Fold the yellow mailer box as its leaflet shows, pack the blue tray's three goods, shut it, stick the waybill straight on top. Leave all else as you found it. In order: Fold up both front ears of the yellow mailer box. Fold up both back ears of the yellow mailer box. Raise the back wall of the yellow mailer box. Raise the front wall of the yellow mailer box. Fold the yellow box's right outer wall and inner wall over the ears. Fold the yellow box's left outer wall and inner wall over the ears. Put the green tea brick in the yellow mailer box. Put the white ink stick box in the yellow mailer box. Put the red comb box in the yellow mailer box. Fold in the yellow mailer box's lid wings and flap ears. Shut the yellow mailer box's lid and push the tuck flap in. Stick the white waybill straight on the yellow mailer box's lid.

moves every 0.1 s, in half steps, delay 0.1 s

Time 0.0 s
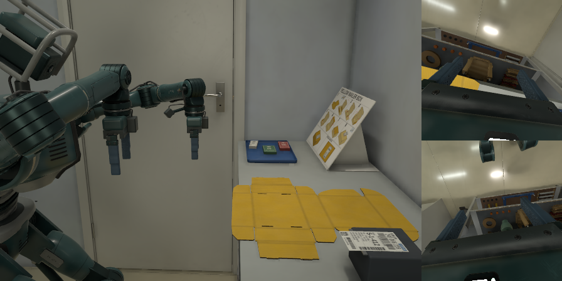C516 R441580469499600500498500600110e425536396 L485595545501600500499500600110e438555603

hold
R500496500 L500496500
R500488500e500488500 L500488500e500488500
R500476500e500476500 L500476500e500476500
R500466500e500466500 L500466500e500466500
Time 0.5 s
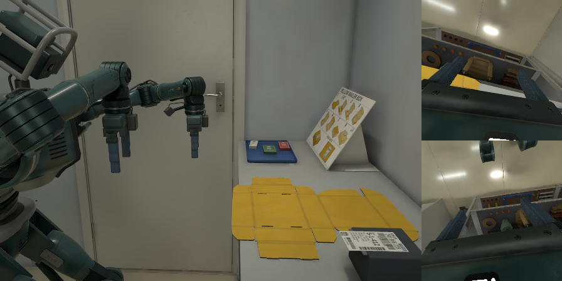C516 R441577469499600500498500600110e425533396 L485592545501600500499500600110e438553603

R500458500e500460500 L500458500e500460500
R500448500e499454502 L500448500e501454498
R500452500e500456500 L500452500e500456500
R500456500e500458500 L500456500e500456500
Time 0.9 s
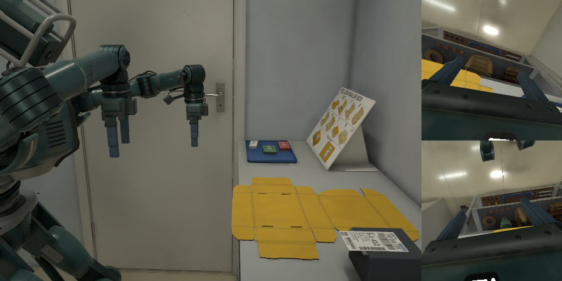C516 R441566469499600500498500600110e425524396 L485582545501600500499500600110e438543603

R500460500e500460500 L500460500e500460500
R500462500e500460500 L500462500e500462500
R500462500e500460500 L500462500e500460500
R500460500e500460500 L500460500e500460500
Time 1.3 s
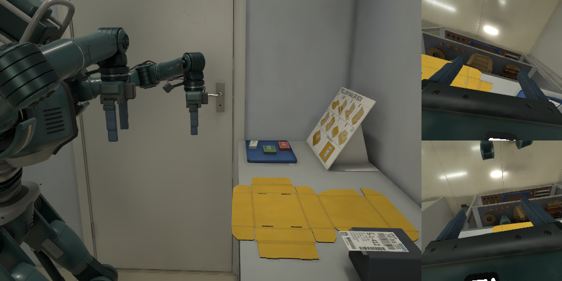C516 R441558469499600500498500600110e425515396 L485573545501600500499500600110e438534603

R500460500e500460500 L500460500e500460500
R500460500e500460500 L500460500e500460500
R500460500e500460500 L500460500e500460500
R500462500e500460500 L500462500e500460500
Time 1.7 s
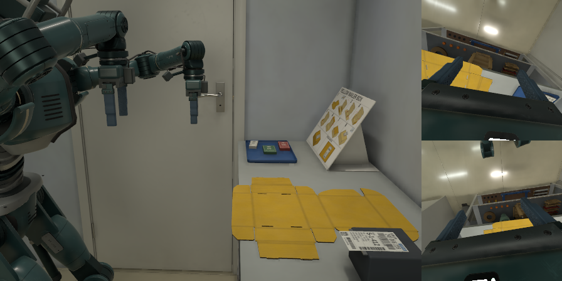C516 R441549469499600500498500600110e425506396 L485564545501600500499500600110e438525603

R500460500e500460500 L500460500e500460500
R500462500e500462500 L500462500e500460500
R500462500e500462500 L500462500e500462500
R500464500e500462500 L500464500e500464500
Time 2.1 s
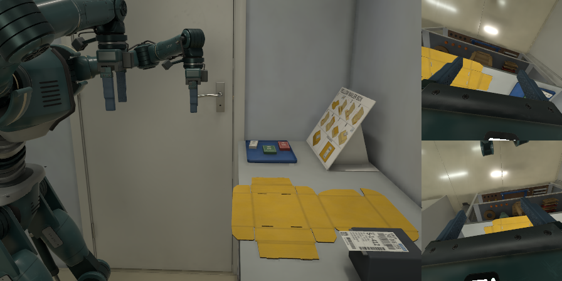C516 R441540469499600500498500600110e425497396 L485555545501600500499500600110e438516603

R500468500e501464498 L500466500e500464500
R500476500e501468498 L500476500e499468502
R500486500e501480498 L500488500
R500496500
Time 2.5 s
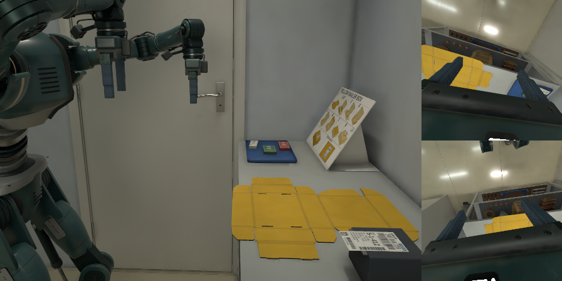C516 R441534469499600500498500600110e425490396 L485550545501600500499500600110e438510603

hold
hold
hold
hold
B507501500
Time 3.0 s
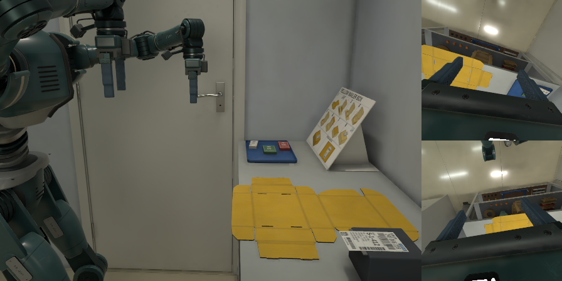C516 R441535469499600500498500600110e425491396 L485550545501600500499500600110e438510603

B518501500
B530502499
B541503499
B550505499
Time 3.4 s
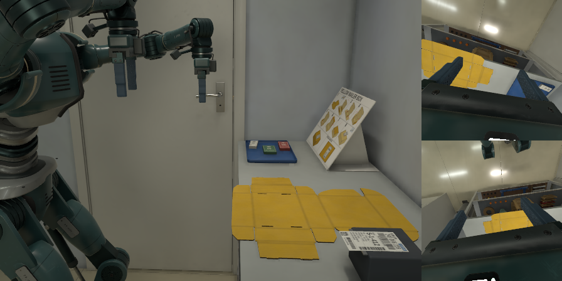C516 R453534469500600500498500600110e437491397 L496550546501600500499500600110e450510604

L502500501 B557505500
B561505499
B562505499
B560505499
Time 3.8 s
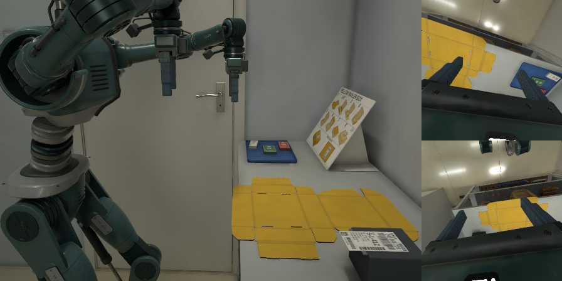C516 R480535472499600500499500600110e463491399 L524550548501600500499500600110e477509606

B556505499
B549504499
B541503500
B531502500
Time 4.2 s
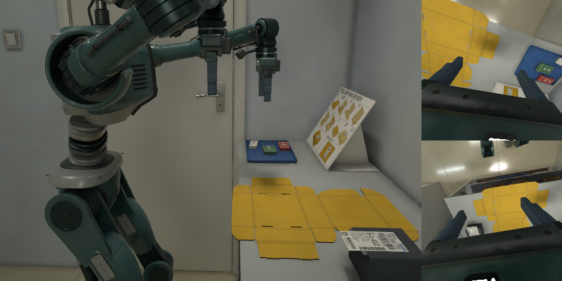C516 R502535474499600500499500600110e486491401 L546550550501600500499500600110e500509608

B518502500
hold
hold
hold
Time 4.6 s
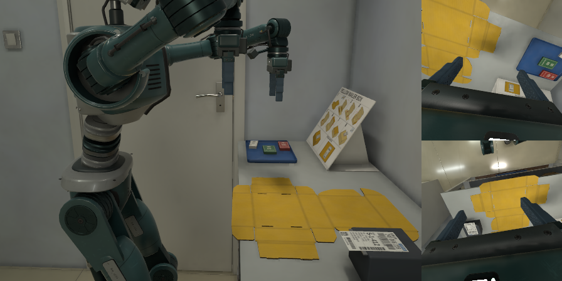C516 R506534474499600500499500600110e490491401 L550550550501600500499500600110e504509608

hold
hold
hold
hold
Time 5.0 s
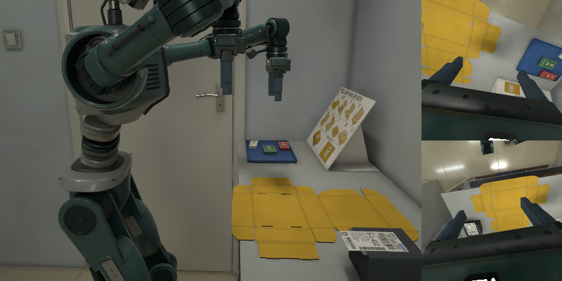C516 R506534474499600500499500600110e490491401 L550550550501600500499500600110e504509608

hold
L499502497
L498502492494496501500
L497504482490492501500
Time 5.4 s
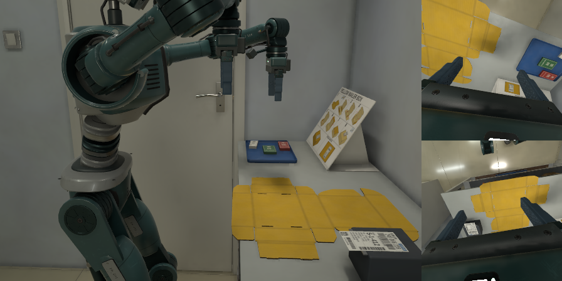C516 R506534474499600500499500600110e490491401 L550550549500600498498502600110e504510609

L495506474485490502500e497500505
L490506466481486505500e497500505
L488504458475482506500e496502507
L485504448471478508500e495504509
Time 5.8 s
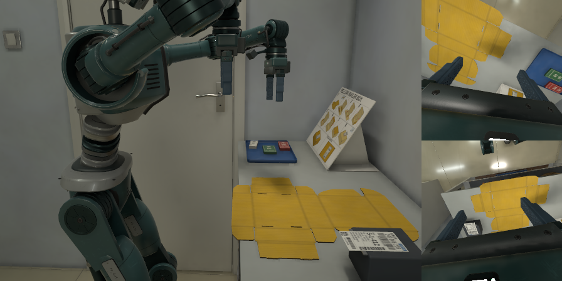C516 R506535474499600500499500600110e490491401 L548551542498599483487516598110e504510610

L484500443468474511500e494506510
L481494436463468515500e493508512
L479488431459464521500e493508512
L480480429455460527500e493508512
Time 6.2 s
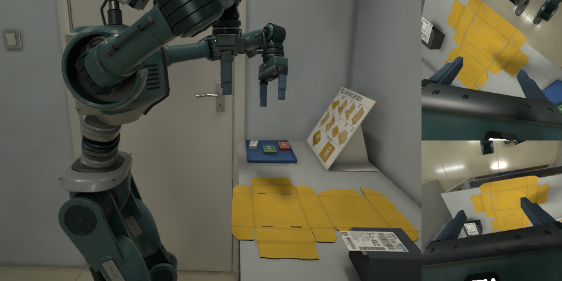C516 R506534474499600500499500600110e490491401 L544550528494590456462539584110e502512612

L481472427454454533500e493510512
L485462430451450541500e492512514
L489454434449448548500e488508516
L496444439448446557500e488506516
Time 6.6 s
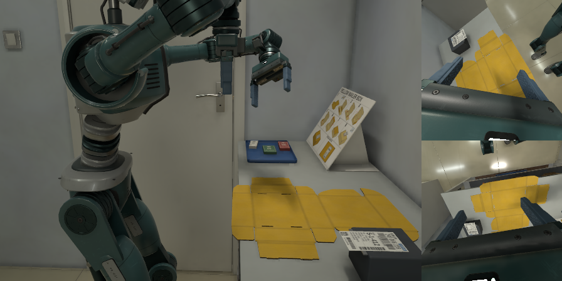C516 R506535474499600500499500600110e490491401 L541542512493565425424545546110e500513615

L506436445447442566500e488510516
L516430456447442575500e492510514
Re500490500 L526428465444440587500e494510510
Re497496501 L538430472444440599500e496504507
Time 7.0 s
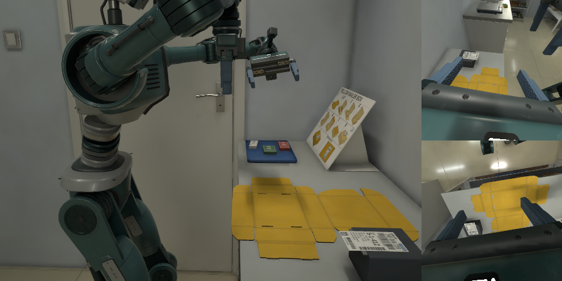C516 R506534474499600500499500600110e490489401 L544527502505528404400499494110e499515617

L548446483444444606500e497500501
L556458492446448610500e501496498
L563478504448448616500
L563502515450448612500
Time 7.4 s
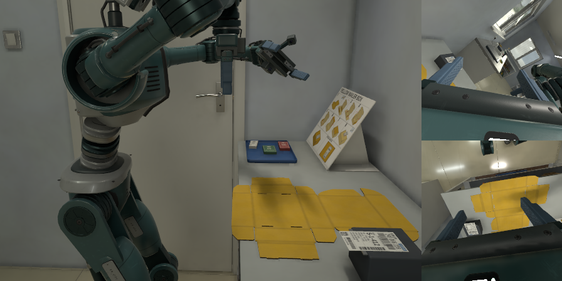C516 R506534474499600500499500600110e490490401 L556517500534504406445419477110e499514617

L563532527453446614500
L557550533454446613500
L546572540458442610500
L528590546463440606500e503492495
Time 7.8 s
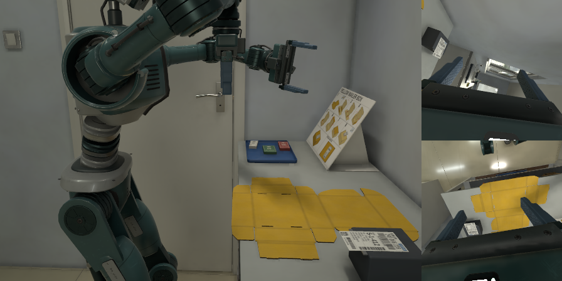C516 R506534474499600500499500600110e490490401 L568528507563517424532406506110e500514616

L509602550467438604500e503490495
L492606551473438596500e504492493
L472610553478436592500e504492493
L455604554485436585500e503494495
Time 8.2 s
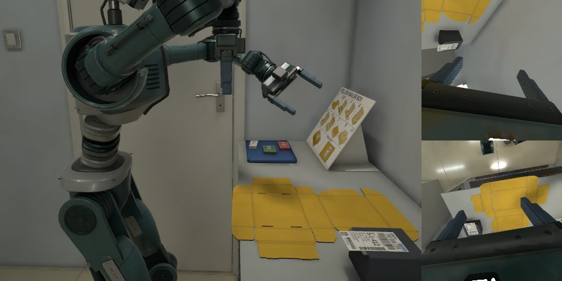C516 R506535474499600500499500600110e490490401 L567552518567554449574456551110e500512615

L440594555492438577500e503494495
L430586553497440573500e503492495
L424574552502444565500e503494495
L418562548507448558500e502496497
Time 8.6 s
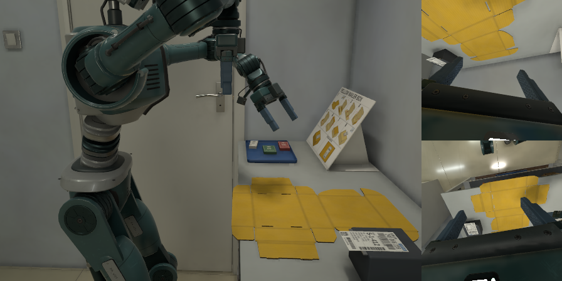C516 R506534474499600500499500600110e490490401 L552571530545585473555496583110e500511614

L421546545511452551500e503494495
L424536543512458545500
L430526537514464539500
L439518530512470533500
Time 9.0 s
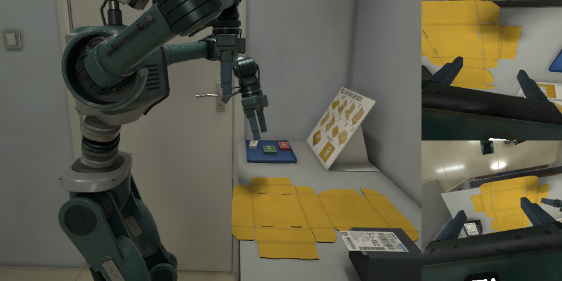C516 R506534474499600500499500600110e490490401 L535580540519598492525503597110e501511614

L447510526512474526500
L457506520512480522500
L470504514509486515500
L480502509505490510500
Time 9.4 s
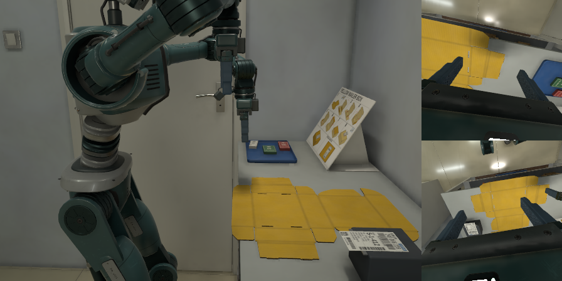C516 R506534474499600500499500600110e490490401 L525581545503600502509498600110e501511614

L490500505
hold
L500500500
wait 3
R498502503502502501500
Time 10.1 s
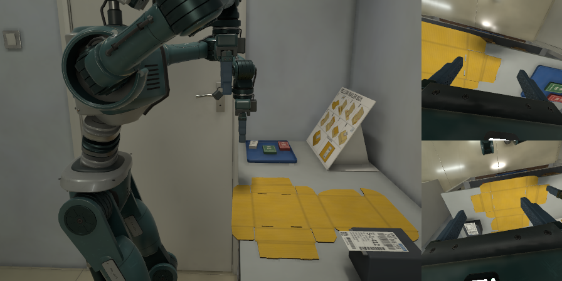C516 R506534474499600500499500600110e490490401 L524581545500600503507497600110e501511614

R493502512507504504500
R487504520512508507500
R483504527516512512500
R478502536520516517500
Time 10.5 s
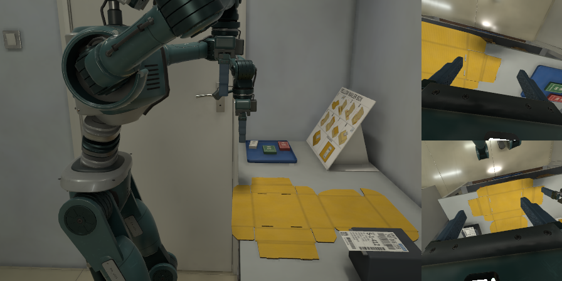C516 R504535478494599509505492600110e490492401 L524581545500600503507497600110e501511614

R473500544525520520500
R470496552529524525500e500512493
R468488560532528532500e500510493
R467480564535532535500e500514493
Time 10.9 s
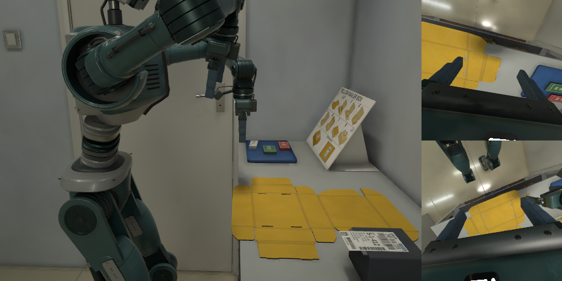C516 R497534490479593531527474593110e491494400 L524581545500600503507497600110e501511614

R467470569537538544500e499520490
R470458571537544551500e499522490
R480446570537548558500e499522490
R491436567537550563500e499524490
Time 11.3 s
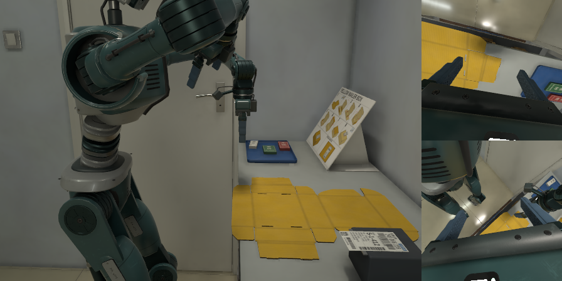C516 R491525505464569563565470570110e491498398 L524581545500600503507497600110e501511614

R505426564536552571500e498526487
R522420556536554579500e497528489
R543418545534558586500e496530488
R564420533533558595500e494528487
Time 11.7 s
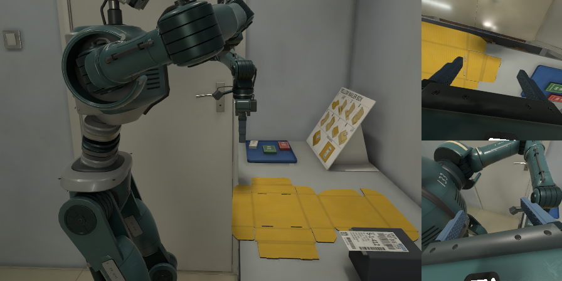C516 R496508518469527591595507530110e490504396 L524581545500600503507497600110e501511614

R586430517533556598500
R606446504533558603500
R618466488531558606500
R627490473530556608500
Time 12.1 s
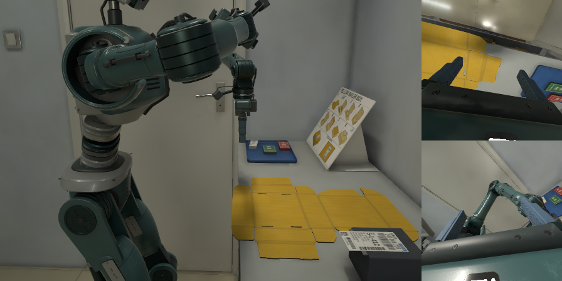C516 R518496519506493600569572501110e489509394 L524581545500600503507497600110e501511614

R632520457532556612500
R629548443531558613500
R616574430531558610500
R599598423532558609500
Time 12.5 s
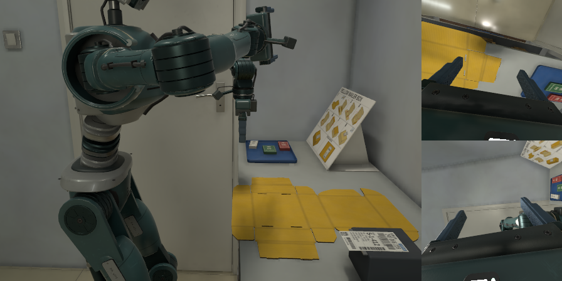C516 R546505507553497585492599508110e487514392 L524581545500600503507497600110e501511614

R580618416533560610500
R555630411531562606500
R528636409527564601500
R502636412524564595500
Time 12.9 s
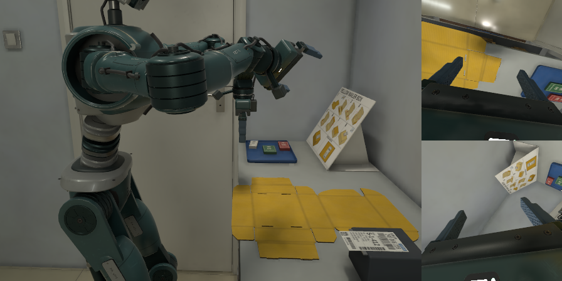C516 R558533488575536556435560548110e484520390 L524581545500600503507497600110e501511614

R480632415519564587500
R460624419514564584500
R445608426509560576500
R434594431505558569500
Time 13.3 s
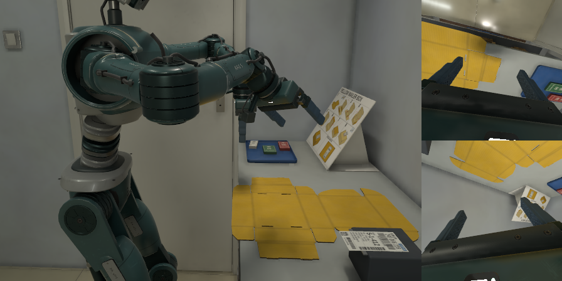C516 R550560470559575529445511583110e482523388 L524581545500600503507497600110e501511614

R426582438499554563500
R425566447497548555500
R424554451493544550500
R430540457490538543500e495514497
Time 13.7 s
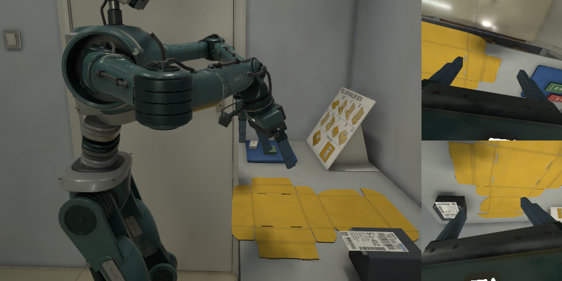C516 R533576458529595510480496598110e480525387 L524581545500600503507497600110e501511614

R436530463491532537500
R446520469493526531500
R455514477491520525500
R464510482493516519500
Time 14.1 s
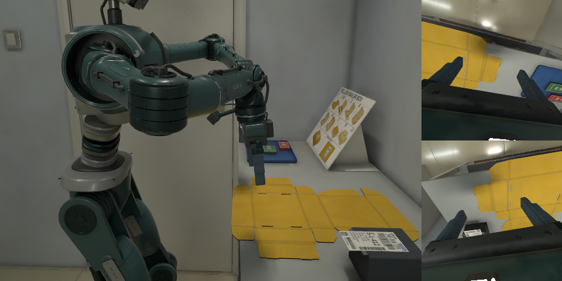C516 R521581450506600499501500600110e478527386 L524581545500600503507497600110e501511614

R477506488494510513500
R488502493496506507500
R497500498
hold
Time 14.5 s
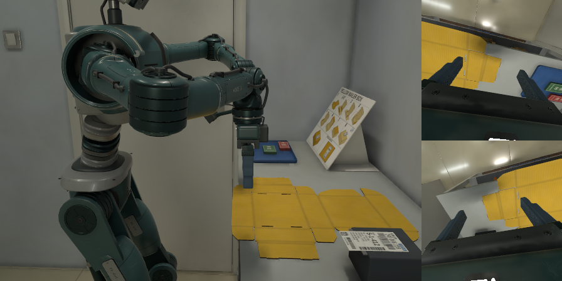C516 R517581449500600496507504600110e478527386 L524581545500600503507497600110e501511614

R500500500
hold
R500504500500500500478 L500504500500500500478
R500522500 L500522500
R500540500500500500460 L500540500502500501460e507512493
R500548500500500500467 L500550500502500501468
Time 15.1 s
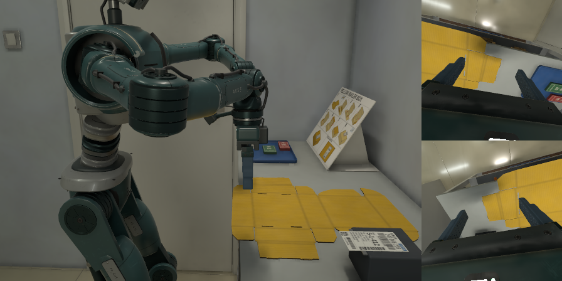C516 R517585449500600496507504600095e478529386 L524585545500600503507497600094e502513613

R500550500500500500460 L500548500500500500460
R500550500500498500463 L499548502500500500464
R500548500500498500460 L500550500500500500460
R500548500500500500460 L500550500500500500460
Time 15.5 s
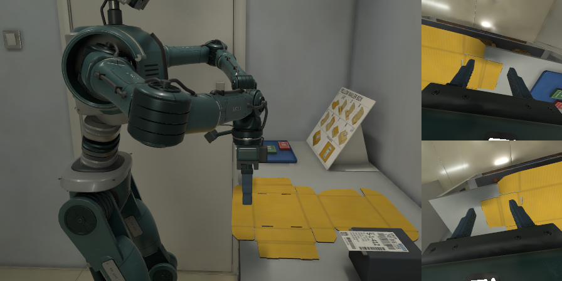C516 R517596449500600496506504600059e478533387 L524596545500600504507496600058e503518611

R500550500500500500460 L500548500500500500460
R500550500501500498460 L499548502500500500460
R498546499501500498464 L500546500498500499464e504516493
R498528499500500500500 L500528500e503506495
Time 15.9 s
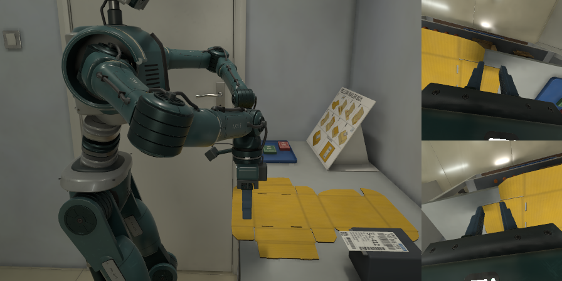C516 R517607449500600496506504600023e478537388 L524607545499600504507496600022e504524610

L500506500501500498500e500502500
hold
hold
R497536501 L504532500
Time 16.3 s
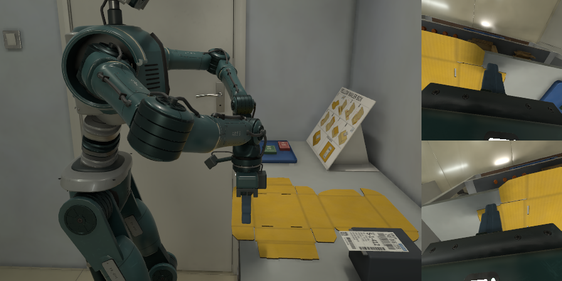C516 R517609449500600496506504600000e478537388 L524609545500600504507496600000e504524609

R496570502500502500500 L508560502500502500500
R497570501 L506562501
R497550501 L504546500
R497526501 L502524501
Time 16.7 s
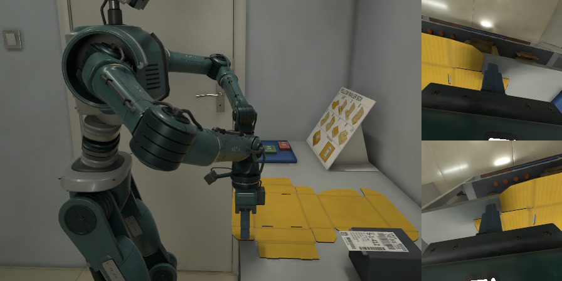C516 R517622449499600496507504600000e479543391 L525620546500600504508496600000e505531607

hold
L500500500
hold
R500500500
R500502500 L500502500
R500506500 L500504500
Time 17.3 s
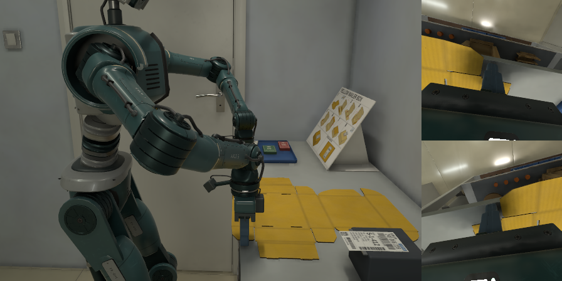C516 R516624449500600496507504600000e479543391 L525622546500600504508496600000e505532607

L500504500
hold
hold
hold
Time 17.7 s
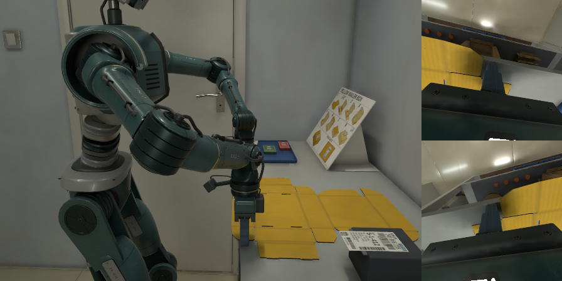C516 R516624449500600497507503600000e479543391 L525623546500600504508496600000e505532607

L500502500
L500506500
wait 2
R501506503 L500504496
R502504508 L501504491
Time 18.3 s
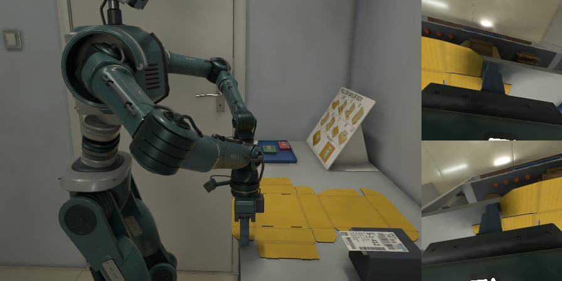C516 R516624449500600496507504600000e479543391 L525623546501600504508496600000e505532606

R501504517 L499504483
R502504523 L498504477
R501498517 L499498483e508496486
R502492508e507490500 L499492490
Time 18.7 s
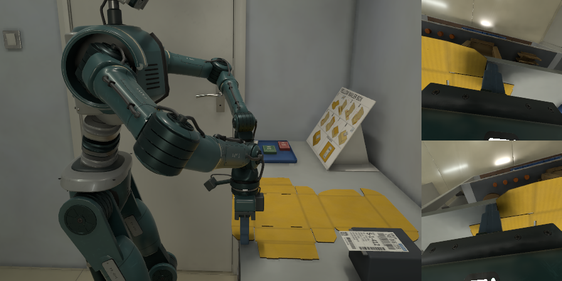C516 R517624452500600496507504600000e481544392 L525623543501600504507496600000e506532604

R502482508e506488499 L499482490
R500472512 L498472487
R499468516 L498468485
R501470517 L499470483
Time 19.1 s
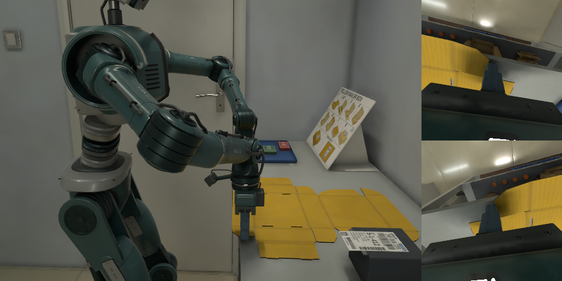C516 R517620452500600495508505600000e482542392 L525619542501600505507495600000e507529604

R502480515 L498480485
hold
hold
hold
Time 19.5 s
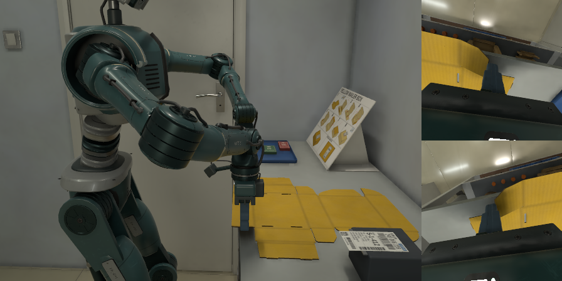C516 R517616453500600495507505600000e482541392 L525615541501600505507495600000e507528604

R500512493 L500512507
R498524480 L502524520
R498534480 L500534519
R499534490 L499536509
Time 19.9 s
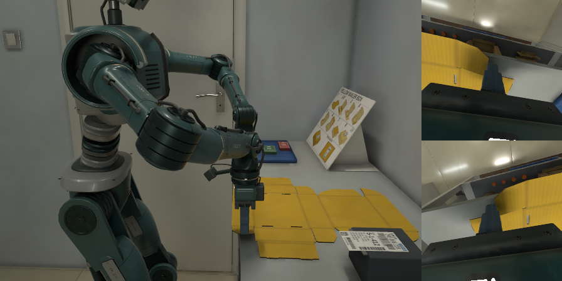C516 R517620451500600496507504600000e480542391 L525619544500600504508496600000e505531606

R501522506504500500500 L500522496496500502500
R502504513507500500500 L499504486493500500500
R501484517506500499500 L499484483
R500468519 L497468482e507482493
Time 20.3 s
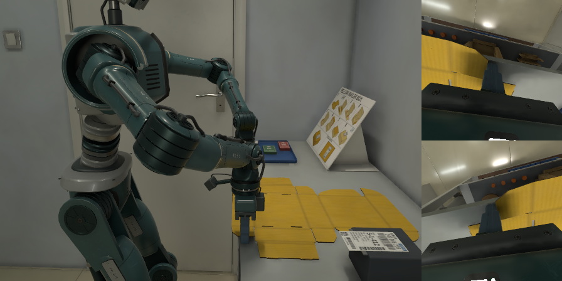C516 R517623452500600499507501600000e480543391 L525622543500600501507499600000e505532606

R503460530 L497460470e512474488
R504460540 L498460461
R505466550 L497466451
R505474557504500500500e536500529 L496474441494500501500
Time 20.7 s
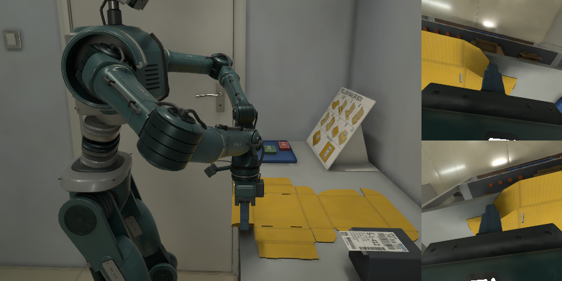C516 R517614457500600499507501600000e484542393 L525613538500600502507498600000e508527602

R505492564507500500500 L496490434492500502500
R506500563508502498500 L497500437493500500500
R504514559510502499500 L495516443491500499500
R505530550510500499500 L495530450490500501500
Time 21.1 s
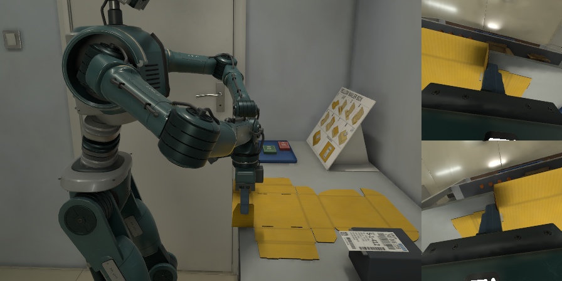C516 R518612470500600504508496600000e490545400 L524611524500600497508503600000e511530594

R504540535 L496540465492500502500
R501542522506500499500 L498542477
R500532512 L499532490498500499500
R501520503 L500520496498500499500
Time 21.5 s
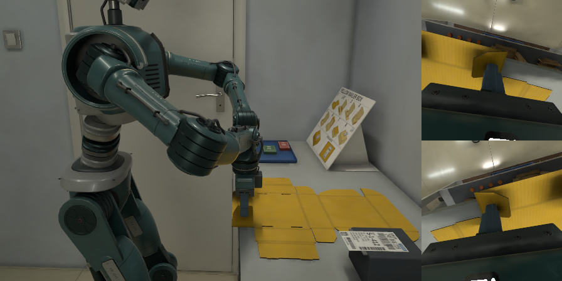C516 R518620477501600509508491599000e491550404 L523620517499600492508508599000e511536590

R502510501 L500510500
R500498496 L501498506
R501468475494500501500 L506468525504500500500e501470517
R505438454490500501500 L512438545510500499500e501448529
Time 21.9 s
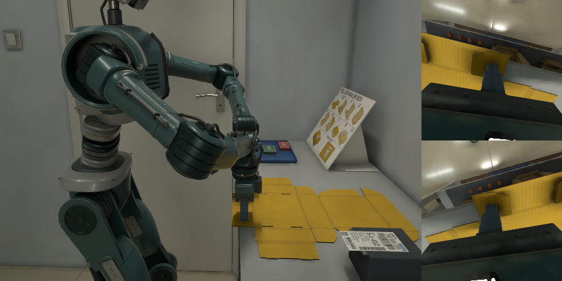C516 R518621476500600508508492599000e491549403 L523620518499600492508508599000e511534591

R517438438488500500500 L524438560513500498500e496452533
R531458430487500502500 L541458563512500500500e493464531
R555478433489500503500 L564480556509500501500
R571496443492500502500 L580496545507500500500
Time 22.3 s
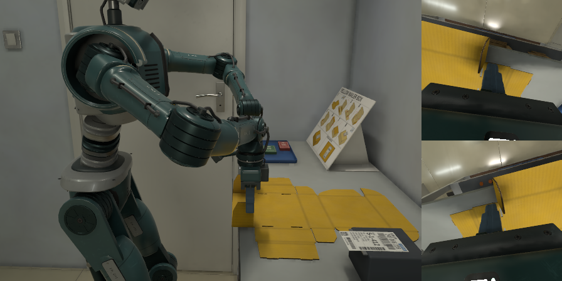C516 R524609463500600500508500600000e489541397 L531609531500600501507499600000e510526598

R583506453 L591506535506500499500
R595510460e523492519 L599512526
R599512465 L602514521
R599512465 L603514519
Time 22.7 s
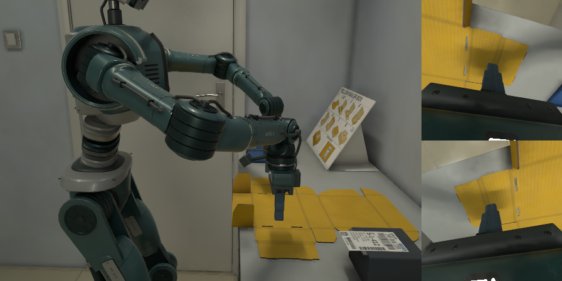C516 R543611452499600497508503600000e494540402 L551610538500600504507496600000e512529593

R594512466 L600514517e517520438
R590512468 L594514516
R556508481 L560508509
R518504494 L520504503
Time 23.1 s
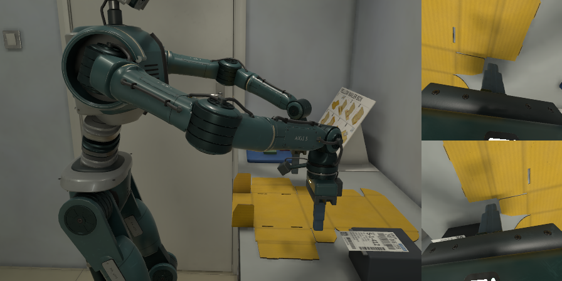C516 R563614445499600497508503600000e501541411 L572613542499600503507497600000e514533580

hold
hold
R500500500498500499500
hold
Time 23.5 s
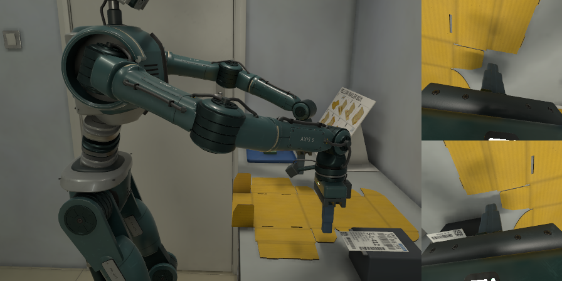C516 R564614445499600497508503600000e501541411 L573613542500600503508496600000e514533580

R502512501 L500512500
R505540503 L503538499
R506556506500498500500 L503554495
R505546508 L504544493
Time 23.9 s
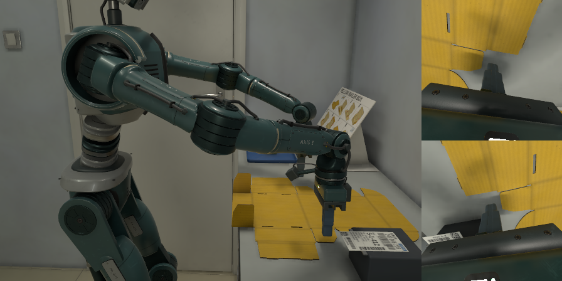C516 R565619446500600497507503600000e501545414 L574618542500600504507496600000e514538576

R504526509 L501526491
R501510517 L498510485
R501500517 L499502483
R501494510 L499496486
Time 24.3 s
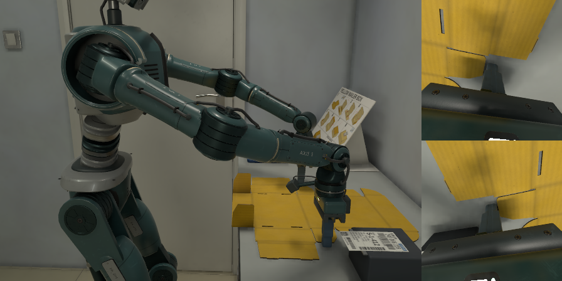C516 R565624448500600496507504600000e502546417 L574623540500600504507496600000e513540573

R501486506 L500488488
R502476508 L499478490
R502470513e505482496 L498470487
R501468517 L497468482
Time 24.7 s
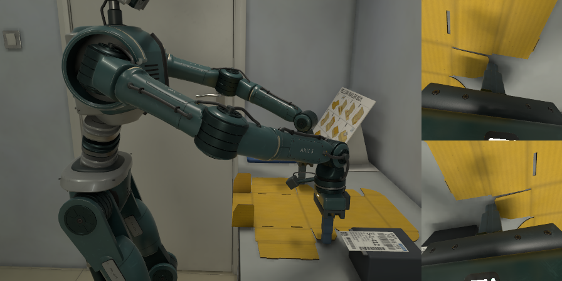C516 R565621448500600496507504600000e503544415 L574620539500600505507495600000e514538574

R501472517 L497472482
R501486514
L499498490
hold
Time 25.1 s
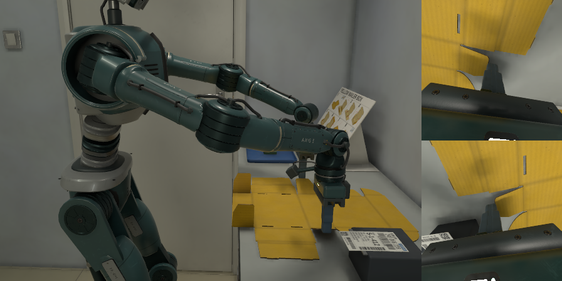C516 R566616450500600495507505600000e503542415 L574615537500600505507495600000e514536575

hold
R500512493 L500512507
R498524480 L500524519e501506506
R500532481 L500534519
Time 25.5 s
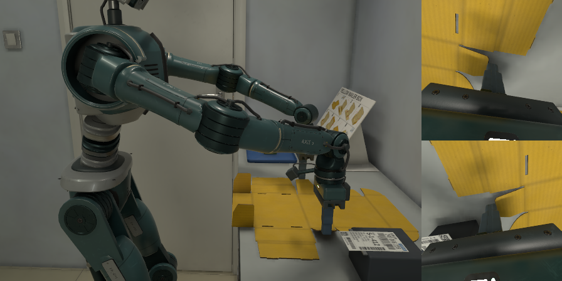C516 R565619448500600496507504600000e502543414 L574618539500600504508496600000e514537575

R499532490 L501532510
R500522504504500500500 L498522496497500501500
R502506513507500500500 L500504488493500500500
R501484517 L499484483
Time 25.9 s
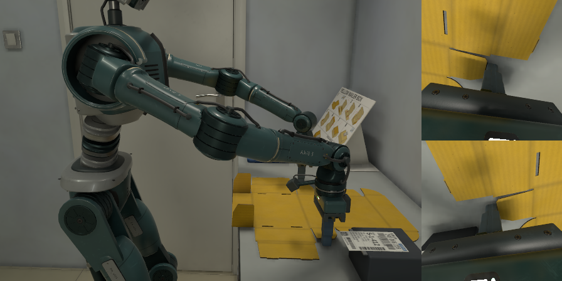C516 R565623448500600499507501600000e502546415 L574622539500600501508499600000e514540574

R502466520 L498468480
R503458530 L497460470
R502460539503500499500 L498460461
R505466550 L496466449497500501500
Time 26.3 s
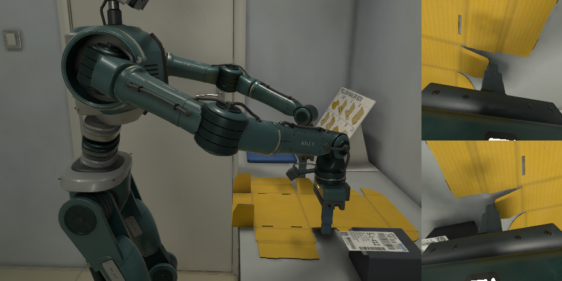C516 R566615452500600499507501600000e503543415 L573614535500600501507499600000e515535575

R505476557e518490525 L496474439
R506492567507498500500e519496530 L495492431494500501500
R506502563510500499500e514500527 L497502440493500500500
R504514559510500499500e510512530 L495516443490500501500
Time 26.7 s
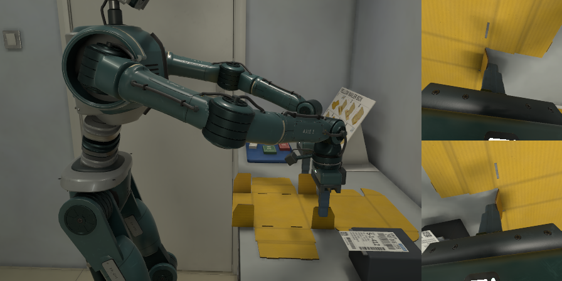C516 R567612465500600503507497600000e506542421 L573611522499600498507502600000e515535567

R502528550507500500500 L496530449490500501500
R501542536507500500500 L498540461493500500500
R502542520 L499542478496500500500
R500534512503500499500 L499534490
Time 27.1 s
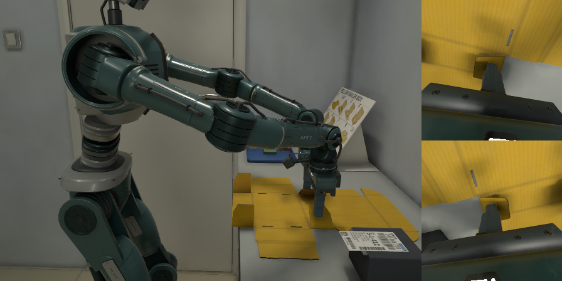C516 R567619474500600508507492599000e507546427 L572618514499600492507508599000e513541557

R501522506 L500520496498500499500
L500510500
R500496496 L501498503
R500466481496500500500 L502468520504500500500
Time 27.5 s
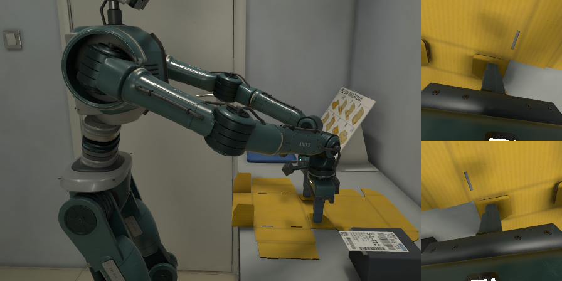C516 R567622474500600509507491599000e507548428 L572621513499600491507509599000e512542556

R499438464493500500510 L501436536507504500510e519452556
R500430462493500500500 L498428541510510499507
R499440467494500501519 L494438536510516499512
R502456478496500502500 L490452527507524500500
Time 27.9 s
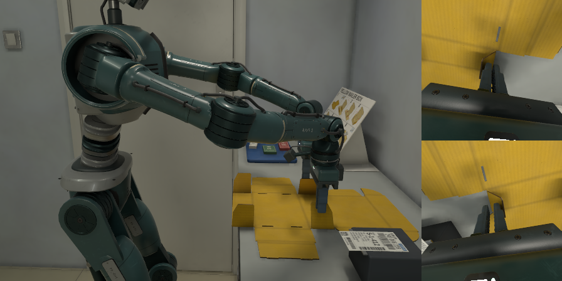C516 R567608466500600504507496600019e507541421 L571607521500600498515502599006e515532568

R503470488496500502507 L487462518504530500515
R500480496495500504500 L484474507502534501500
R497492501493500507505 L487486499500534500509
R496498507493500507500 L487492494500534500500
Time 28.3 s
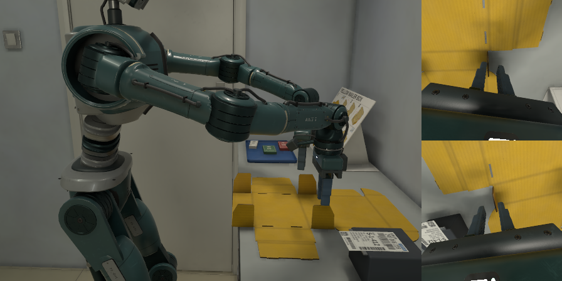C516 R567603465497600500507500600031e508539422 L568601523500600500539500592030e516528574

R496500507493502507504 L487492494500534500510e500486507
R496500507493502507500 L486492496500534500500
R496500507493500507500 L487494494500532500500
R497500505 L490498496499518502500
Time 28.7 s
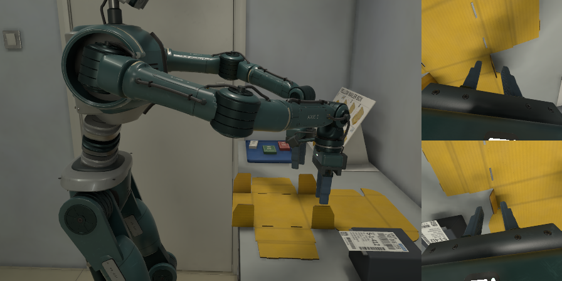C516 R566603466491599495507506600035e510538427 L565599522501600500561499579040e516526576

L498498499500506500500
L500500500
hold
R500504500499500502500 L498500499500502500500
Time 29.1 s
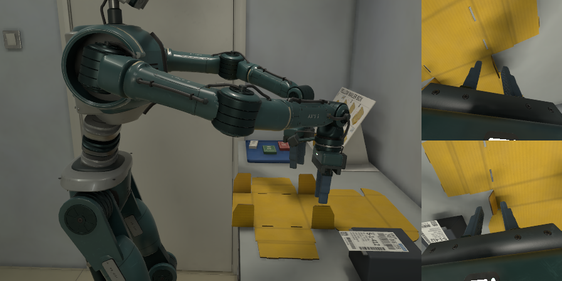C516 R566603467491599494507506600035e510538427 L565599522501600500563499578040e516526576

R499514502500500504500 L493502500499514502500
R499526502499500509500 L487502499499528502500
R500530500501500510500 L484502499500534500500
R500530500501500510500 L486500501500536500500
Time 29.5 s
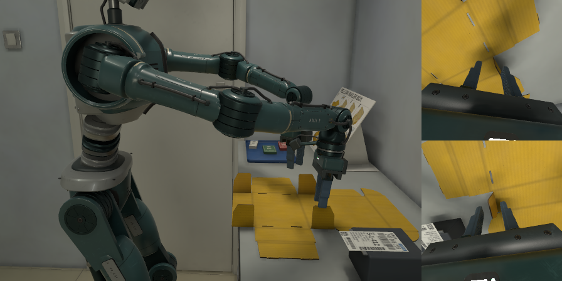C516 R566608467485599494507507600035e511540431 L563599522500600500576500565040e516526578

R500530500501502510500 L486500501500534500500
R497532501500502512500 L487502499500534500500
R497536501500500512500 L491502499500534500500
R499536502501500510500 L496500500500532500500e502496501
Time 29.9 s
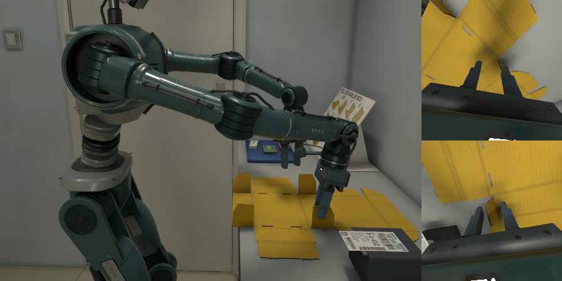C516 R566615467476597495507507600035e512543440 L560599522500600500591500543040e515526580

R499522502500500507500e503504533 L497500501500520500500
hold
R500498500
R498502499500500500465 L500502500
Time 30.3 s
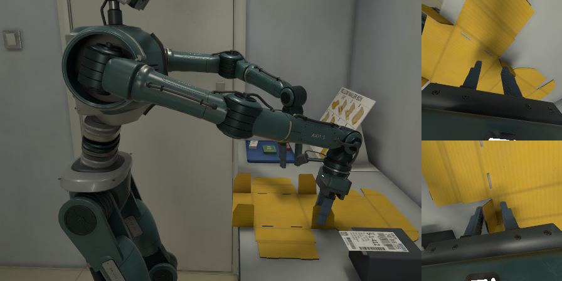C516 R565618467473596495507507600035e513544444 L559599522501600500594499534040e515525580

hold
R500500500
hold
hold
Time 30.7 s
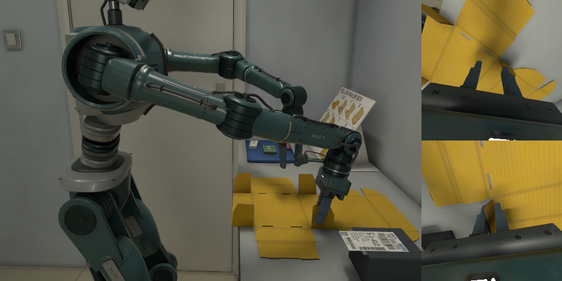C516 R565618467473596495507507600005e513544444 L560600522500600500594500534040e515525580

hold
hold
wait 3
R500500500499500497500 L500500500500502500500
R500498500499500486500 L500500500500510500500
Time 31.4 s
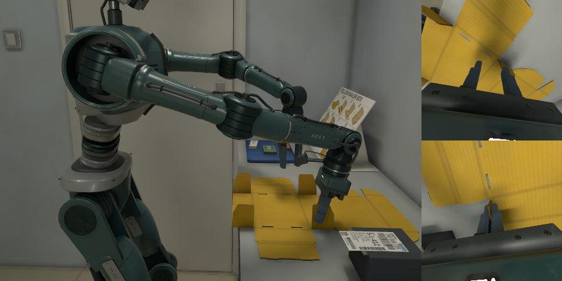C516 R565618467473596495507507600002e512544443 L560600522500600500594500534040e515525580

R497496501500500474500 L500500500500518500500
R494496499498500468500 L500500500500522500500
R493496500498500466500 L500500500500524500500
R494498501498500466500 L500500500500524500500
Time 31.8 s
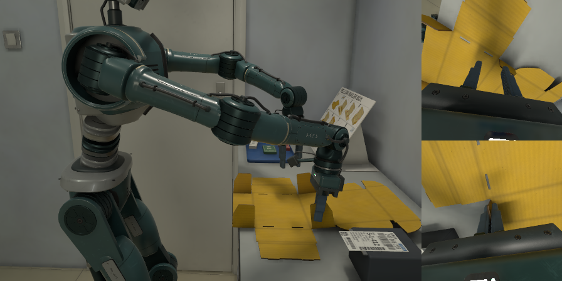C516 R564617467493600494508507599002e508543426 L560600522500600500598500521040e515526580

R493498503498498466500 L500500500500524500500
R492498502498498466500 L500500500500522500500
R493498500498500466500 L500500500500522500500
R493498500498500466500 L500500500500518500500
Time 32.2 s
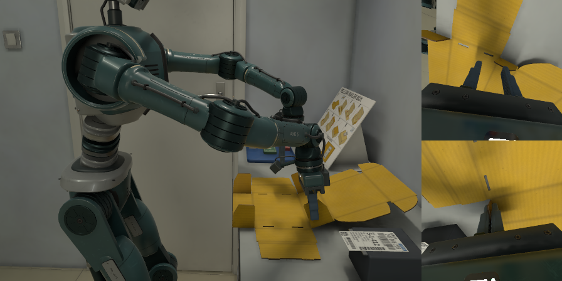C516 R563616467519598492510507599002e503544416 L560600522500600500600500503040e515526580

R493500500498500466500 L500500500500514500500
R493500500498498466500e481504474 L500500500500508500500
R493500500499498464500 L500500500500504500500
R493502500498500466500 L500502500
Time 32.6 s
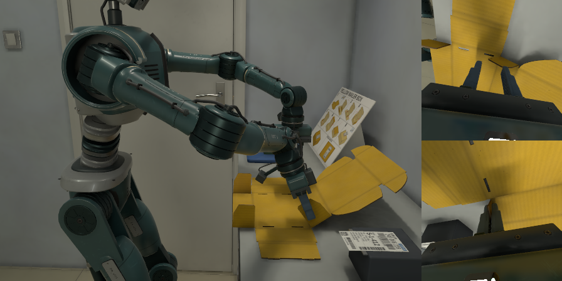C516 R561616467543590490511505599002e499545410 L560599522500600500600500494040e515526580

R492502502496500465500 L497504501
R492502502496500465500 L494506501
R491502499498500466500 L493508500
R494502499498500466500e483524497 L491510499
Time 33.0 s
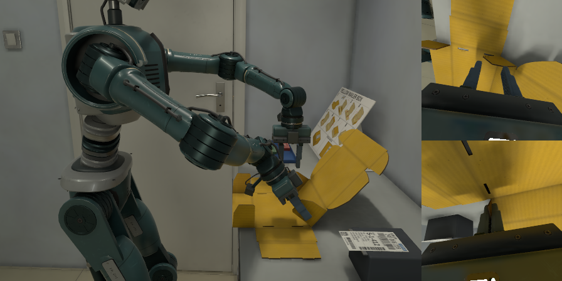C516 R559616468565575489512504599002e495550408 L559600522500600500600500493040e515527580

R493502500496500465500 L490512501
R494502501497500475500 L493514500
L497516501
L500518500
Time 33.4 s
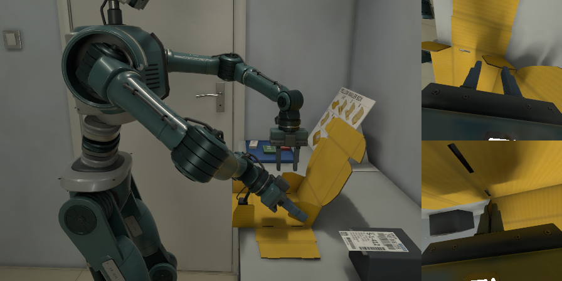C516 R558617468579561488513503599002e492554409 L557603522500600500600500493040e515528581

L500518500
L500514500
hold
hold
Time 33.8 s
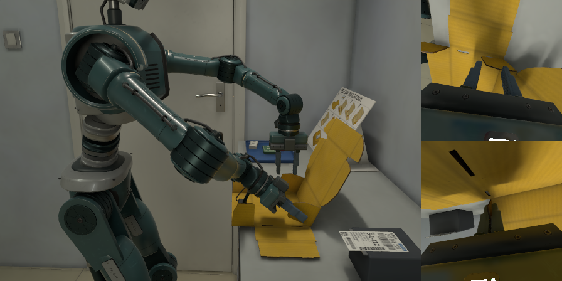C516 R557617468578561488513503599002e493554409 L557605522501600500600499493040e515529581

R503500499501500498533
hold
hold
hold
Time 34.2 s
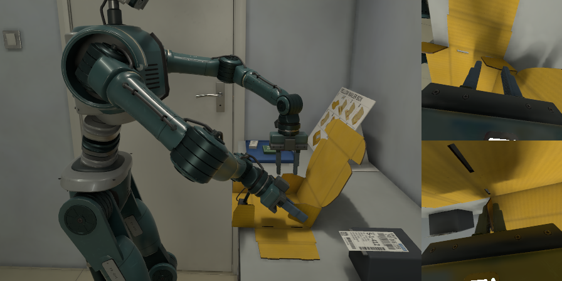C516 R558617468579561488513503599016e492554408 L558605522501600500600499493040e515529581

hold
hold
R497498501
R471480501502496501500 L490510501
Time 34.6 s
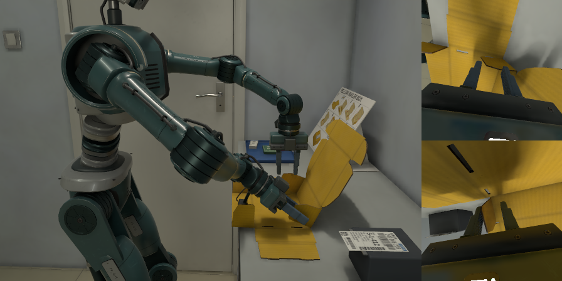C516 R558617468579560488513503599035e492554408 L558605522502600500600498493040e515529581

R438456502504490505500e482474461 L483512501e501498503
R415456504505492503500e477478460 L479514504
R407470506503494499500e473496472 L480514502
R403486506500496493500e470516484 L482514503
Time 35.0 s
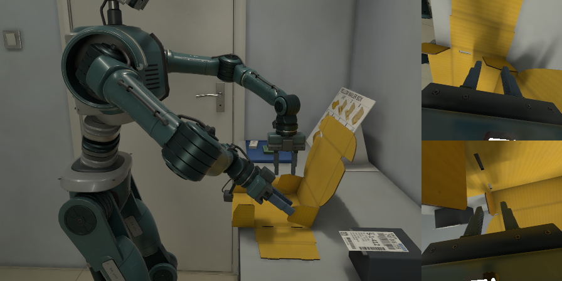C516 R543609468578562494508500600035e487551401 L555606522502600500600498493040e515528582

R400496506500500488500e471530494 L485514502
R422510504499500483500e478536505 L489514503
R456522503498500477500
R475528503497500475500
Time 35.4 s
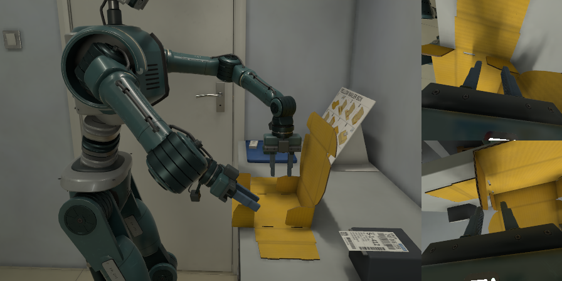C516 R524609469585553494506500600035e482558401 L553607522501600500600499493040e514529583

R479530504498500473500
R485534502498500473500
R493534500500500474500
R499524502499500483500
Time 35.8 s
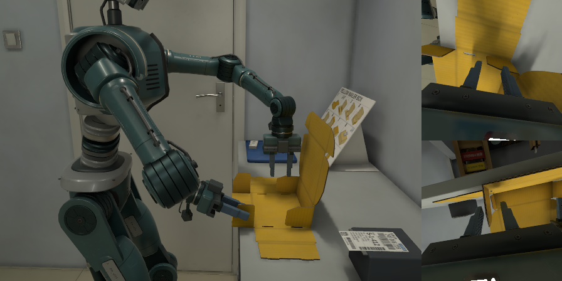C516 R520615470594534493507500600035e479566406 L553607522501600500600499493040e514529583

hold
hold
hold
R501502498500500500465
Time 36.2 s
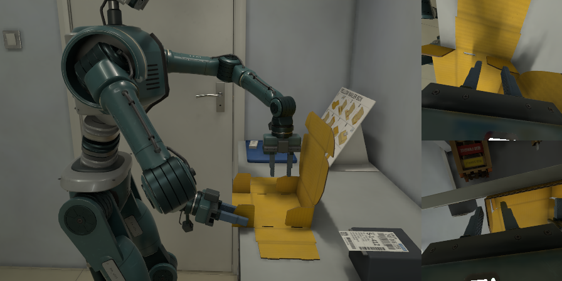C516 R520617470595530493507500600035e478568407 L553607522501600500600499493040e514529583

hold
hold
R502500501
hold
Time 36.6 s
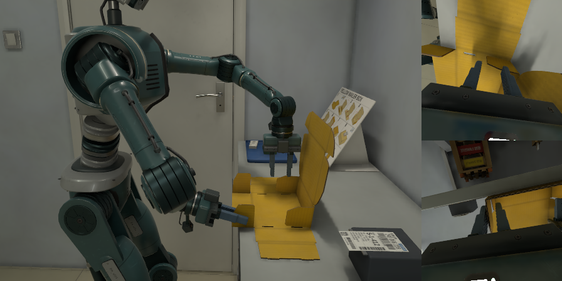C516 R520618470595529493507500600008e478568407 L553607522501600500600499493040e514529583

hold
R502500501501500506500
R506498501502500520500e510478487
R510496499503500533500
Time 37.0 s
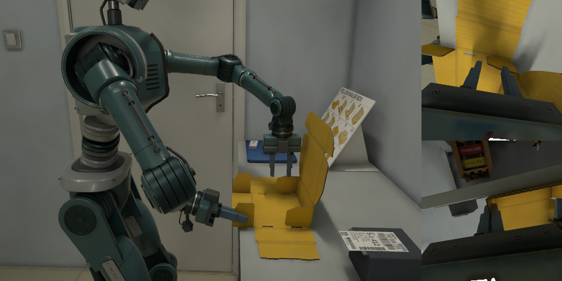C516 R520617470594533493507500600002e479566406 L553607522501600500600499493040e514528583

R512498500503500537500
R510498499503500537500
R510500499503500537500
R510500499502500539500e519466488 L499508502
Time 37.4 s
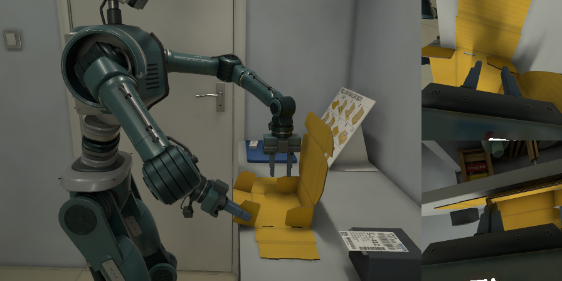C516 R522616470582557495506500600002e481559401 L553607522501600500600499493040e514528583

R510502499502502539500e521466492
R510502499503502537500e519468493
R510504499502502539500e518470494
R510504499502500539500e519470500
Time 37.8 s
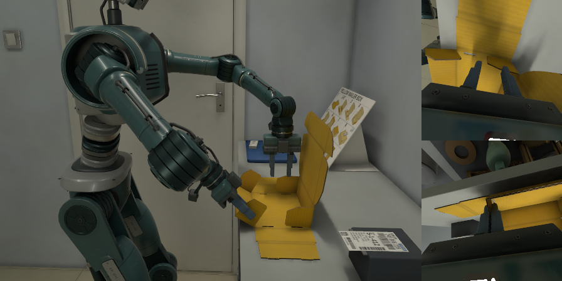C516 R524616469563578496506500600002e485551399 L553607522501600500600499493040e514529583

R510506499502500539500
R510506499503502537500
R508508498503502537500
R508508498502500539500
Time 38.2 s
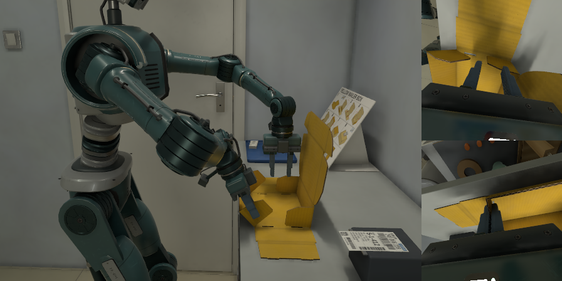C516 R526616469539592498507500600002e489546400 L553607522501600500600499493040e514528583

R508510498502500539500
R508510498501500536500
R507510497501500536500
R507512497503500537500
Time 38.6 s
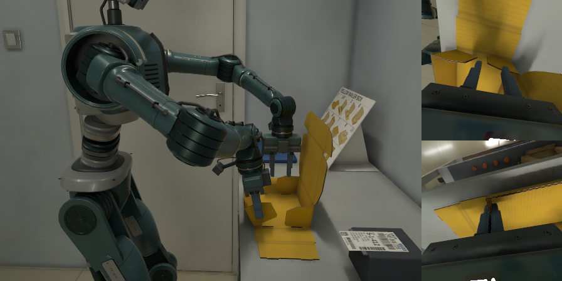C516 R528616469511599500506500600002e494543403 L553607522501600500600499493040e514528583

R506512499503500537500
R506512499500500538500
R507512497500500538500
R504512498502500532500 L496508502501500503512
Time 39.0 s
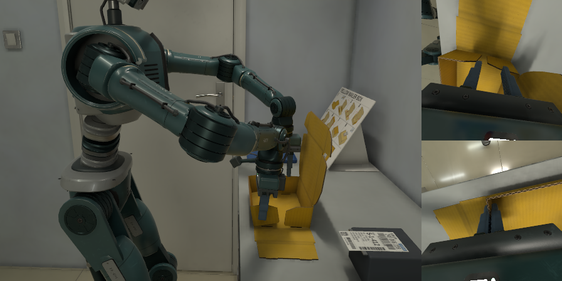C516 R530617469483599502507500600002e498545410 L553607522501600500600499493040e514528583

R502508497 L489508503
R499506497500500504500 L485506502502500501521
L482508503
L485508502
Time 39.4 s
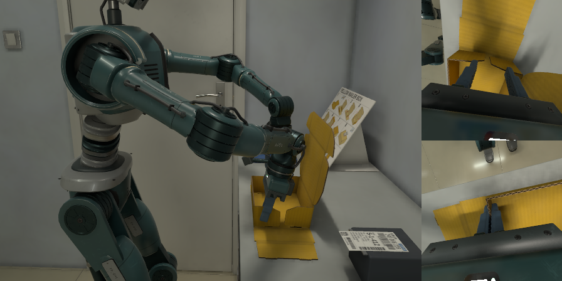C516 R530618469473596502507499600002e500545412 L550607522501600500600499493064e514528584

L489512503501500503497
L494514501501500503495
L496518500
L497518501
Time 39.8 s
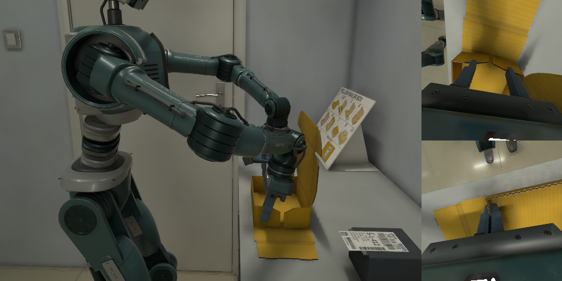C516 R530618469473596502507499600002e500545412 L549608522501600500600499493059e514529585

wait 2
R503502499
hold
L497518501499500502500
hold
R501502498500500500528
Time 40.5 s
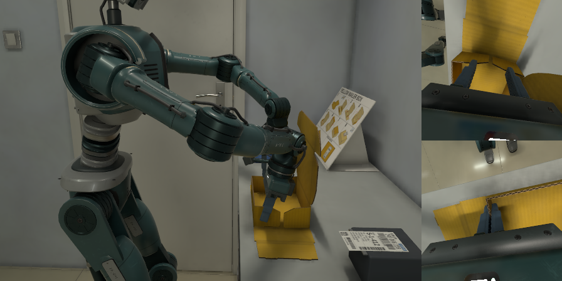C516 R530618469472596502507500600002e500545412 L549608522502600500600498493058e514529585

L494520501
R504492498499500497500
R510458495498500487500
R518430485498500480500
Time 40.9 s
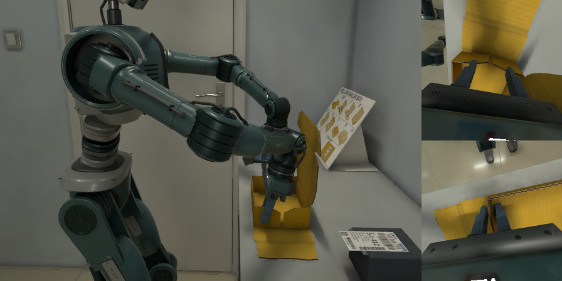C516 R531616469474597502507500600026e499543410 L549608522502600500600498493058e514529585

R521436466499500478492
R524454446498500480479
R525478426499500483500
R525496410499500486479
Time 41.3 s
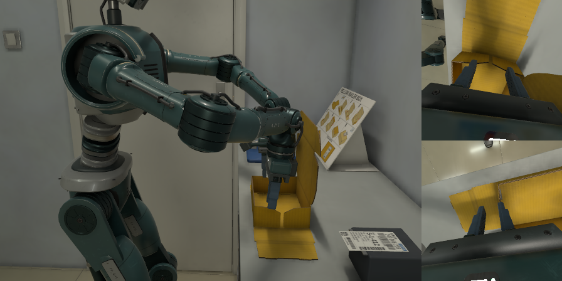C516 R535603460491600501507500600017e493537400 L549608522502600500600498493058e514529585

R522512403498500487500e452482452
R519524404499500490500
R516534406499500494500
R511540413
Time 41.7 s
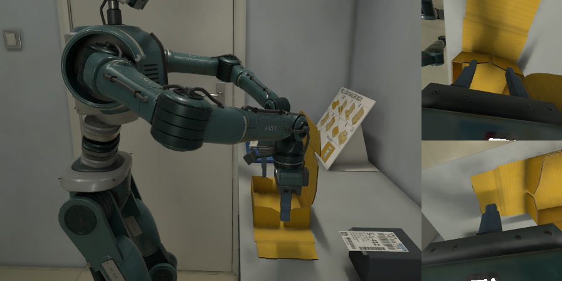C516 R540607439499600501507499600000e483535391 L549608522502600500600498493058e514529585

R508526449
R504508486
hold
hold
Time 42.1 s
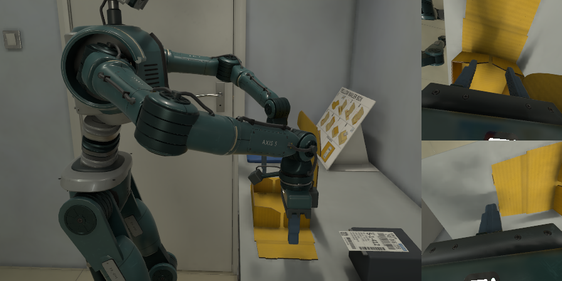C516 R541611430500600500507500600000e481535389 L549608522502600500600498493058e514529585

hold
hold
R502502504
hold
hold
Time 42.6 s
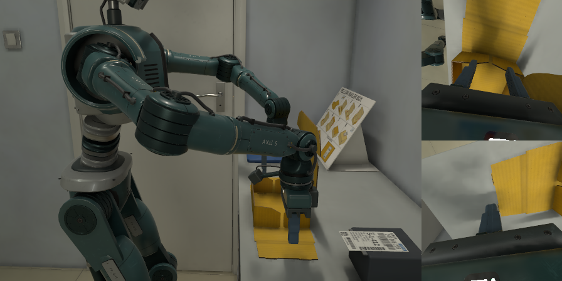C516 R541611430500600500507500600000e481535390 L549608522502600500600498493058e514529585

R503506499
R500534500500498500500 L496520500
R499564502 L495520497
R499562502500498500500
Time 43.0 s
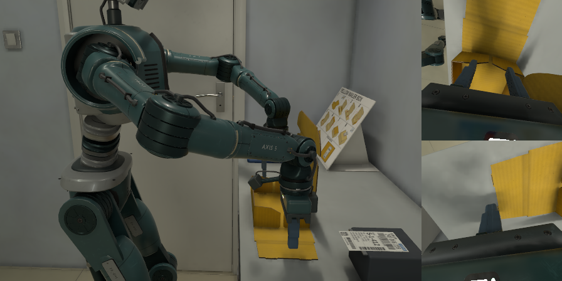C516 R541618430500600500506500600000e482538391 L549608522502600500600498493058e514529585

R502546504 L495520497
R504522509
R502506515
R502496513
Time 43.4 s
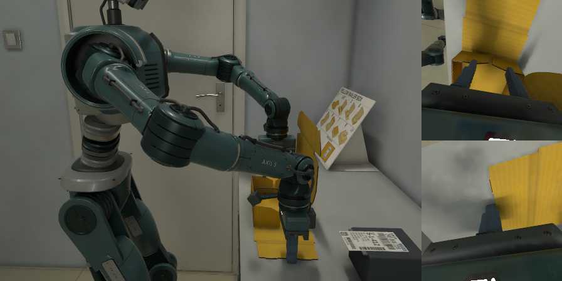C516 R541624431500600499506501600000e483541393 L549608522502600500600498493058e514529584

R503490511
R503478511512498500500
R503468514522498499500
R503460518530500497500e479480480
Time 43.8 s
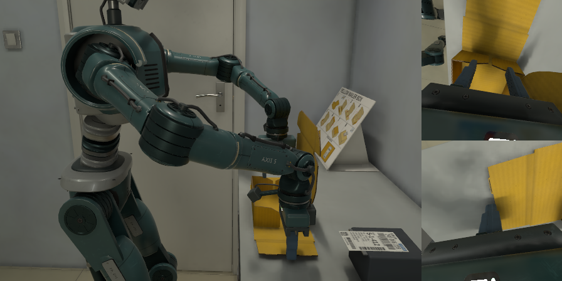C516 R541620432500600506505494600000e481539391 L549608522502600500600498493058e514529584

R502456523534500498500
R503458530534498498500
R503464537533500499500
R503470544532500498500
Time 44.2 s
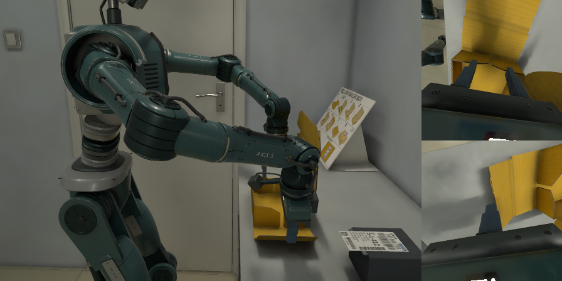C516 R541610437502595530505470595000e477536387 L549608522502600500600498493058e514529584

R503478542524500499500
R500492507502500501500
R498508468477498502500
R501518453466500502500
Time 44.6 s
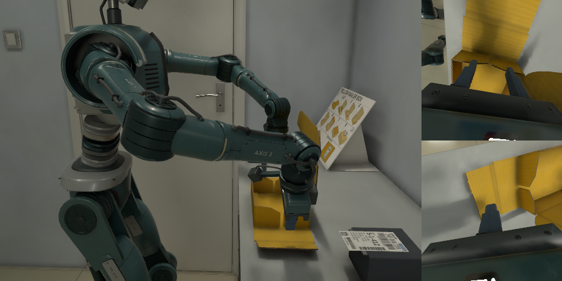C516 R541609438501595531505469595000e476536387 L549608522502600500600498493058e514529584

R500524458464500501500
R499530471463500503500
R502530482464500501500
R502518492477500500500
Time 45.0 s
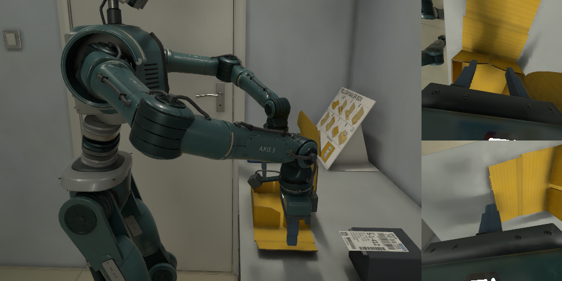C516 R541614431500600503505497600000e481537390 L549608522502600500600498493058e514529584

R501506498
hold
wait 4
R501504498
hold
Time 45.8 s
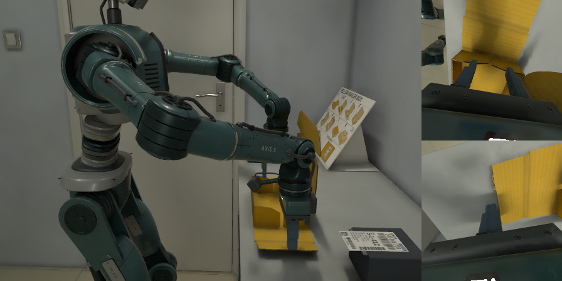C516 R541615430500600500505500600000e481537390 L549608522502600500600498493058e514529584

hold
hold
R502528501
R502552504e512514512
R503538511
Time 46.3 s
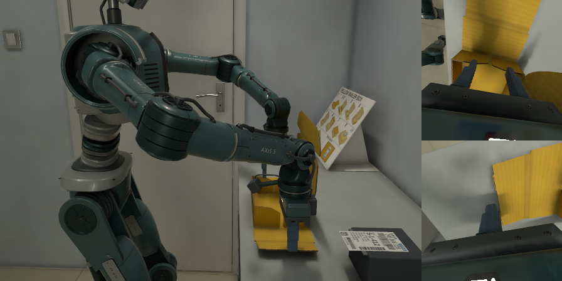C516 R541620430500600500505500600000e482539392 L549608522502600500600498493058e514529584

R504504517503500499500
R502470527516500501500
R504446540531500500500
R503446544539498498500
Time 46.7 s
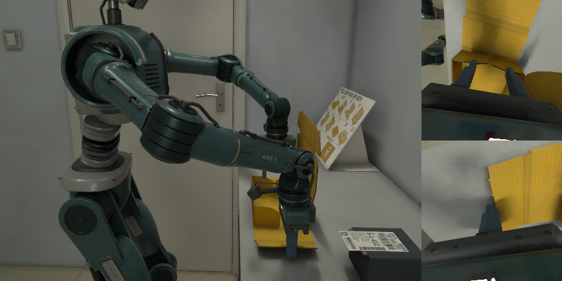C516 R541618434500600508506492600000e481538390 L549608522502600500600498493058e514529584

R503456542539498498514
R501464536539500498500
R502470534537500497525
R503478537532500498500
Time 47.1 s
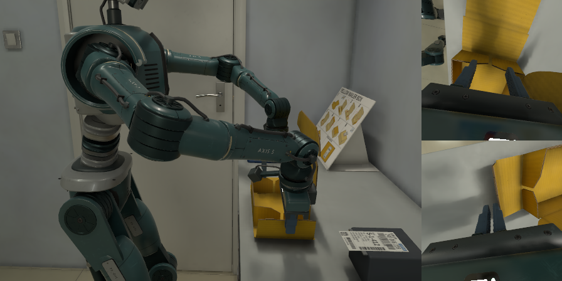C516 R542608443502593536505464593016e476537387 L549608522502600500600498493058e514529584

R502488539522500499521
R502496534516500501500
R503500530514498499520
R502504527512498500500
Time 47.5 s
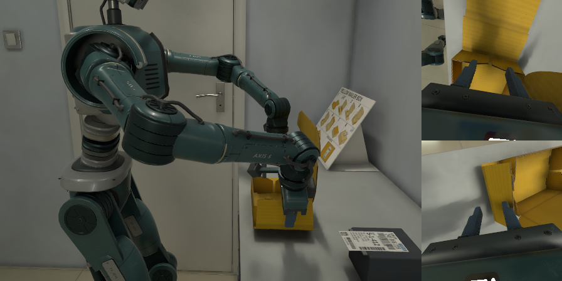C516 R542605450503586551505449586046e476539388 L549608522502600500600498493058e514529584

R501504529512500500520
R503506530512500500500
R502512532512498500500
R503518537520498498500
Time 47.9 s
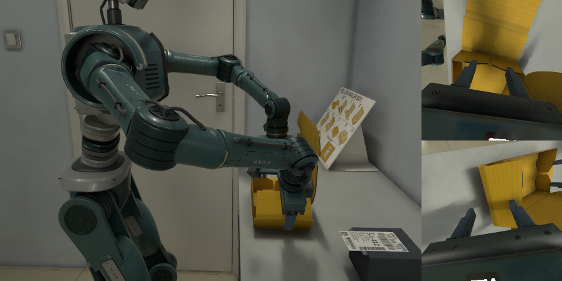C516 R542606457503581559504441581070e477542389 L549608522502600500600498493058e514529584

R504520543527500498492
R503514544522500499500e506522513
R503506544512500500492e513510513
R503498533500500500500
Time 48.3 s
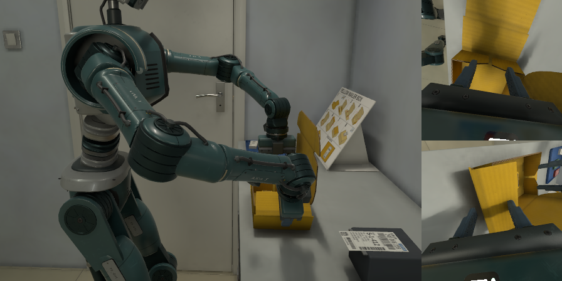C516 R543608466504570571503429570058e479547392 L549608522502600500600498493058e514529584

R502496523492500502492
R502496515482498503500
R502498513474500500492
R503504507469506493500
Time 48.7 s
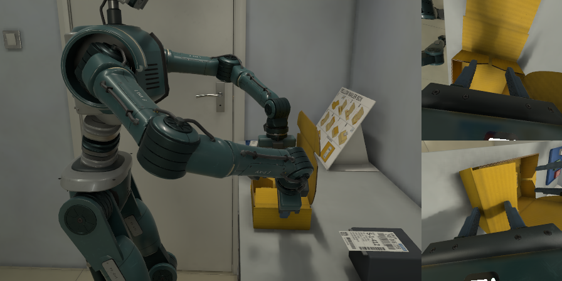C516 R543608470503577564504436576046e483544394 L549608521502600500600498493058e514529584

R505506503472510485500
R504508500474512482500
R504510500474512482500
R504512500474510482500
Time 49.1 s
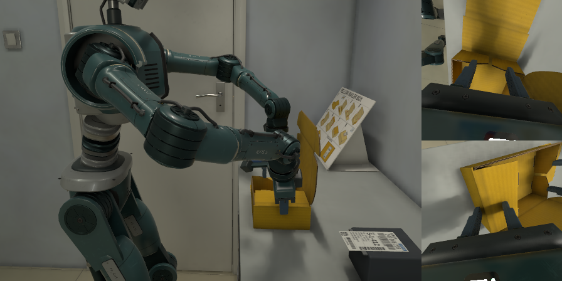C516 R543609471517587546504453588042e484541394 L549608521502600500600498493058e514529584

R504512500475508480497
R506514499473508479497
R506516499473508479500
R507516500476506478500
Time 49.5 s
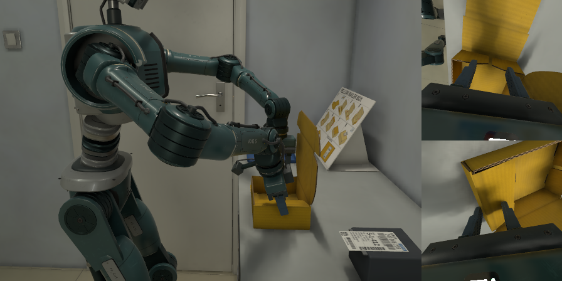C516 R544611471534590526504471596040e486543396 L549608521502600500600498493058e514529584

R507518500476506478500e515518521
R507522497474506477500e514522523
R505526496475504475497e511526523
R507528497475502475500
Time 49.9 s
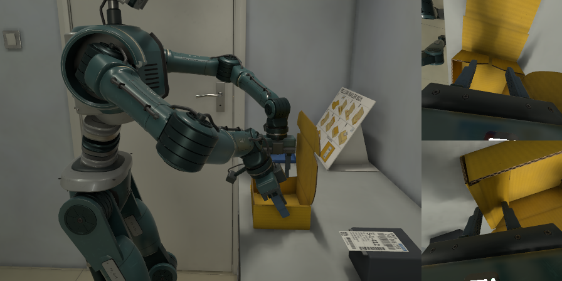C516 R545613471552585508505488599038e489547400 L549608521502600500600498493058e514529584

R507528497477502476492
R504518493487502487500
R503510495497500498492
R502508492
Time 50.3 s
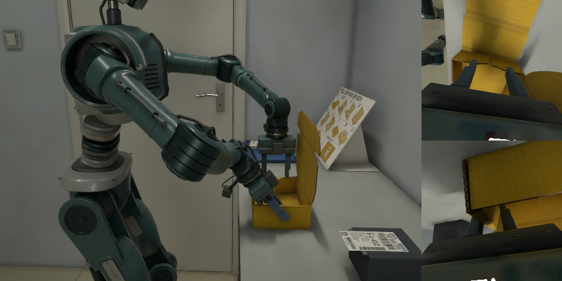C516 R545616470564577497505500600029e490551403 L549608521502600500600498493058e514529584

R502506489
R502506489
R504504490496500502492
R504504490
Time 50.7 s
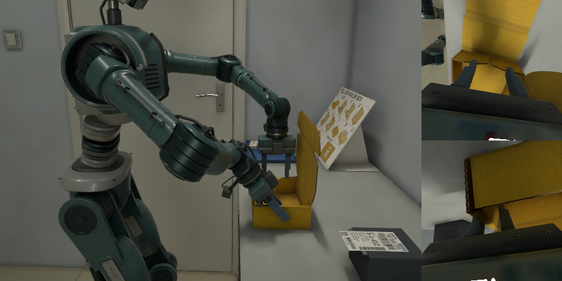C516 R545616469563577498506498600025e489551402 L549608521502600500600498493058e514529584

R502504492496498502492
R502504492
hold
hold
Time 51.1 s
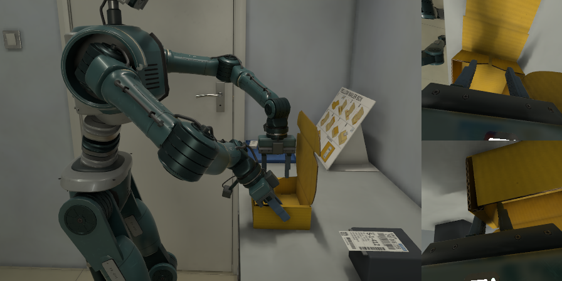C516 R545616469563578499505497600022e488550401 L549608521502600500600498493058e514529584

R502520504494500501515
R503530514
R503524514
R502498504497498501495
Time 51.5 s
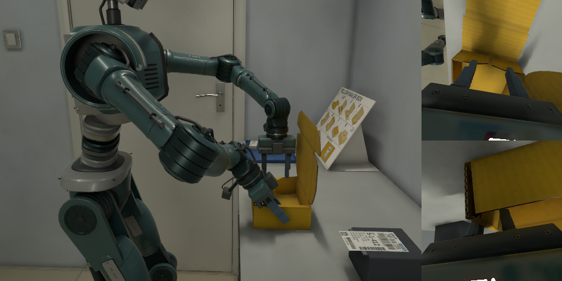C516 R546619471563577497506499600037e489553404 L549608521502600500600498493058e514529584

R502490497
R501492494499498502490
R501494494500498500490
R501496494500500500490
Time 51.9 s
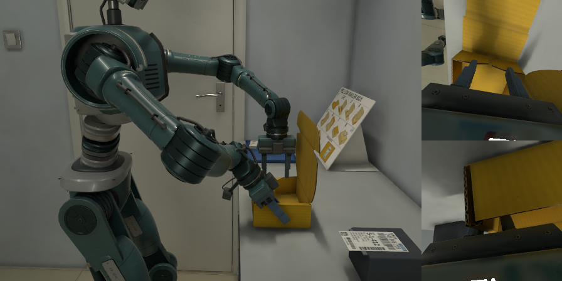C516 R546617469563578497505500600025e489551403 L549608522502600500600498493058e514529584

R501498494499500502490
R501498498499498502490
R502498501500498500493
R502498501500498500493
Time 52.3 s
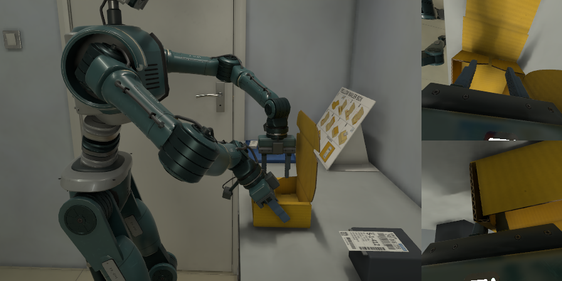C516 R545617468562578496506500600014e488551402 L549608522502600500600498493058e514529584

R502498501501498498493
hold
hold
R502498501503496499508
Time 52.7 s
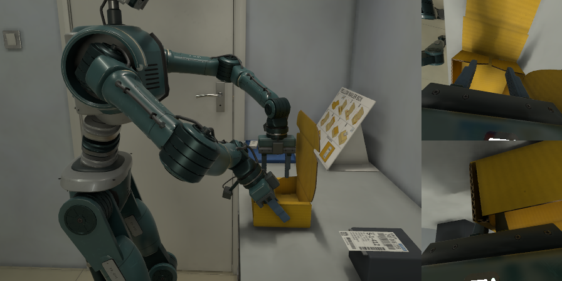C516 R545617468562578495507501600013e489551403 L549608522502600500600498493058e514529584

R502500501
R502508501
R502518501
R502522501e501502503
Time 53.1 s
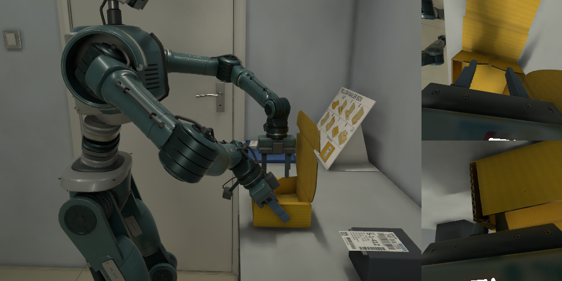C516 R546618468562578496506500600013e488552402 L549608521502600500600498493058e514529584

R501522503
R499530502
R499536502
R499532502
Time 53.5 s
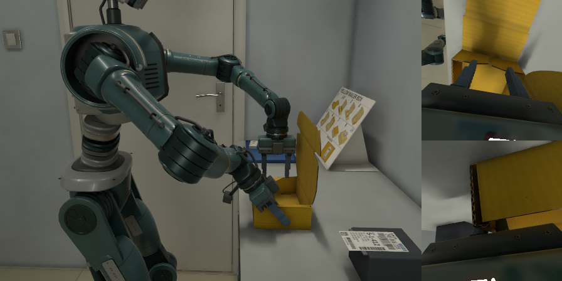C516 R546620468564577496506500600014e488552403 L549608521502600500600498493058e514529584

hold
hold
R499526502 L491492515501490503497
L488468528501476503485
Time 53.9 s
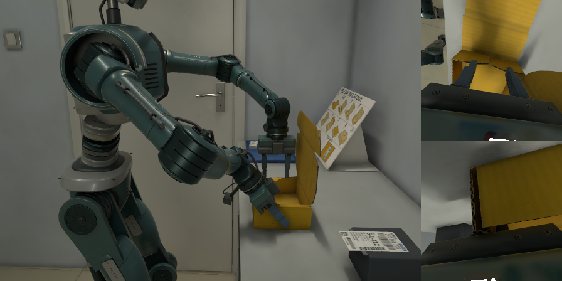C516 R546620468563578496506500600013e489552403 L548608522501600500600499494058e514528586

L497462536500460500500
L501476540502448501483
L503490544501440503500
L506498548500436500482e488492535
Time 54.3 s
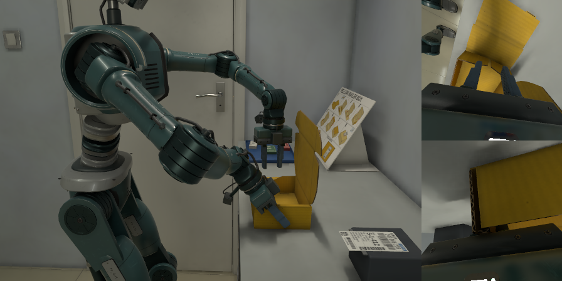C516 R546621468562578497505500600013e488552403 L547602530501600500596499527030e512525594

L504502547500436500500e486492534
L504502547502434501486e487494532
L505504550502434501500e483500534
L505508553500434500492e483500534
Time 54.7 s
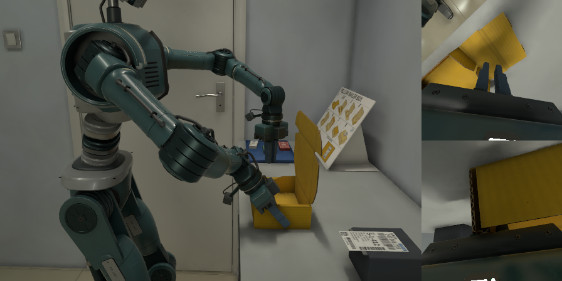C516 R546621468562578497505500600013e488552403 L547602541500600501571499570004e508524602

L508518556500434500500
L508528559499436502500
L511536566500436500500
L510540565502440501500
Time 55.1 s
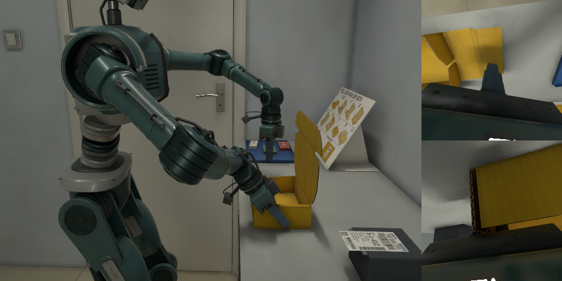C516 R546621468562578497505500600013e489552403 L549606554500600500528500596000e504526610

L506528539502462501500
L504510512500488500500
hold
hold
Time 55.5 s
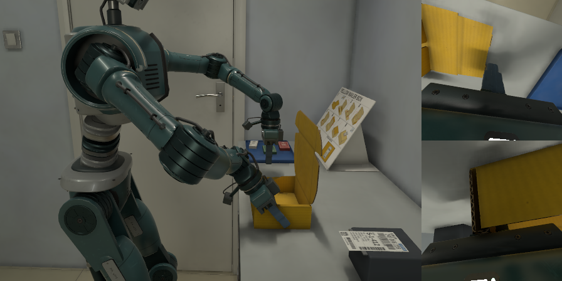C516 R546621468562578497505500600013e489552403 L549610561500600500505500600000e502528612

hold
hold
L504502498
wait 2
L503502499
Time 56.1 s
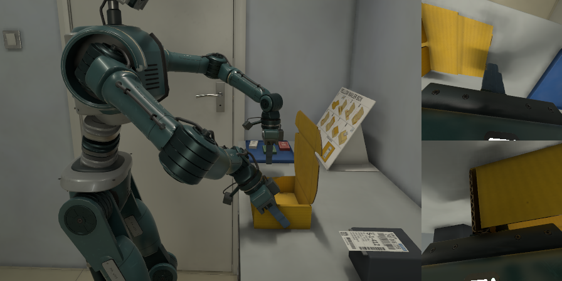C516 R546621468562578497505500600013e489552403 L550610561500600500505500600000e502528612

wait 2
L504530500500502500500
L507554500500504500500
L507554500
L507540500500502500500e507514485
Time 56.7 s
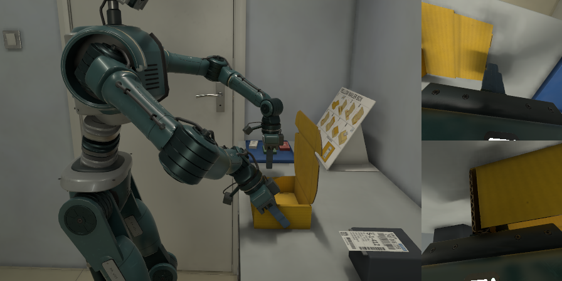C516 R546621468562578497505500600013e489552403 L551617561500600500507500600000e503533609

L503530499
L501522498
L501512491
L502504485
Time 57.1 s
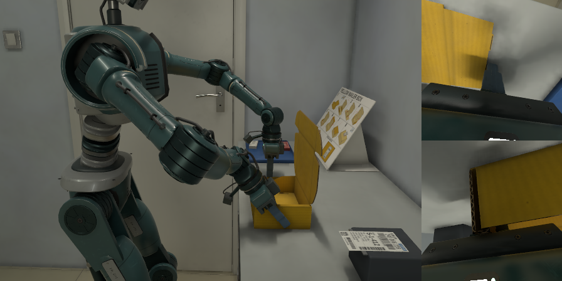C516 R546621468562578497505500600013e489552403 L551623561500600500508500600000e504534608

L502498485
L501492487497502501500
L501480487488502500500
L502470485478500501500
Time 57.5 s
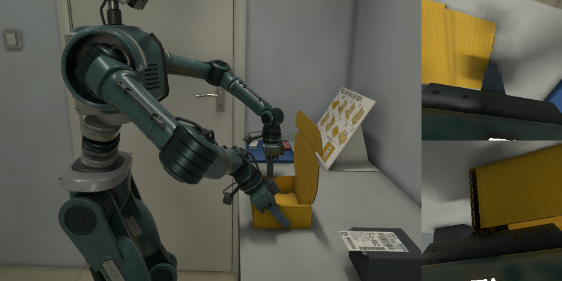C516 R546621468562578497505500600013e489552403 L551622560500600500508500600000e503534609

L501460479470500503500
L499456476467502503500
L498458468467502503500
L499464464466500502500
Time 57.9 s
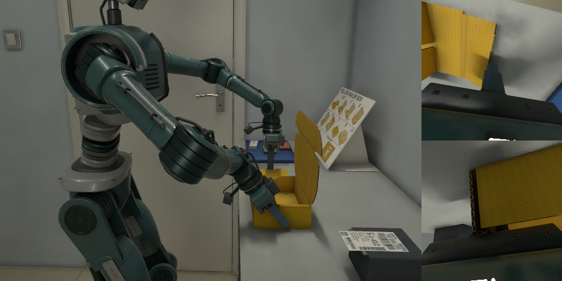C516 R546621468562578497505500600013e489552403 L551613557499598480508520598000e499533615

L498470457467500503500
L497478458475502503500
L500494493497502501500e503492499
L503508533523500498500
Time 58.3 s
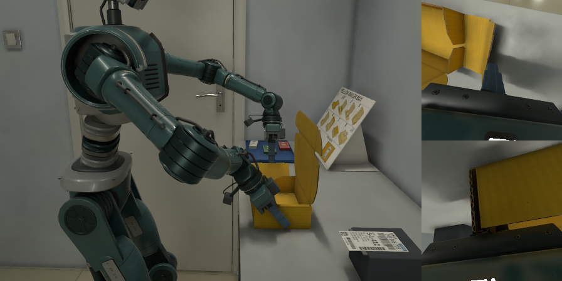C516 R546621468562578497505500600013e489552403 L550607550497592462508538592000e497533617

L505518545534500498500
L505526541539500498500
L504532531539500498500
L503532518534500498500
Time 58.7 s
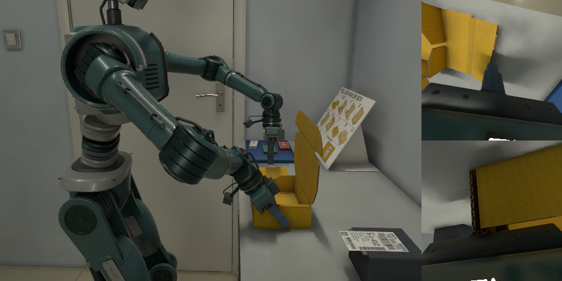C516 R546621468562578497505500600013e489552403 L551611559499599487508513599000e501530613

L505518508523500498500
L503506502
hold
hold
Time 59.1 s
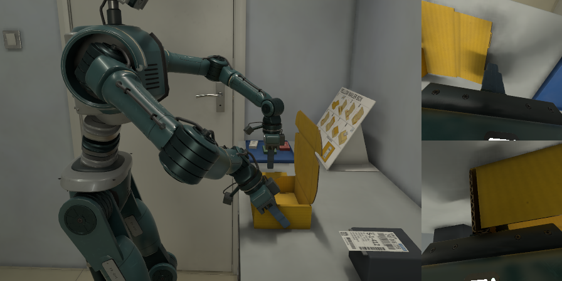C516 R546621468562578497505500600013e489552403 L551614561500600501508499600000e503530610

L501530498
L502554497
L501540491
L501506484497500501500
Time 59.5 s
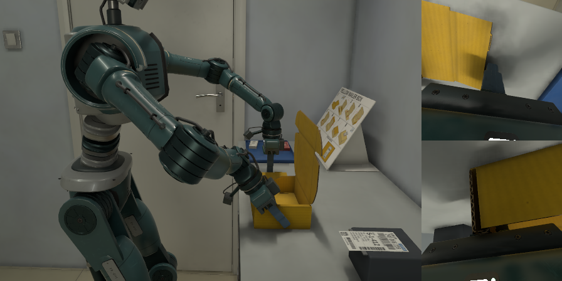C516 R546621468562578497505500600013e489552403 L551621560500600501508499600000e503534608

L499470471485500502500e496486510
L497444458467500503500e490480524
L498444454461500502500
L499456460463500503514
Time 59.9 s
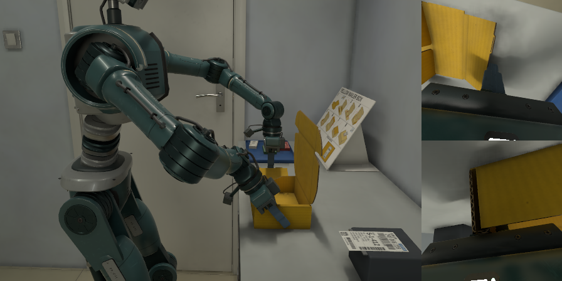C516 R546621468562578497505500600013e489552403 L551613554499599485508515599000e501532612

L499464464462500505500
L499472464462500505526
L499482464470500503500
L498488461478500501522
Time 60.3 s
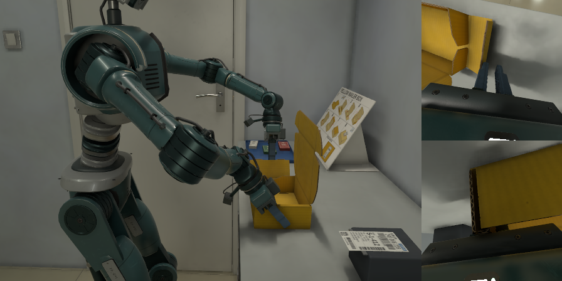C516 R546621469562578497504500600013e489552403 L550606546496591459507541591024e497534616

L499494464483500501500
L499500471485500502520
L500504474487502502500
L499506471490502501520
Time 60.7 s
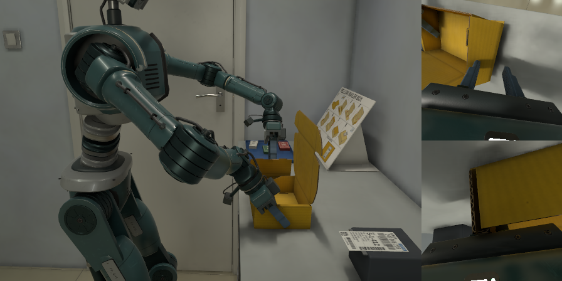C516 R546621469562578498504500600013e489552403 L549604539496585447506553585055e497538615

L498508468490500501500
L498512468487500502500
L499518464480500502500
L497520456475500503487e494536487
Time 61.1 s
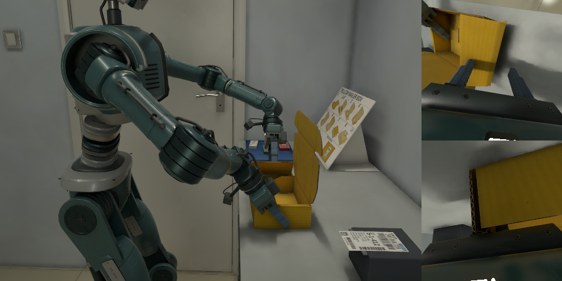C516 R546621469562578498504500600013e488552403 L549606532495579439506561579070e497543613

L497516456479502504500e503528480
L496508457487502502481
L497500467500500500500
L499496476507500500493
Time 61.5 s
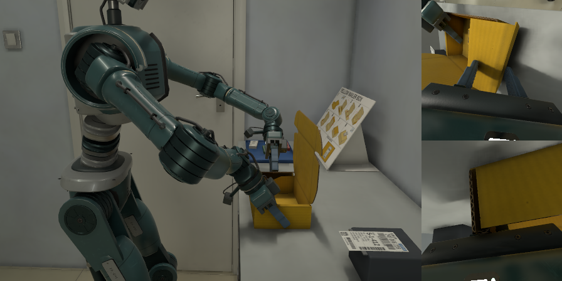C516 R546621469562578498504500600013e488552403 L548608523494570429506571570047e498547610

L500496481519502500500
L501500487528500496500
L501506494530494490500
L504508498527490484500
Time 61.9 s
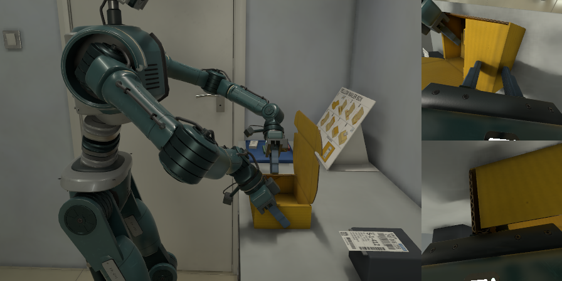C516 R546621469562578498504500600013e489552403 L548607520497581441507559580042e503540607

L506508499524488480500
L506510499524488477497
L506512499524490477500e518466483
L506512499524492477500e517474480
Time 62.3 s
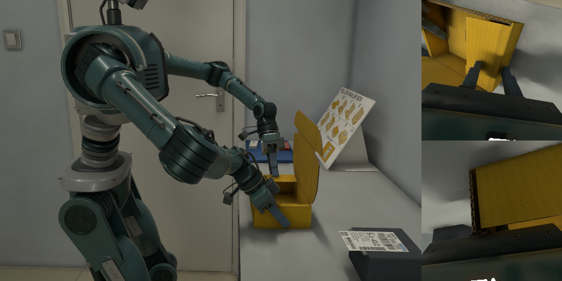C516 R546621469562578498504500600013e489552403 L548608520516589457508542590040e506533604

L506516499522492476500
L506518499522492476500
L507518500523494474500
L507522500523494474500
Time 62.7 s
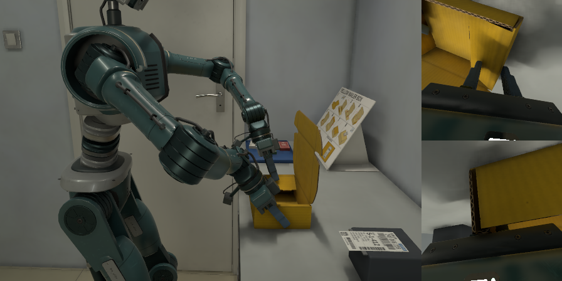C516 R546621469562578498504500600013e489552403 L549610519535590474509525596039e509532599

L506526501521494473497
L508528502521496473500
L508530502520496475500
L508528502517498476491e506522464
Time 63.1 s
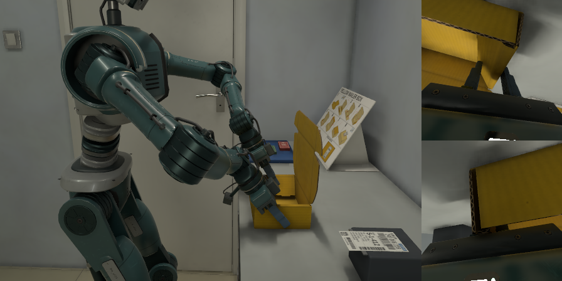C516 R546621469562579498504500600013e489552403 L550613520555583489508507599037e510537592

L507520504511500486500e503512480
L504512505504500498490
L504510509502500501490
L504508509502500501490
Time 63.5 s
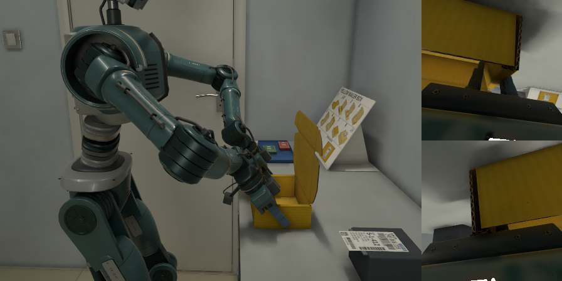C516 R546621469562579498504500600013e489552403 L550615521563577494508501600028e510538591

L504508509503500502490
L505508508504500500490
L503508507506502501490
L505506508506500501490
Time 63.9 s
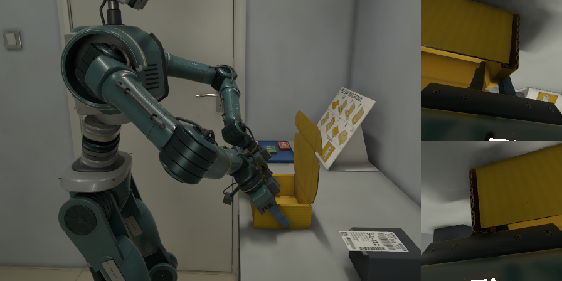C516 R546621469562579498505500600013e489552403 L550615522563577493507503600024e510538592

L503508507506500501490
L503508507507502500490
L504508505507502500490
L504508505506502501490
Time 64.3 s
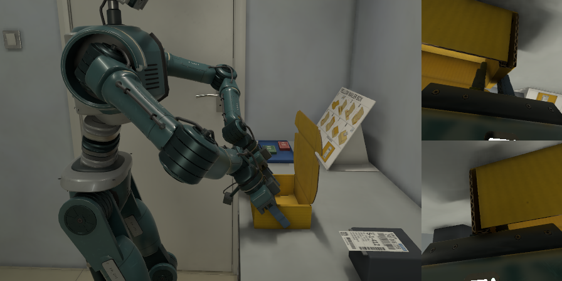C516 R546621469562579498505500600013e489552403 L550615522563578493508502600020e510538592

L504508505506500501490
L502510504507500500490
L502510504507502500491
L501510498504502500493
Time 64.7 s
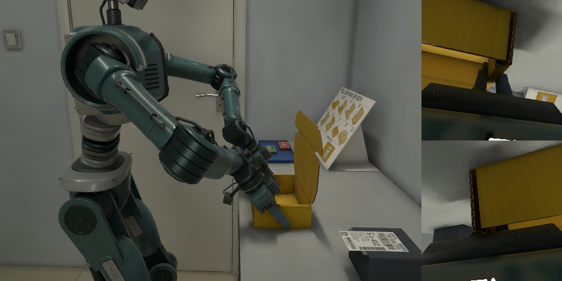C516 R546621469562579497505500600013e489552403 L551615523563577495507501600013e510538592

L501510498502502501493
L501510498502504501494
hold
L502510497499504502508
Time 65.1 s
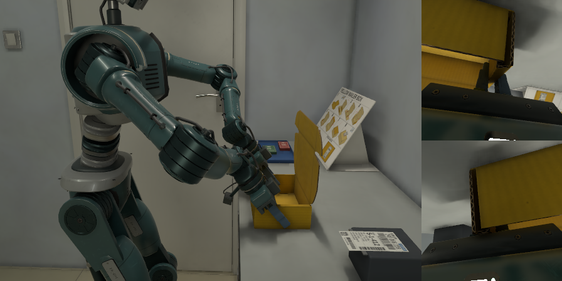C516 R546621469562579497505500600013e489552403 L551615523563577497506499600012e510538591

L502510497499504502500
hold
L501516498
L501526498
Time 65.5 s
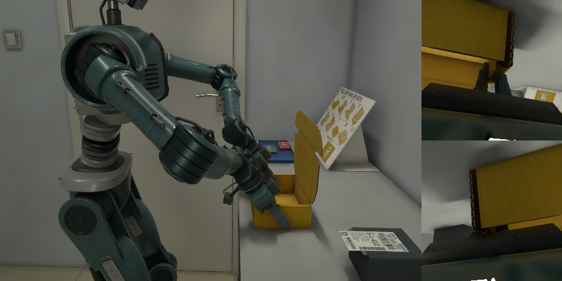C516 R546621469562579497505500600013e489552403 L551615523563577496507500600013e510538592

L501534498501502503508
L499542497
L499540497e497516493
L499538497e499510494
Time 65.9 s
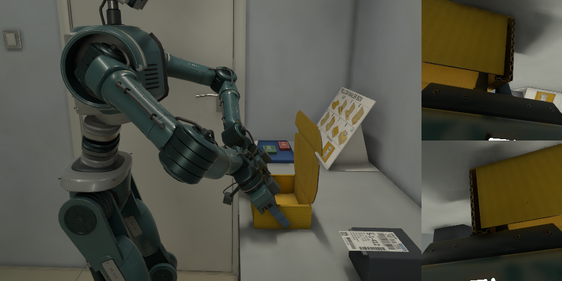C516 R546621469562579497505500600013e489552403 L551619523564577497506499600013e510541590

L499530497498504503500
hold
hold
R499522497499500497511 L501526498499504502510
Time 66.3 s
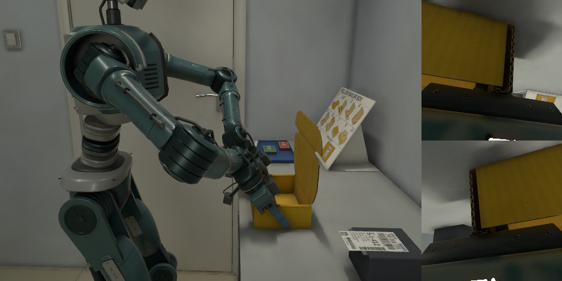C516 R546621468562579497505500600013e489552403 L551620523563578496506500600013e510540590

hold
hold
hold
R497518493 L503518507
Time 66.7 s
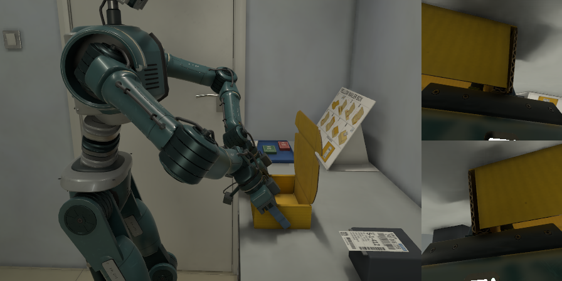C516 R546621469562579498504499600024e489552403 L550620522561579495508501600023e510540590

R487486494498504496500 L496488507
R473450495498506496500 L488450509
R465422500499504497500e495472481 L477422507500500496500e501458524
R458420500500504500505e498466480 L465420511501500503509e501450524
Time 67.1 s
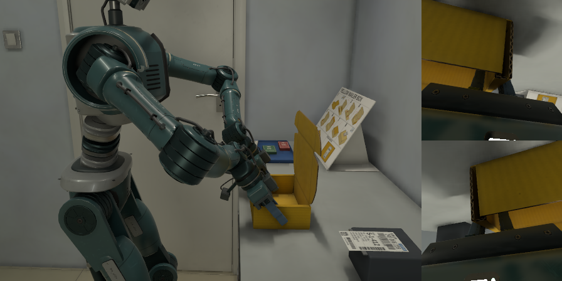C516 R542614468562578496507500600024e488549400 L548613523562579495508500600023e510535594

R456432492500502507500 L467434522502500513500
R457446483501500514507 L472450537504500524519
R458458477501500522500 L478462550504500535500
R458466472502502527507 L483470562503500544516
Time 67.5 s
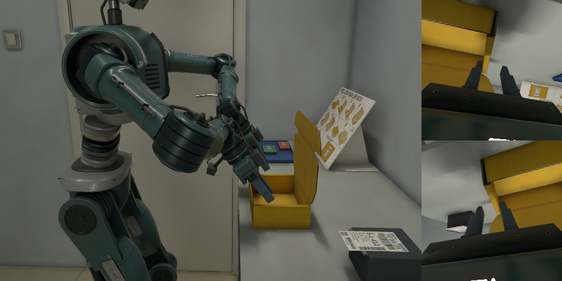C516 R532599466556583496507500600036e485542394 L541599529551586496508499600045e508524603

R461470469501502529500 L487474567504498547500
R462472467503500530507 L487476567503498549516
R460472466502500532500 L487476567504500551500
R461472469503500530500 L488476565503500549500
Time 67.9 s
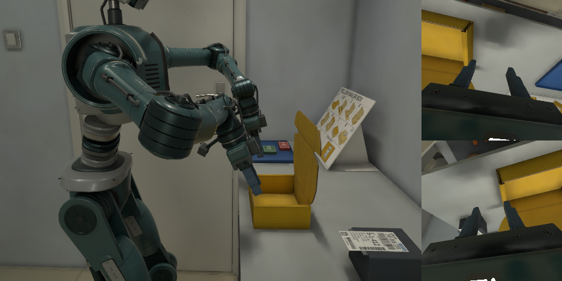C516 R523592459537593497508500600050e479534388 L538593544518598499508499600069e502517613

R477482481502500520500 L492484540503500530500e493484507
Re498490496 L497494512501500510500
hold
R500502500
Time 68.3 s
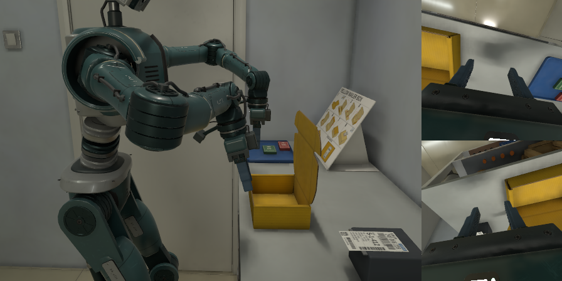C516 R519588456526597498508500600050e478531387 L537590551500600500508500600069e501514614

hold
hold
L500500500
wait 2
L500500500
B501504495
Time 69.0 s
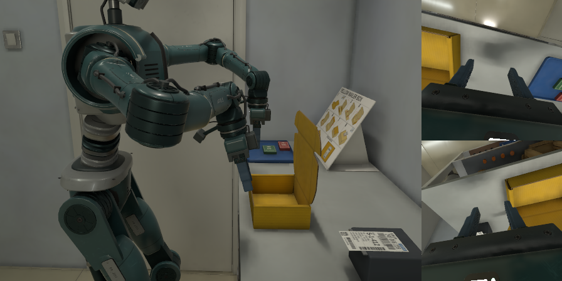C516 R519588456525597498508500600050e478531387 L536590551500600500508500600069e501515614

B504511486
B507519476
B510526467
B511529463
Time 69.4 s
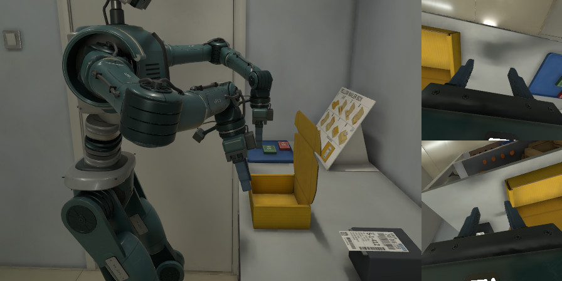C516 R518589457525597497513500599050e472531391 L541590551500600501513499599069e511515616

B511529463
B510527465
B508522471
B506516479
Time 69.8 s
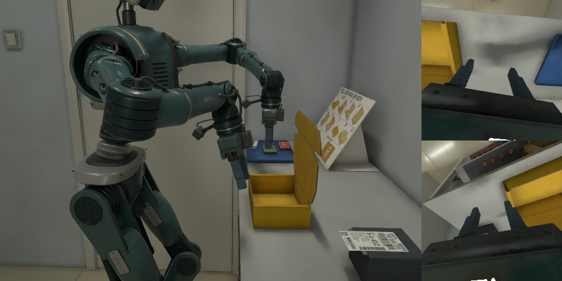C516 R517589459525597494524500597050e463531399 L549590551500600500524500597069e526515618

B503508490
hold
hold
hold
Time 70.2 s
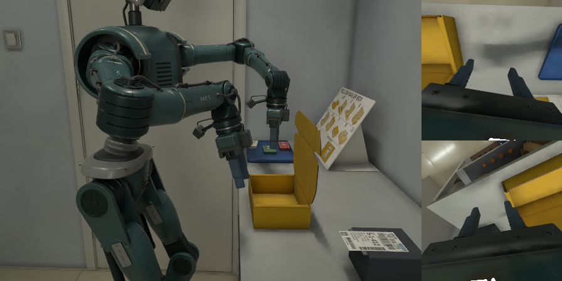C516 R516589460525597493527500596050e462531400 L552590550500600500527500596069e529515619

hold
hold
L505506541500518500500
L510514583500538500500
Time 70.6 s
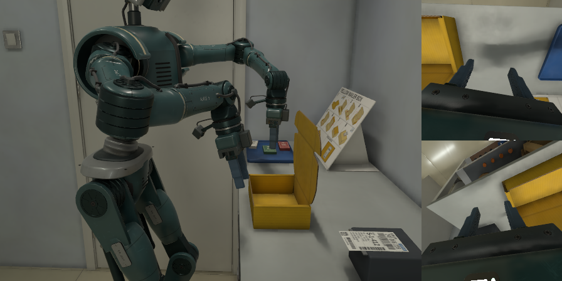C516 R516589460525597493527500596050e462531400 L552591553500600501532499595069e527515621

L510516598500544500500
L510516595499544502500
L511516596500544500500e451502561
L511516596500544500500e454500552
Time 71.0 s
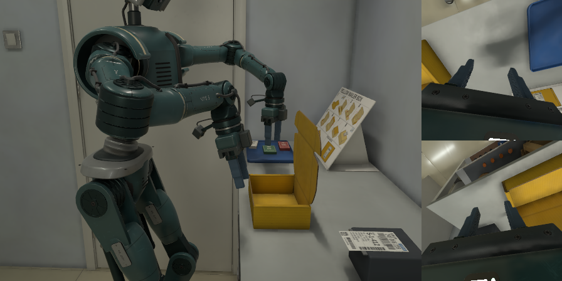C516 R516589460525597493527500596050e462532400 L555594575500600500562500579069e517516636

L511514596500544500500e455506547
L511516596500544500500e453504542
L511518596500544500500
L512516594500544500500
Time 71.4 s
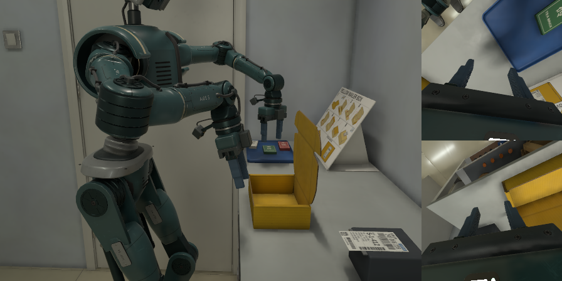C516 R516589460525597493527500596050e462531400 L557598596500600500584500554069e507518646

L512514594500544500500
L511514596500544500500
L511516596500544500500
L511516596500544500500
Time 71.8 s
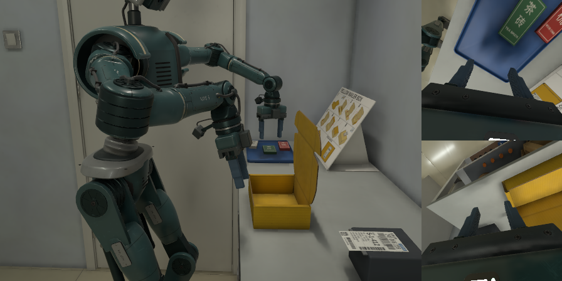C516 R516589460525597493527500596050e462531400 L560601618500600499597500523069e498519652

L511516596501546498500
L511514589501542498500
L506508555500526500500
hold
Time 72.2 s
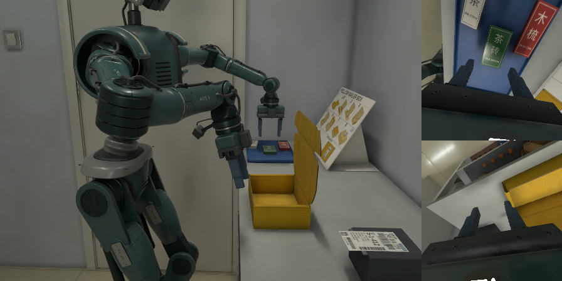C516 R516589460525597493527500596050e462531400 L562604635500600499600500495069e495521654

L500500500
hold
hold
hold
L502538501500502500500e517504492
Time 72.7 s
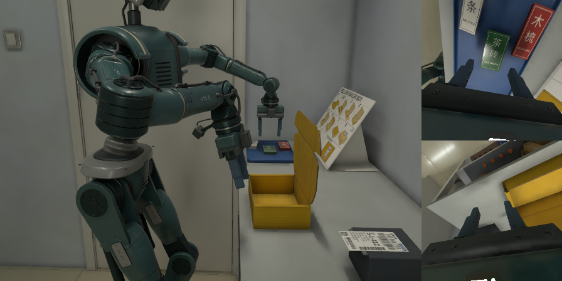C516 R516589460525597493527500596050e462531400 L562604635500600499600500494069e495521654

L504572505500504500500e532510482
L504578505503504499500
L501564503501504498500
L499536502
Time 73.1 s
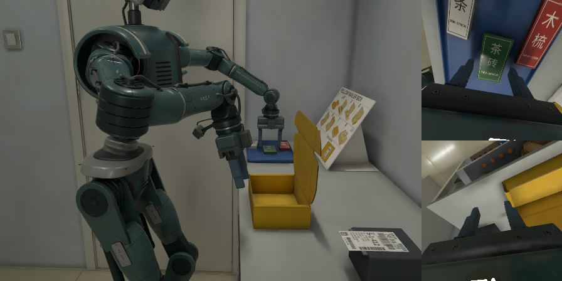C516 R516589460525597493527500596050e462531400 L563620636500600500600500491069e501524650

L502510501500500500500
L501500498
L500498500500500500476
hold
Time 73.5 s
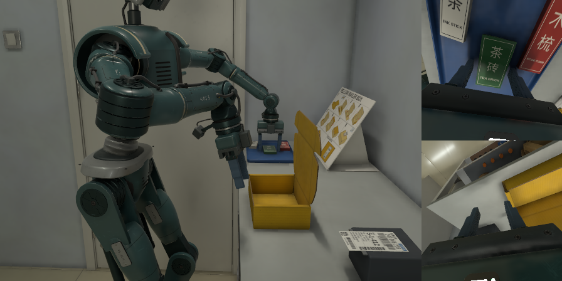C516 R516589460525597493527500596050e462531400 L563621636500600500600500491068e501524650

L500500500
hold
hold
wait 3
L497462489500496500500
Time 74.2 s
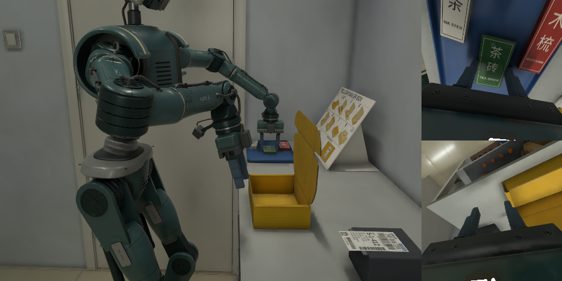C516 R516589460525597493527500596050e462531400 L563621636500600500600500491054e501524650

L495428474500490500500
L491428445500480500500
L485450418500468500500
L481468394500460500500
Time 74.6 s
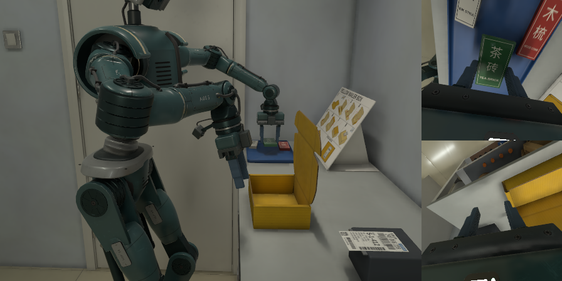C516 R516589460525597493527500596050e462531400 L561608627500600500600500503054e498521652

L477478378500454500500e532490482
L474484374501452503500e546488472
L475484372499452502500e550492465
L474484371500450500500e555496456
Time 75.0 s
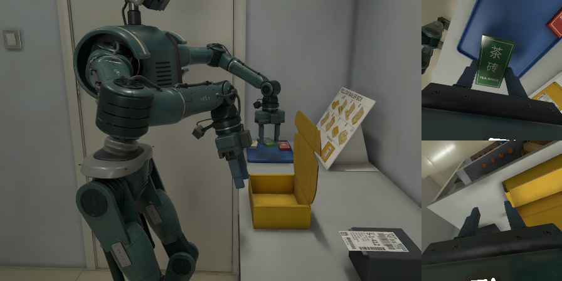C516 R516589460525597493527500596050e462531400 L555603600500600500593500537054e506519647

L475482372500450500500e560496448
L475484372500450500500e563498440
L475486369500450500500e567500426
L478488371500452500500e563500417
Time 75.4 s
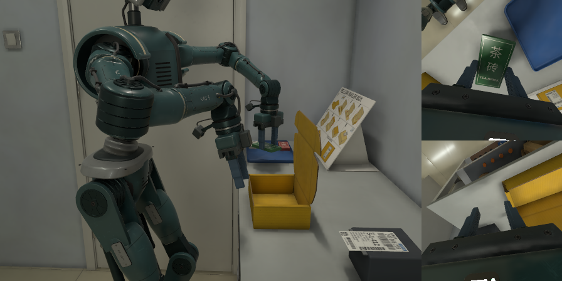C516 R516589460525597493527500596050e462531400 L550600572500600501573499569054e521518632

L481490371497452501500e559502407
L484492370498452499500e555504400
L487496368500454500500e547510386
L491500370500458500500e537512382
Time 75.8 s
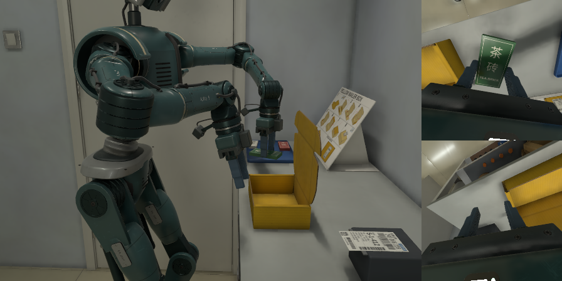C516 R516589460525597493527500596050e462531400 L545598543500600501544499590054e533519609

L494502369498460499500
L497504371498468499500
L500506373498474499500
L505510374498480499500e493518378
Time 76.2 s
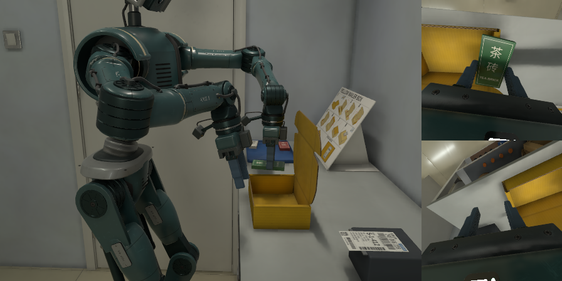C516 R516589460525597493527500596050e462532400 L544599514500600501518500598054e536524582

L508510376498486499500e482518376
L509512379498488499500e470522381
L508512388499490497500e459522383
L506506433
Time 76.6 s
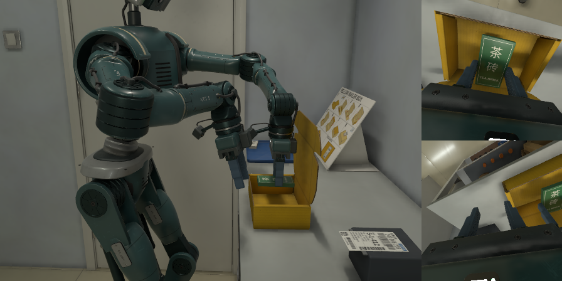C516 R516589460525597493527500596050e462531400 L545601486499600500506500600054e530528555

L504500482498498499500
L506500501
hold
hold
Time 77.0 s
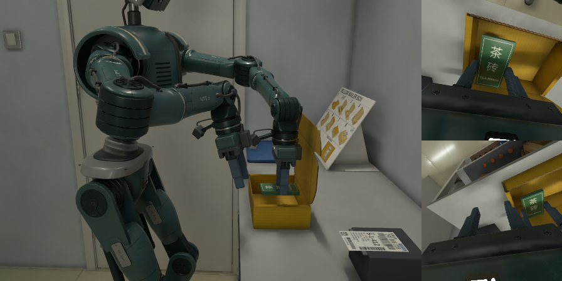C516 R516589460525597493527500596050e462531400 L545602481500600500504500600054e528529552

L502532501
L501564503
L501572503
L502562501
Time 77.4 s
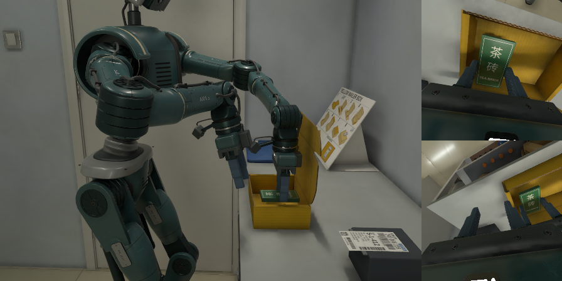C516 R516589460525597493527500596050e462531400 L545611481499600500504500600054e526536551

L500550500
L500540500501500498510
L500524500501500498509
L498510499
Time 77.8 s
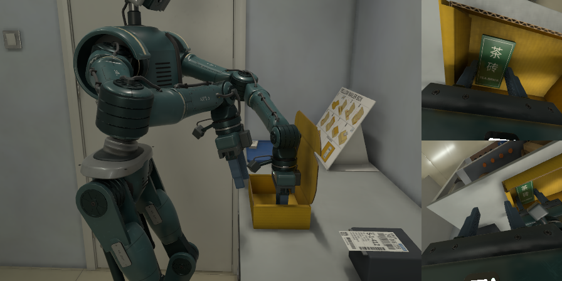C516 R516589460525597493527500596050e462531400 L545621481500600501504499600062e523541548

hold
hold
hold
L498454503e518466516
L492412509e533442534
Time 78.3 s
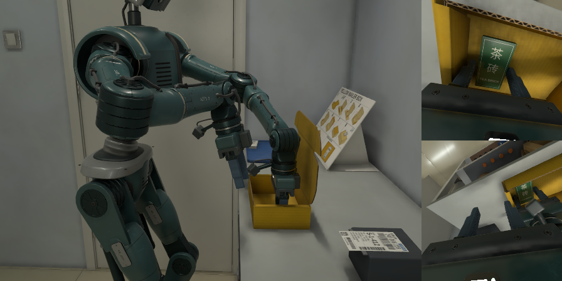C516 R516589460525597493527500596050e462531400 L545621481500600500504500600063e525538550

L485408524500504500500e536440548
L482424541499508502495e535448554
L488448570501516503500e533458579
L494470597502526501493e531468602
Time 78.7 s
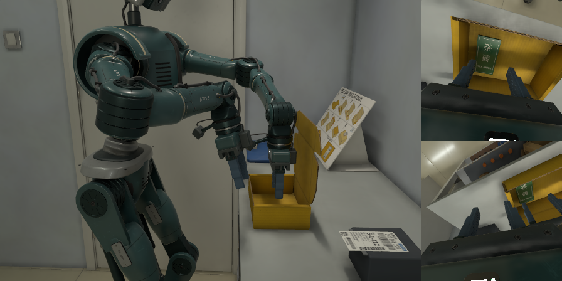C516 R516588460525597493527500596050e462531400 L542602488500600499509500600058e533526563

L499490617502532501500e524480613
L501500628501534503495e514486622
L503504633501536503500e503486629
L504506634500538500494e492488624
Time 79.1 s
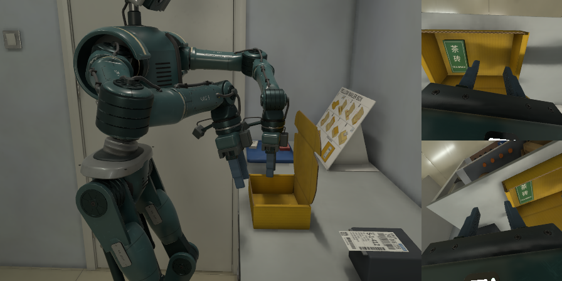C516 R516588460525597493527500596050e462531400 L542600514500600500533500595048e536523590

L503506636500538500500e481484622
L501506635502538501495
L501504635502538501500
L505504632502538501495
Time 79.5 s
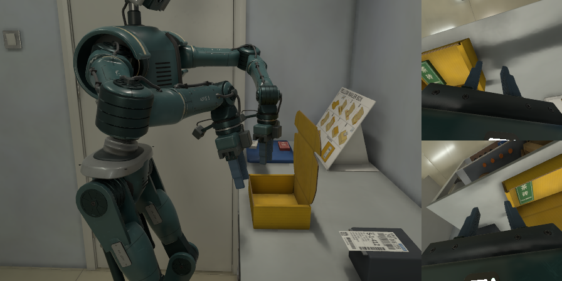C516 R516589460525597493527500596050e462531400 L543601544501600499559500581037e530520617

L504506631502536501500
L504504631502536501495e431490601
L504504634502538501500e423490594
L504504631500538500494e418496583
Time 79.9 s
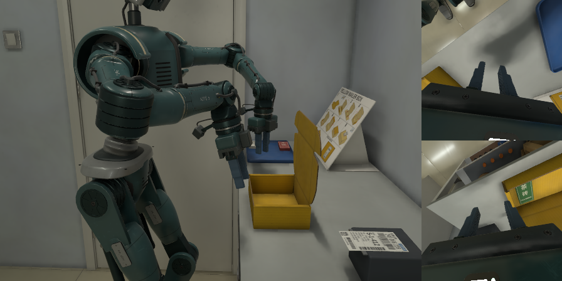C516 R516588460525597493527500596050e462531400 L544601573500600500579500561027e514518640

L504504631500536500500e414500574
L504504631502536501495e416504561
L503504633502538501500e419506551
L505504630500538500495e422506539
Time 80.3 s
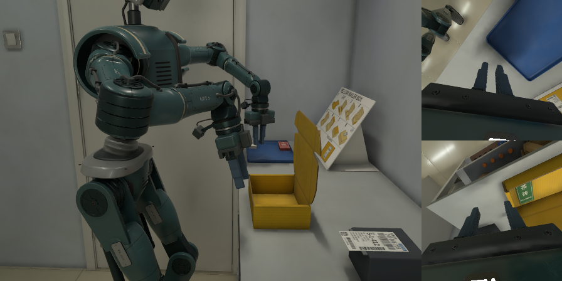C516 R516589460525597493527500596050e462531400 L545602602500600500593500537016e495519654

L506504631500538500500e429506531
L503504633500538500497
L504504631501538498500
L505504632503538499494
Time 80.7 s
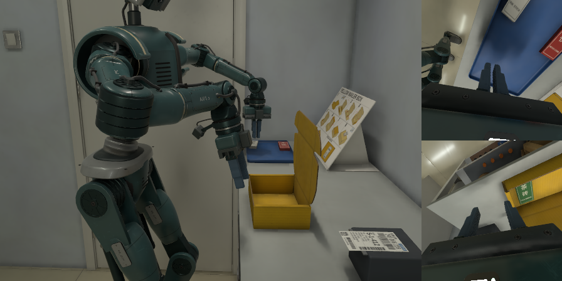C516 R516589460525597493527500596050e462531400 L546603632500600499600500509005e480520660

L506504628502538501500
L504504623500536500500
L502502577501522498500
L501500524
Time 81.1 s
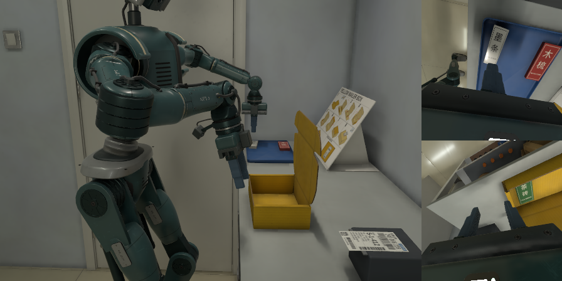C516 R516589460525597493527500596050e462531400 L547604659500600499599500483000e477520661

hold
hold
hold
hold
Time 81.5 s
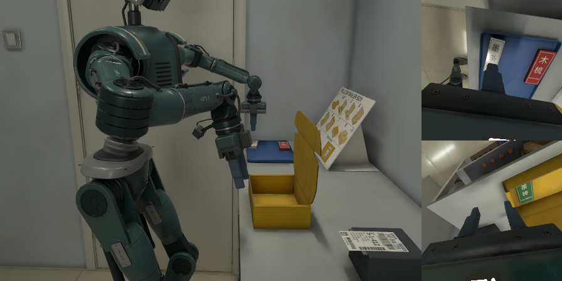C516 R516589460525597493527500596050e462531400 L547604660500600500598500482000e477520661

L503514507500502500515
L506526513500502500531
L508532514500502500500
L508530514500502500539
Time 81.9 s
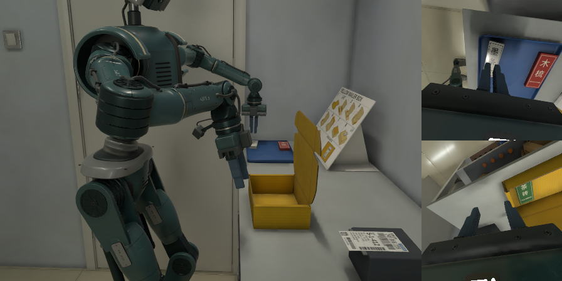C516 R516589460525597493527500596050e462531400 L548609662500600500598500481015e481521660

L508530514
L506528513500502500500
L504516509
hold
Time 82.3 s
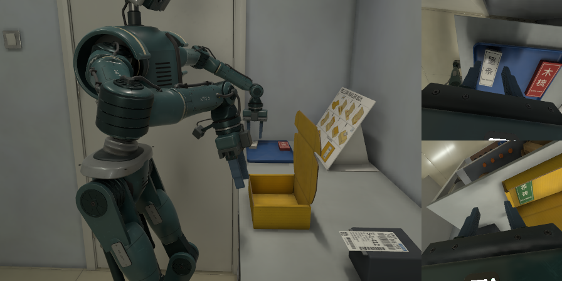C516 R516589460525597493527500596050e462531400 L550614665500600500598500479045e485522658

hold
hold
hold
L501514498
L499526497500498500500
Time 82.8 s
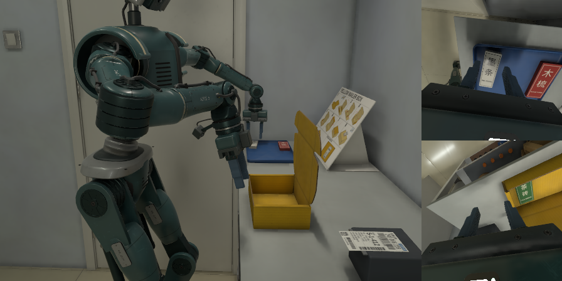C516 R516589460525597493527500596050e462531400 L550615665500600500598500479045e485522658

L499530497
L500526500
L500516500
hold
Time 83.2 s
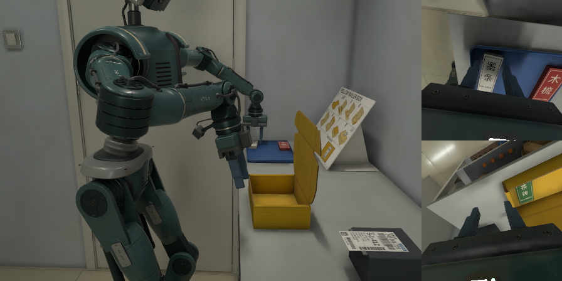C516 R516589460525597493527500596050e462531400 L550621664500600500598500480045e488523657

hold
L500500500500500500480
hold
hold
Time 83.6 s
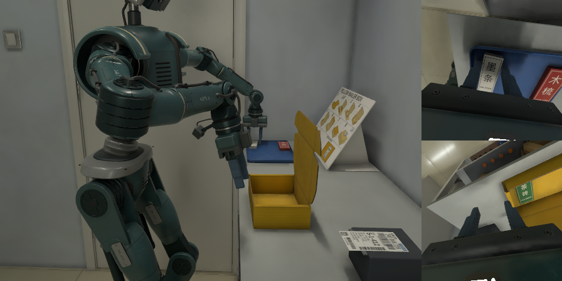C516 R516589460525597493527500596050e462531400 L550621664500600500598500480035e488523657

hold
hold
hold
L499464490500498500500
L500430474500492500500
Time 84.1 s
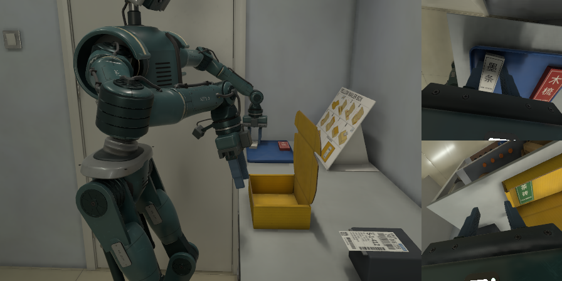C516 R516589460525597493527500596050e462531400 L550618663500600500598500481034e486522658

L498432447500482500500
L497456418500474500500
L497474395500468500500
L495484379499462502500
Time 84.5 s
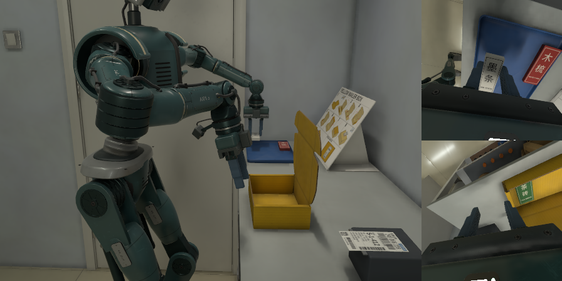C516 R516589460525597493527500596050e462531400 L549607647501600500600499499034e481521660

L494490372499458502500
L495492370500458500500e543496487
L494492372500460500500e554494481
L494490372500458500500e561494474
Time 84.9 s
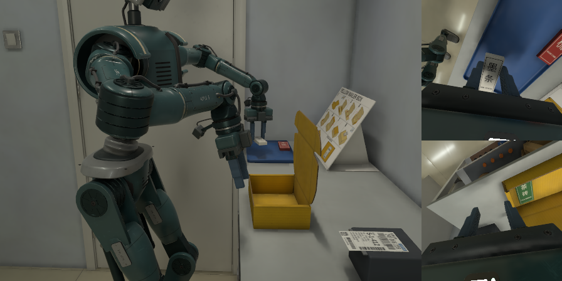C516 R516589460525597493527500596050e462531400 L548605618500600501596499530034e490520656

L494490372499458502500e569496465
L493492374497460501500e573496458
L494492369498458499500
L494490372500458500500
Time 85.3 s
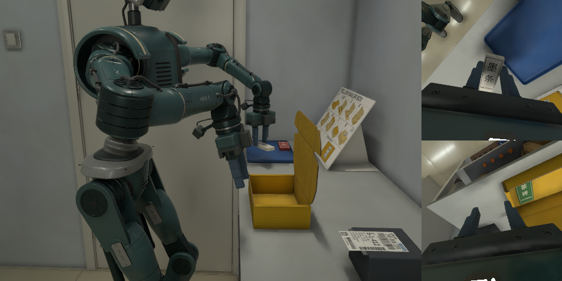C516 R516589460525597493527500596050e462531400 L546603589501600500582499558034e506519647

L494490372499458502500
L496492373500458500500e577502416
L496492373500458500500e572500410
L494490372498458499500e563502405
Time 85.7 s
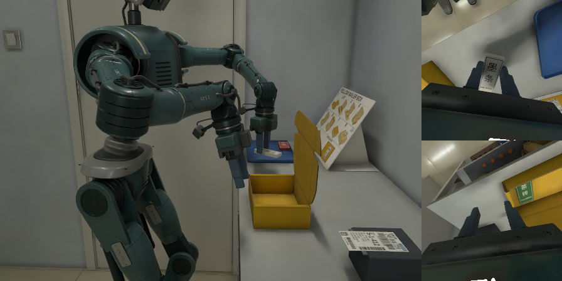C516 R516589460525597493527500596050e462531400 L545601561500600501559500581034e524520628

L494490372498460499500e554508397
L495490370500458500500e548508388
L494494372500460500500e537512387
L492496375498462499500e526510385
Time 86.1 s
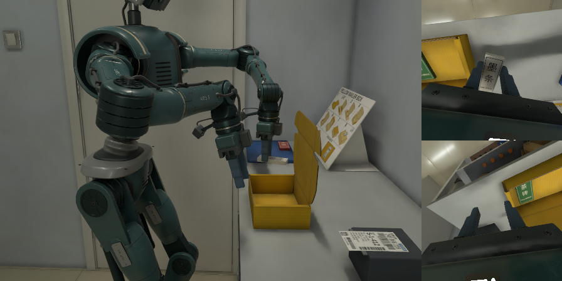C516 R516589460525597493527500596050e462531400 L543599532500600501532499595034e534522603

L488500375498466499500
L485506380499472497500
L481512382498476499500
L481516390498480499500
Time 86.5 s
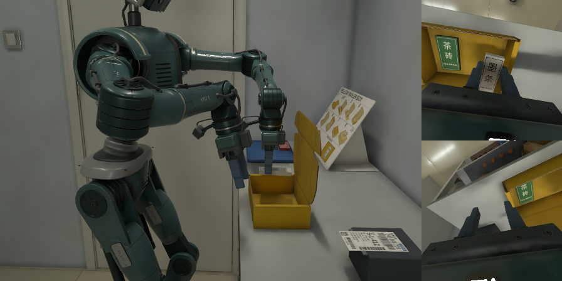C516 R516589460525597493527500596050e462532400 L539600505500600500509500600034e536526577

L489510434
L497502482498498499500
L503500502
hold
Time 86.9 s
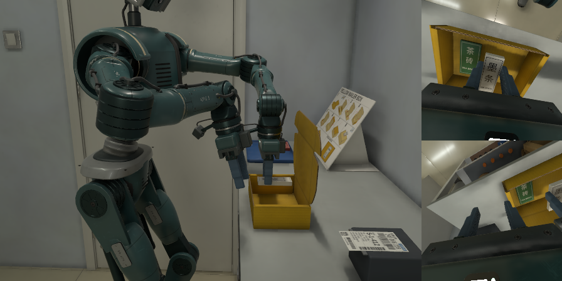C516 R516589460525597493527500596050e462532400 L538601496500600500504500600034e534528569

L502506501
L502532501e497510493
L503560502
L503566502
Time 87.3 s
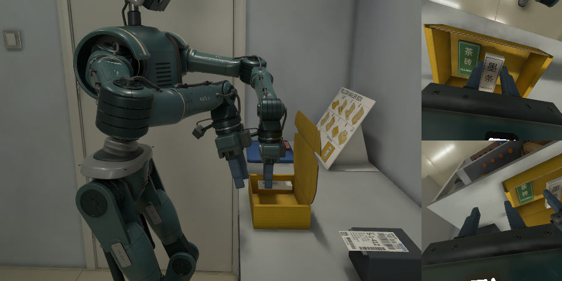C516 R516588460525597493527500596050e462531400 L538608497500600500504500600034e534531568

L502560501
L502552501
L500542500500500500510
L501524498500500500509
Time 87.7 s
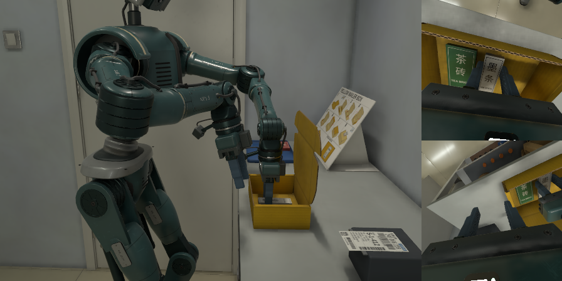C516 R516589460525597493527500596050e462531400 L539620497500600500504500600040e532539567

L500508500
hold
hold
hold
L501456503e510470511
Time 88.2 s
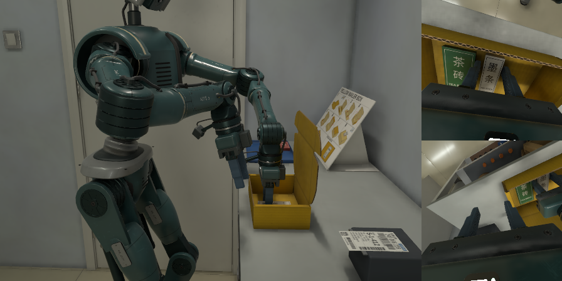C516 R516589460525597493527500596050e462531400 L539621497500600500505500600043e531539566

L502412508e519440523
L503404525500504500500
L505420545500510500500
L509446576500520500500
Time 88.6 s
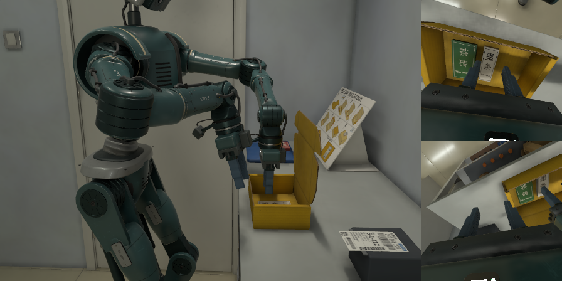C516 R516589460525597493527500596050e462531400 L539604501500600500507500600043e535527575

L513470602502528501500
L513486621502532501500e498478614
L515494629500536500500e488478619
L514498633500538500500e476484624
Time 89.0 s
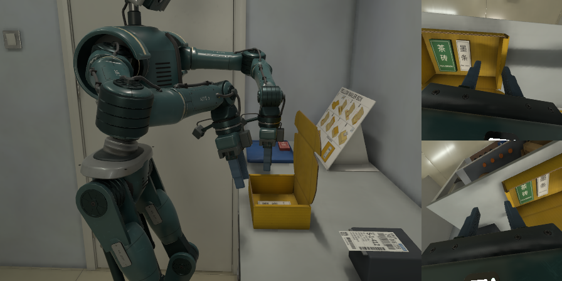C516 R516588460525597493527500596050e462531400 L542598524501600500528500596043e535522600

L514498633501536503500e465484617
L519498634502536501500
L521498633502534501500
L526500629502530501500
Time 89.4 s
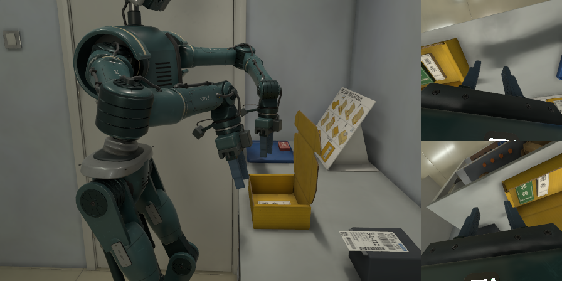C516 R516589460525597493527500596050e462531400 L546598553500600499554500584043e525519626

L531500629500528500500
L535500630500526500500e437494576
L536500628502524501500e443494559
L536502628502524501500e445500551
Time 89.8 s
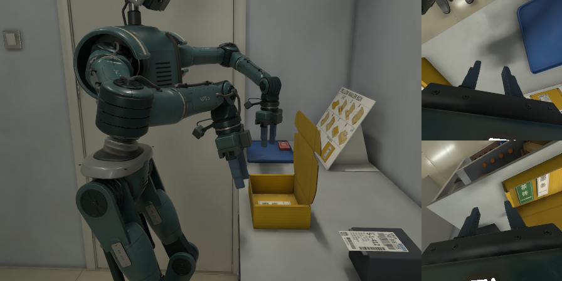C516 R516588460525597493527500596050e462531400 L553597582500600499570500571043e511518643

L535502630500526500500e447502545
L536500628501526498500e454502533
L537500626501526498500e466502524
L539500627500526500500e476500516
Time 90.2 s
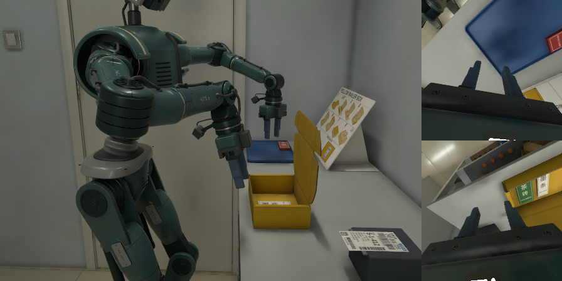C516 R516589460525597493527500596050e462531400 L561598611500600500582500557043e501519651

L537500626500526500497
L538504617503530499500
L539508601503534499480
L542514580501544498500
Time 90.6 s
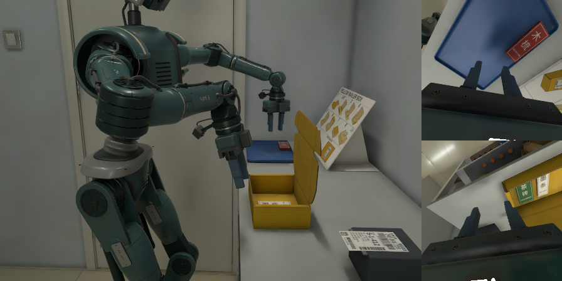C516 R516588460525597493527500596050e462531400 L570598638500600500593500537036e500520651

L544520558501552498469
L546524547500556500500
L545524537500554500500
L528516520501534498500
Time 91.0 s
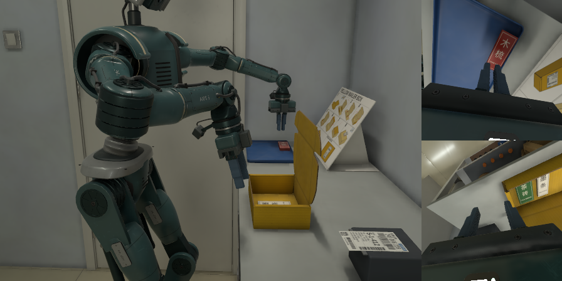C516 R516589460525597493527500596050e462531400 L579602651499600499600501500000e510525643

hold
hold
hold
L498536499e510510492
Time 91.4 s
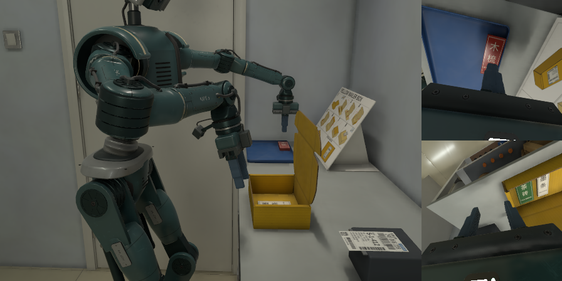C516 R516589460525597493527500596050e462531400 L581604653500600500600500490000e511525643

L497568498
L497566498500502500500
L498550499
L498526499
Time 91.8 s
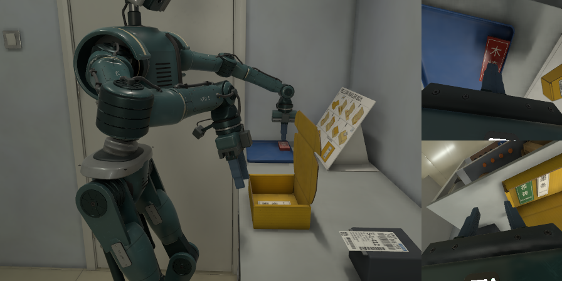C516 R516589460525597493527500596050e462531400 L581616652500600500599500489000e513531639

L500508500
hold
hold
hold
L500500500
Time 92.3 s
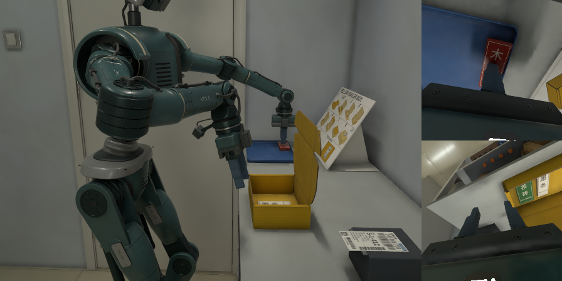C516 R516589460525597493527500596050e462531400 L581618652500600500599500489000e514532639

L500502500
L500504500
L498504499
L493504500
L486504503
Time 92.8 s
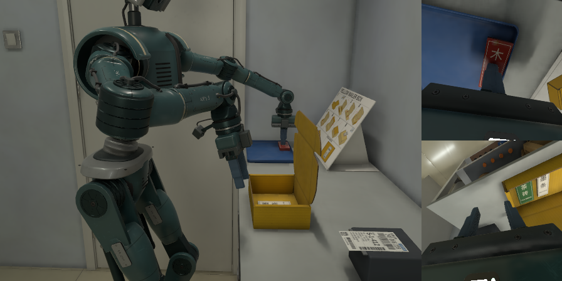C516 R516589460525597493527500596050e462531400 L580619652500600500599500489000e513532639

L482504503
L482504503
L483504501
L482504503
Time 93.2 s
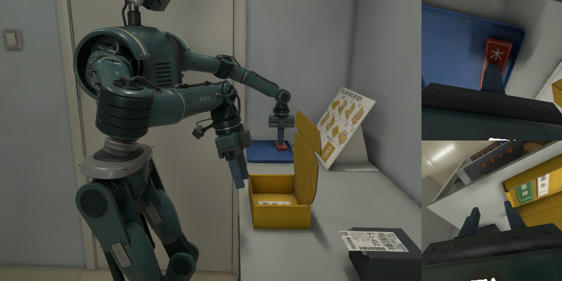C516 R516589460525597493527500596050e462531400 L577619653501600500599499489000e510530643

L482504503
L482504503
L487504502
hold
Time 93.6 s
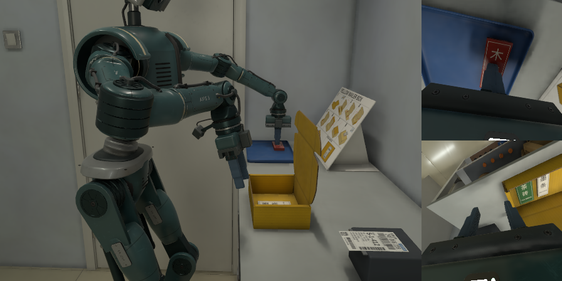C516 R516589460525597493527500596050e462531400 L574619653501600500599499489000e507529645

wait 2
L500492500
L498484499502500501520
L498480499
L498478499499500502540
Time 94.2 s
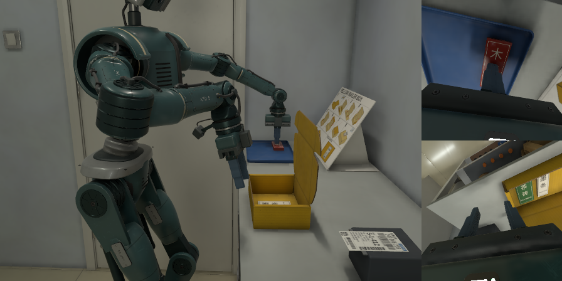C516 R516589460525597493527500596050e462531400 L573617653500600500599500489004e506528646

L500476500499498502500
L501476498500498500540
L501476498500500500535
L500478500
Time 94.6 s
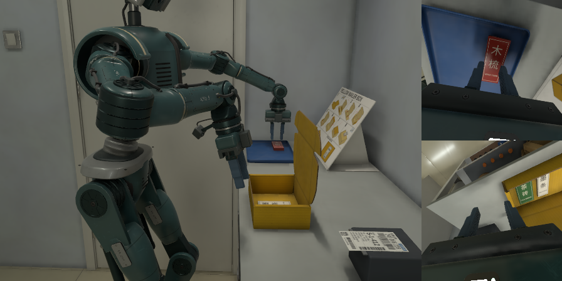C516 R516589460525597493527500596050e462531400 L573611653500600500599500490040e505526648

L500488500
hold
L500500500
hold
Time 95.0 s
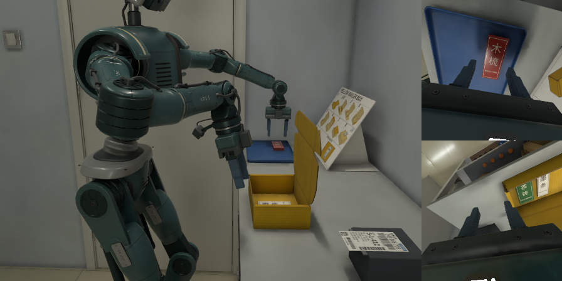C516 R516589460525597493527500596050e462531400 L573609653500600500599500490061e504525648

L500504500
L502526501500496500500
L503550499500494500500
L503554499
L502546501500498500500
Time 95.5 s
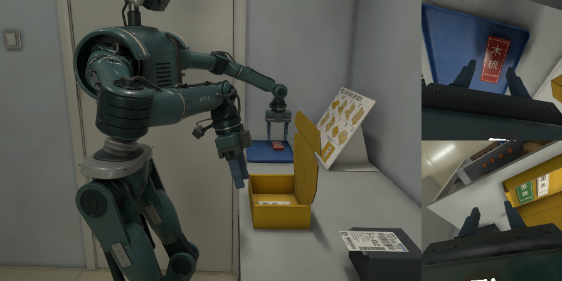C516 R516589460525597493527500596050e462531400 L574616653499600500600501492061e507529645

L500526500
hold
hold
L500500500500500500475
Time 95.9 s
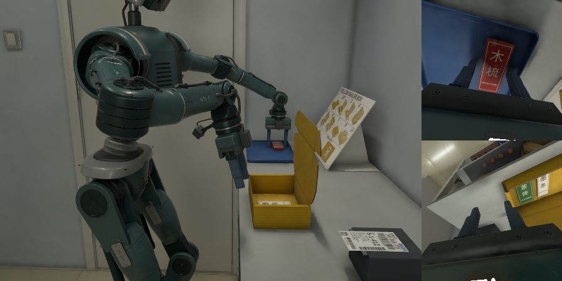C516 R516589460525597493527500596050e462531400 L574621653499600500600501493061e508531644

hold
hold
hold
hold
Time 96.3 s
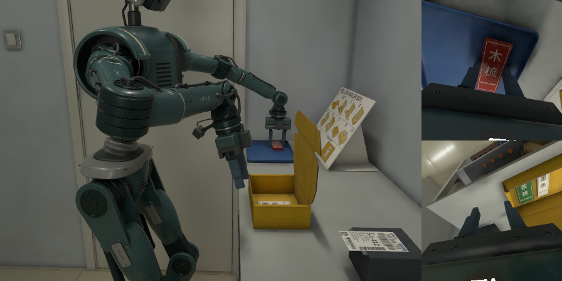C516 R516589460525597493527500596050e462531400 L574621653499600500600501493044e508531644

hold
L500500500500500500491
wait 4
L499460497500496500500
L494422491500490500500e473454528
L482418484500478500500
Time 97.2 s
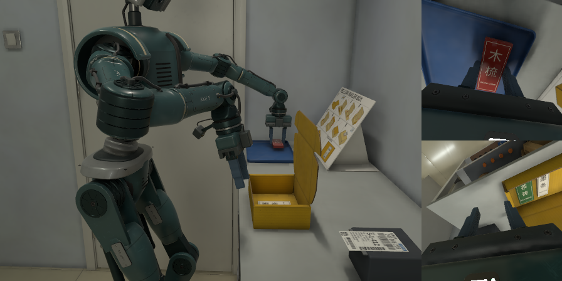C516 R516589460525597493527500596050e462532400 L573612652500600500600500497044e505526647

L472438476500466500500
L467452466500456500500
L463460454499452502500
L464470436499454502500
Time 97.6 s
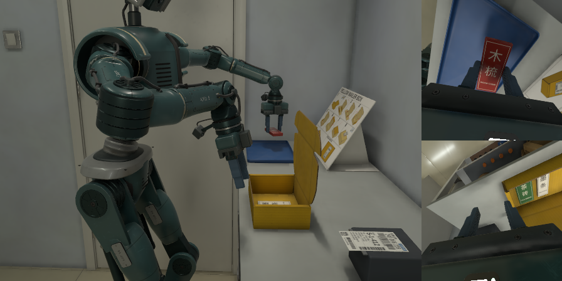C516 R516589460525597493527500596050e462532400 L566601644500600500596500527044e496521654

L467480416499460502500
L470490399499468502500
L473496384500472500500e516496493
L474500378500476500500e527494486
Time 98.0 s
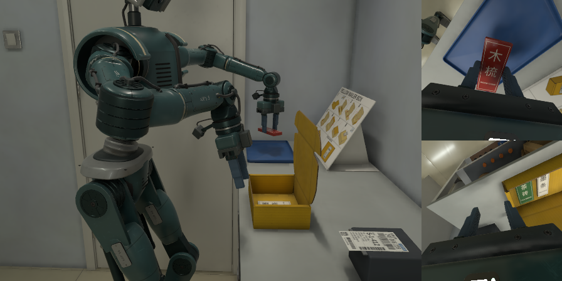C516 R516588460525597493527500596050e462532400 L559598623500600500586500551044e495520654

L474500374499476502500e540496477
L474500374499476502500e548498471
L473500376500476500500e553500464
L475500377500476500500e557504457
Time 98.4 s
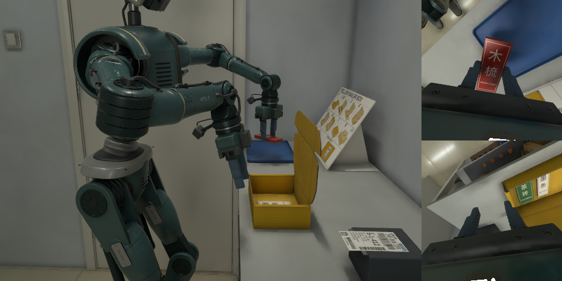C516 R516589460525597493527500596050e462531400 L553598595500600500575500566044e505520648

L475500377499476502500e563504447
L475500377500476500500e568500436
L476498375498474499500
L477498373498472499500
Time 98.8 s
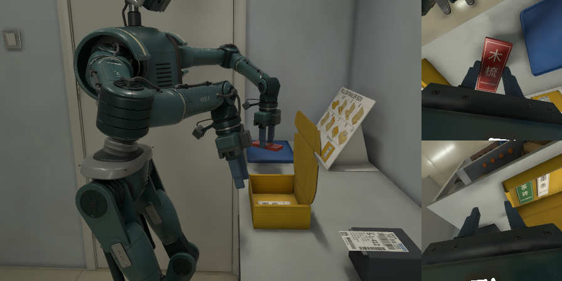C516 R516589460525597493527500596050e462532400 L548598567500600500562500579044e520520633

L482500374500468500500
L486502374500464500500e556508398
L489500373498460499500e546506395
L491502374498458499500e537514387
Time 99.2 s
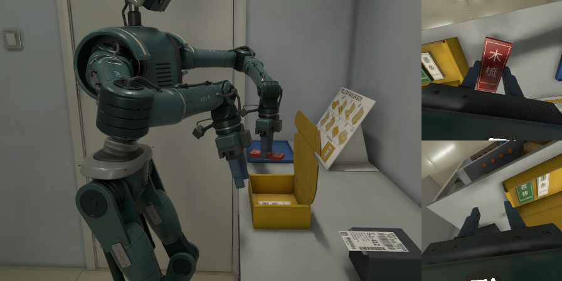C516 R516589460525597493527500596050e462531400 L544598539500600500538500592044e532523610

L494506376500458500500e526520389
L499514380500458500500e515524387
L502522391498460499500e506522395
L501514433498476499500
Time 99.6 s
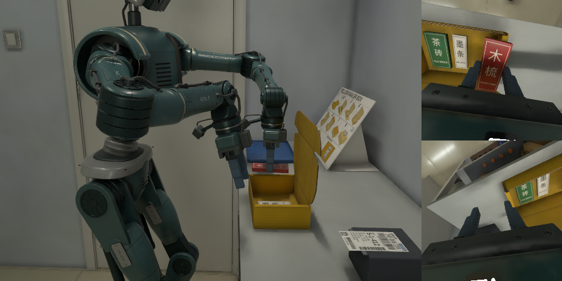C516 R516589460525597493527500596050e462531400 L543601512499600500507500600044e536527585

hold
hold
L502500504
hold
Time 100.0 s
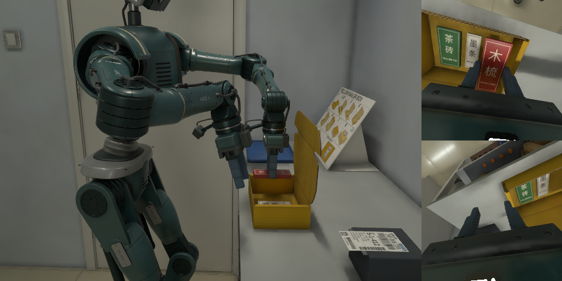C516 R516589460525597493527500596050e462531400 L543601510500600499504501600044e536528583

hold
L504532500
L506562501
L506568501
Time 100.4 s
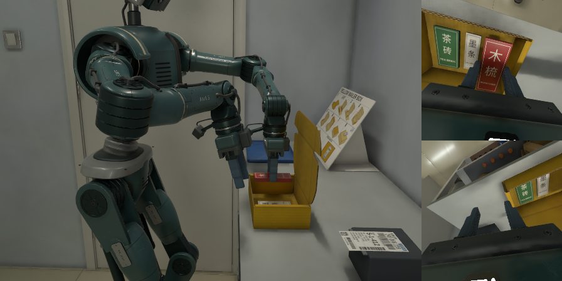C516 R516589460525597493527500596050e462531400 L544608510499600500504500600044e535532582

L504560500
L502550501
L500540500501500498510
L500524500501500498509
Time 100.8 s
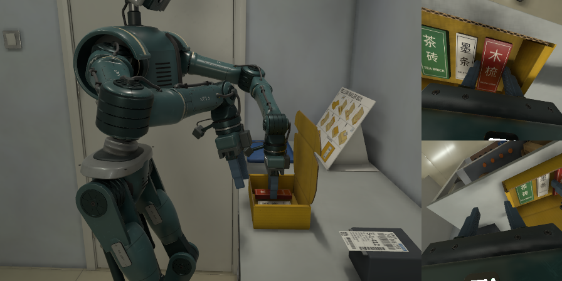C516 R516589460525597493527500596050e462531400 L544620510500600500504500600044e534539580

hold
hold
hold
hold
L499456502e508470510
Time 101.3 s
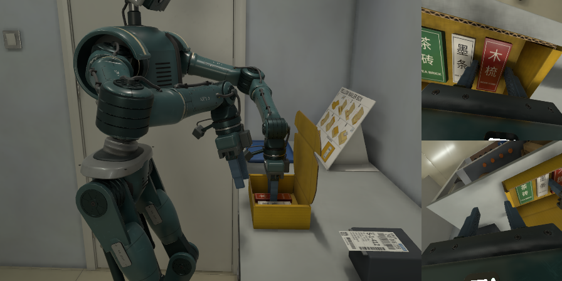C516 R516589460525597493527500596050e462531400 L544621510500600500504500600053e534539579

L498414508e515444518
L493406519
L487416532
L488434554
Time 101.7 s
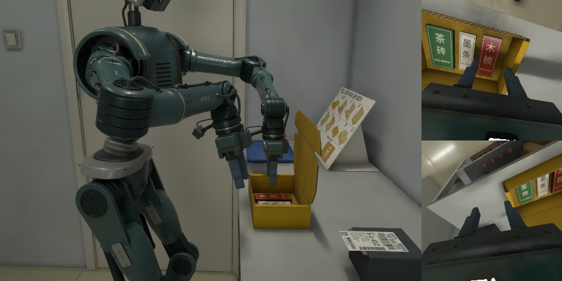C516 R516589460525597493527500596050e462532400 L543602514501600500504500600053e536528587

L486452572501502503500
L485466585501504503500
L486472595500504500500e482472590
L487476598500504500500
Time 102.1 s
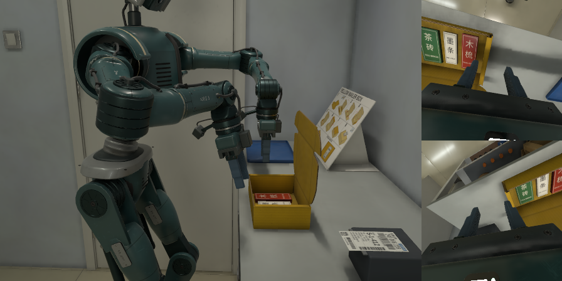C516 R516589460525597493527500596050e462532400 L540593532501600500507500600053e534522606

L486476599502504501497
L486476599
L485476597501502503500
L485476597500504500500
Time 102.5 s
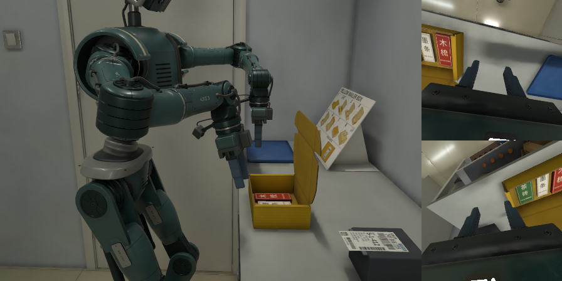C516 R516589460525597493527500596050e462532400 L537588554500600500509500600050e524518627

L487478590500504500500e438486577
L491486556
L497496520
hold
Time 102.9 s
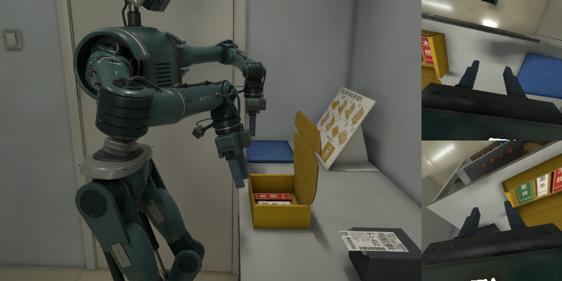C516 R516589460525597493527500596050e462532400 L535584567500600499511501599050e515516639

hold
hold
B498496501
B494490503
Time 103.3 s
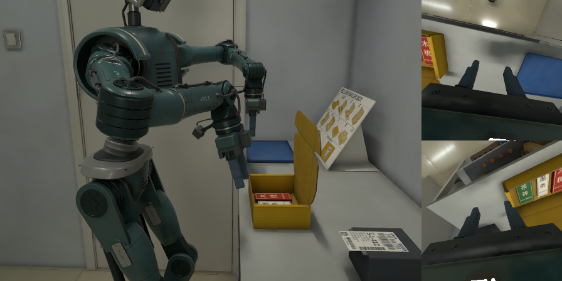C516 R516589460525597493527500596050e462532400 L535585567500600500510500599050e515516638

B490483505
B487477507
B485473508
B483470509
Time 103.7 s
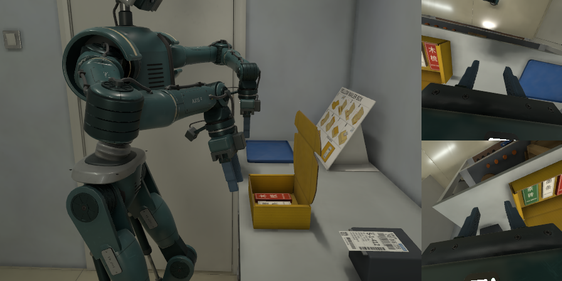C516 R510589453525597494525500597050e458532392 L527585560500600500508500600050e506516631

B482467510
B482467510
B482468509
B483471509
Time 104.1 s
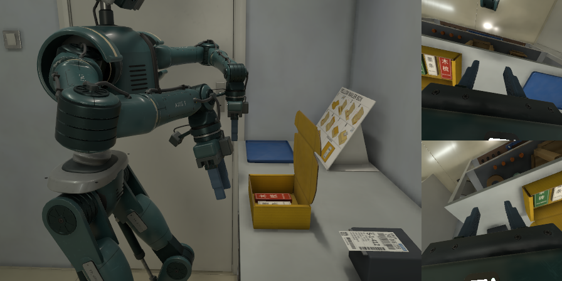C516 R502589442525597495522500598050e451532380 L515585550500600500506500600050e492516621

L500500500 B486475508
B489480506
B493487504
B496494502
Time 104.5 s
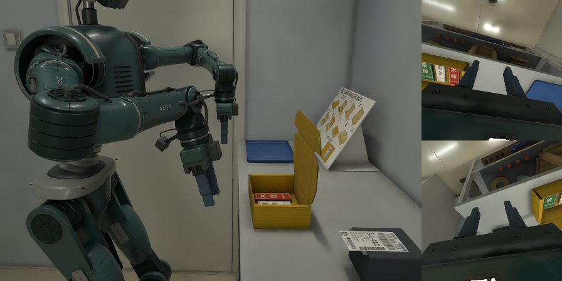C516 R497589435525597495520500598050e447532372 L508584543500600500504500600050e484516614

hold
hold
hold
hold
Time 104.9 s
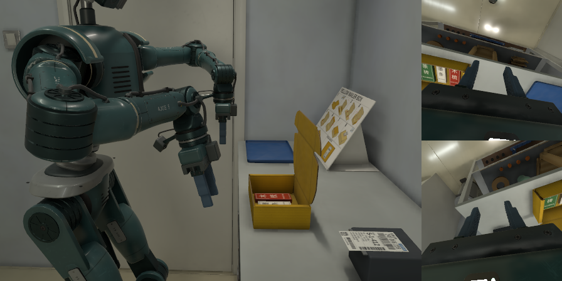C516 R497589435525597495520500598050e447532372 L508585543500600500503500600050e483516613

R505494503500498500500 L504496500500502500500
R532470513504486505500 L527472498496510500500
R559442522506474509500 L551446494492520498500
R572430528507468511500 L563436494491524499500
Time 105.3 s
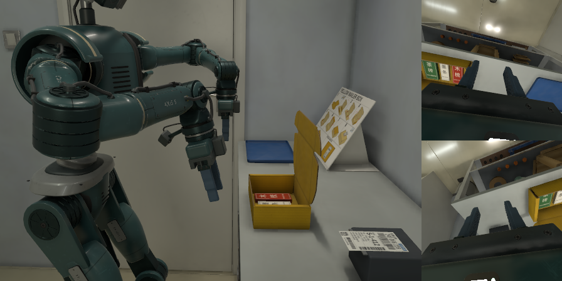C516 R504582438522597500510498600050e452530374 L514578543501600497511503599050e483515613

R573430531507466511500 L564436495491524499500
R571430530507468511500 L561438496489522498500
R572430528507468511500 L561436496490522496500
R574430529506468509500 L564436495492524498500
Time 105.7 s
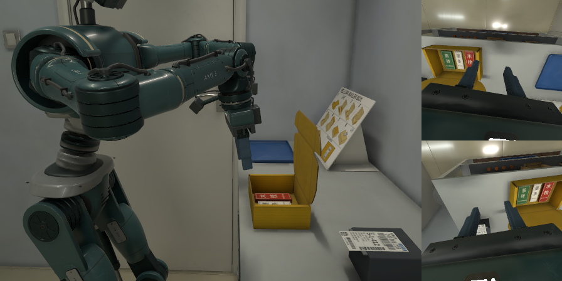C516 R520566444512599510485492598050e466525382 L527564542501599489529510595050e486511610

R574432529506468509500 L565438493491526499500e521476473
R575442530507466507500 L567448487490526496500
R578456529507464504500 L572460483491528495500
R586474532507464500500 L581476472490532494500
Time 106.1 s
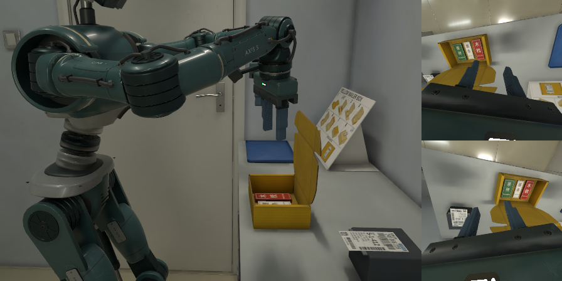C516 R537553451502598518460485590050e480519396 L543552539499598483548516586050e492507603

R592492533509464494500 L588494465490536494500
R593506532508462491500 L587506462491538492500
R592510531508464491500 L583510460489536491500
R558508520504478493500 L555508473493522493500e526502446
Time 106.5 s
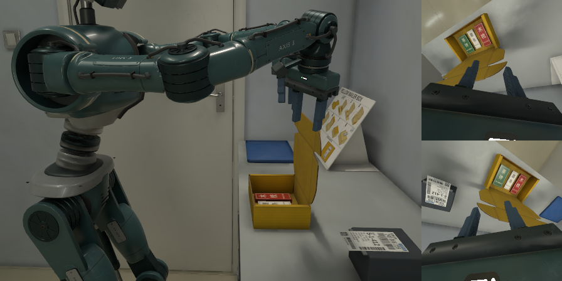C516 R557553459500597525436480574050e490517415 L561552531498597475571519568050e501510587

R522504506500492496500 L521504489498508496500
hold
R501500498
hold
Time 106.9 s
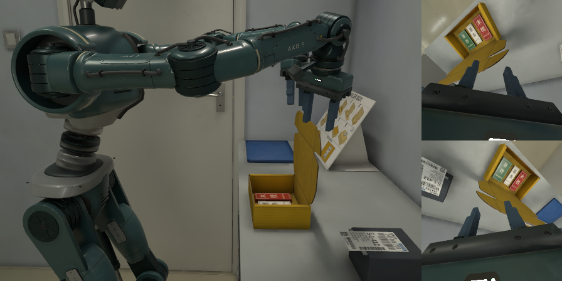C516 R559553460500597526433481571050e491517418 L564552529498597474574519565050e502509584

R500502500500500500500
Re499496497
hold
hold
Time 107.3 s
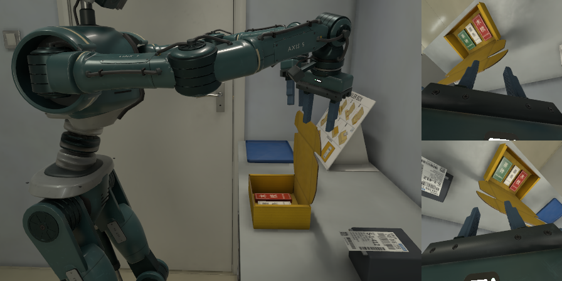C516 R559553460500597526433481571050e491516418 L564552529498597474573519565050e502509585

R502510497500480496494 L502510504500522496494
R504524493499458490487 L503524507499542490488
R504530493500450488500 L504530505497550489500
R502530497500450488488 L504532505497550489489
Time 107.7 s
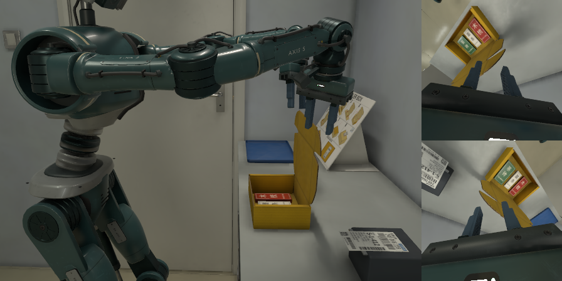C516 R560557459500597526416486552037e491519418 L565556530497596474588515544038e503512585

R501534498500450488500 L502534501498550487500
R500536500500452488490 L499538497498548487489e503512499
R501540503498452487500 L500540496498548487500
R501540506498454487481 L499540494498546487480
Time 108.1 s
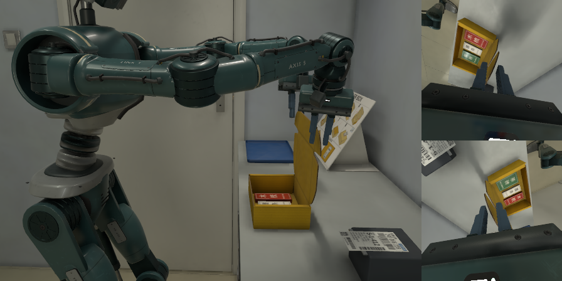C516 R560565459499597526402494517019e491523418 L565565530497596474600506508018e503516584

R501526506500472493500 L499524497500528493500
L500508500
hold
R500502500501500498500
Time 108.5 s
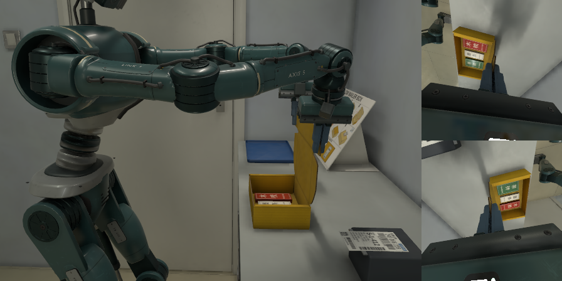C516 R560569460499597526400497505002e491524418 L565568529497597474600502496002e503518584

R500506500 L500504500
R500510500500500496500 L500508500501500498500
R500512500500500481500e481512455 L500512500500500481500
R498512499500500462500e465516420 L497512501499500464500
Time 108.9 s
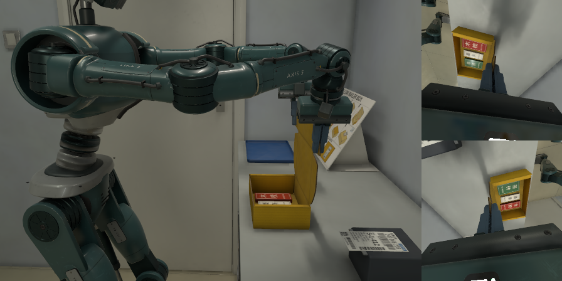C516 R560569459505597525400504504002e490525414 L565568529504596474600495496002e502517588

R496514500499500452500 L494514501500500455500
R498514499498500447500 L494514501498500450500
R498514499499500445500 L496516502499500448500
R498516499499498445500 L496516502499500448500
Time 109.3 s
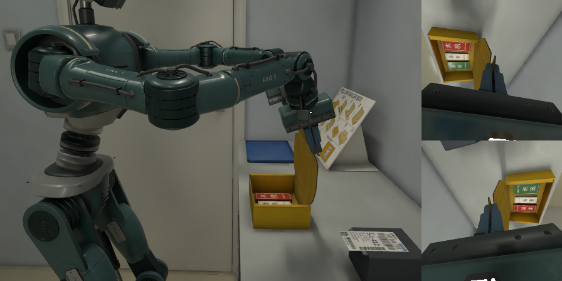C516 R559569460542588523409542505002e480529397 L564568529541587472590457497002e493519602

R498516499497498444500 L496518502499502448500
R498516499499498445500 L496518502499502448500
R498514499498498461500 L494516501500502465500
R498512499499496486500 L497514501502502489500
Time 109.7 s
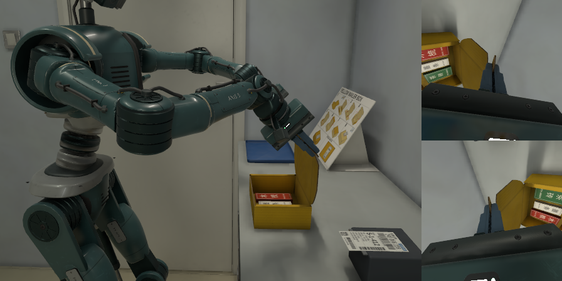C516 R558570460573565522433574504002e471536389 L563568529571564471567426498002e486525610

R504510498499498509500 L502512501502502513500
R506508499501498529500 L503510502502502532500
R506506499502498539500 L503508502503500542500
R506506499503500542500 L503508502503500544500
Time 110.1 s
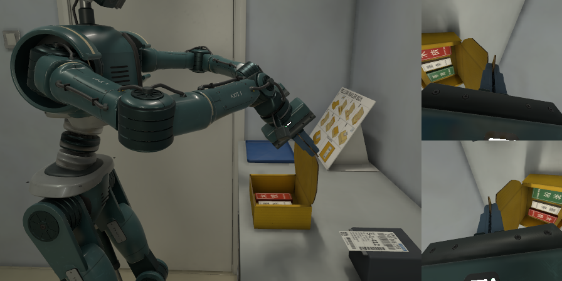C516 R559569460560576523421561503002e475532392 L563568529559576471578438497002e489521607

R504504498503500542500 L503506502503500544500
R504502498503500542510 L502504501502500543510
R504502498503500530500e515490521 L502502501502500532500e521484470
R502498501502500513500 L501498498501500514500
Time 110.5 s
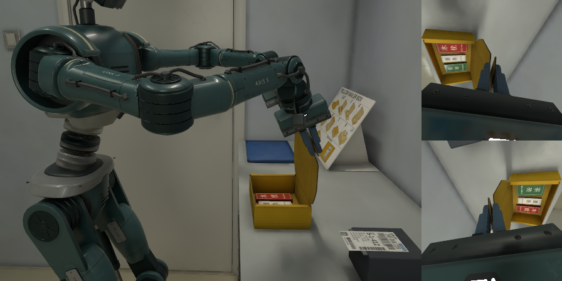C516 R560570460537590525407537504012e481529399 L564569530535590472593463496012e494518601

L498496499
hold
hold
hold
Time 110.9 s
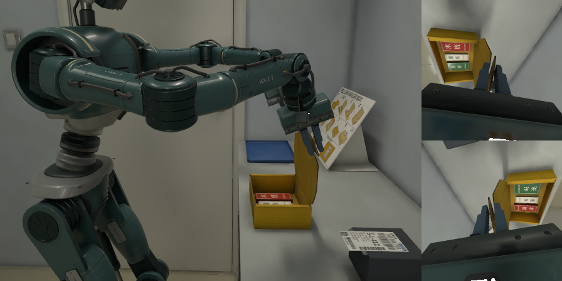C516 R559569460535590524407535504012e482528399 L564568529533590472593464496012e495517600

hold
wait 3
R500498500
hold
hold
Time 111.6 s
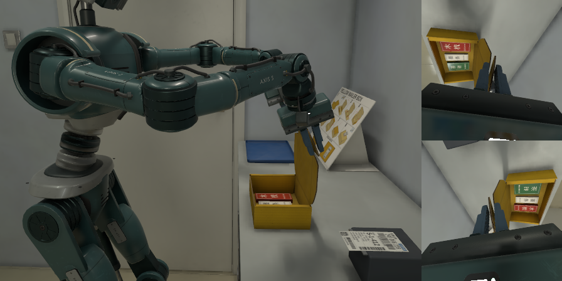C516 R559569460535590524407535504012e482528399 L564568529533590472593464496012e495517600

R500504500501502503515 L500502500501498503515
R504518505503510514500 L506516494498490515500
R510532511507520523520 L509532489494480525522
R509538512509528527500 L508538486492472528500
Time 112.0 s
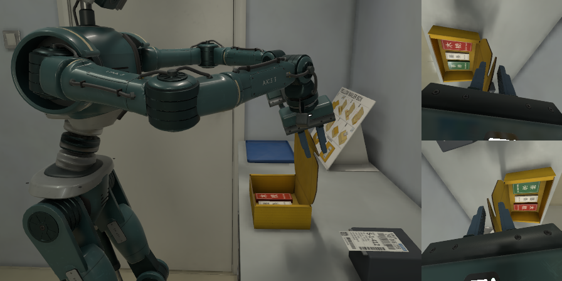C516 R560572461529593524404526513036e484529403 L565572528526593473596474504033e497518596

R502532513511534523508 L501532487491466525510
R490520513512544519500e506506513 L491520488490458520500
R484508511512550515500e498498496 L484508492491450515500
R482504510513552513500 L479504492491446515500
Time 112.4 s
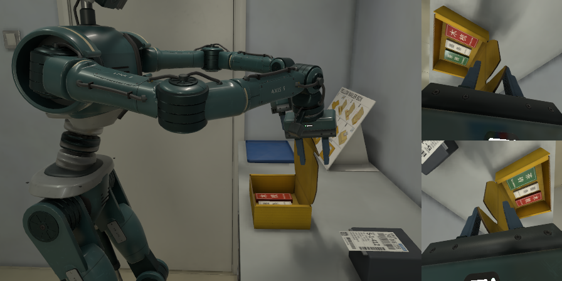C516 R559577464522594525411509545044e485530406 L563576526519594473593492536043e499520593

R482504510512554515500 L480504490491446515500
R483504513512554515500 L483502490489446514500
R486502515513554513497 L484500488489446514497
R488500516515556514500e498504499 L485500486488446516500e501494498
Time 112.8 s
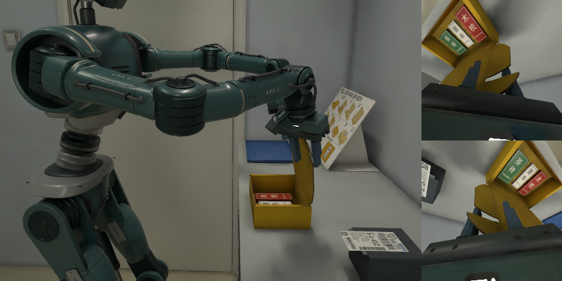C516 R555578466522594525436495577044e485532405 L560577523520594473571505571041e498520594

R490498517514554516491 L489500484488446516493
R494500517512554515500 L492500483491446515500
R497500520513552513490 L495500481490446517490
R500498523515554514500 L496498476488446516500
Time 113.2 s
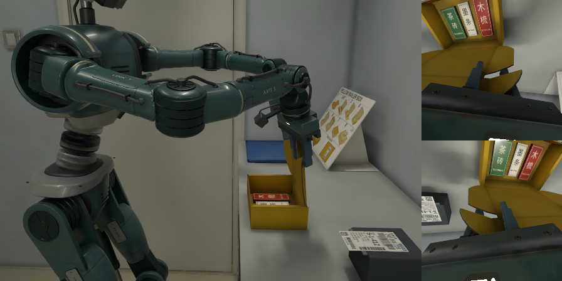C516 R554578469522595524474482595028e485533406 L558577521519594474534519592028e499520593

R500496523516554517487 L498498477490448517487
R499496525516552517500 L497496475488448519500e512494481
R500496523513548517500 L496496476490450520500e510494483
R499496521510530511500 L497498482493470512500e507498488
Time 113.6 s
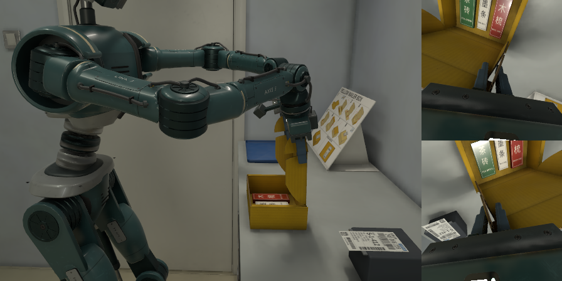C516 R554577471519595524516473595016e486534409 L558576518517595474493527596015e500519590

L498500487495490504500
hold
R499498513503498499500
hold
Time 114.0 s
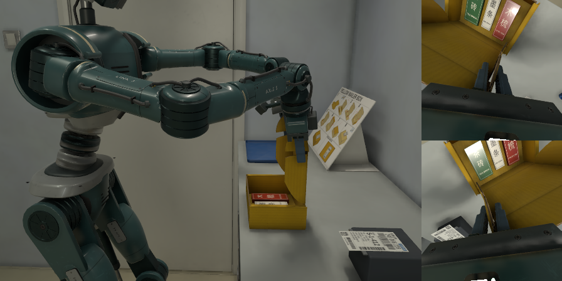C516 R554577471519595524522472594016e487534410 L558576518517595474488528595015e501519590

hold
hold
R500500500500500500500 L500500500500500500500
hold
hold
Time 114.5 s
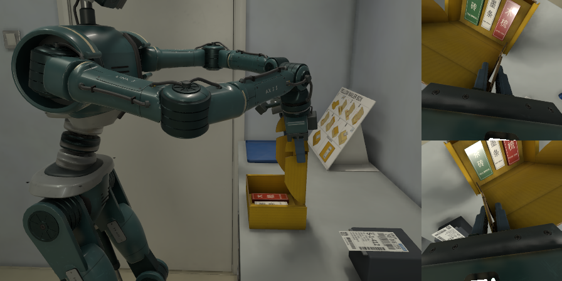C516 R554577471519595523522473594016e487534410 L558576518517595474488528595015e500519590

hold
hold
R500498512503496499500 L500500493497502501500
R501498517504496500500 L498500487497504501500
R501498517504496500500 L498500487
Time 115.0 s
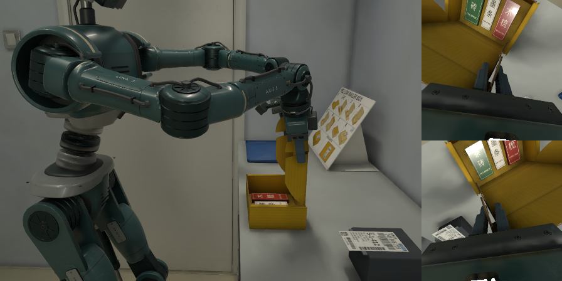C516 R554577472519595524521472594016e487534410 L558576518517595474488528595015e501519590

hold
hold
hold
R497498512501498498497 L497502489499502502497
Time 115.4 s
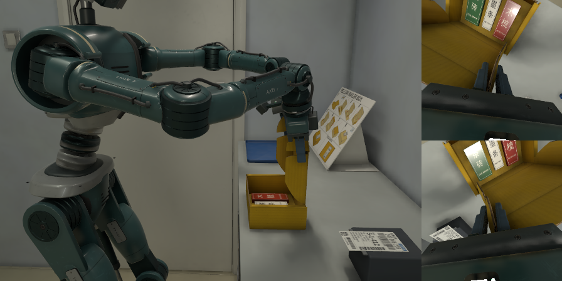C516 R554577472518595525521472594017e487534410 L558576518517595474488528595016e501519590

hold
R500498512503496499500
R500498512503496499497 L497500489497502501497
R494500513501496494500 L492502490498502496500
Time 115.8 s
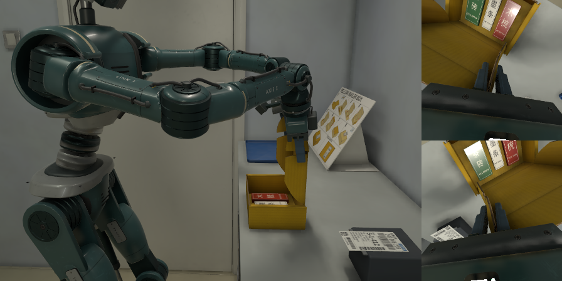C516 R554577472518595524521472594016e487534410 L558576518516595474488528595015e501519590

R480502513501496479500 L479506492497502482500
R470506514501496468497 L468510492497504470497
R466510514502496466500 L462514493497504467500
R464512516502496466500 L461516490497504467497
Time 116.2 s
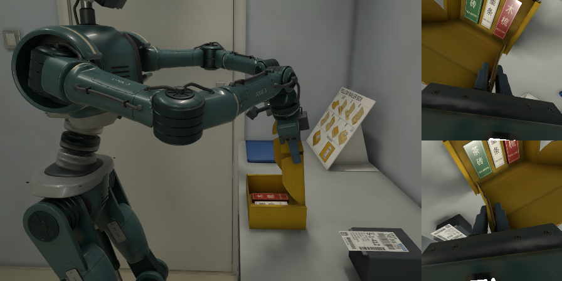C516 R549578472534591523517470594016e481537401 L553577518532591474493530595014e496519598

R466516514502496466500 L463518491497504467500
R466518514501494468497 L462522489494504468497
R466520514499494467500 L464524490496504469500e485528517
R467524515500496465500 L464526490497506467500e485532517
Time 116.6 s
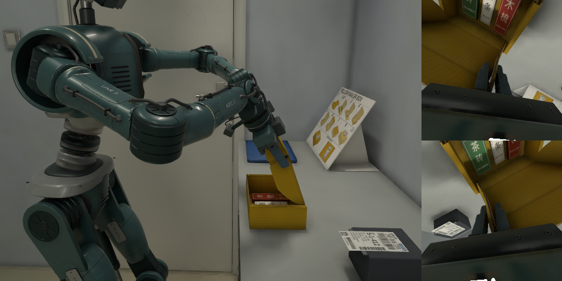C516 R542581472557579521508468595015e473543394 L546580519555579474500532595014e492523604

R470526514501494468500 L467528489497506467500e486540510
R472528515501494468497 L470530488497506467500
R474528515499494467500e468542494 L474532489497506467500
R474532515499494467500e469544497 L474534489497506467500
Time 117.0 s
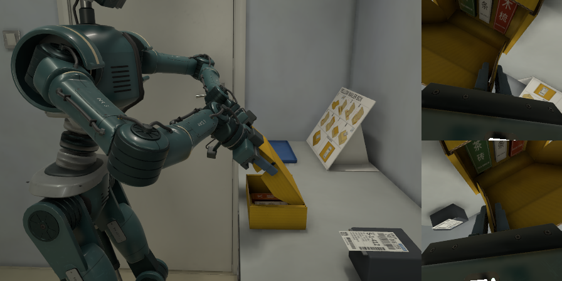C516 R536586473576562520500468595015e466552391 L539585519574562473509531595014e488533606

R476534516499494467500e464548501 L477536488498506468500
R476534516499494467500e462550505 L477536488498506468500
R479536515499494467500e463548507 L479538489497506467500
R479538515499494467500 L479540489497506467500
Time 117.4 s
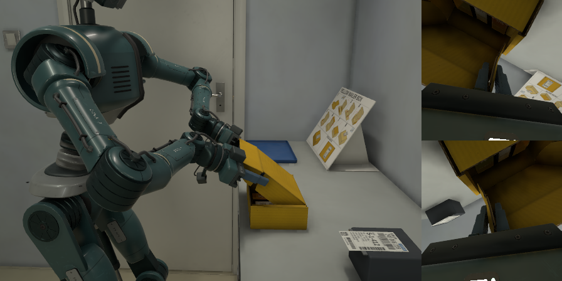C516 R531593473589540519492471595015e457562391 L535592519587540472517529594014e485546605

R482540515499494467500 L481540488498506468500
R483534516499492471500 L484534488498506473500
R489518514498492485500 L490520486499506486500
L494506487
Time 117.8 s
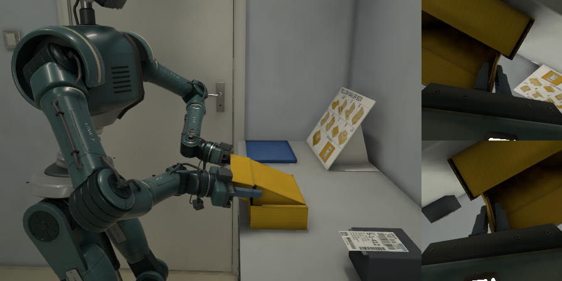C516 R528601473596520519486475596015e450570394 L532600519594520471523526594014e482555602

R498500515
hold
R498500515500494500515 L497500486500506500516
hold
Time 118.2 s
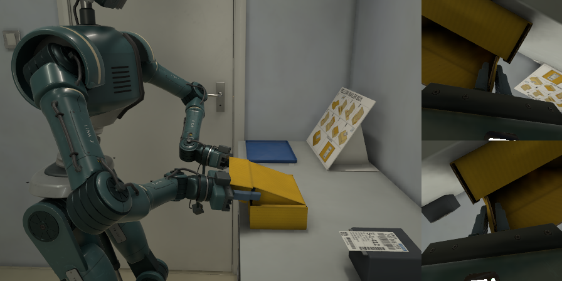C516 R528601473596519520486475596015e450570394 L531600519594520471524525594015e482555602

R498500511 L500500493
hold
R495498497493496507504 L497498505506502506504e505484508
R482494480481494523500 L484494523520506521500
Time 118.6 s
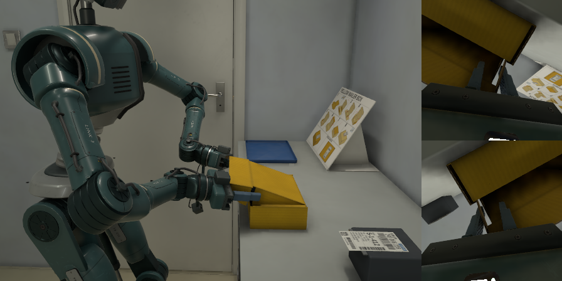C516 R527601474596520522484475595035e451569393 L531600518593520469525525593034e482554602

R473492460475490534500 L475492541529510532500
R470490446479490534500e497430444 L477490556525510532500
R478492440485496528491e492432448 L486490562518506528492
R493490442491500530500 L497490559511500528500
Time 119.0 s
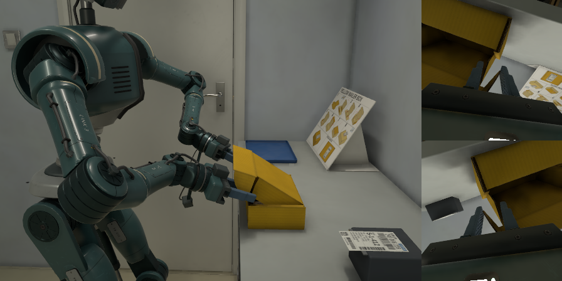C516 R522599465587545522482486597035e450555382 L526598528584545470527514595034e478540614

R504486451493504534485 L507488549508496533482
R511484467494506541500 L513484532508494540500e502438513
R514484481494508548491 L516482517511492547490
R516480489495510551500 L516480508512492550500
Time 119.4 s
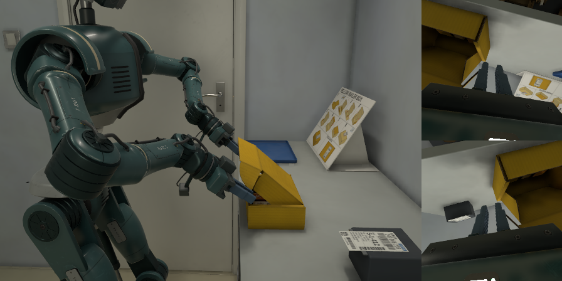C516 R523596456571568517489487599011e455543379 L528595537569568476520514597011e477527618

R513480494495508551493 L514480504512492550493
R509470501493508554500 L509470501514492553500
R501460506489508559500e572450544 L500460496516492557500
R489448514487508560500 L488448488518492558500
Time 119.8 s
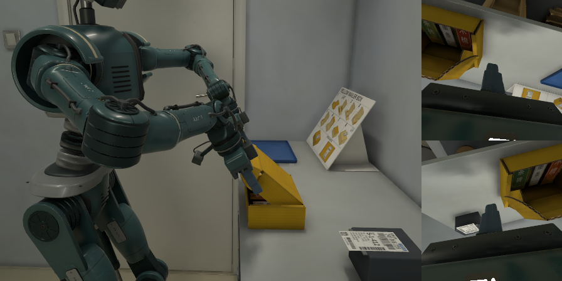C516 R525590455540591509499491600000e469533386 L531589538539591487510509599000e486516611

R480440521486506557500 L478440482519494556500
R483456516493504538500 L482456484512498538500
R493482507497502517500 L491482492507498516500e514486481
L497498501502498504500e504494493
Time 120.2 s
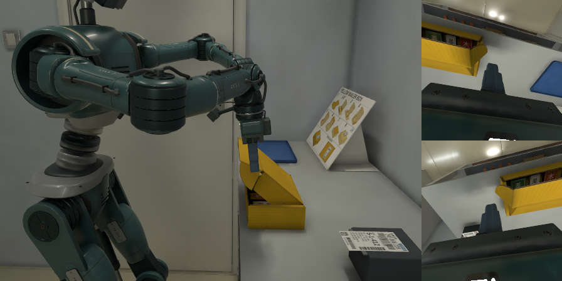C516 R522579458507600501504499600000e478527394 L528578535507600499506501600000e492510602

Le499498502
hold
R500500500 L500502500
hold
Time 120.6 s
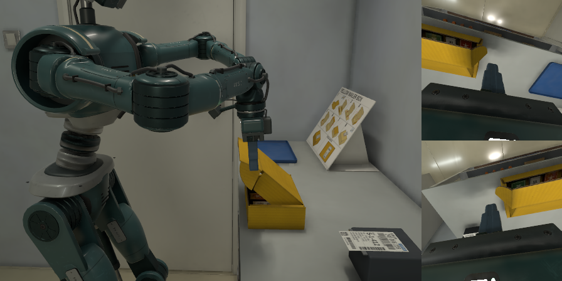C516 R522579458506600500504500600000e478527395 L527578535506600499505500600000e492509602

L500502500
R498500499
hold
hold
R495526509501500498500 L494528491499500497500
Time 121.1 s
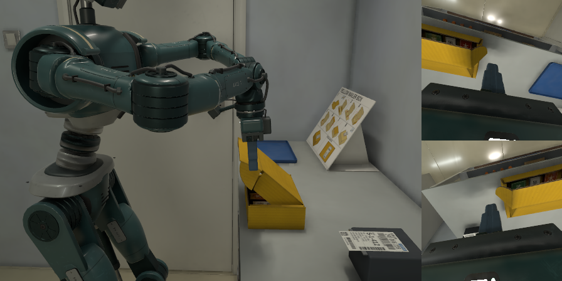C516 R522579458507600500504500600000e478527394 L527579535507600499505500600000e493509602

R488552519500500496500 L490552482500502496500
R490550527 L491550476
R496532530498500499500 L495532471501500498500
R500520531494502499500 L497518470506498499500e523498463
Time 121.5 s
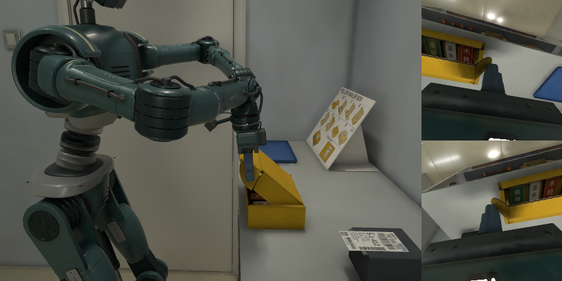C516 R520589463509600500505500600000e479532397 L526588530509600500506500600000e496514598

R500510526493502500500 L500508474507500500500
R501502517 L499502483504500500500
R499500516499498497500 L498500485499500497500
R498510515501498484500 L497510486498500485500
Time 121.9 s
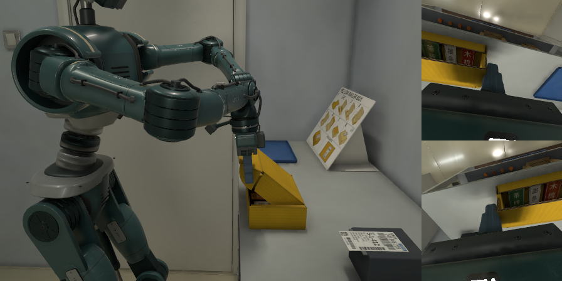C516 R520590465509599495506505600000e481533400 L526590528510599505505495600000e498513594

R495520516501498472500e494504494 L494520487496500472500
R492526516499500467500 L490526486498502466500
R492528516500500465500 L490530486498502466500
R491534515500498465500 L490534486496500465500
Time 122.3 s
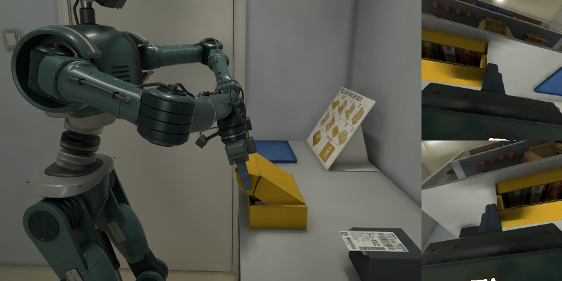C516 R519596465532595493507505600000e479535397 L524596528532595504504495600000e498516595

R491532515499498467500 L490532486495500466500
R492518516501498479500 L492520486496502479500
R497504517502498492500 L495504485
hold
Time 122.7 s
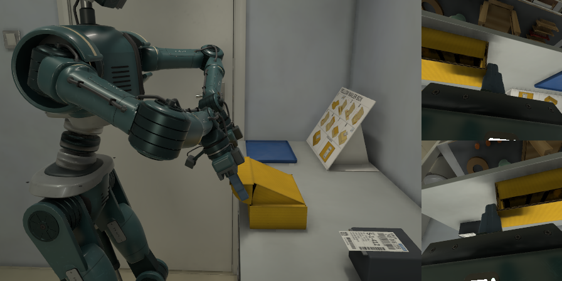C516 R518601465546588493507505600000e477540396 L523600528547588502503496600000e498520595

hold
R496498514503500502500 L494500487498500503500
R494502513502500504500 L493502489499500506500
R495506511502498501500 L495506490500502500500
R497508512500498496500 L496510491499502494500
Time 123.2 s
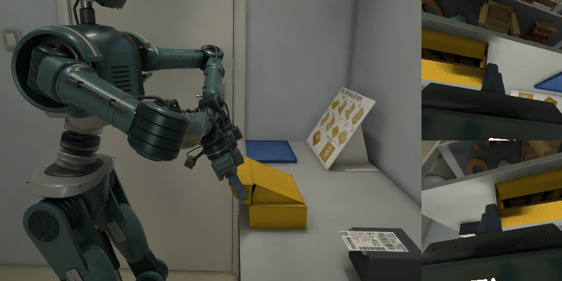C516 R518602465545589493507504600000e476540396 L523601528545589502503496600000e498521595

R497504512501500494500 L496506488498500496500
hold
hold
R499498509496502502500 L499498494504498500500
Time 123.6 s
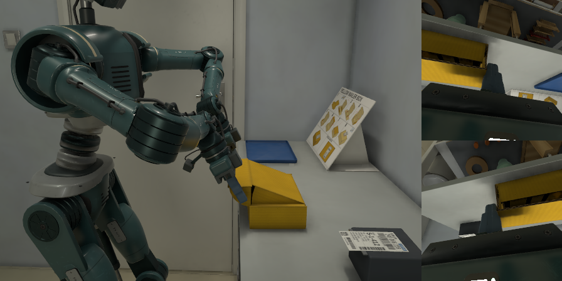C516 R517603465548588493507504600000e476541396 L522602528548588502503496600000e498522595

R498496503491506504500 L499496497509494501500
R499494502491508504500 L500494500511492502500e516488470
R500492500491506504500 L499494502511494502500
R499494502493504503500 L498494499506496501500
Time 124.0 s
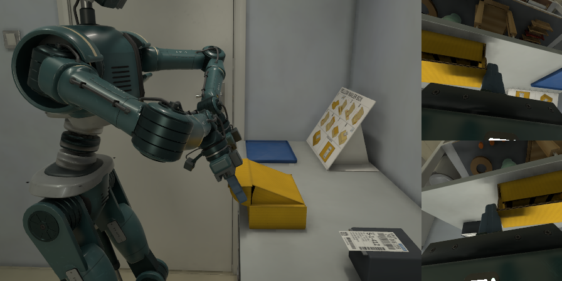C516 R517602464545588486511510599000e479541399 L523602529546588510499489599000e500520591

R500496504497502501500
R499502506500500496500e504496505 L499502494499500497500
R499506506501500494500 L499508494500500493500
R499510506501500494500 L499510494500500493500
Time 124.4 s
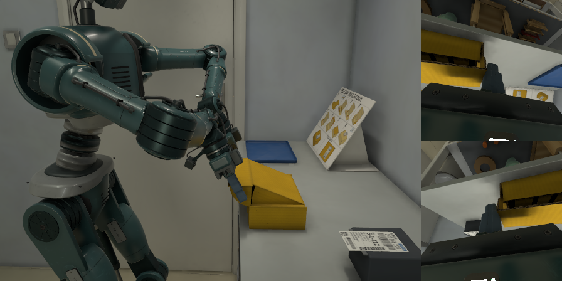C516 R517602464546587483512513598000e479540400 L522602529547587512498487599000e501521590

R500508507500500493500 L499508494499500494500
L499504494
L499502494
hold
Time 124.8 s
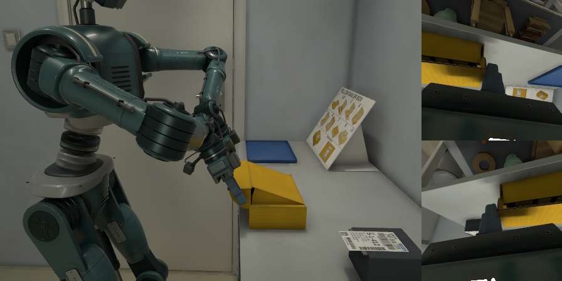C516 R517604464549585482513513598000e479541401 L522603529550586512497488599000e501522589

hold
R500516507501498487500 L500518496499500486500
R500534507501498475500 L500534496498502473500
R500538507500498469500 L501540494497502470500
R503536507500500469500 L501538494497500470500e498562480
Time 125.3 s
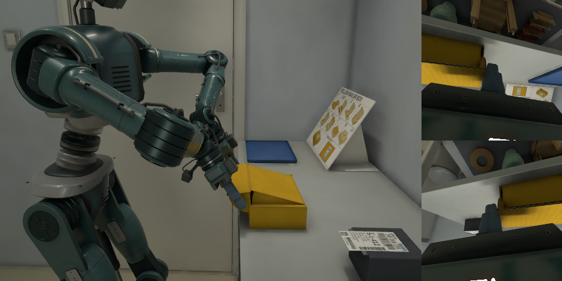C516 R517609464559579483514511598000e477547401 L522608529561579511497489599000e501529587

R504536505500500469500 L503538495497500470500e489572491
R505532503499498471500 L505534496498502473500e483570497
R508524491500498481500 L510526511497500482500e480546513
R513516475 L515518526500500493500e482518526
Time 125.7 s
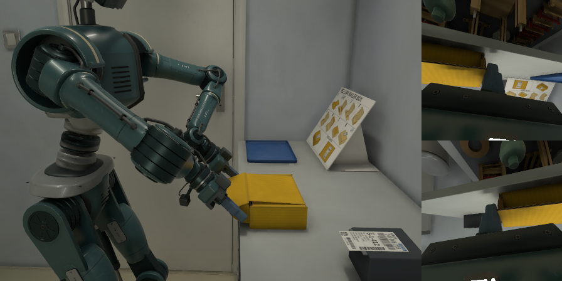C516 R518617464575564483515509598000e475553403 L524616529576565509495492600000e498542587

R510508476 L511508523
hold
hold
hold
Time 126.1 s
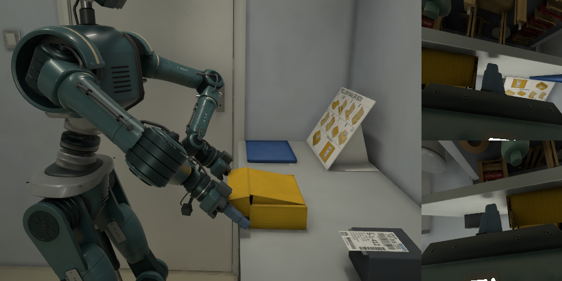C516 R520618460576563483516508598000e474552401 L526617533577563510495492599000e497543590

hold
hold
L502500501
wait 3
L498458499494506517500
L497418498487514537511e487406567
L507414493489514545500e487396555
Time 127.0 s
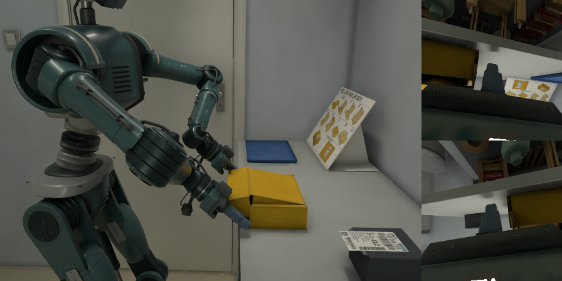C516 R520618460576563483516508598000e474553401 L525608533568573503501496600003e495532597

L522428483494508548521e495410527
Re500500500 L537444466496504549500e512430488
L547460451499502547516e527452456
L547478431500500542500e542474425
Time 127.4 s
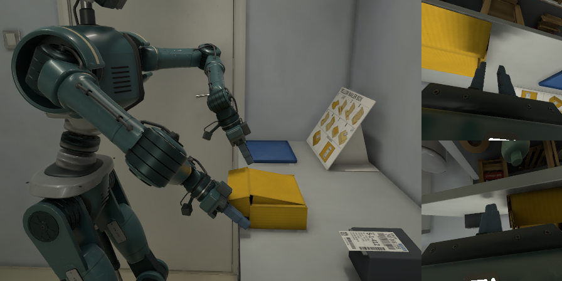C516 R520618460576563483516508598000e474553401 L533596526538592498506499600032e498517595

L542494416500500535515
L541502408502500532500
L538510408501500529514
R497498501501500503500 L531520416500500526500
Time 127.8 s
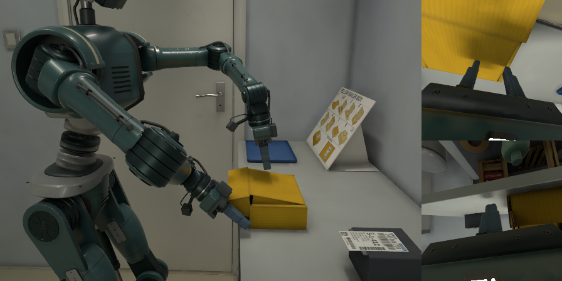C516 R520618460576563483516508598000e474553401 L542596506514599499506500600056e506519573

R496492500503498507510 L522534429501500522504
R488478500505494510507 L512544453501498514500
R480464502508492517510e497460467 L507550474501498510500
R476450501513488525500e492446460 L505548489
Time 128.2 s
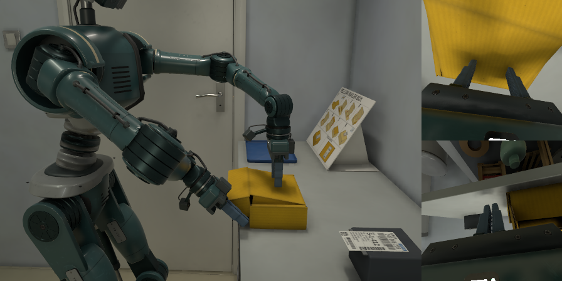C516 R517613460571570488511506599008e473548397 L545604495500600500505500600060e508528557

R471448508514488530513e491446461 L500542496
R476460539510492530500e516464501 L499528502
R485478570504496531511e544484546 L499530502
R490492585501500529500e553500570
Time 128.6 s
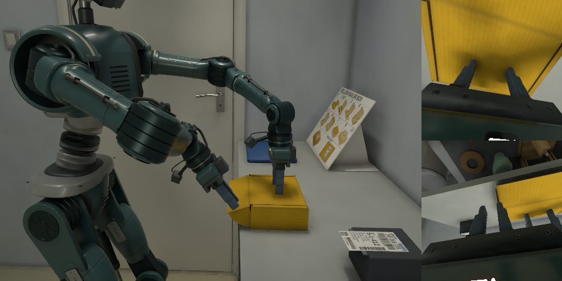C516 R511604468554584498504500600030e477539397 L545606494501600500505500600060e508529555

R490498588501502524500e548508574
R490508585503500518500e539514578
R491518584502500513500
R491526584501500510500
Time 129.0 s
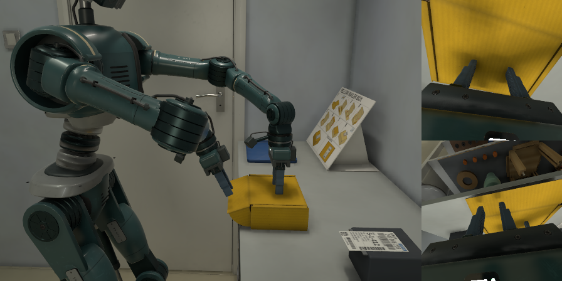C516 R508606488541591498505500600030e486543414 L545606494500600500505500600060e508529555

R492526575501500510500
R495516546
R501506514
hold
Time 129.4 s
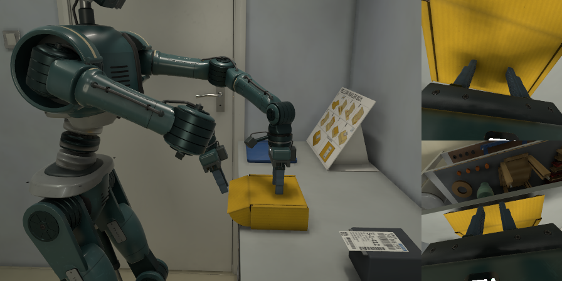C516 R507609499537593498505500600030e488547425 L545606494500600500505500600060e508529555

hold
hold
hold
R508502498
hold
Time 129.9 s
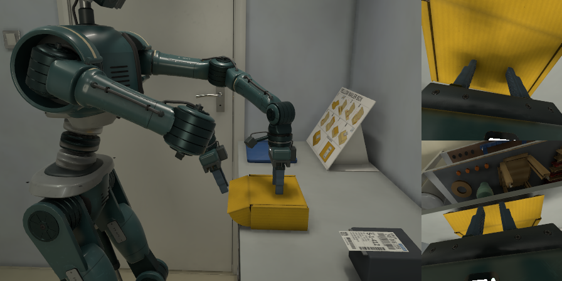C516 R507609498538593499505500600030e488547424 L545606494500600500505500600060e508529555

hold
hold
R517520496499502490500
R531536496499504478500
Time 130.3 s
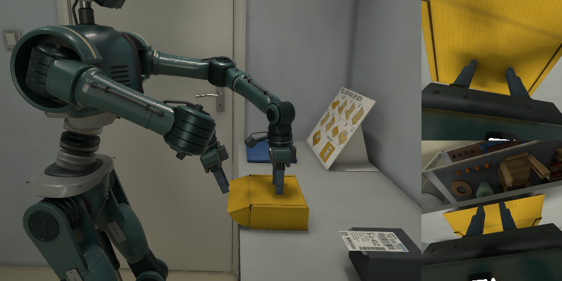C516 R509610498540591498505500600030e488547425 L545606494501600500505500600060e508529555

R535542496497504470500e496518514
R535538496498502466500e497518517
R543532496499500471500e495516511
R548528494498500480500e495514509
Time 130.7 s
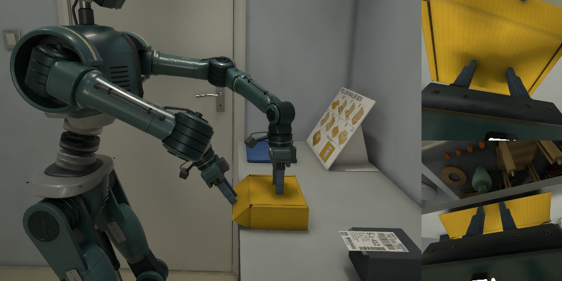C516 R515618498560580496507500600030e487552428 L545606494501600500505500600060e508530555

R554520493499500490500e500502504
R552512492500500496500
R549506493
R541502495
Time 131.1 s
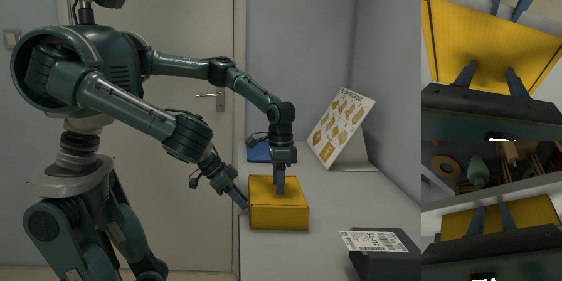C516 R523621497563577496507499600030e486552429 L546606494502600499505500600060e508529555

R535496493
hold
hold
hold
R507482485
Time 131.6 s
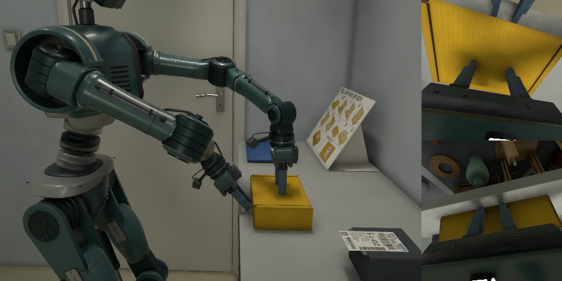C516 R524621497562578496507499600030e487552429 L547606494503600499505500600060e508529555

R488466478
R469464478e502482473
R458464477496496500500e502478473 L485528505
R469464451481480500500e503460457 L489518507
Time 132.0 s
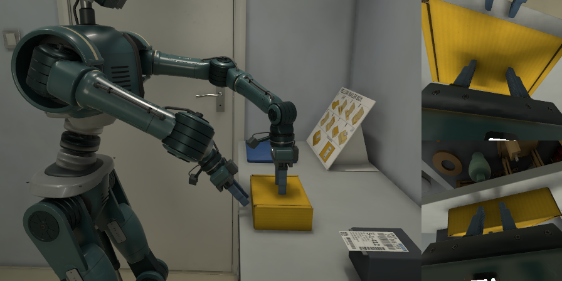C516 R519614493564577496507500600030e487548423 L547606494502600500505500600060e508529555

R479464424467464501500e501440437 L498508508
R484462412460456501500e496428430 L502498508
R484462412457454502500e491422431 L505488510
R488464413457454502500e483422436 L509478508
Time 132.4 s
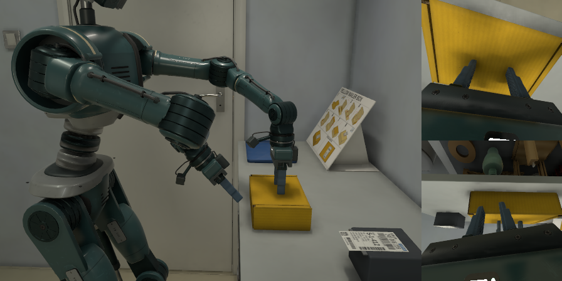C516 R514606477565575495479524595030e486533408 L547606495500600500505500600060e508529556

R497468414460456501500e477420439 L509476508500500500497
R516476421463462499500e471438444 L507478511
R537482429465466495500e462470444 L502482515500502500497
R557488434466472493500e458500446 L500486519
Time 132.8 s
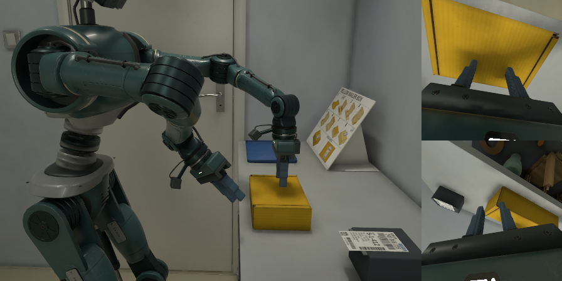C516 R516600459568573495452550573030e479521395 L548601497500600500505500600054e508526558

R570494435470476491500e458512450 L499488521500500500496
R578496438470476491500e471502468 L500486523500500500500
R578496442470476491500e475506475 L498486522500502500497
R581494442471476489500e479506480 L498488522
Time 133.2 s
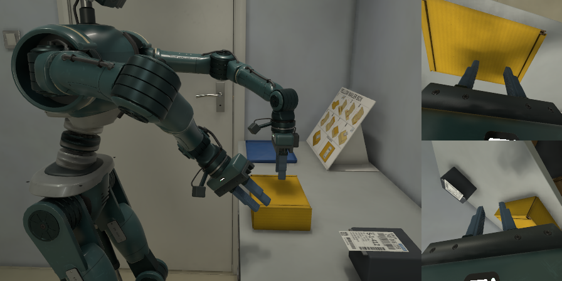C516 R532598445574567492444567548030e472522387 L548598501500600500506500600047e508523563

R576496441473478490500e480508483 L496488521500502500496e500486523
R579496441473478490500e491502492 L498486522
R579496441473476490500 L498486522500500500497
R577496444473476490500e500498500 L496488521
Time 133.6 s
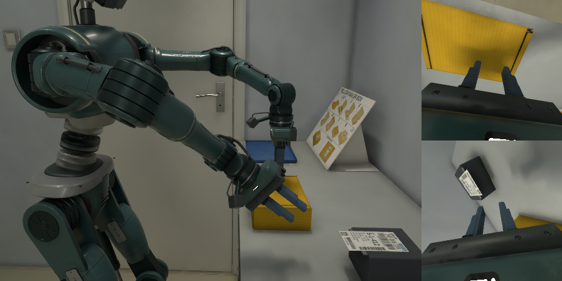C516 R549597432580560492443579523030e470522385 L547594506501600499508501600040e507521568

R574496445475478491500e498508499 L499488521
R544498466484486495500e498508499 L500492512501502503500
R514500490494496499500e498504499
L500500500500500500500
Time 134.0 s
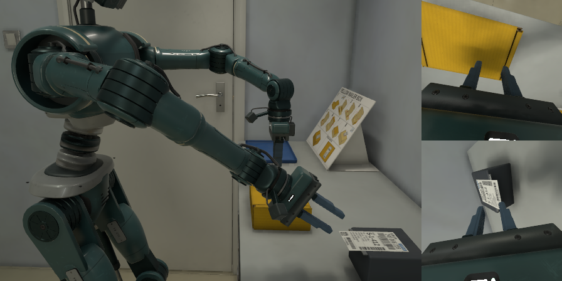C516 R562597423583555495445583503030e469523385 L547592510500600500508500600040e507520571

R499500502
L500502500
hold
hold
R497500501
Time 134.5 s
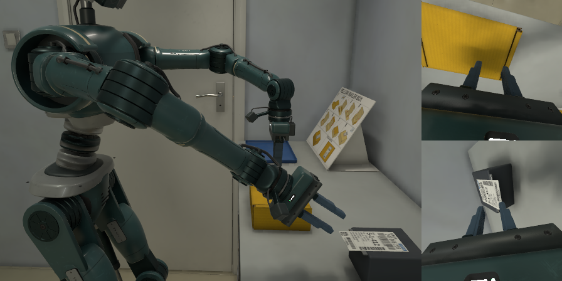C516 R562597423583555495445583503030e469523385 L547593510500600500508500600040e507520571

R496500502
hold
hold
R498514496499500483500
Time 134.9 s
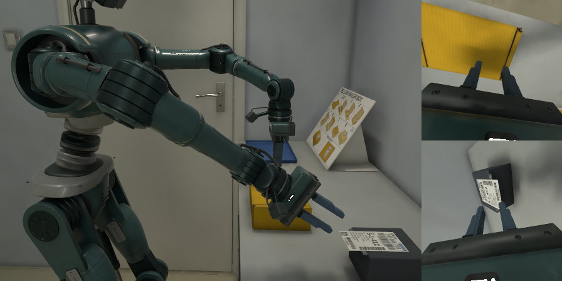C516 R561596423583555494445583503030e469523385 L547593510500600500508500600040e507520571

R496528495498500466496
R497532493498502461500
R503526495499500464500
R514520497499500471500
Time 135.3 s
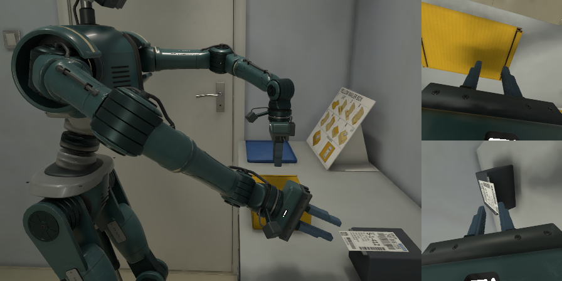C516 R561602422594534493466594502026e466539385 L547593509500600500508500600040e507520571

R523514498496500479496e513532525
R532508498498500485500
R534506498499500490478
R522504499499500494500
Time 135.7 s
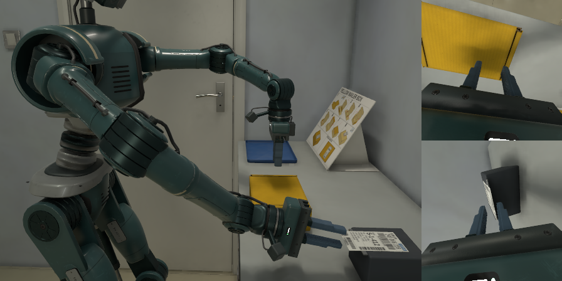C516 R567605421598519493481598501018e469545390 L547593510500600500508500600040e507520571

R507500500
hold
R496500500
R483482501
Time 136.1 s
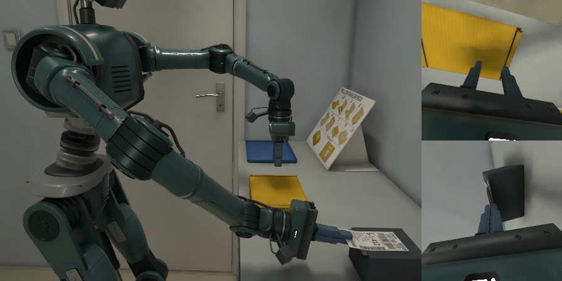C516 R569604421598517493482598500000e469545391 L547593510500600500508500600040e507520571

R466462505
R458446514
R455448527e484468473
R453460549e496480488
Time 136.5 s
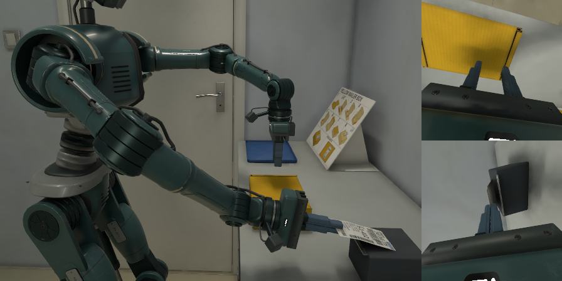C516 R561596423598518493482598501000e465539384 L547593509500600500508500600040e507520571

R453472572e507498504
R454484587e518514520
R455490597e528518531
R455494599501500498500e533524542
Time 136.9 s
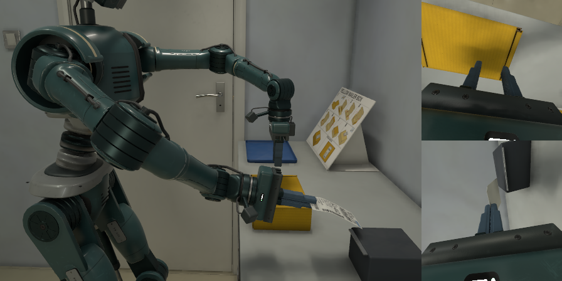C516 R551590440598518493482598500000e468541388 L547592510500600500508500600040e507520571

R457498600e536532553
R463504602e537538563
R471508604e538538572
R473512608e536540583
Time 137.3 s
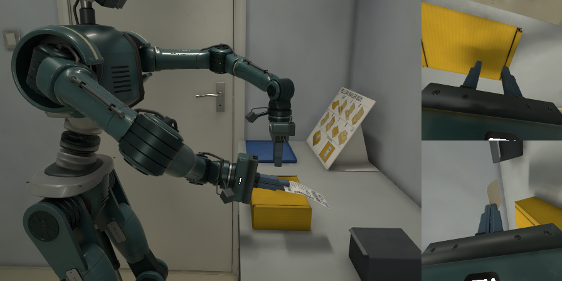C516 R542590462598518493482598501000e477549402 L547593510500600500508500600040e507520571

R477514606e529542586
R479516607e522540591
R479516600e515534587
R487510560
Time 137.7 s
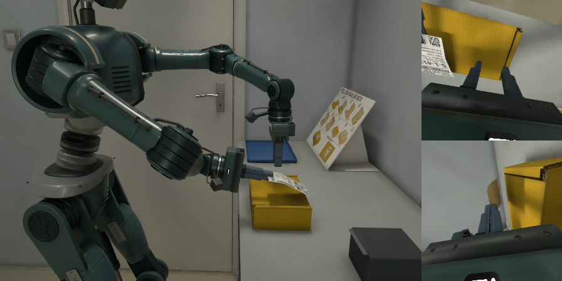C516 R537593486598518493482598501000e482557422 L547592510500600500508500600040e507520571

R496504518
hold
hold
hold
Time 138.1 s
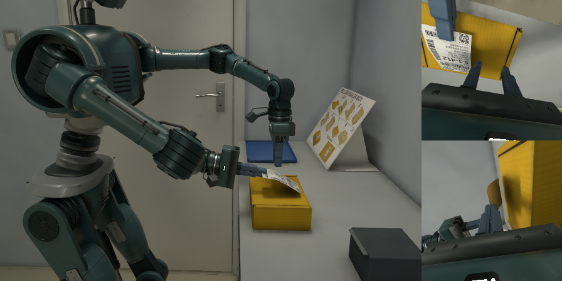C516 R535594491598518493482598501000e482558424 L547593509500600500508500600040e507520571

hold
R500510500 L519510469
R498522499 L536522438500498500500
R497530498 L535530425
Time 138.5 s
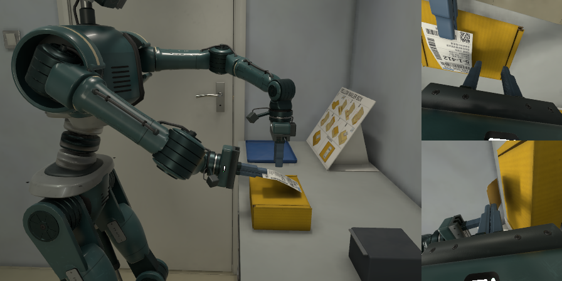C516 R535595491598518493482598501000e481559424 L550594505500600499508501600040e508523562

R493530500 L527534430500500500495
R489530503500498500500 L518540436
R487532502 L509542444
R494520499 L504534467
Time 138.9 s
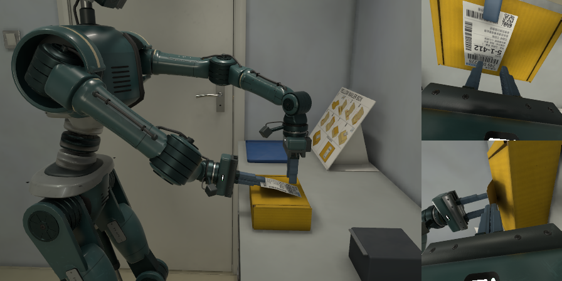C516 R534602491598518493482598501000e479563425 L555602490499600500507500600035e506530543

L503524488499500497500
L503518499
R500500500500500500510 L500516500
L500516500
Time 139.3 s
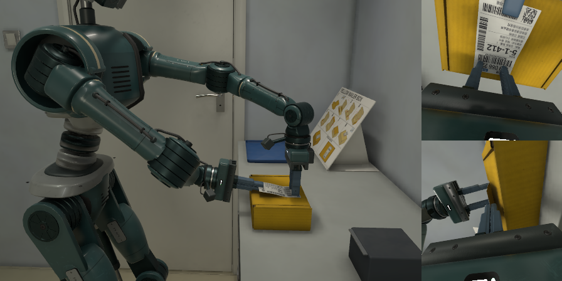C516 R533604491598518494482598501001e479563425 L555606488500600499507501600035e506532541

hold
hold
R494502501
R467502503501500503500
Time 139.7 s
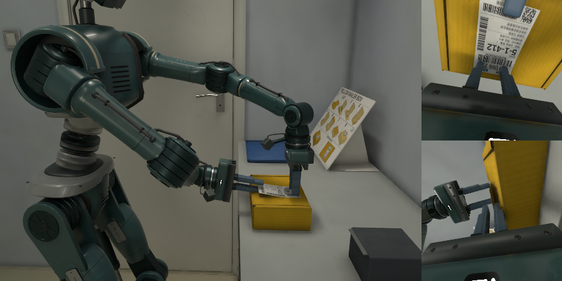C516 R533604491598517494483598501010e479564426 L555606488500600500507500600035e506533541

R443504505500500504500e492512502
R444514503500500507500e492512502
R456526503502500513500e490514501
R478534501501502517500 L498516499
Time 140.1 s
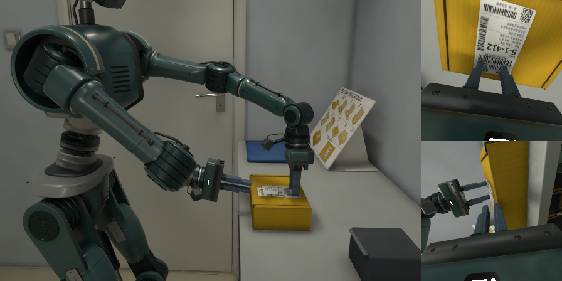C516 R522606492597522494478598501010e477567426 L556606488500600500507500600035e506533541

R500536500500502519500
R517530499501500514500
R524522496501500510500 L497516501
R518512497500500507500 L483516501e504496512
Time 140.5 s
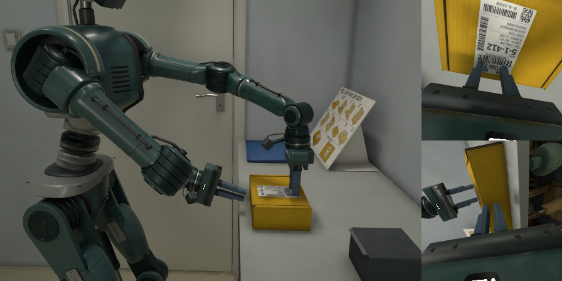C516 R522612492594533493467595502010e476567425 L556606488500600500507500600035e506533541

R507504500 L468516502
L458516503
L454516502
L454516502
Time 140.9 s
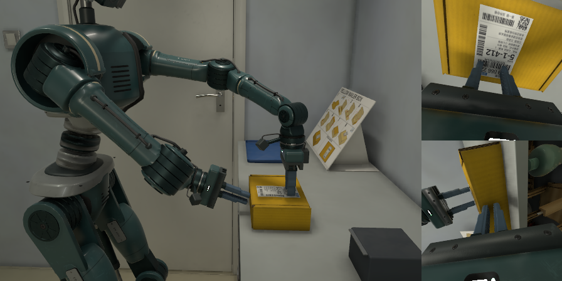C516 R523613492593535493465594502010e476567425 L551606488502600499507500600035e507530547

L451516503
L451516503
L451516503
L453516504
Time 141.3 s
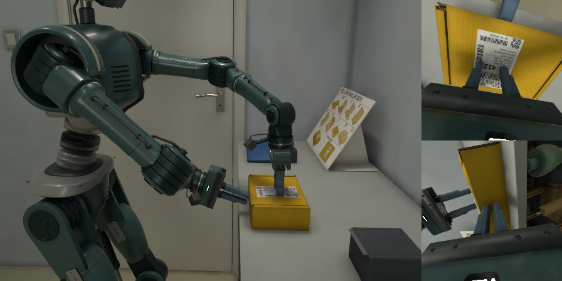C516 R523614492593535493465594502010e476567425 L543606488502600499507501600035e508529552

L453516504
L454516502e501498514
L456516503
L467516503
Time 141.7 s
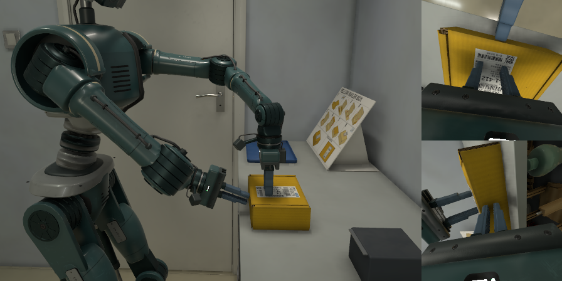C516 R523614492593535493465594502010e476567425 L536606489502600500507500600035e508527556

L480516502
hold
hold
R481486477500500500503 L490488517
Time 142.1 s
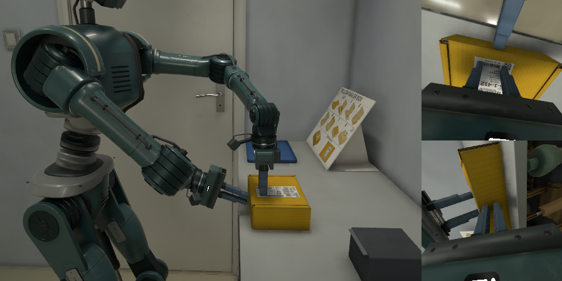C516 R523614492593535493465594502010e476567425 L534606489502600500507500600035e508527556

R461474453502500501512 L492460535500500504509
R460466443501500503500e495476440 L506442551
R474462439501500503510e497468440 L507448565500498500514
R487460438500500504500 L509454576
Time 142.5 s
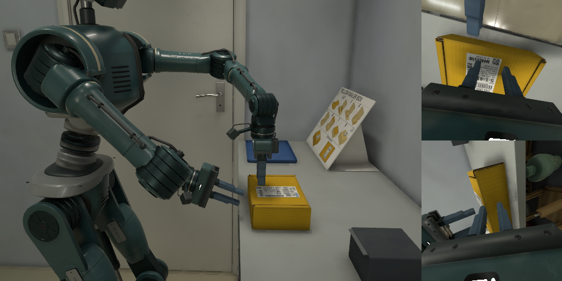C516 R516607482593536494464593502026e474562412 L533598498500600499507501600048e507521568

R490458435500500504510 L511456582501500503509
R493456435500500504500 L511456582
R493458435500500504510 L511458582500500500509e476470570
R493458435501502506500 L511458585e472470568
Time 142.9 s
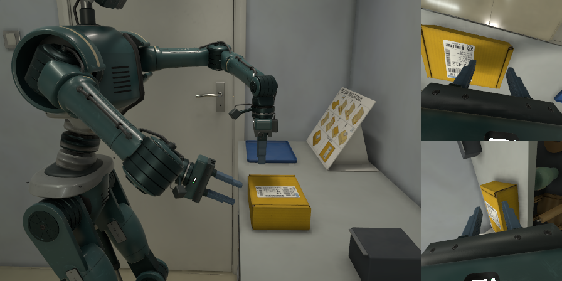C516 R514598467591540494460592502045e470553397 L536588516500600499507501600066e503515584

R493460439501502506500 L510460579e473474556
R496476465 L505478545e483488532
R500492488 L502492515
hold
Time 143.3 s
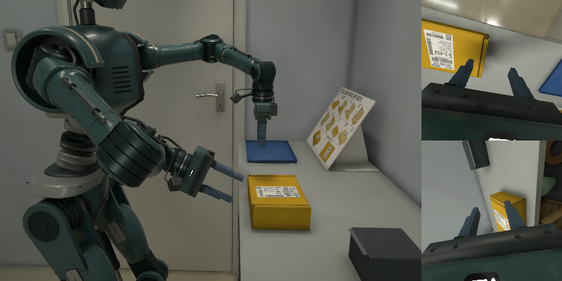C516 R513591457590543494457590503050e466546388 L537581529500600499507501600070e499512593

R500502500
hold
hold
hold
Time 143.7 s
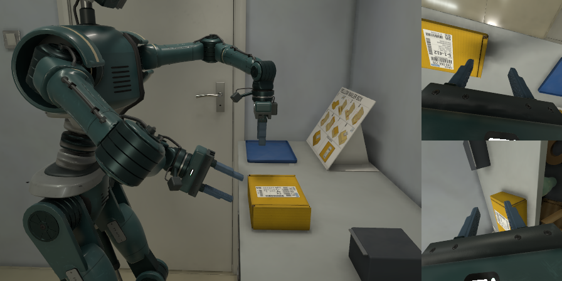C516 R513591457590543494457590503050e466547388 L538581529500600499507501600070e499512592

hold
hold
hold
hold
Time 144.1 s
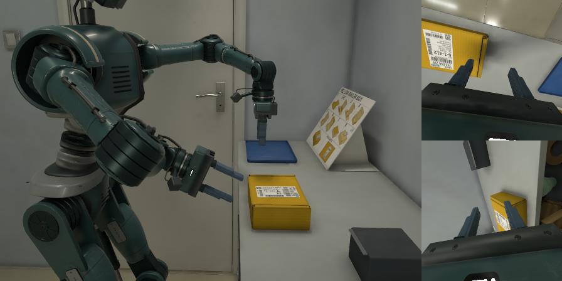C516 R513591457590543494457590503050e466547388 L538581529500600499507501600070e499512592

done
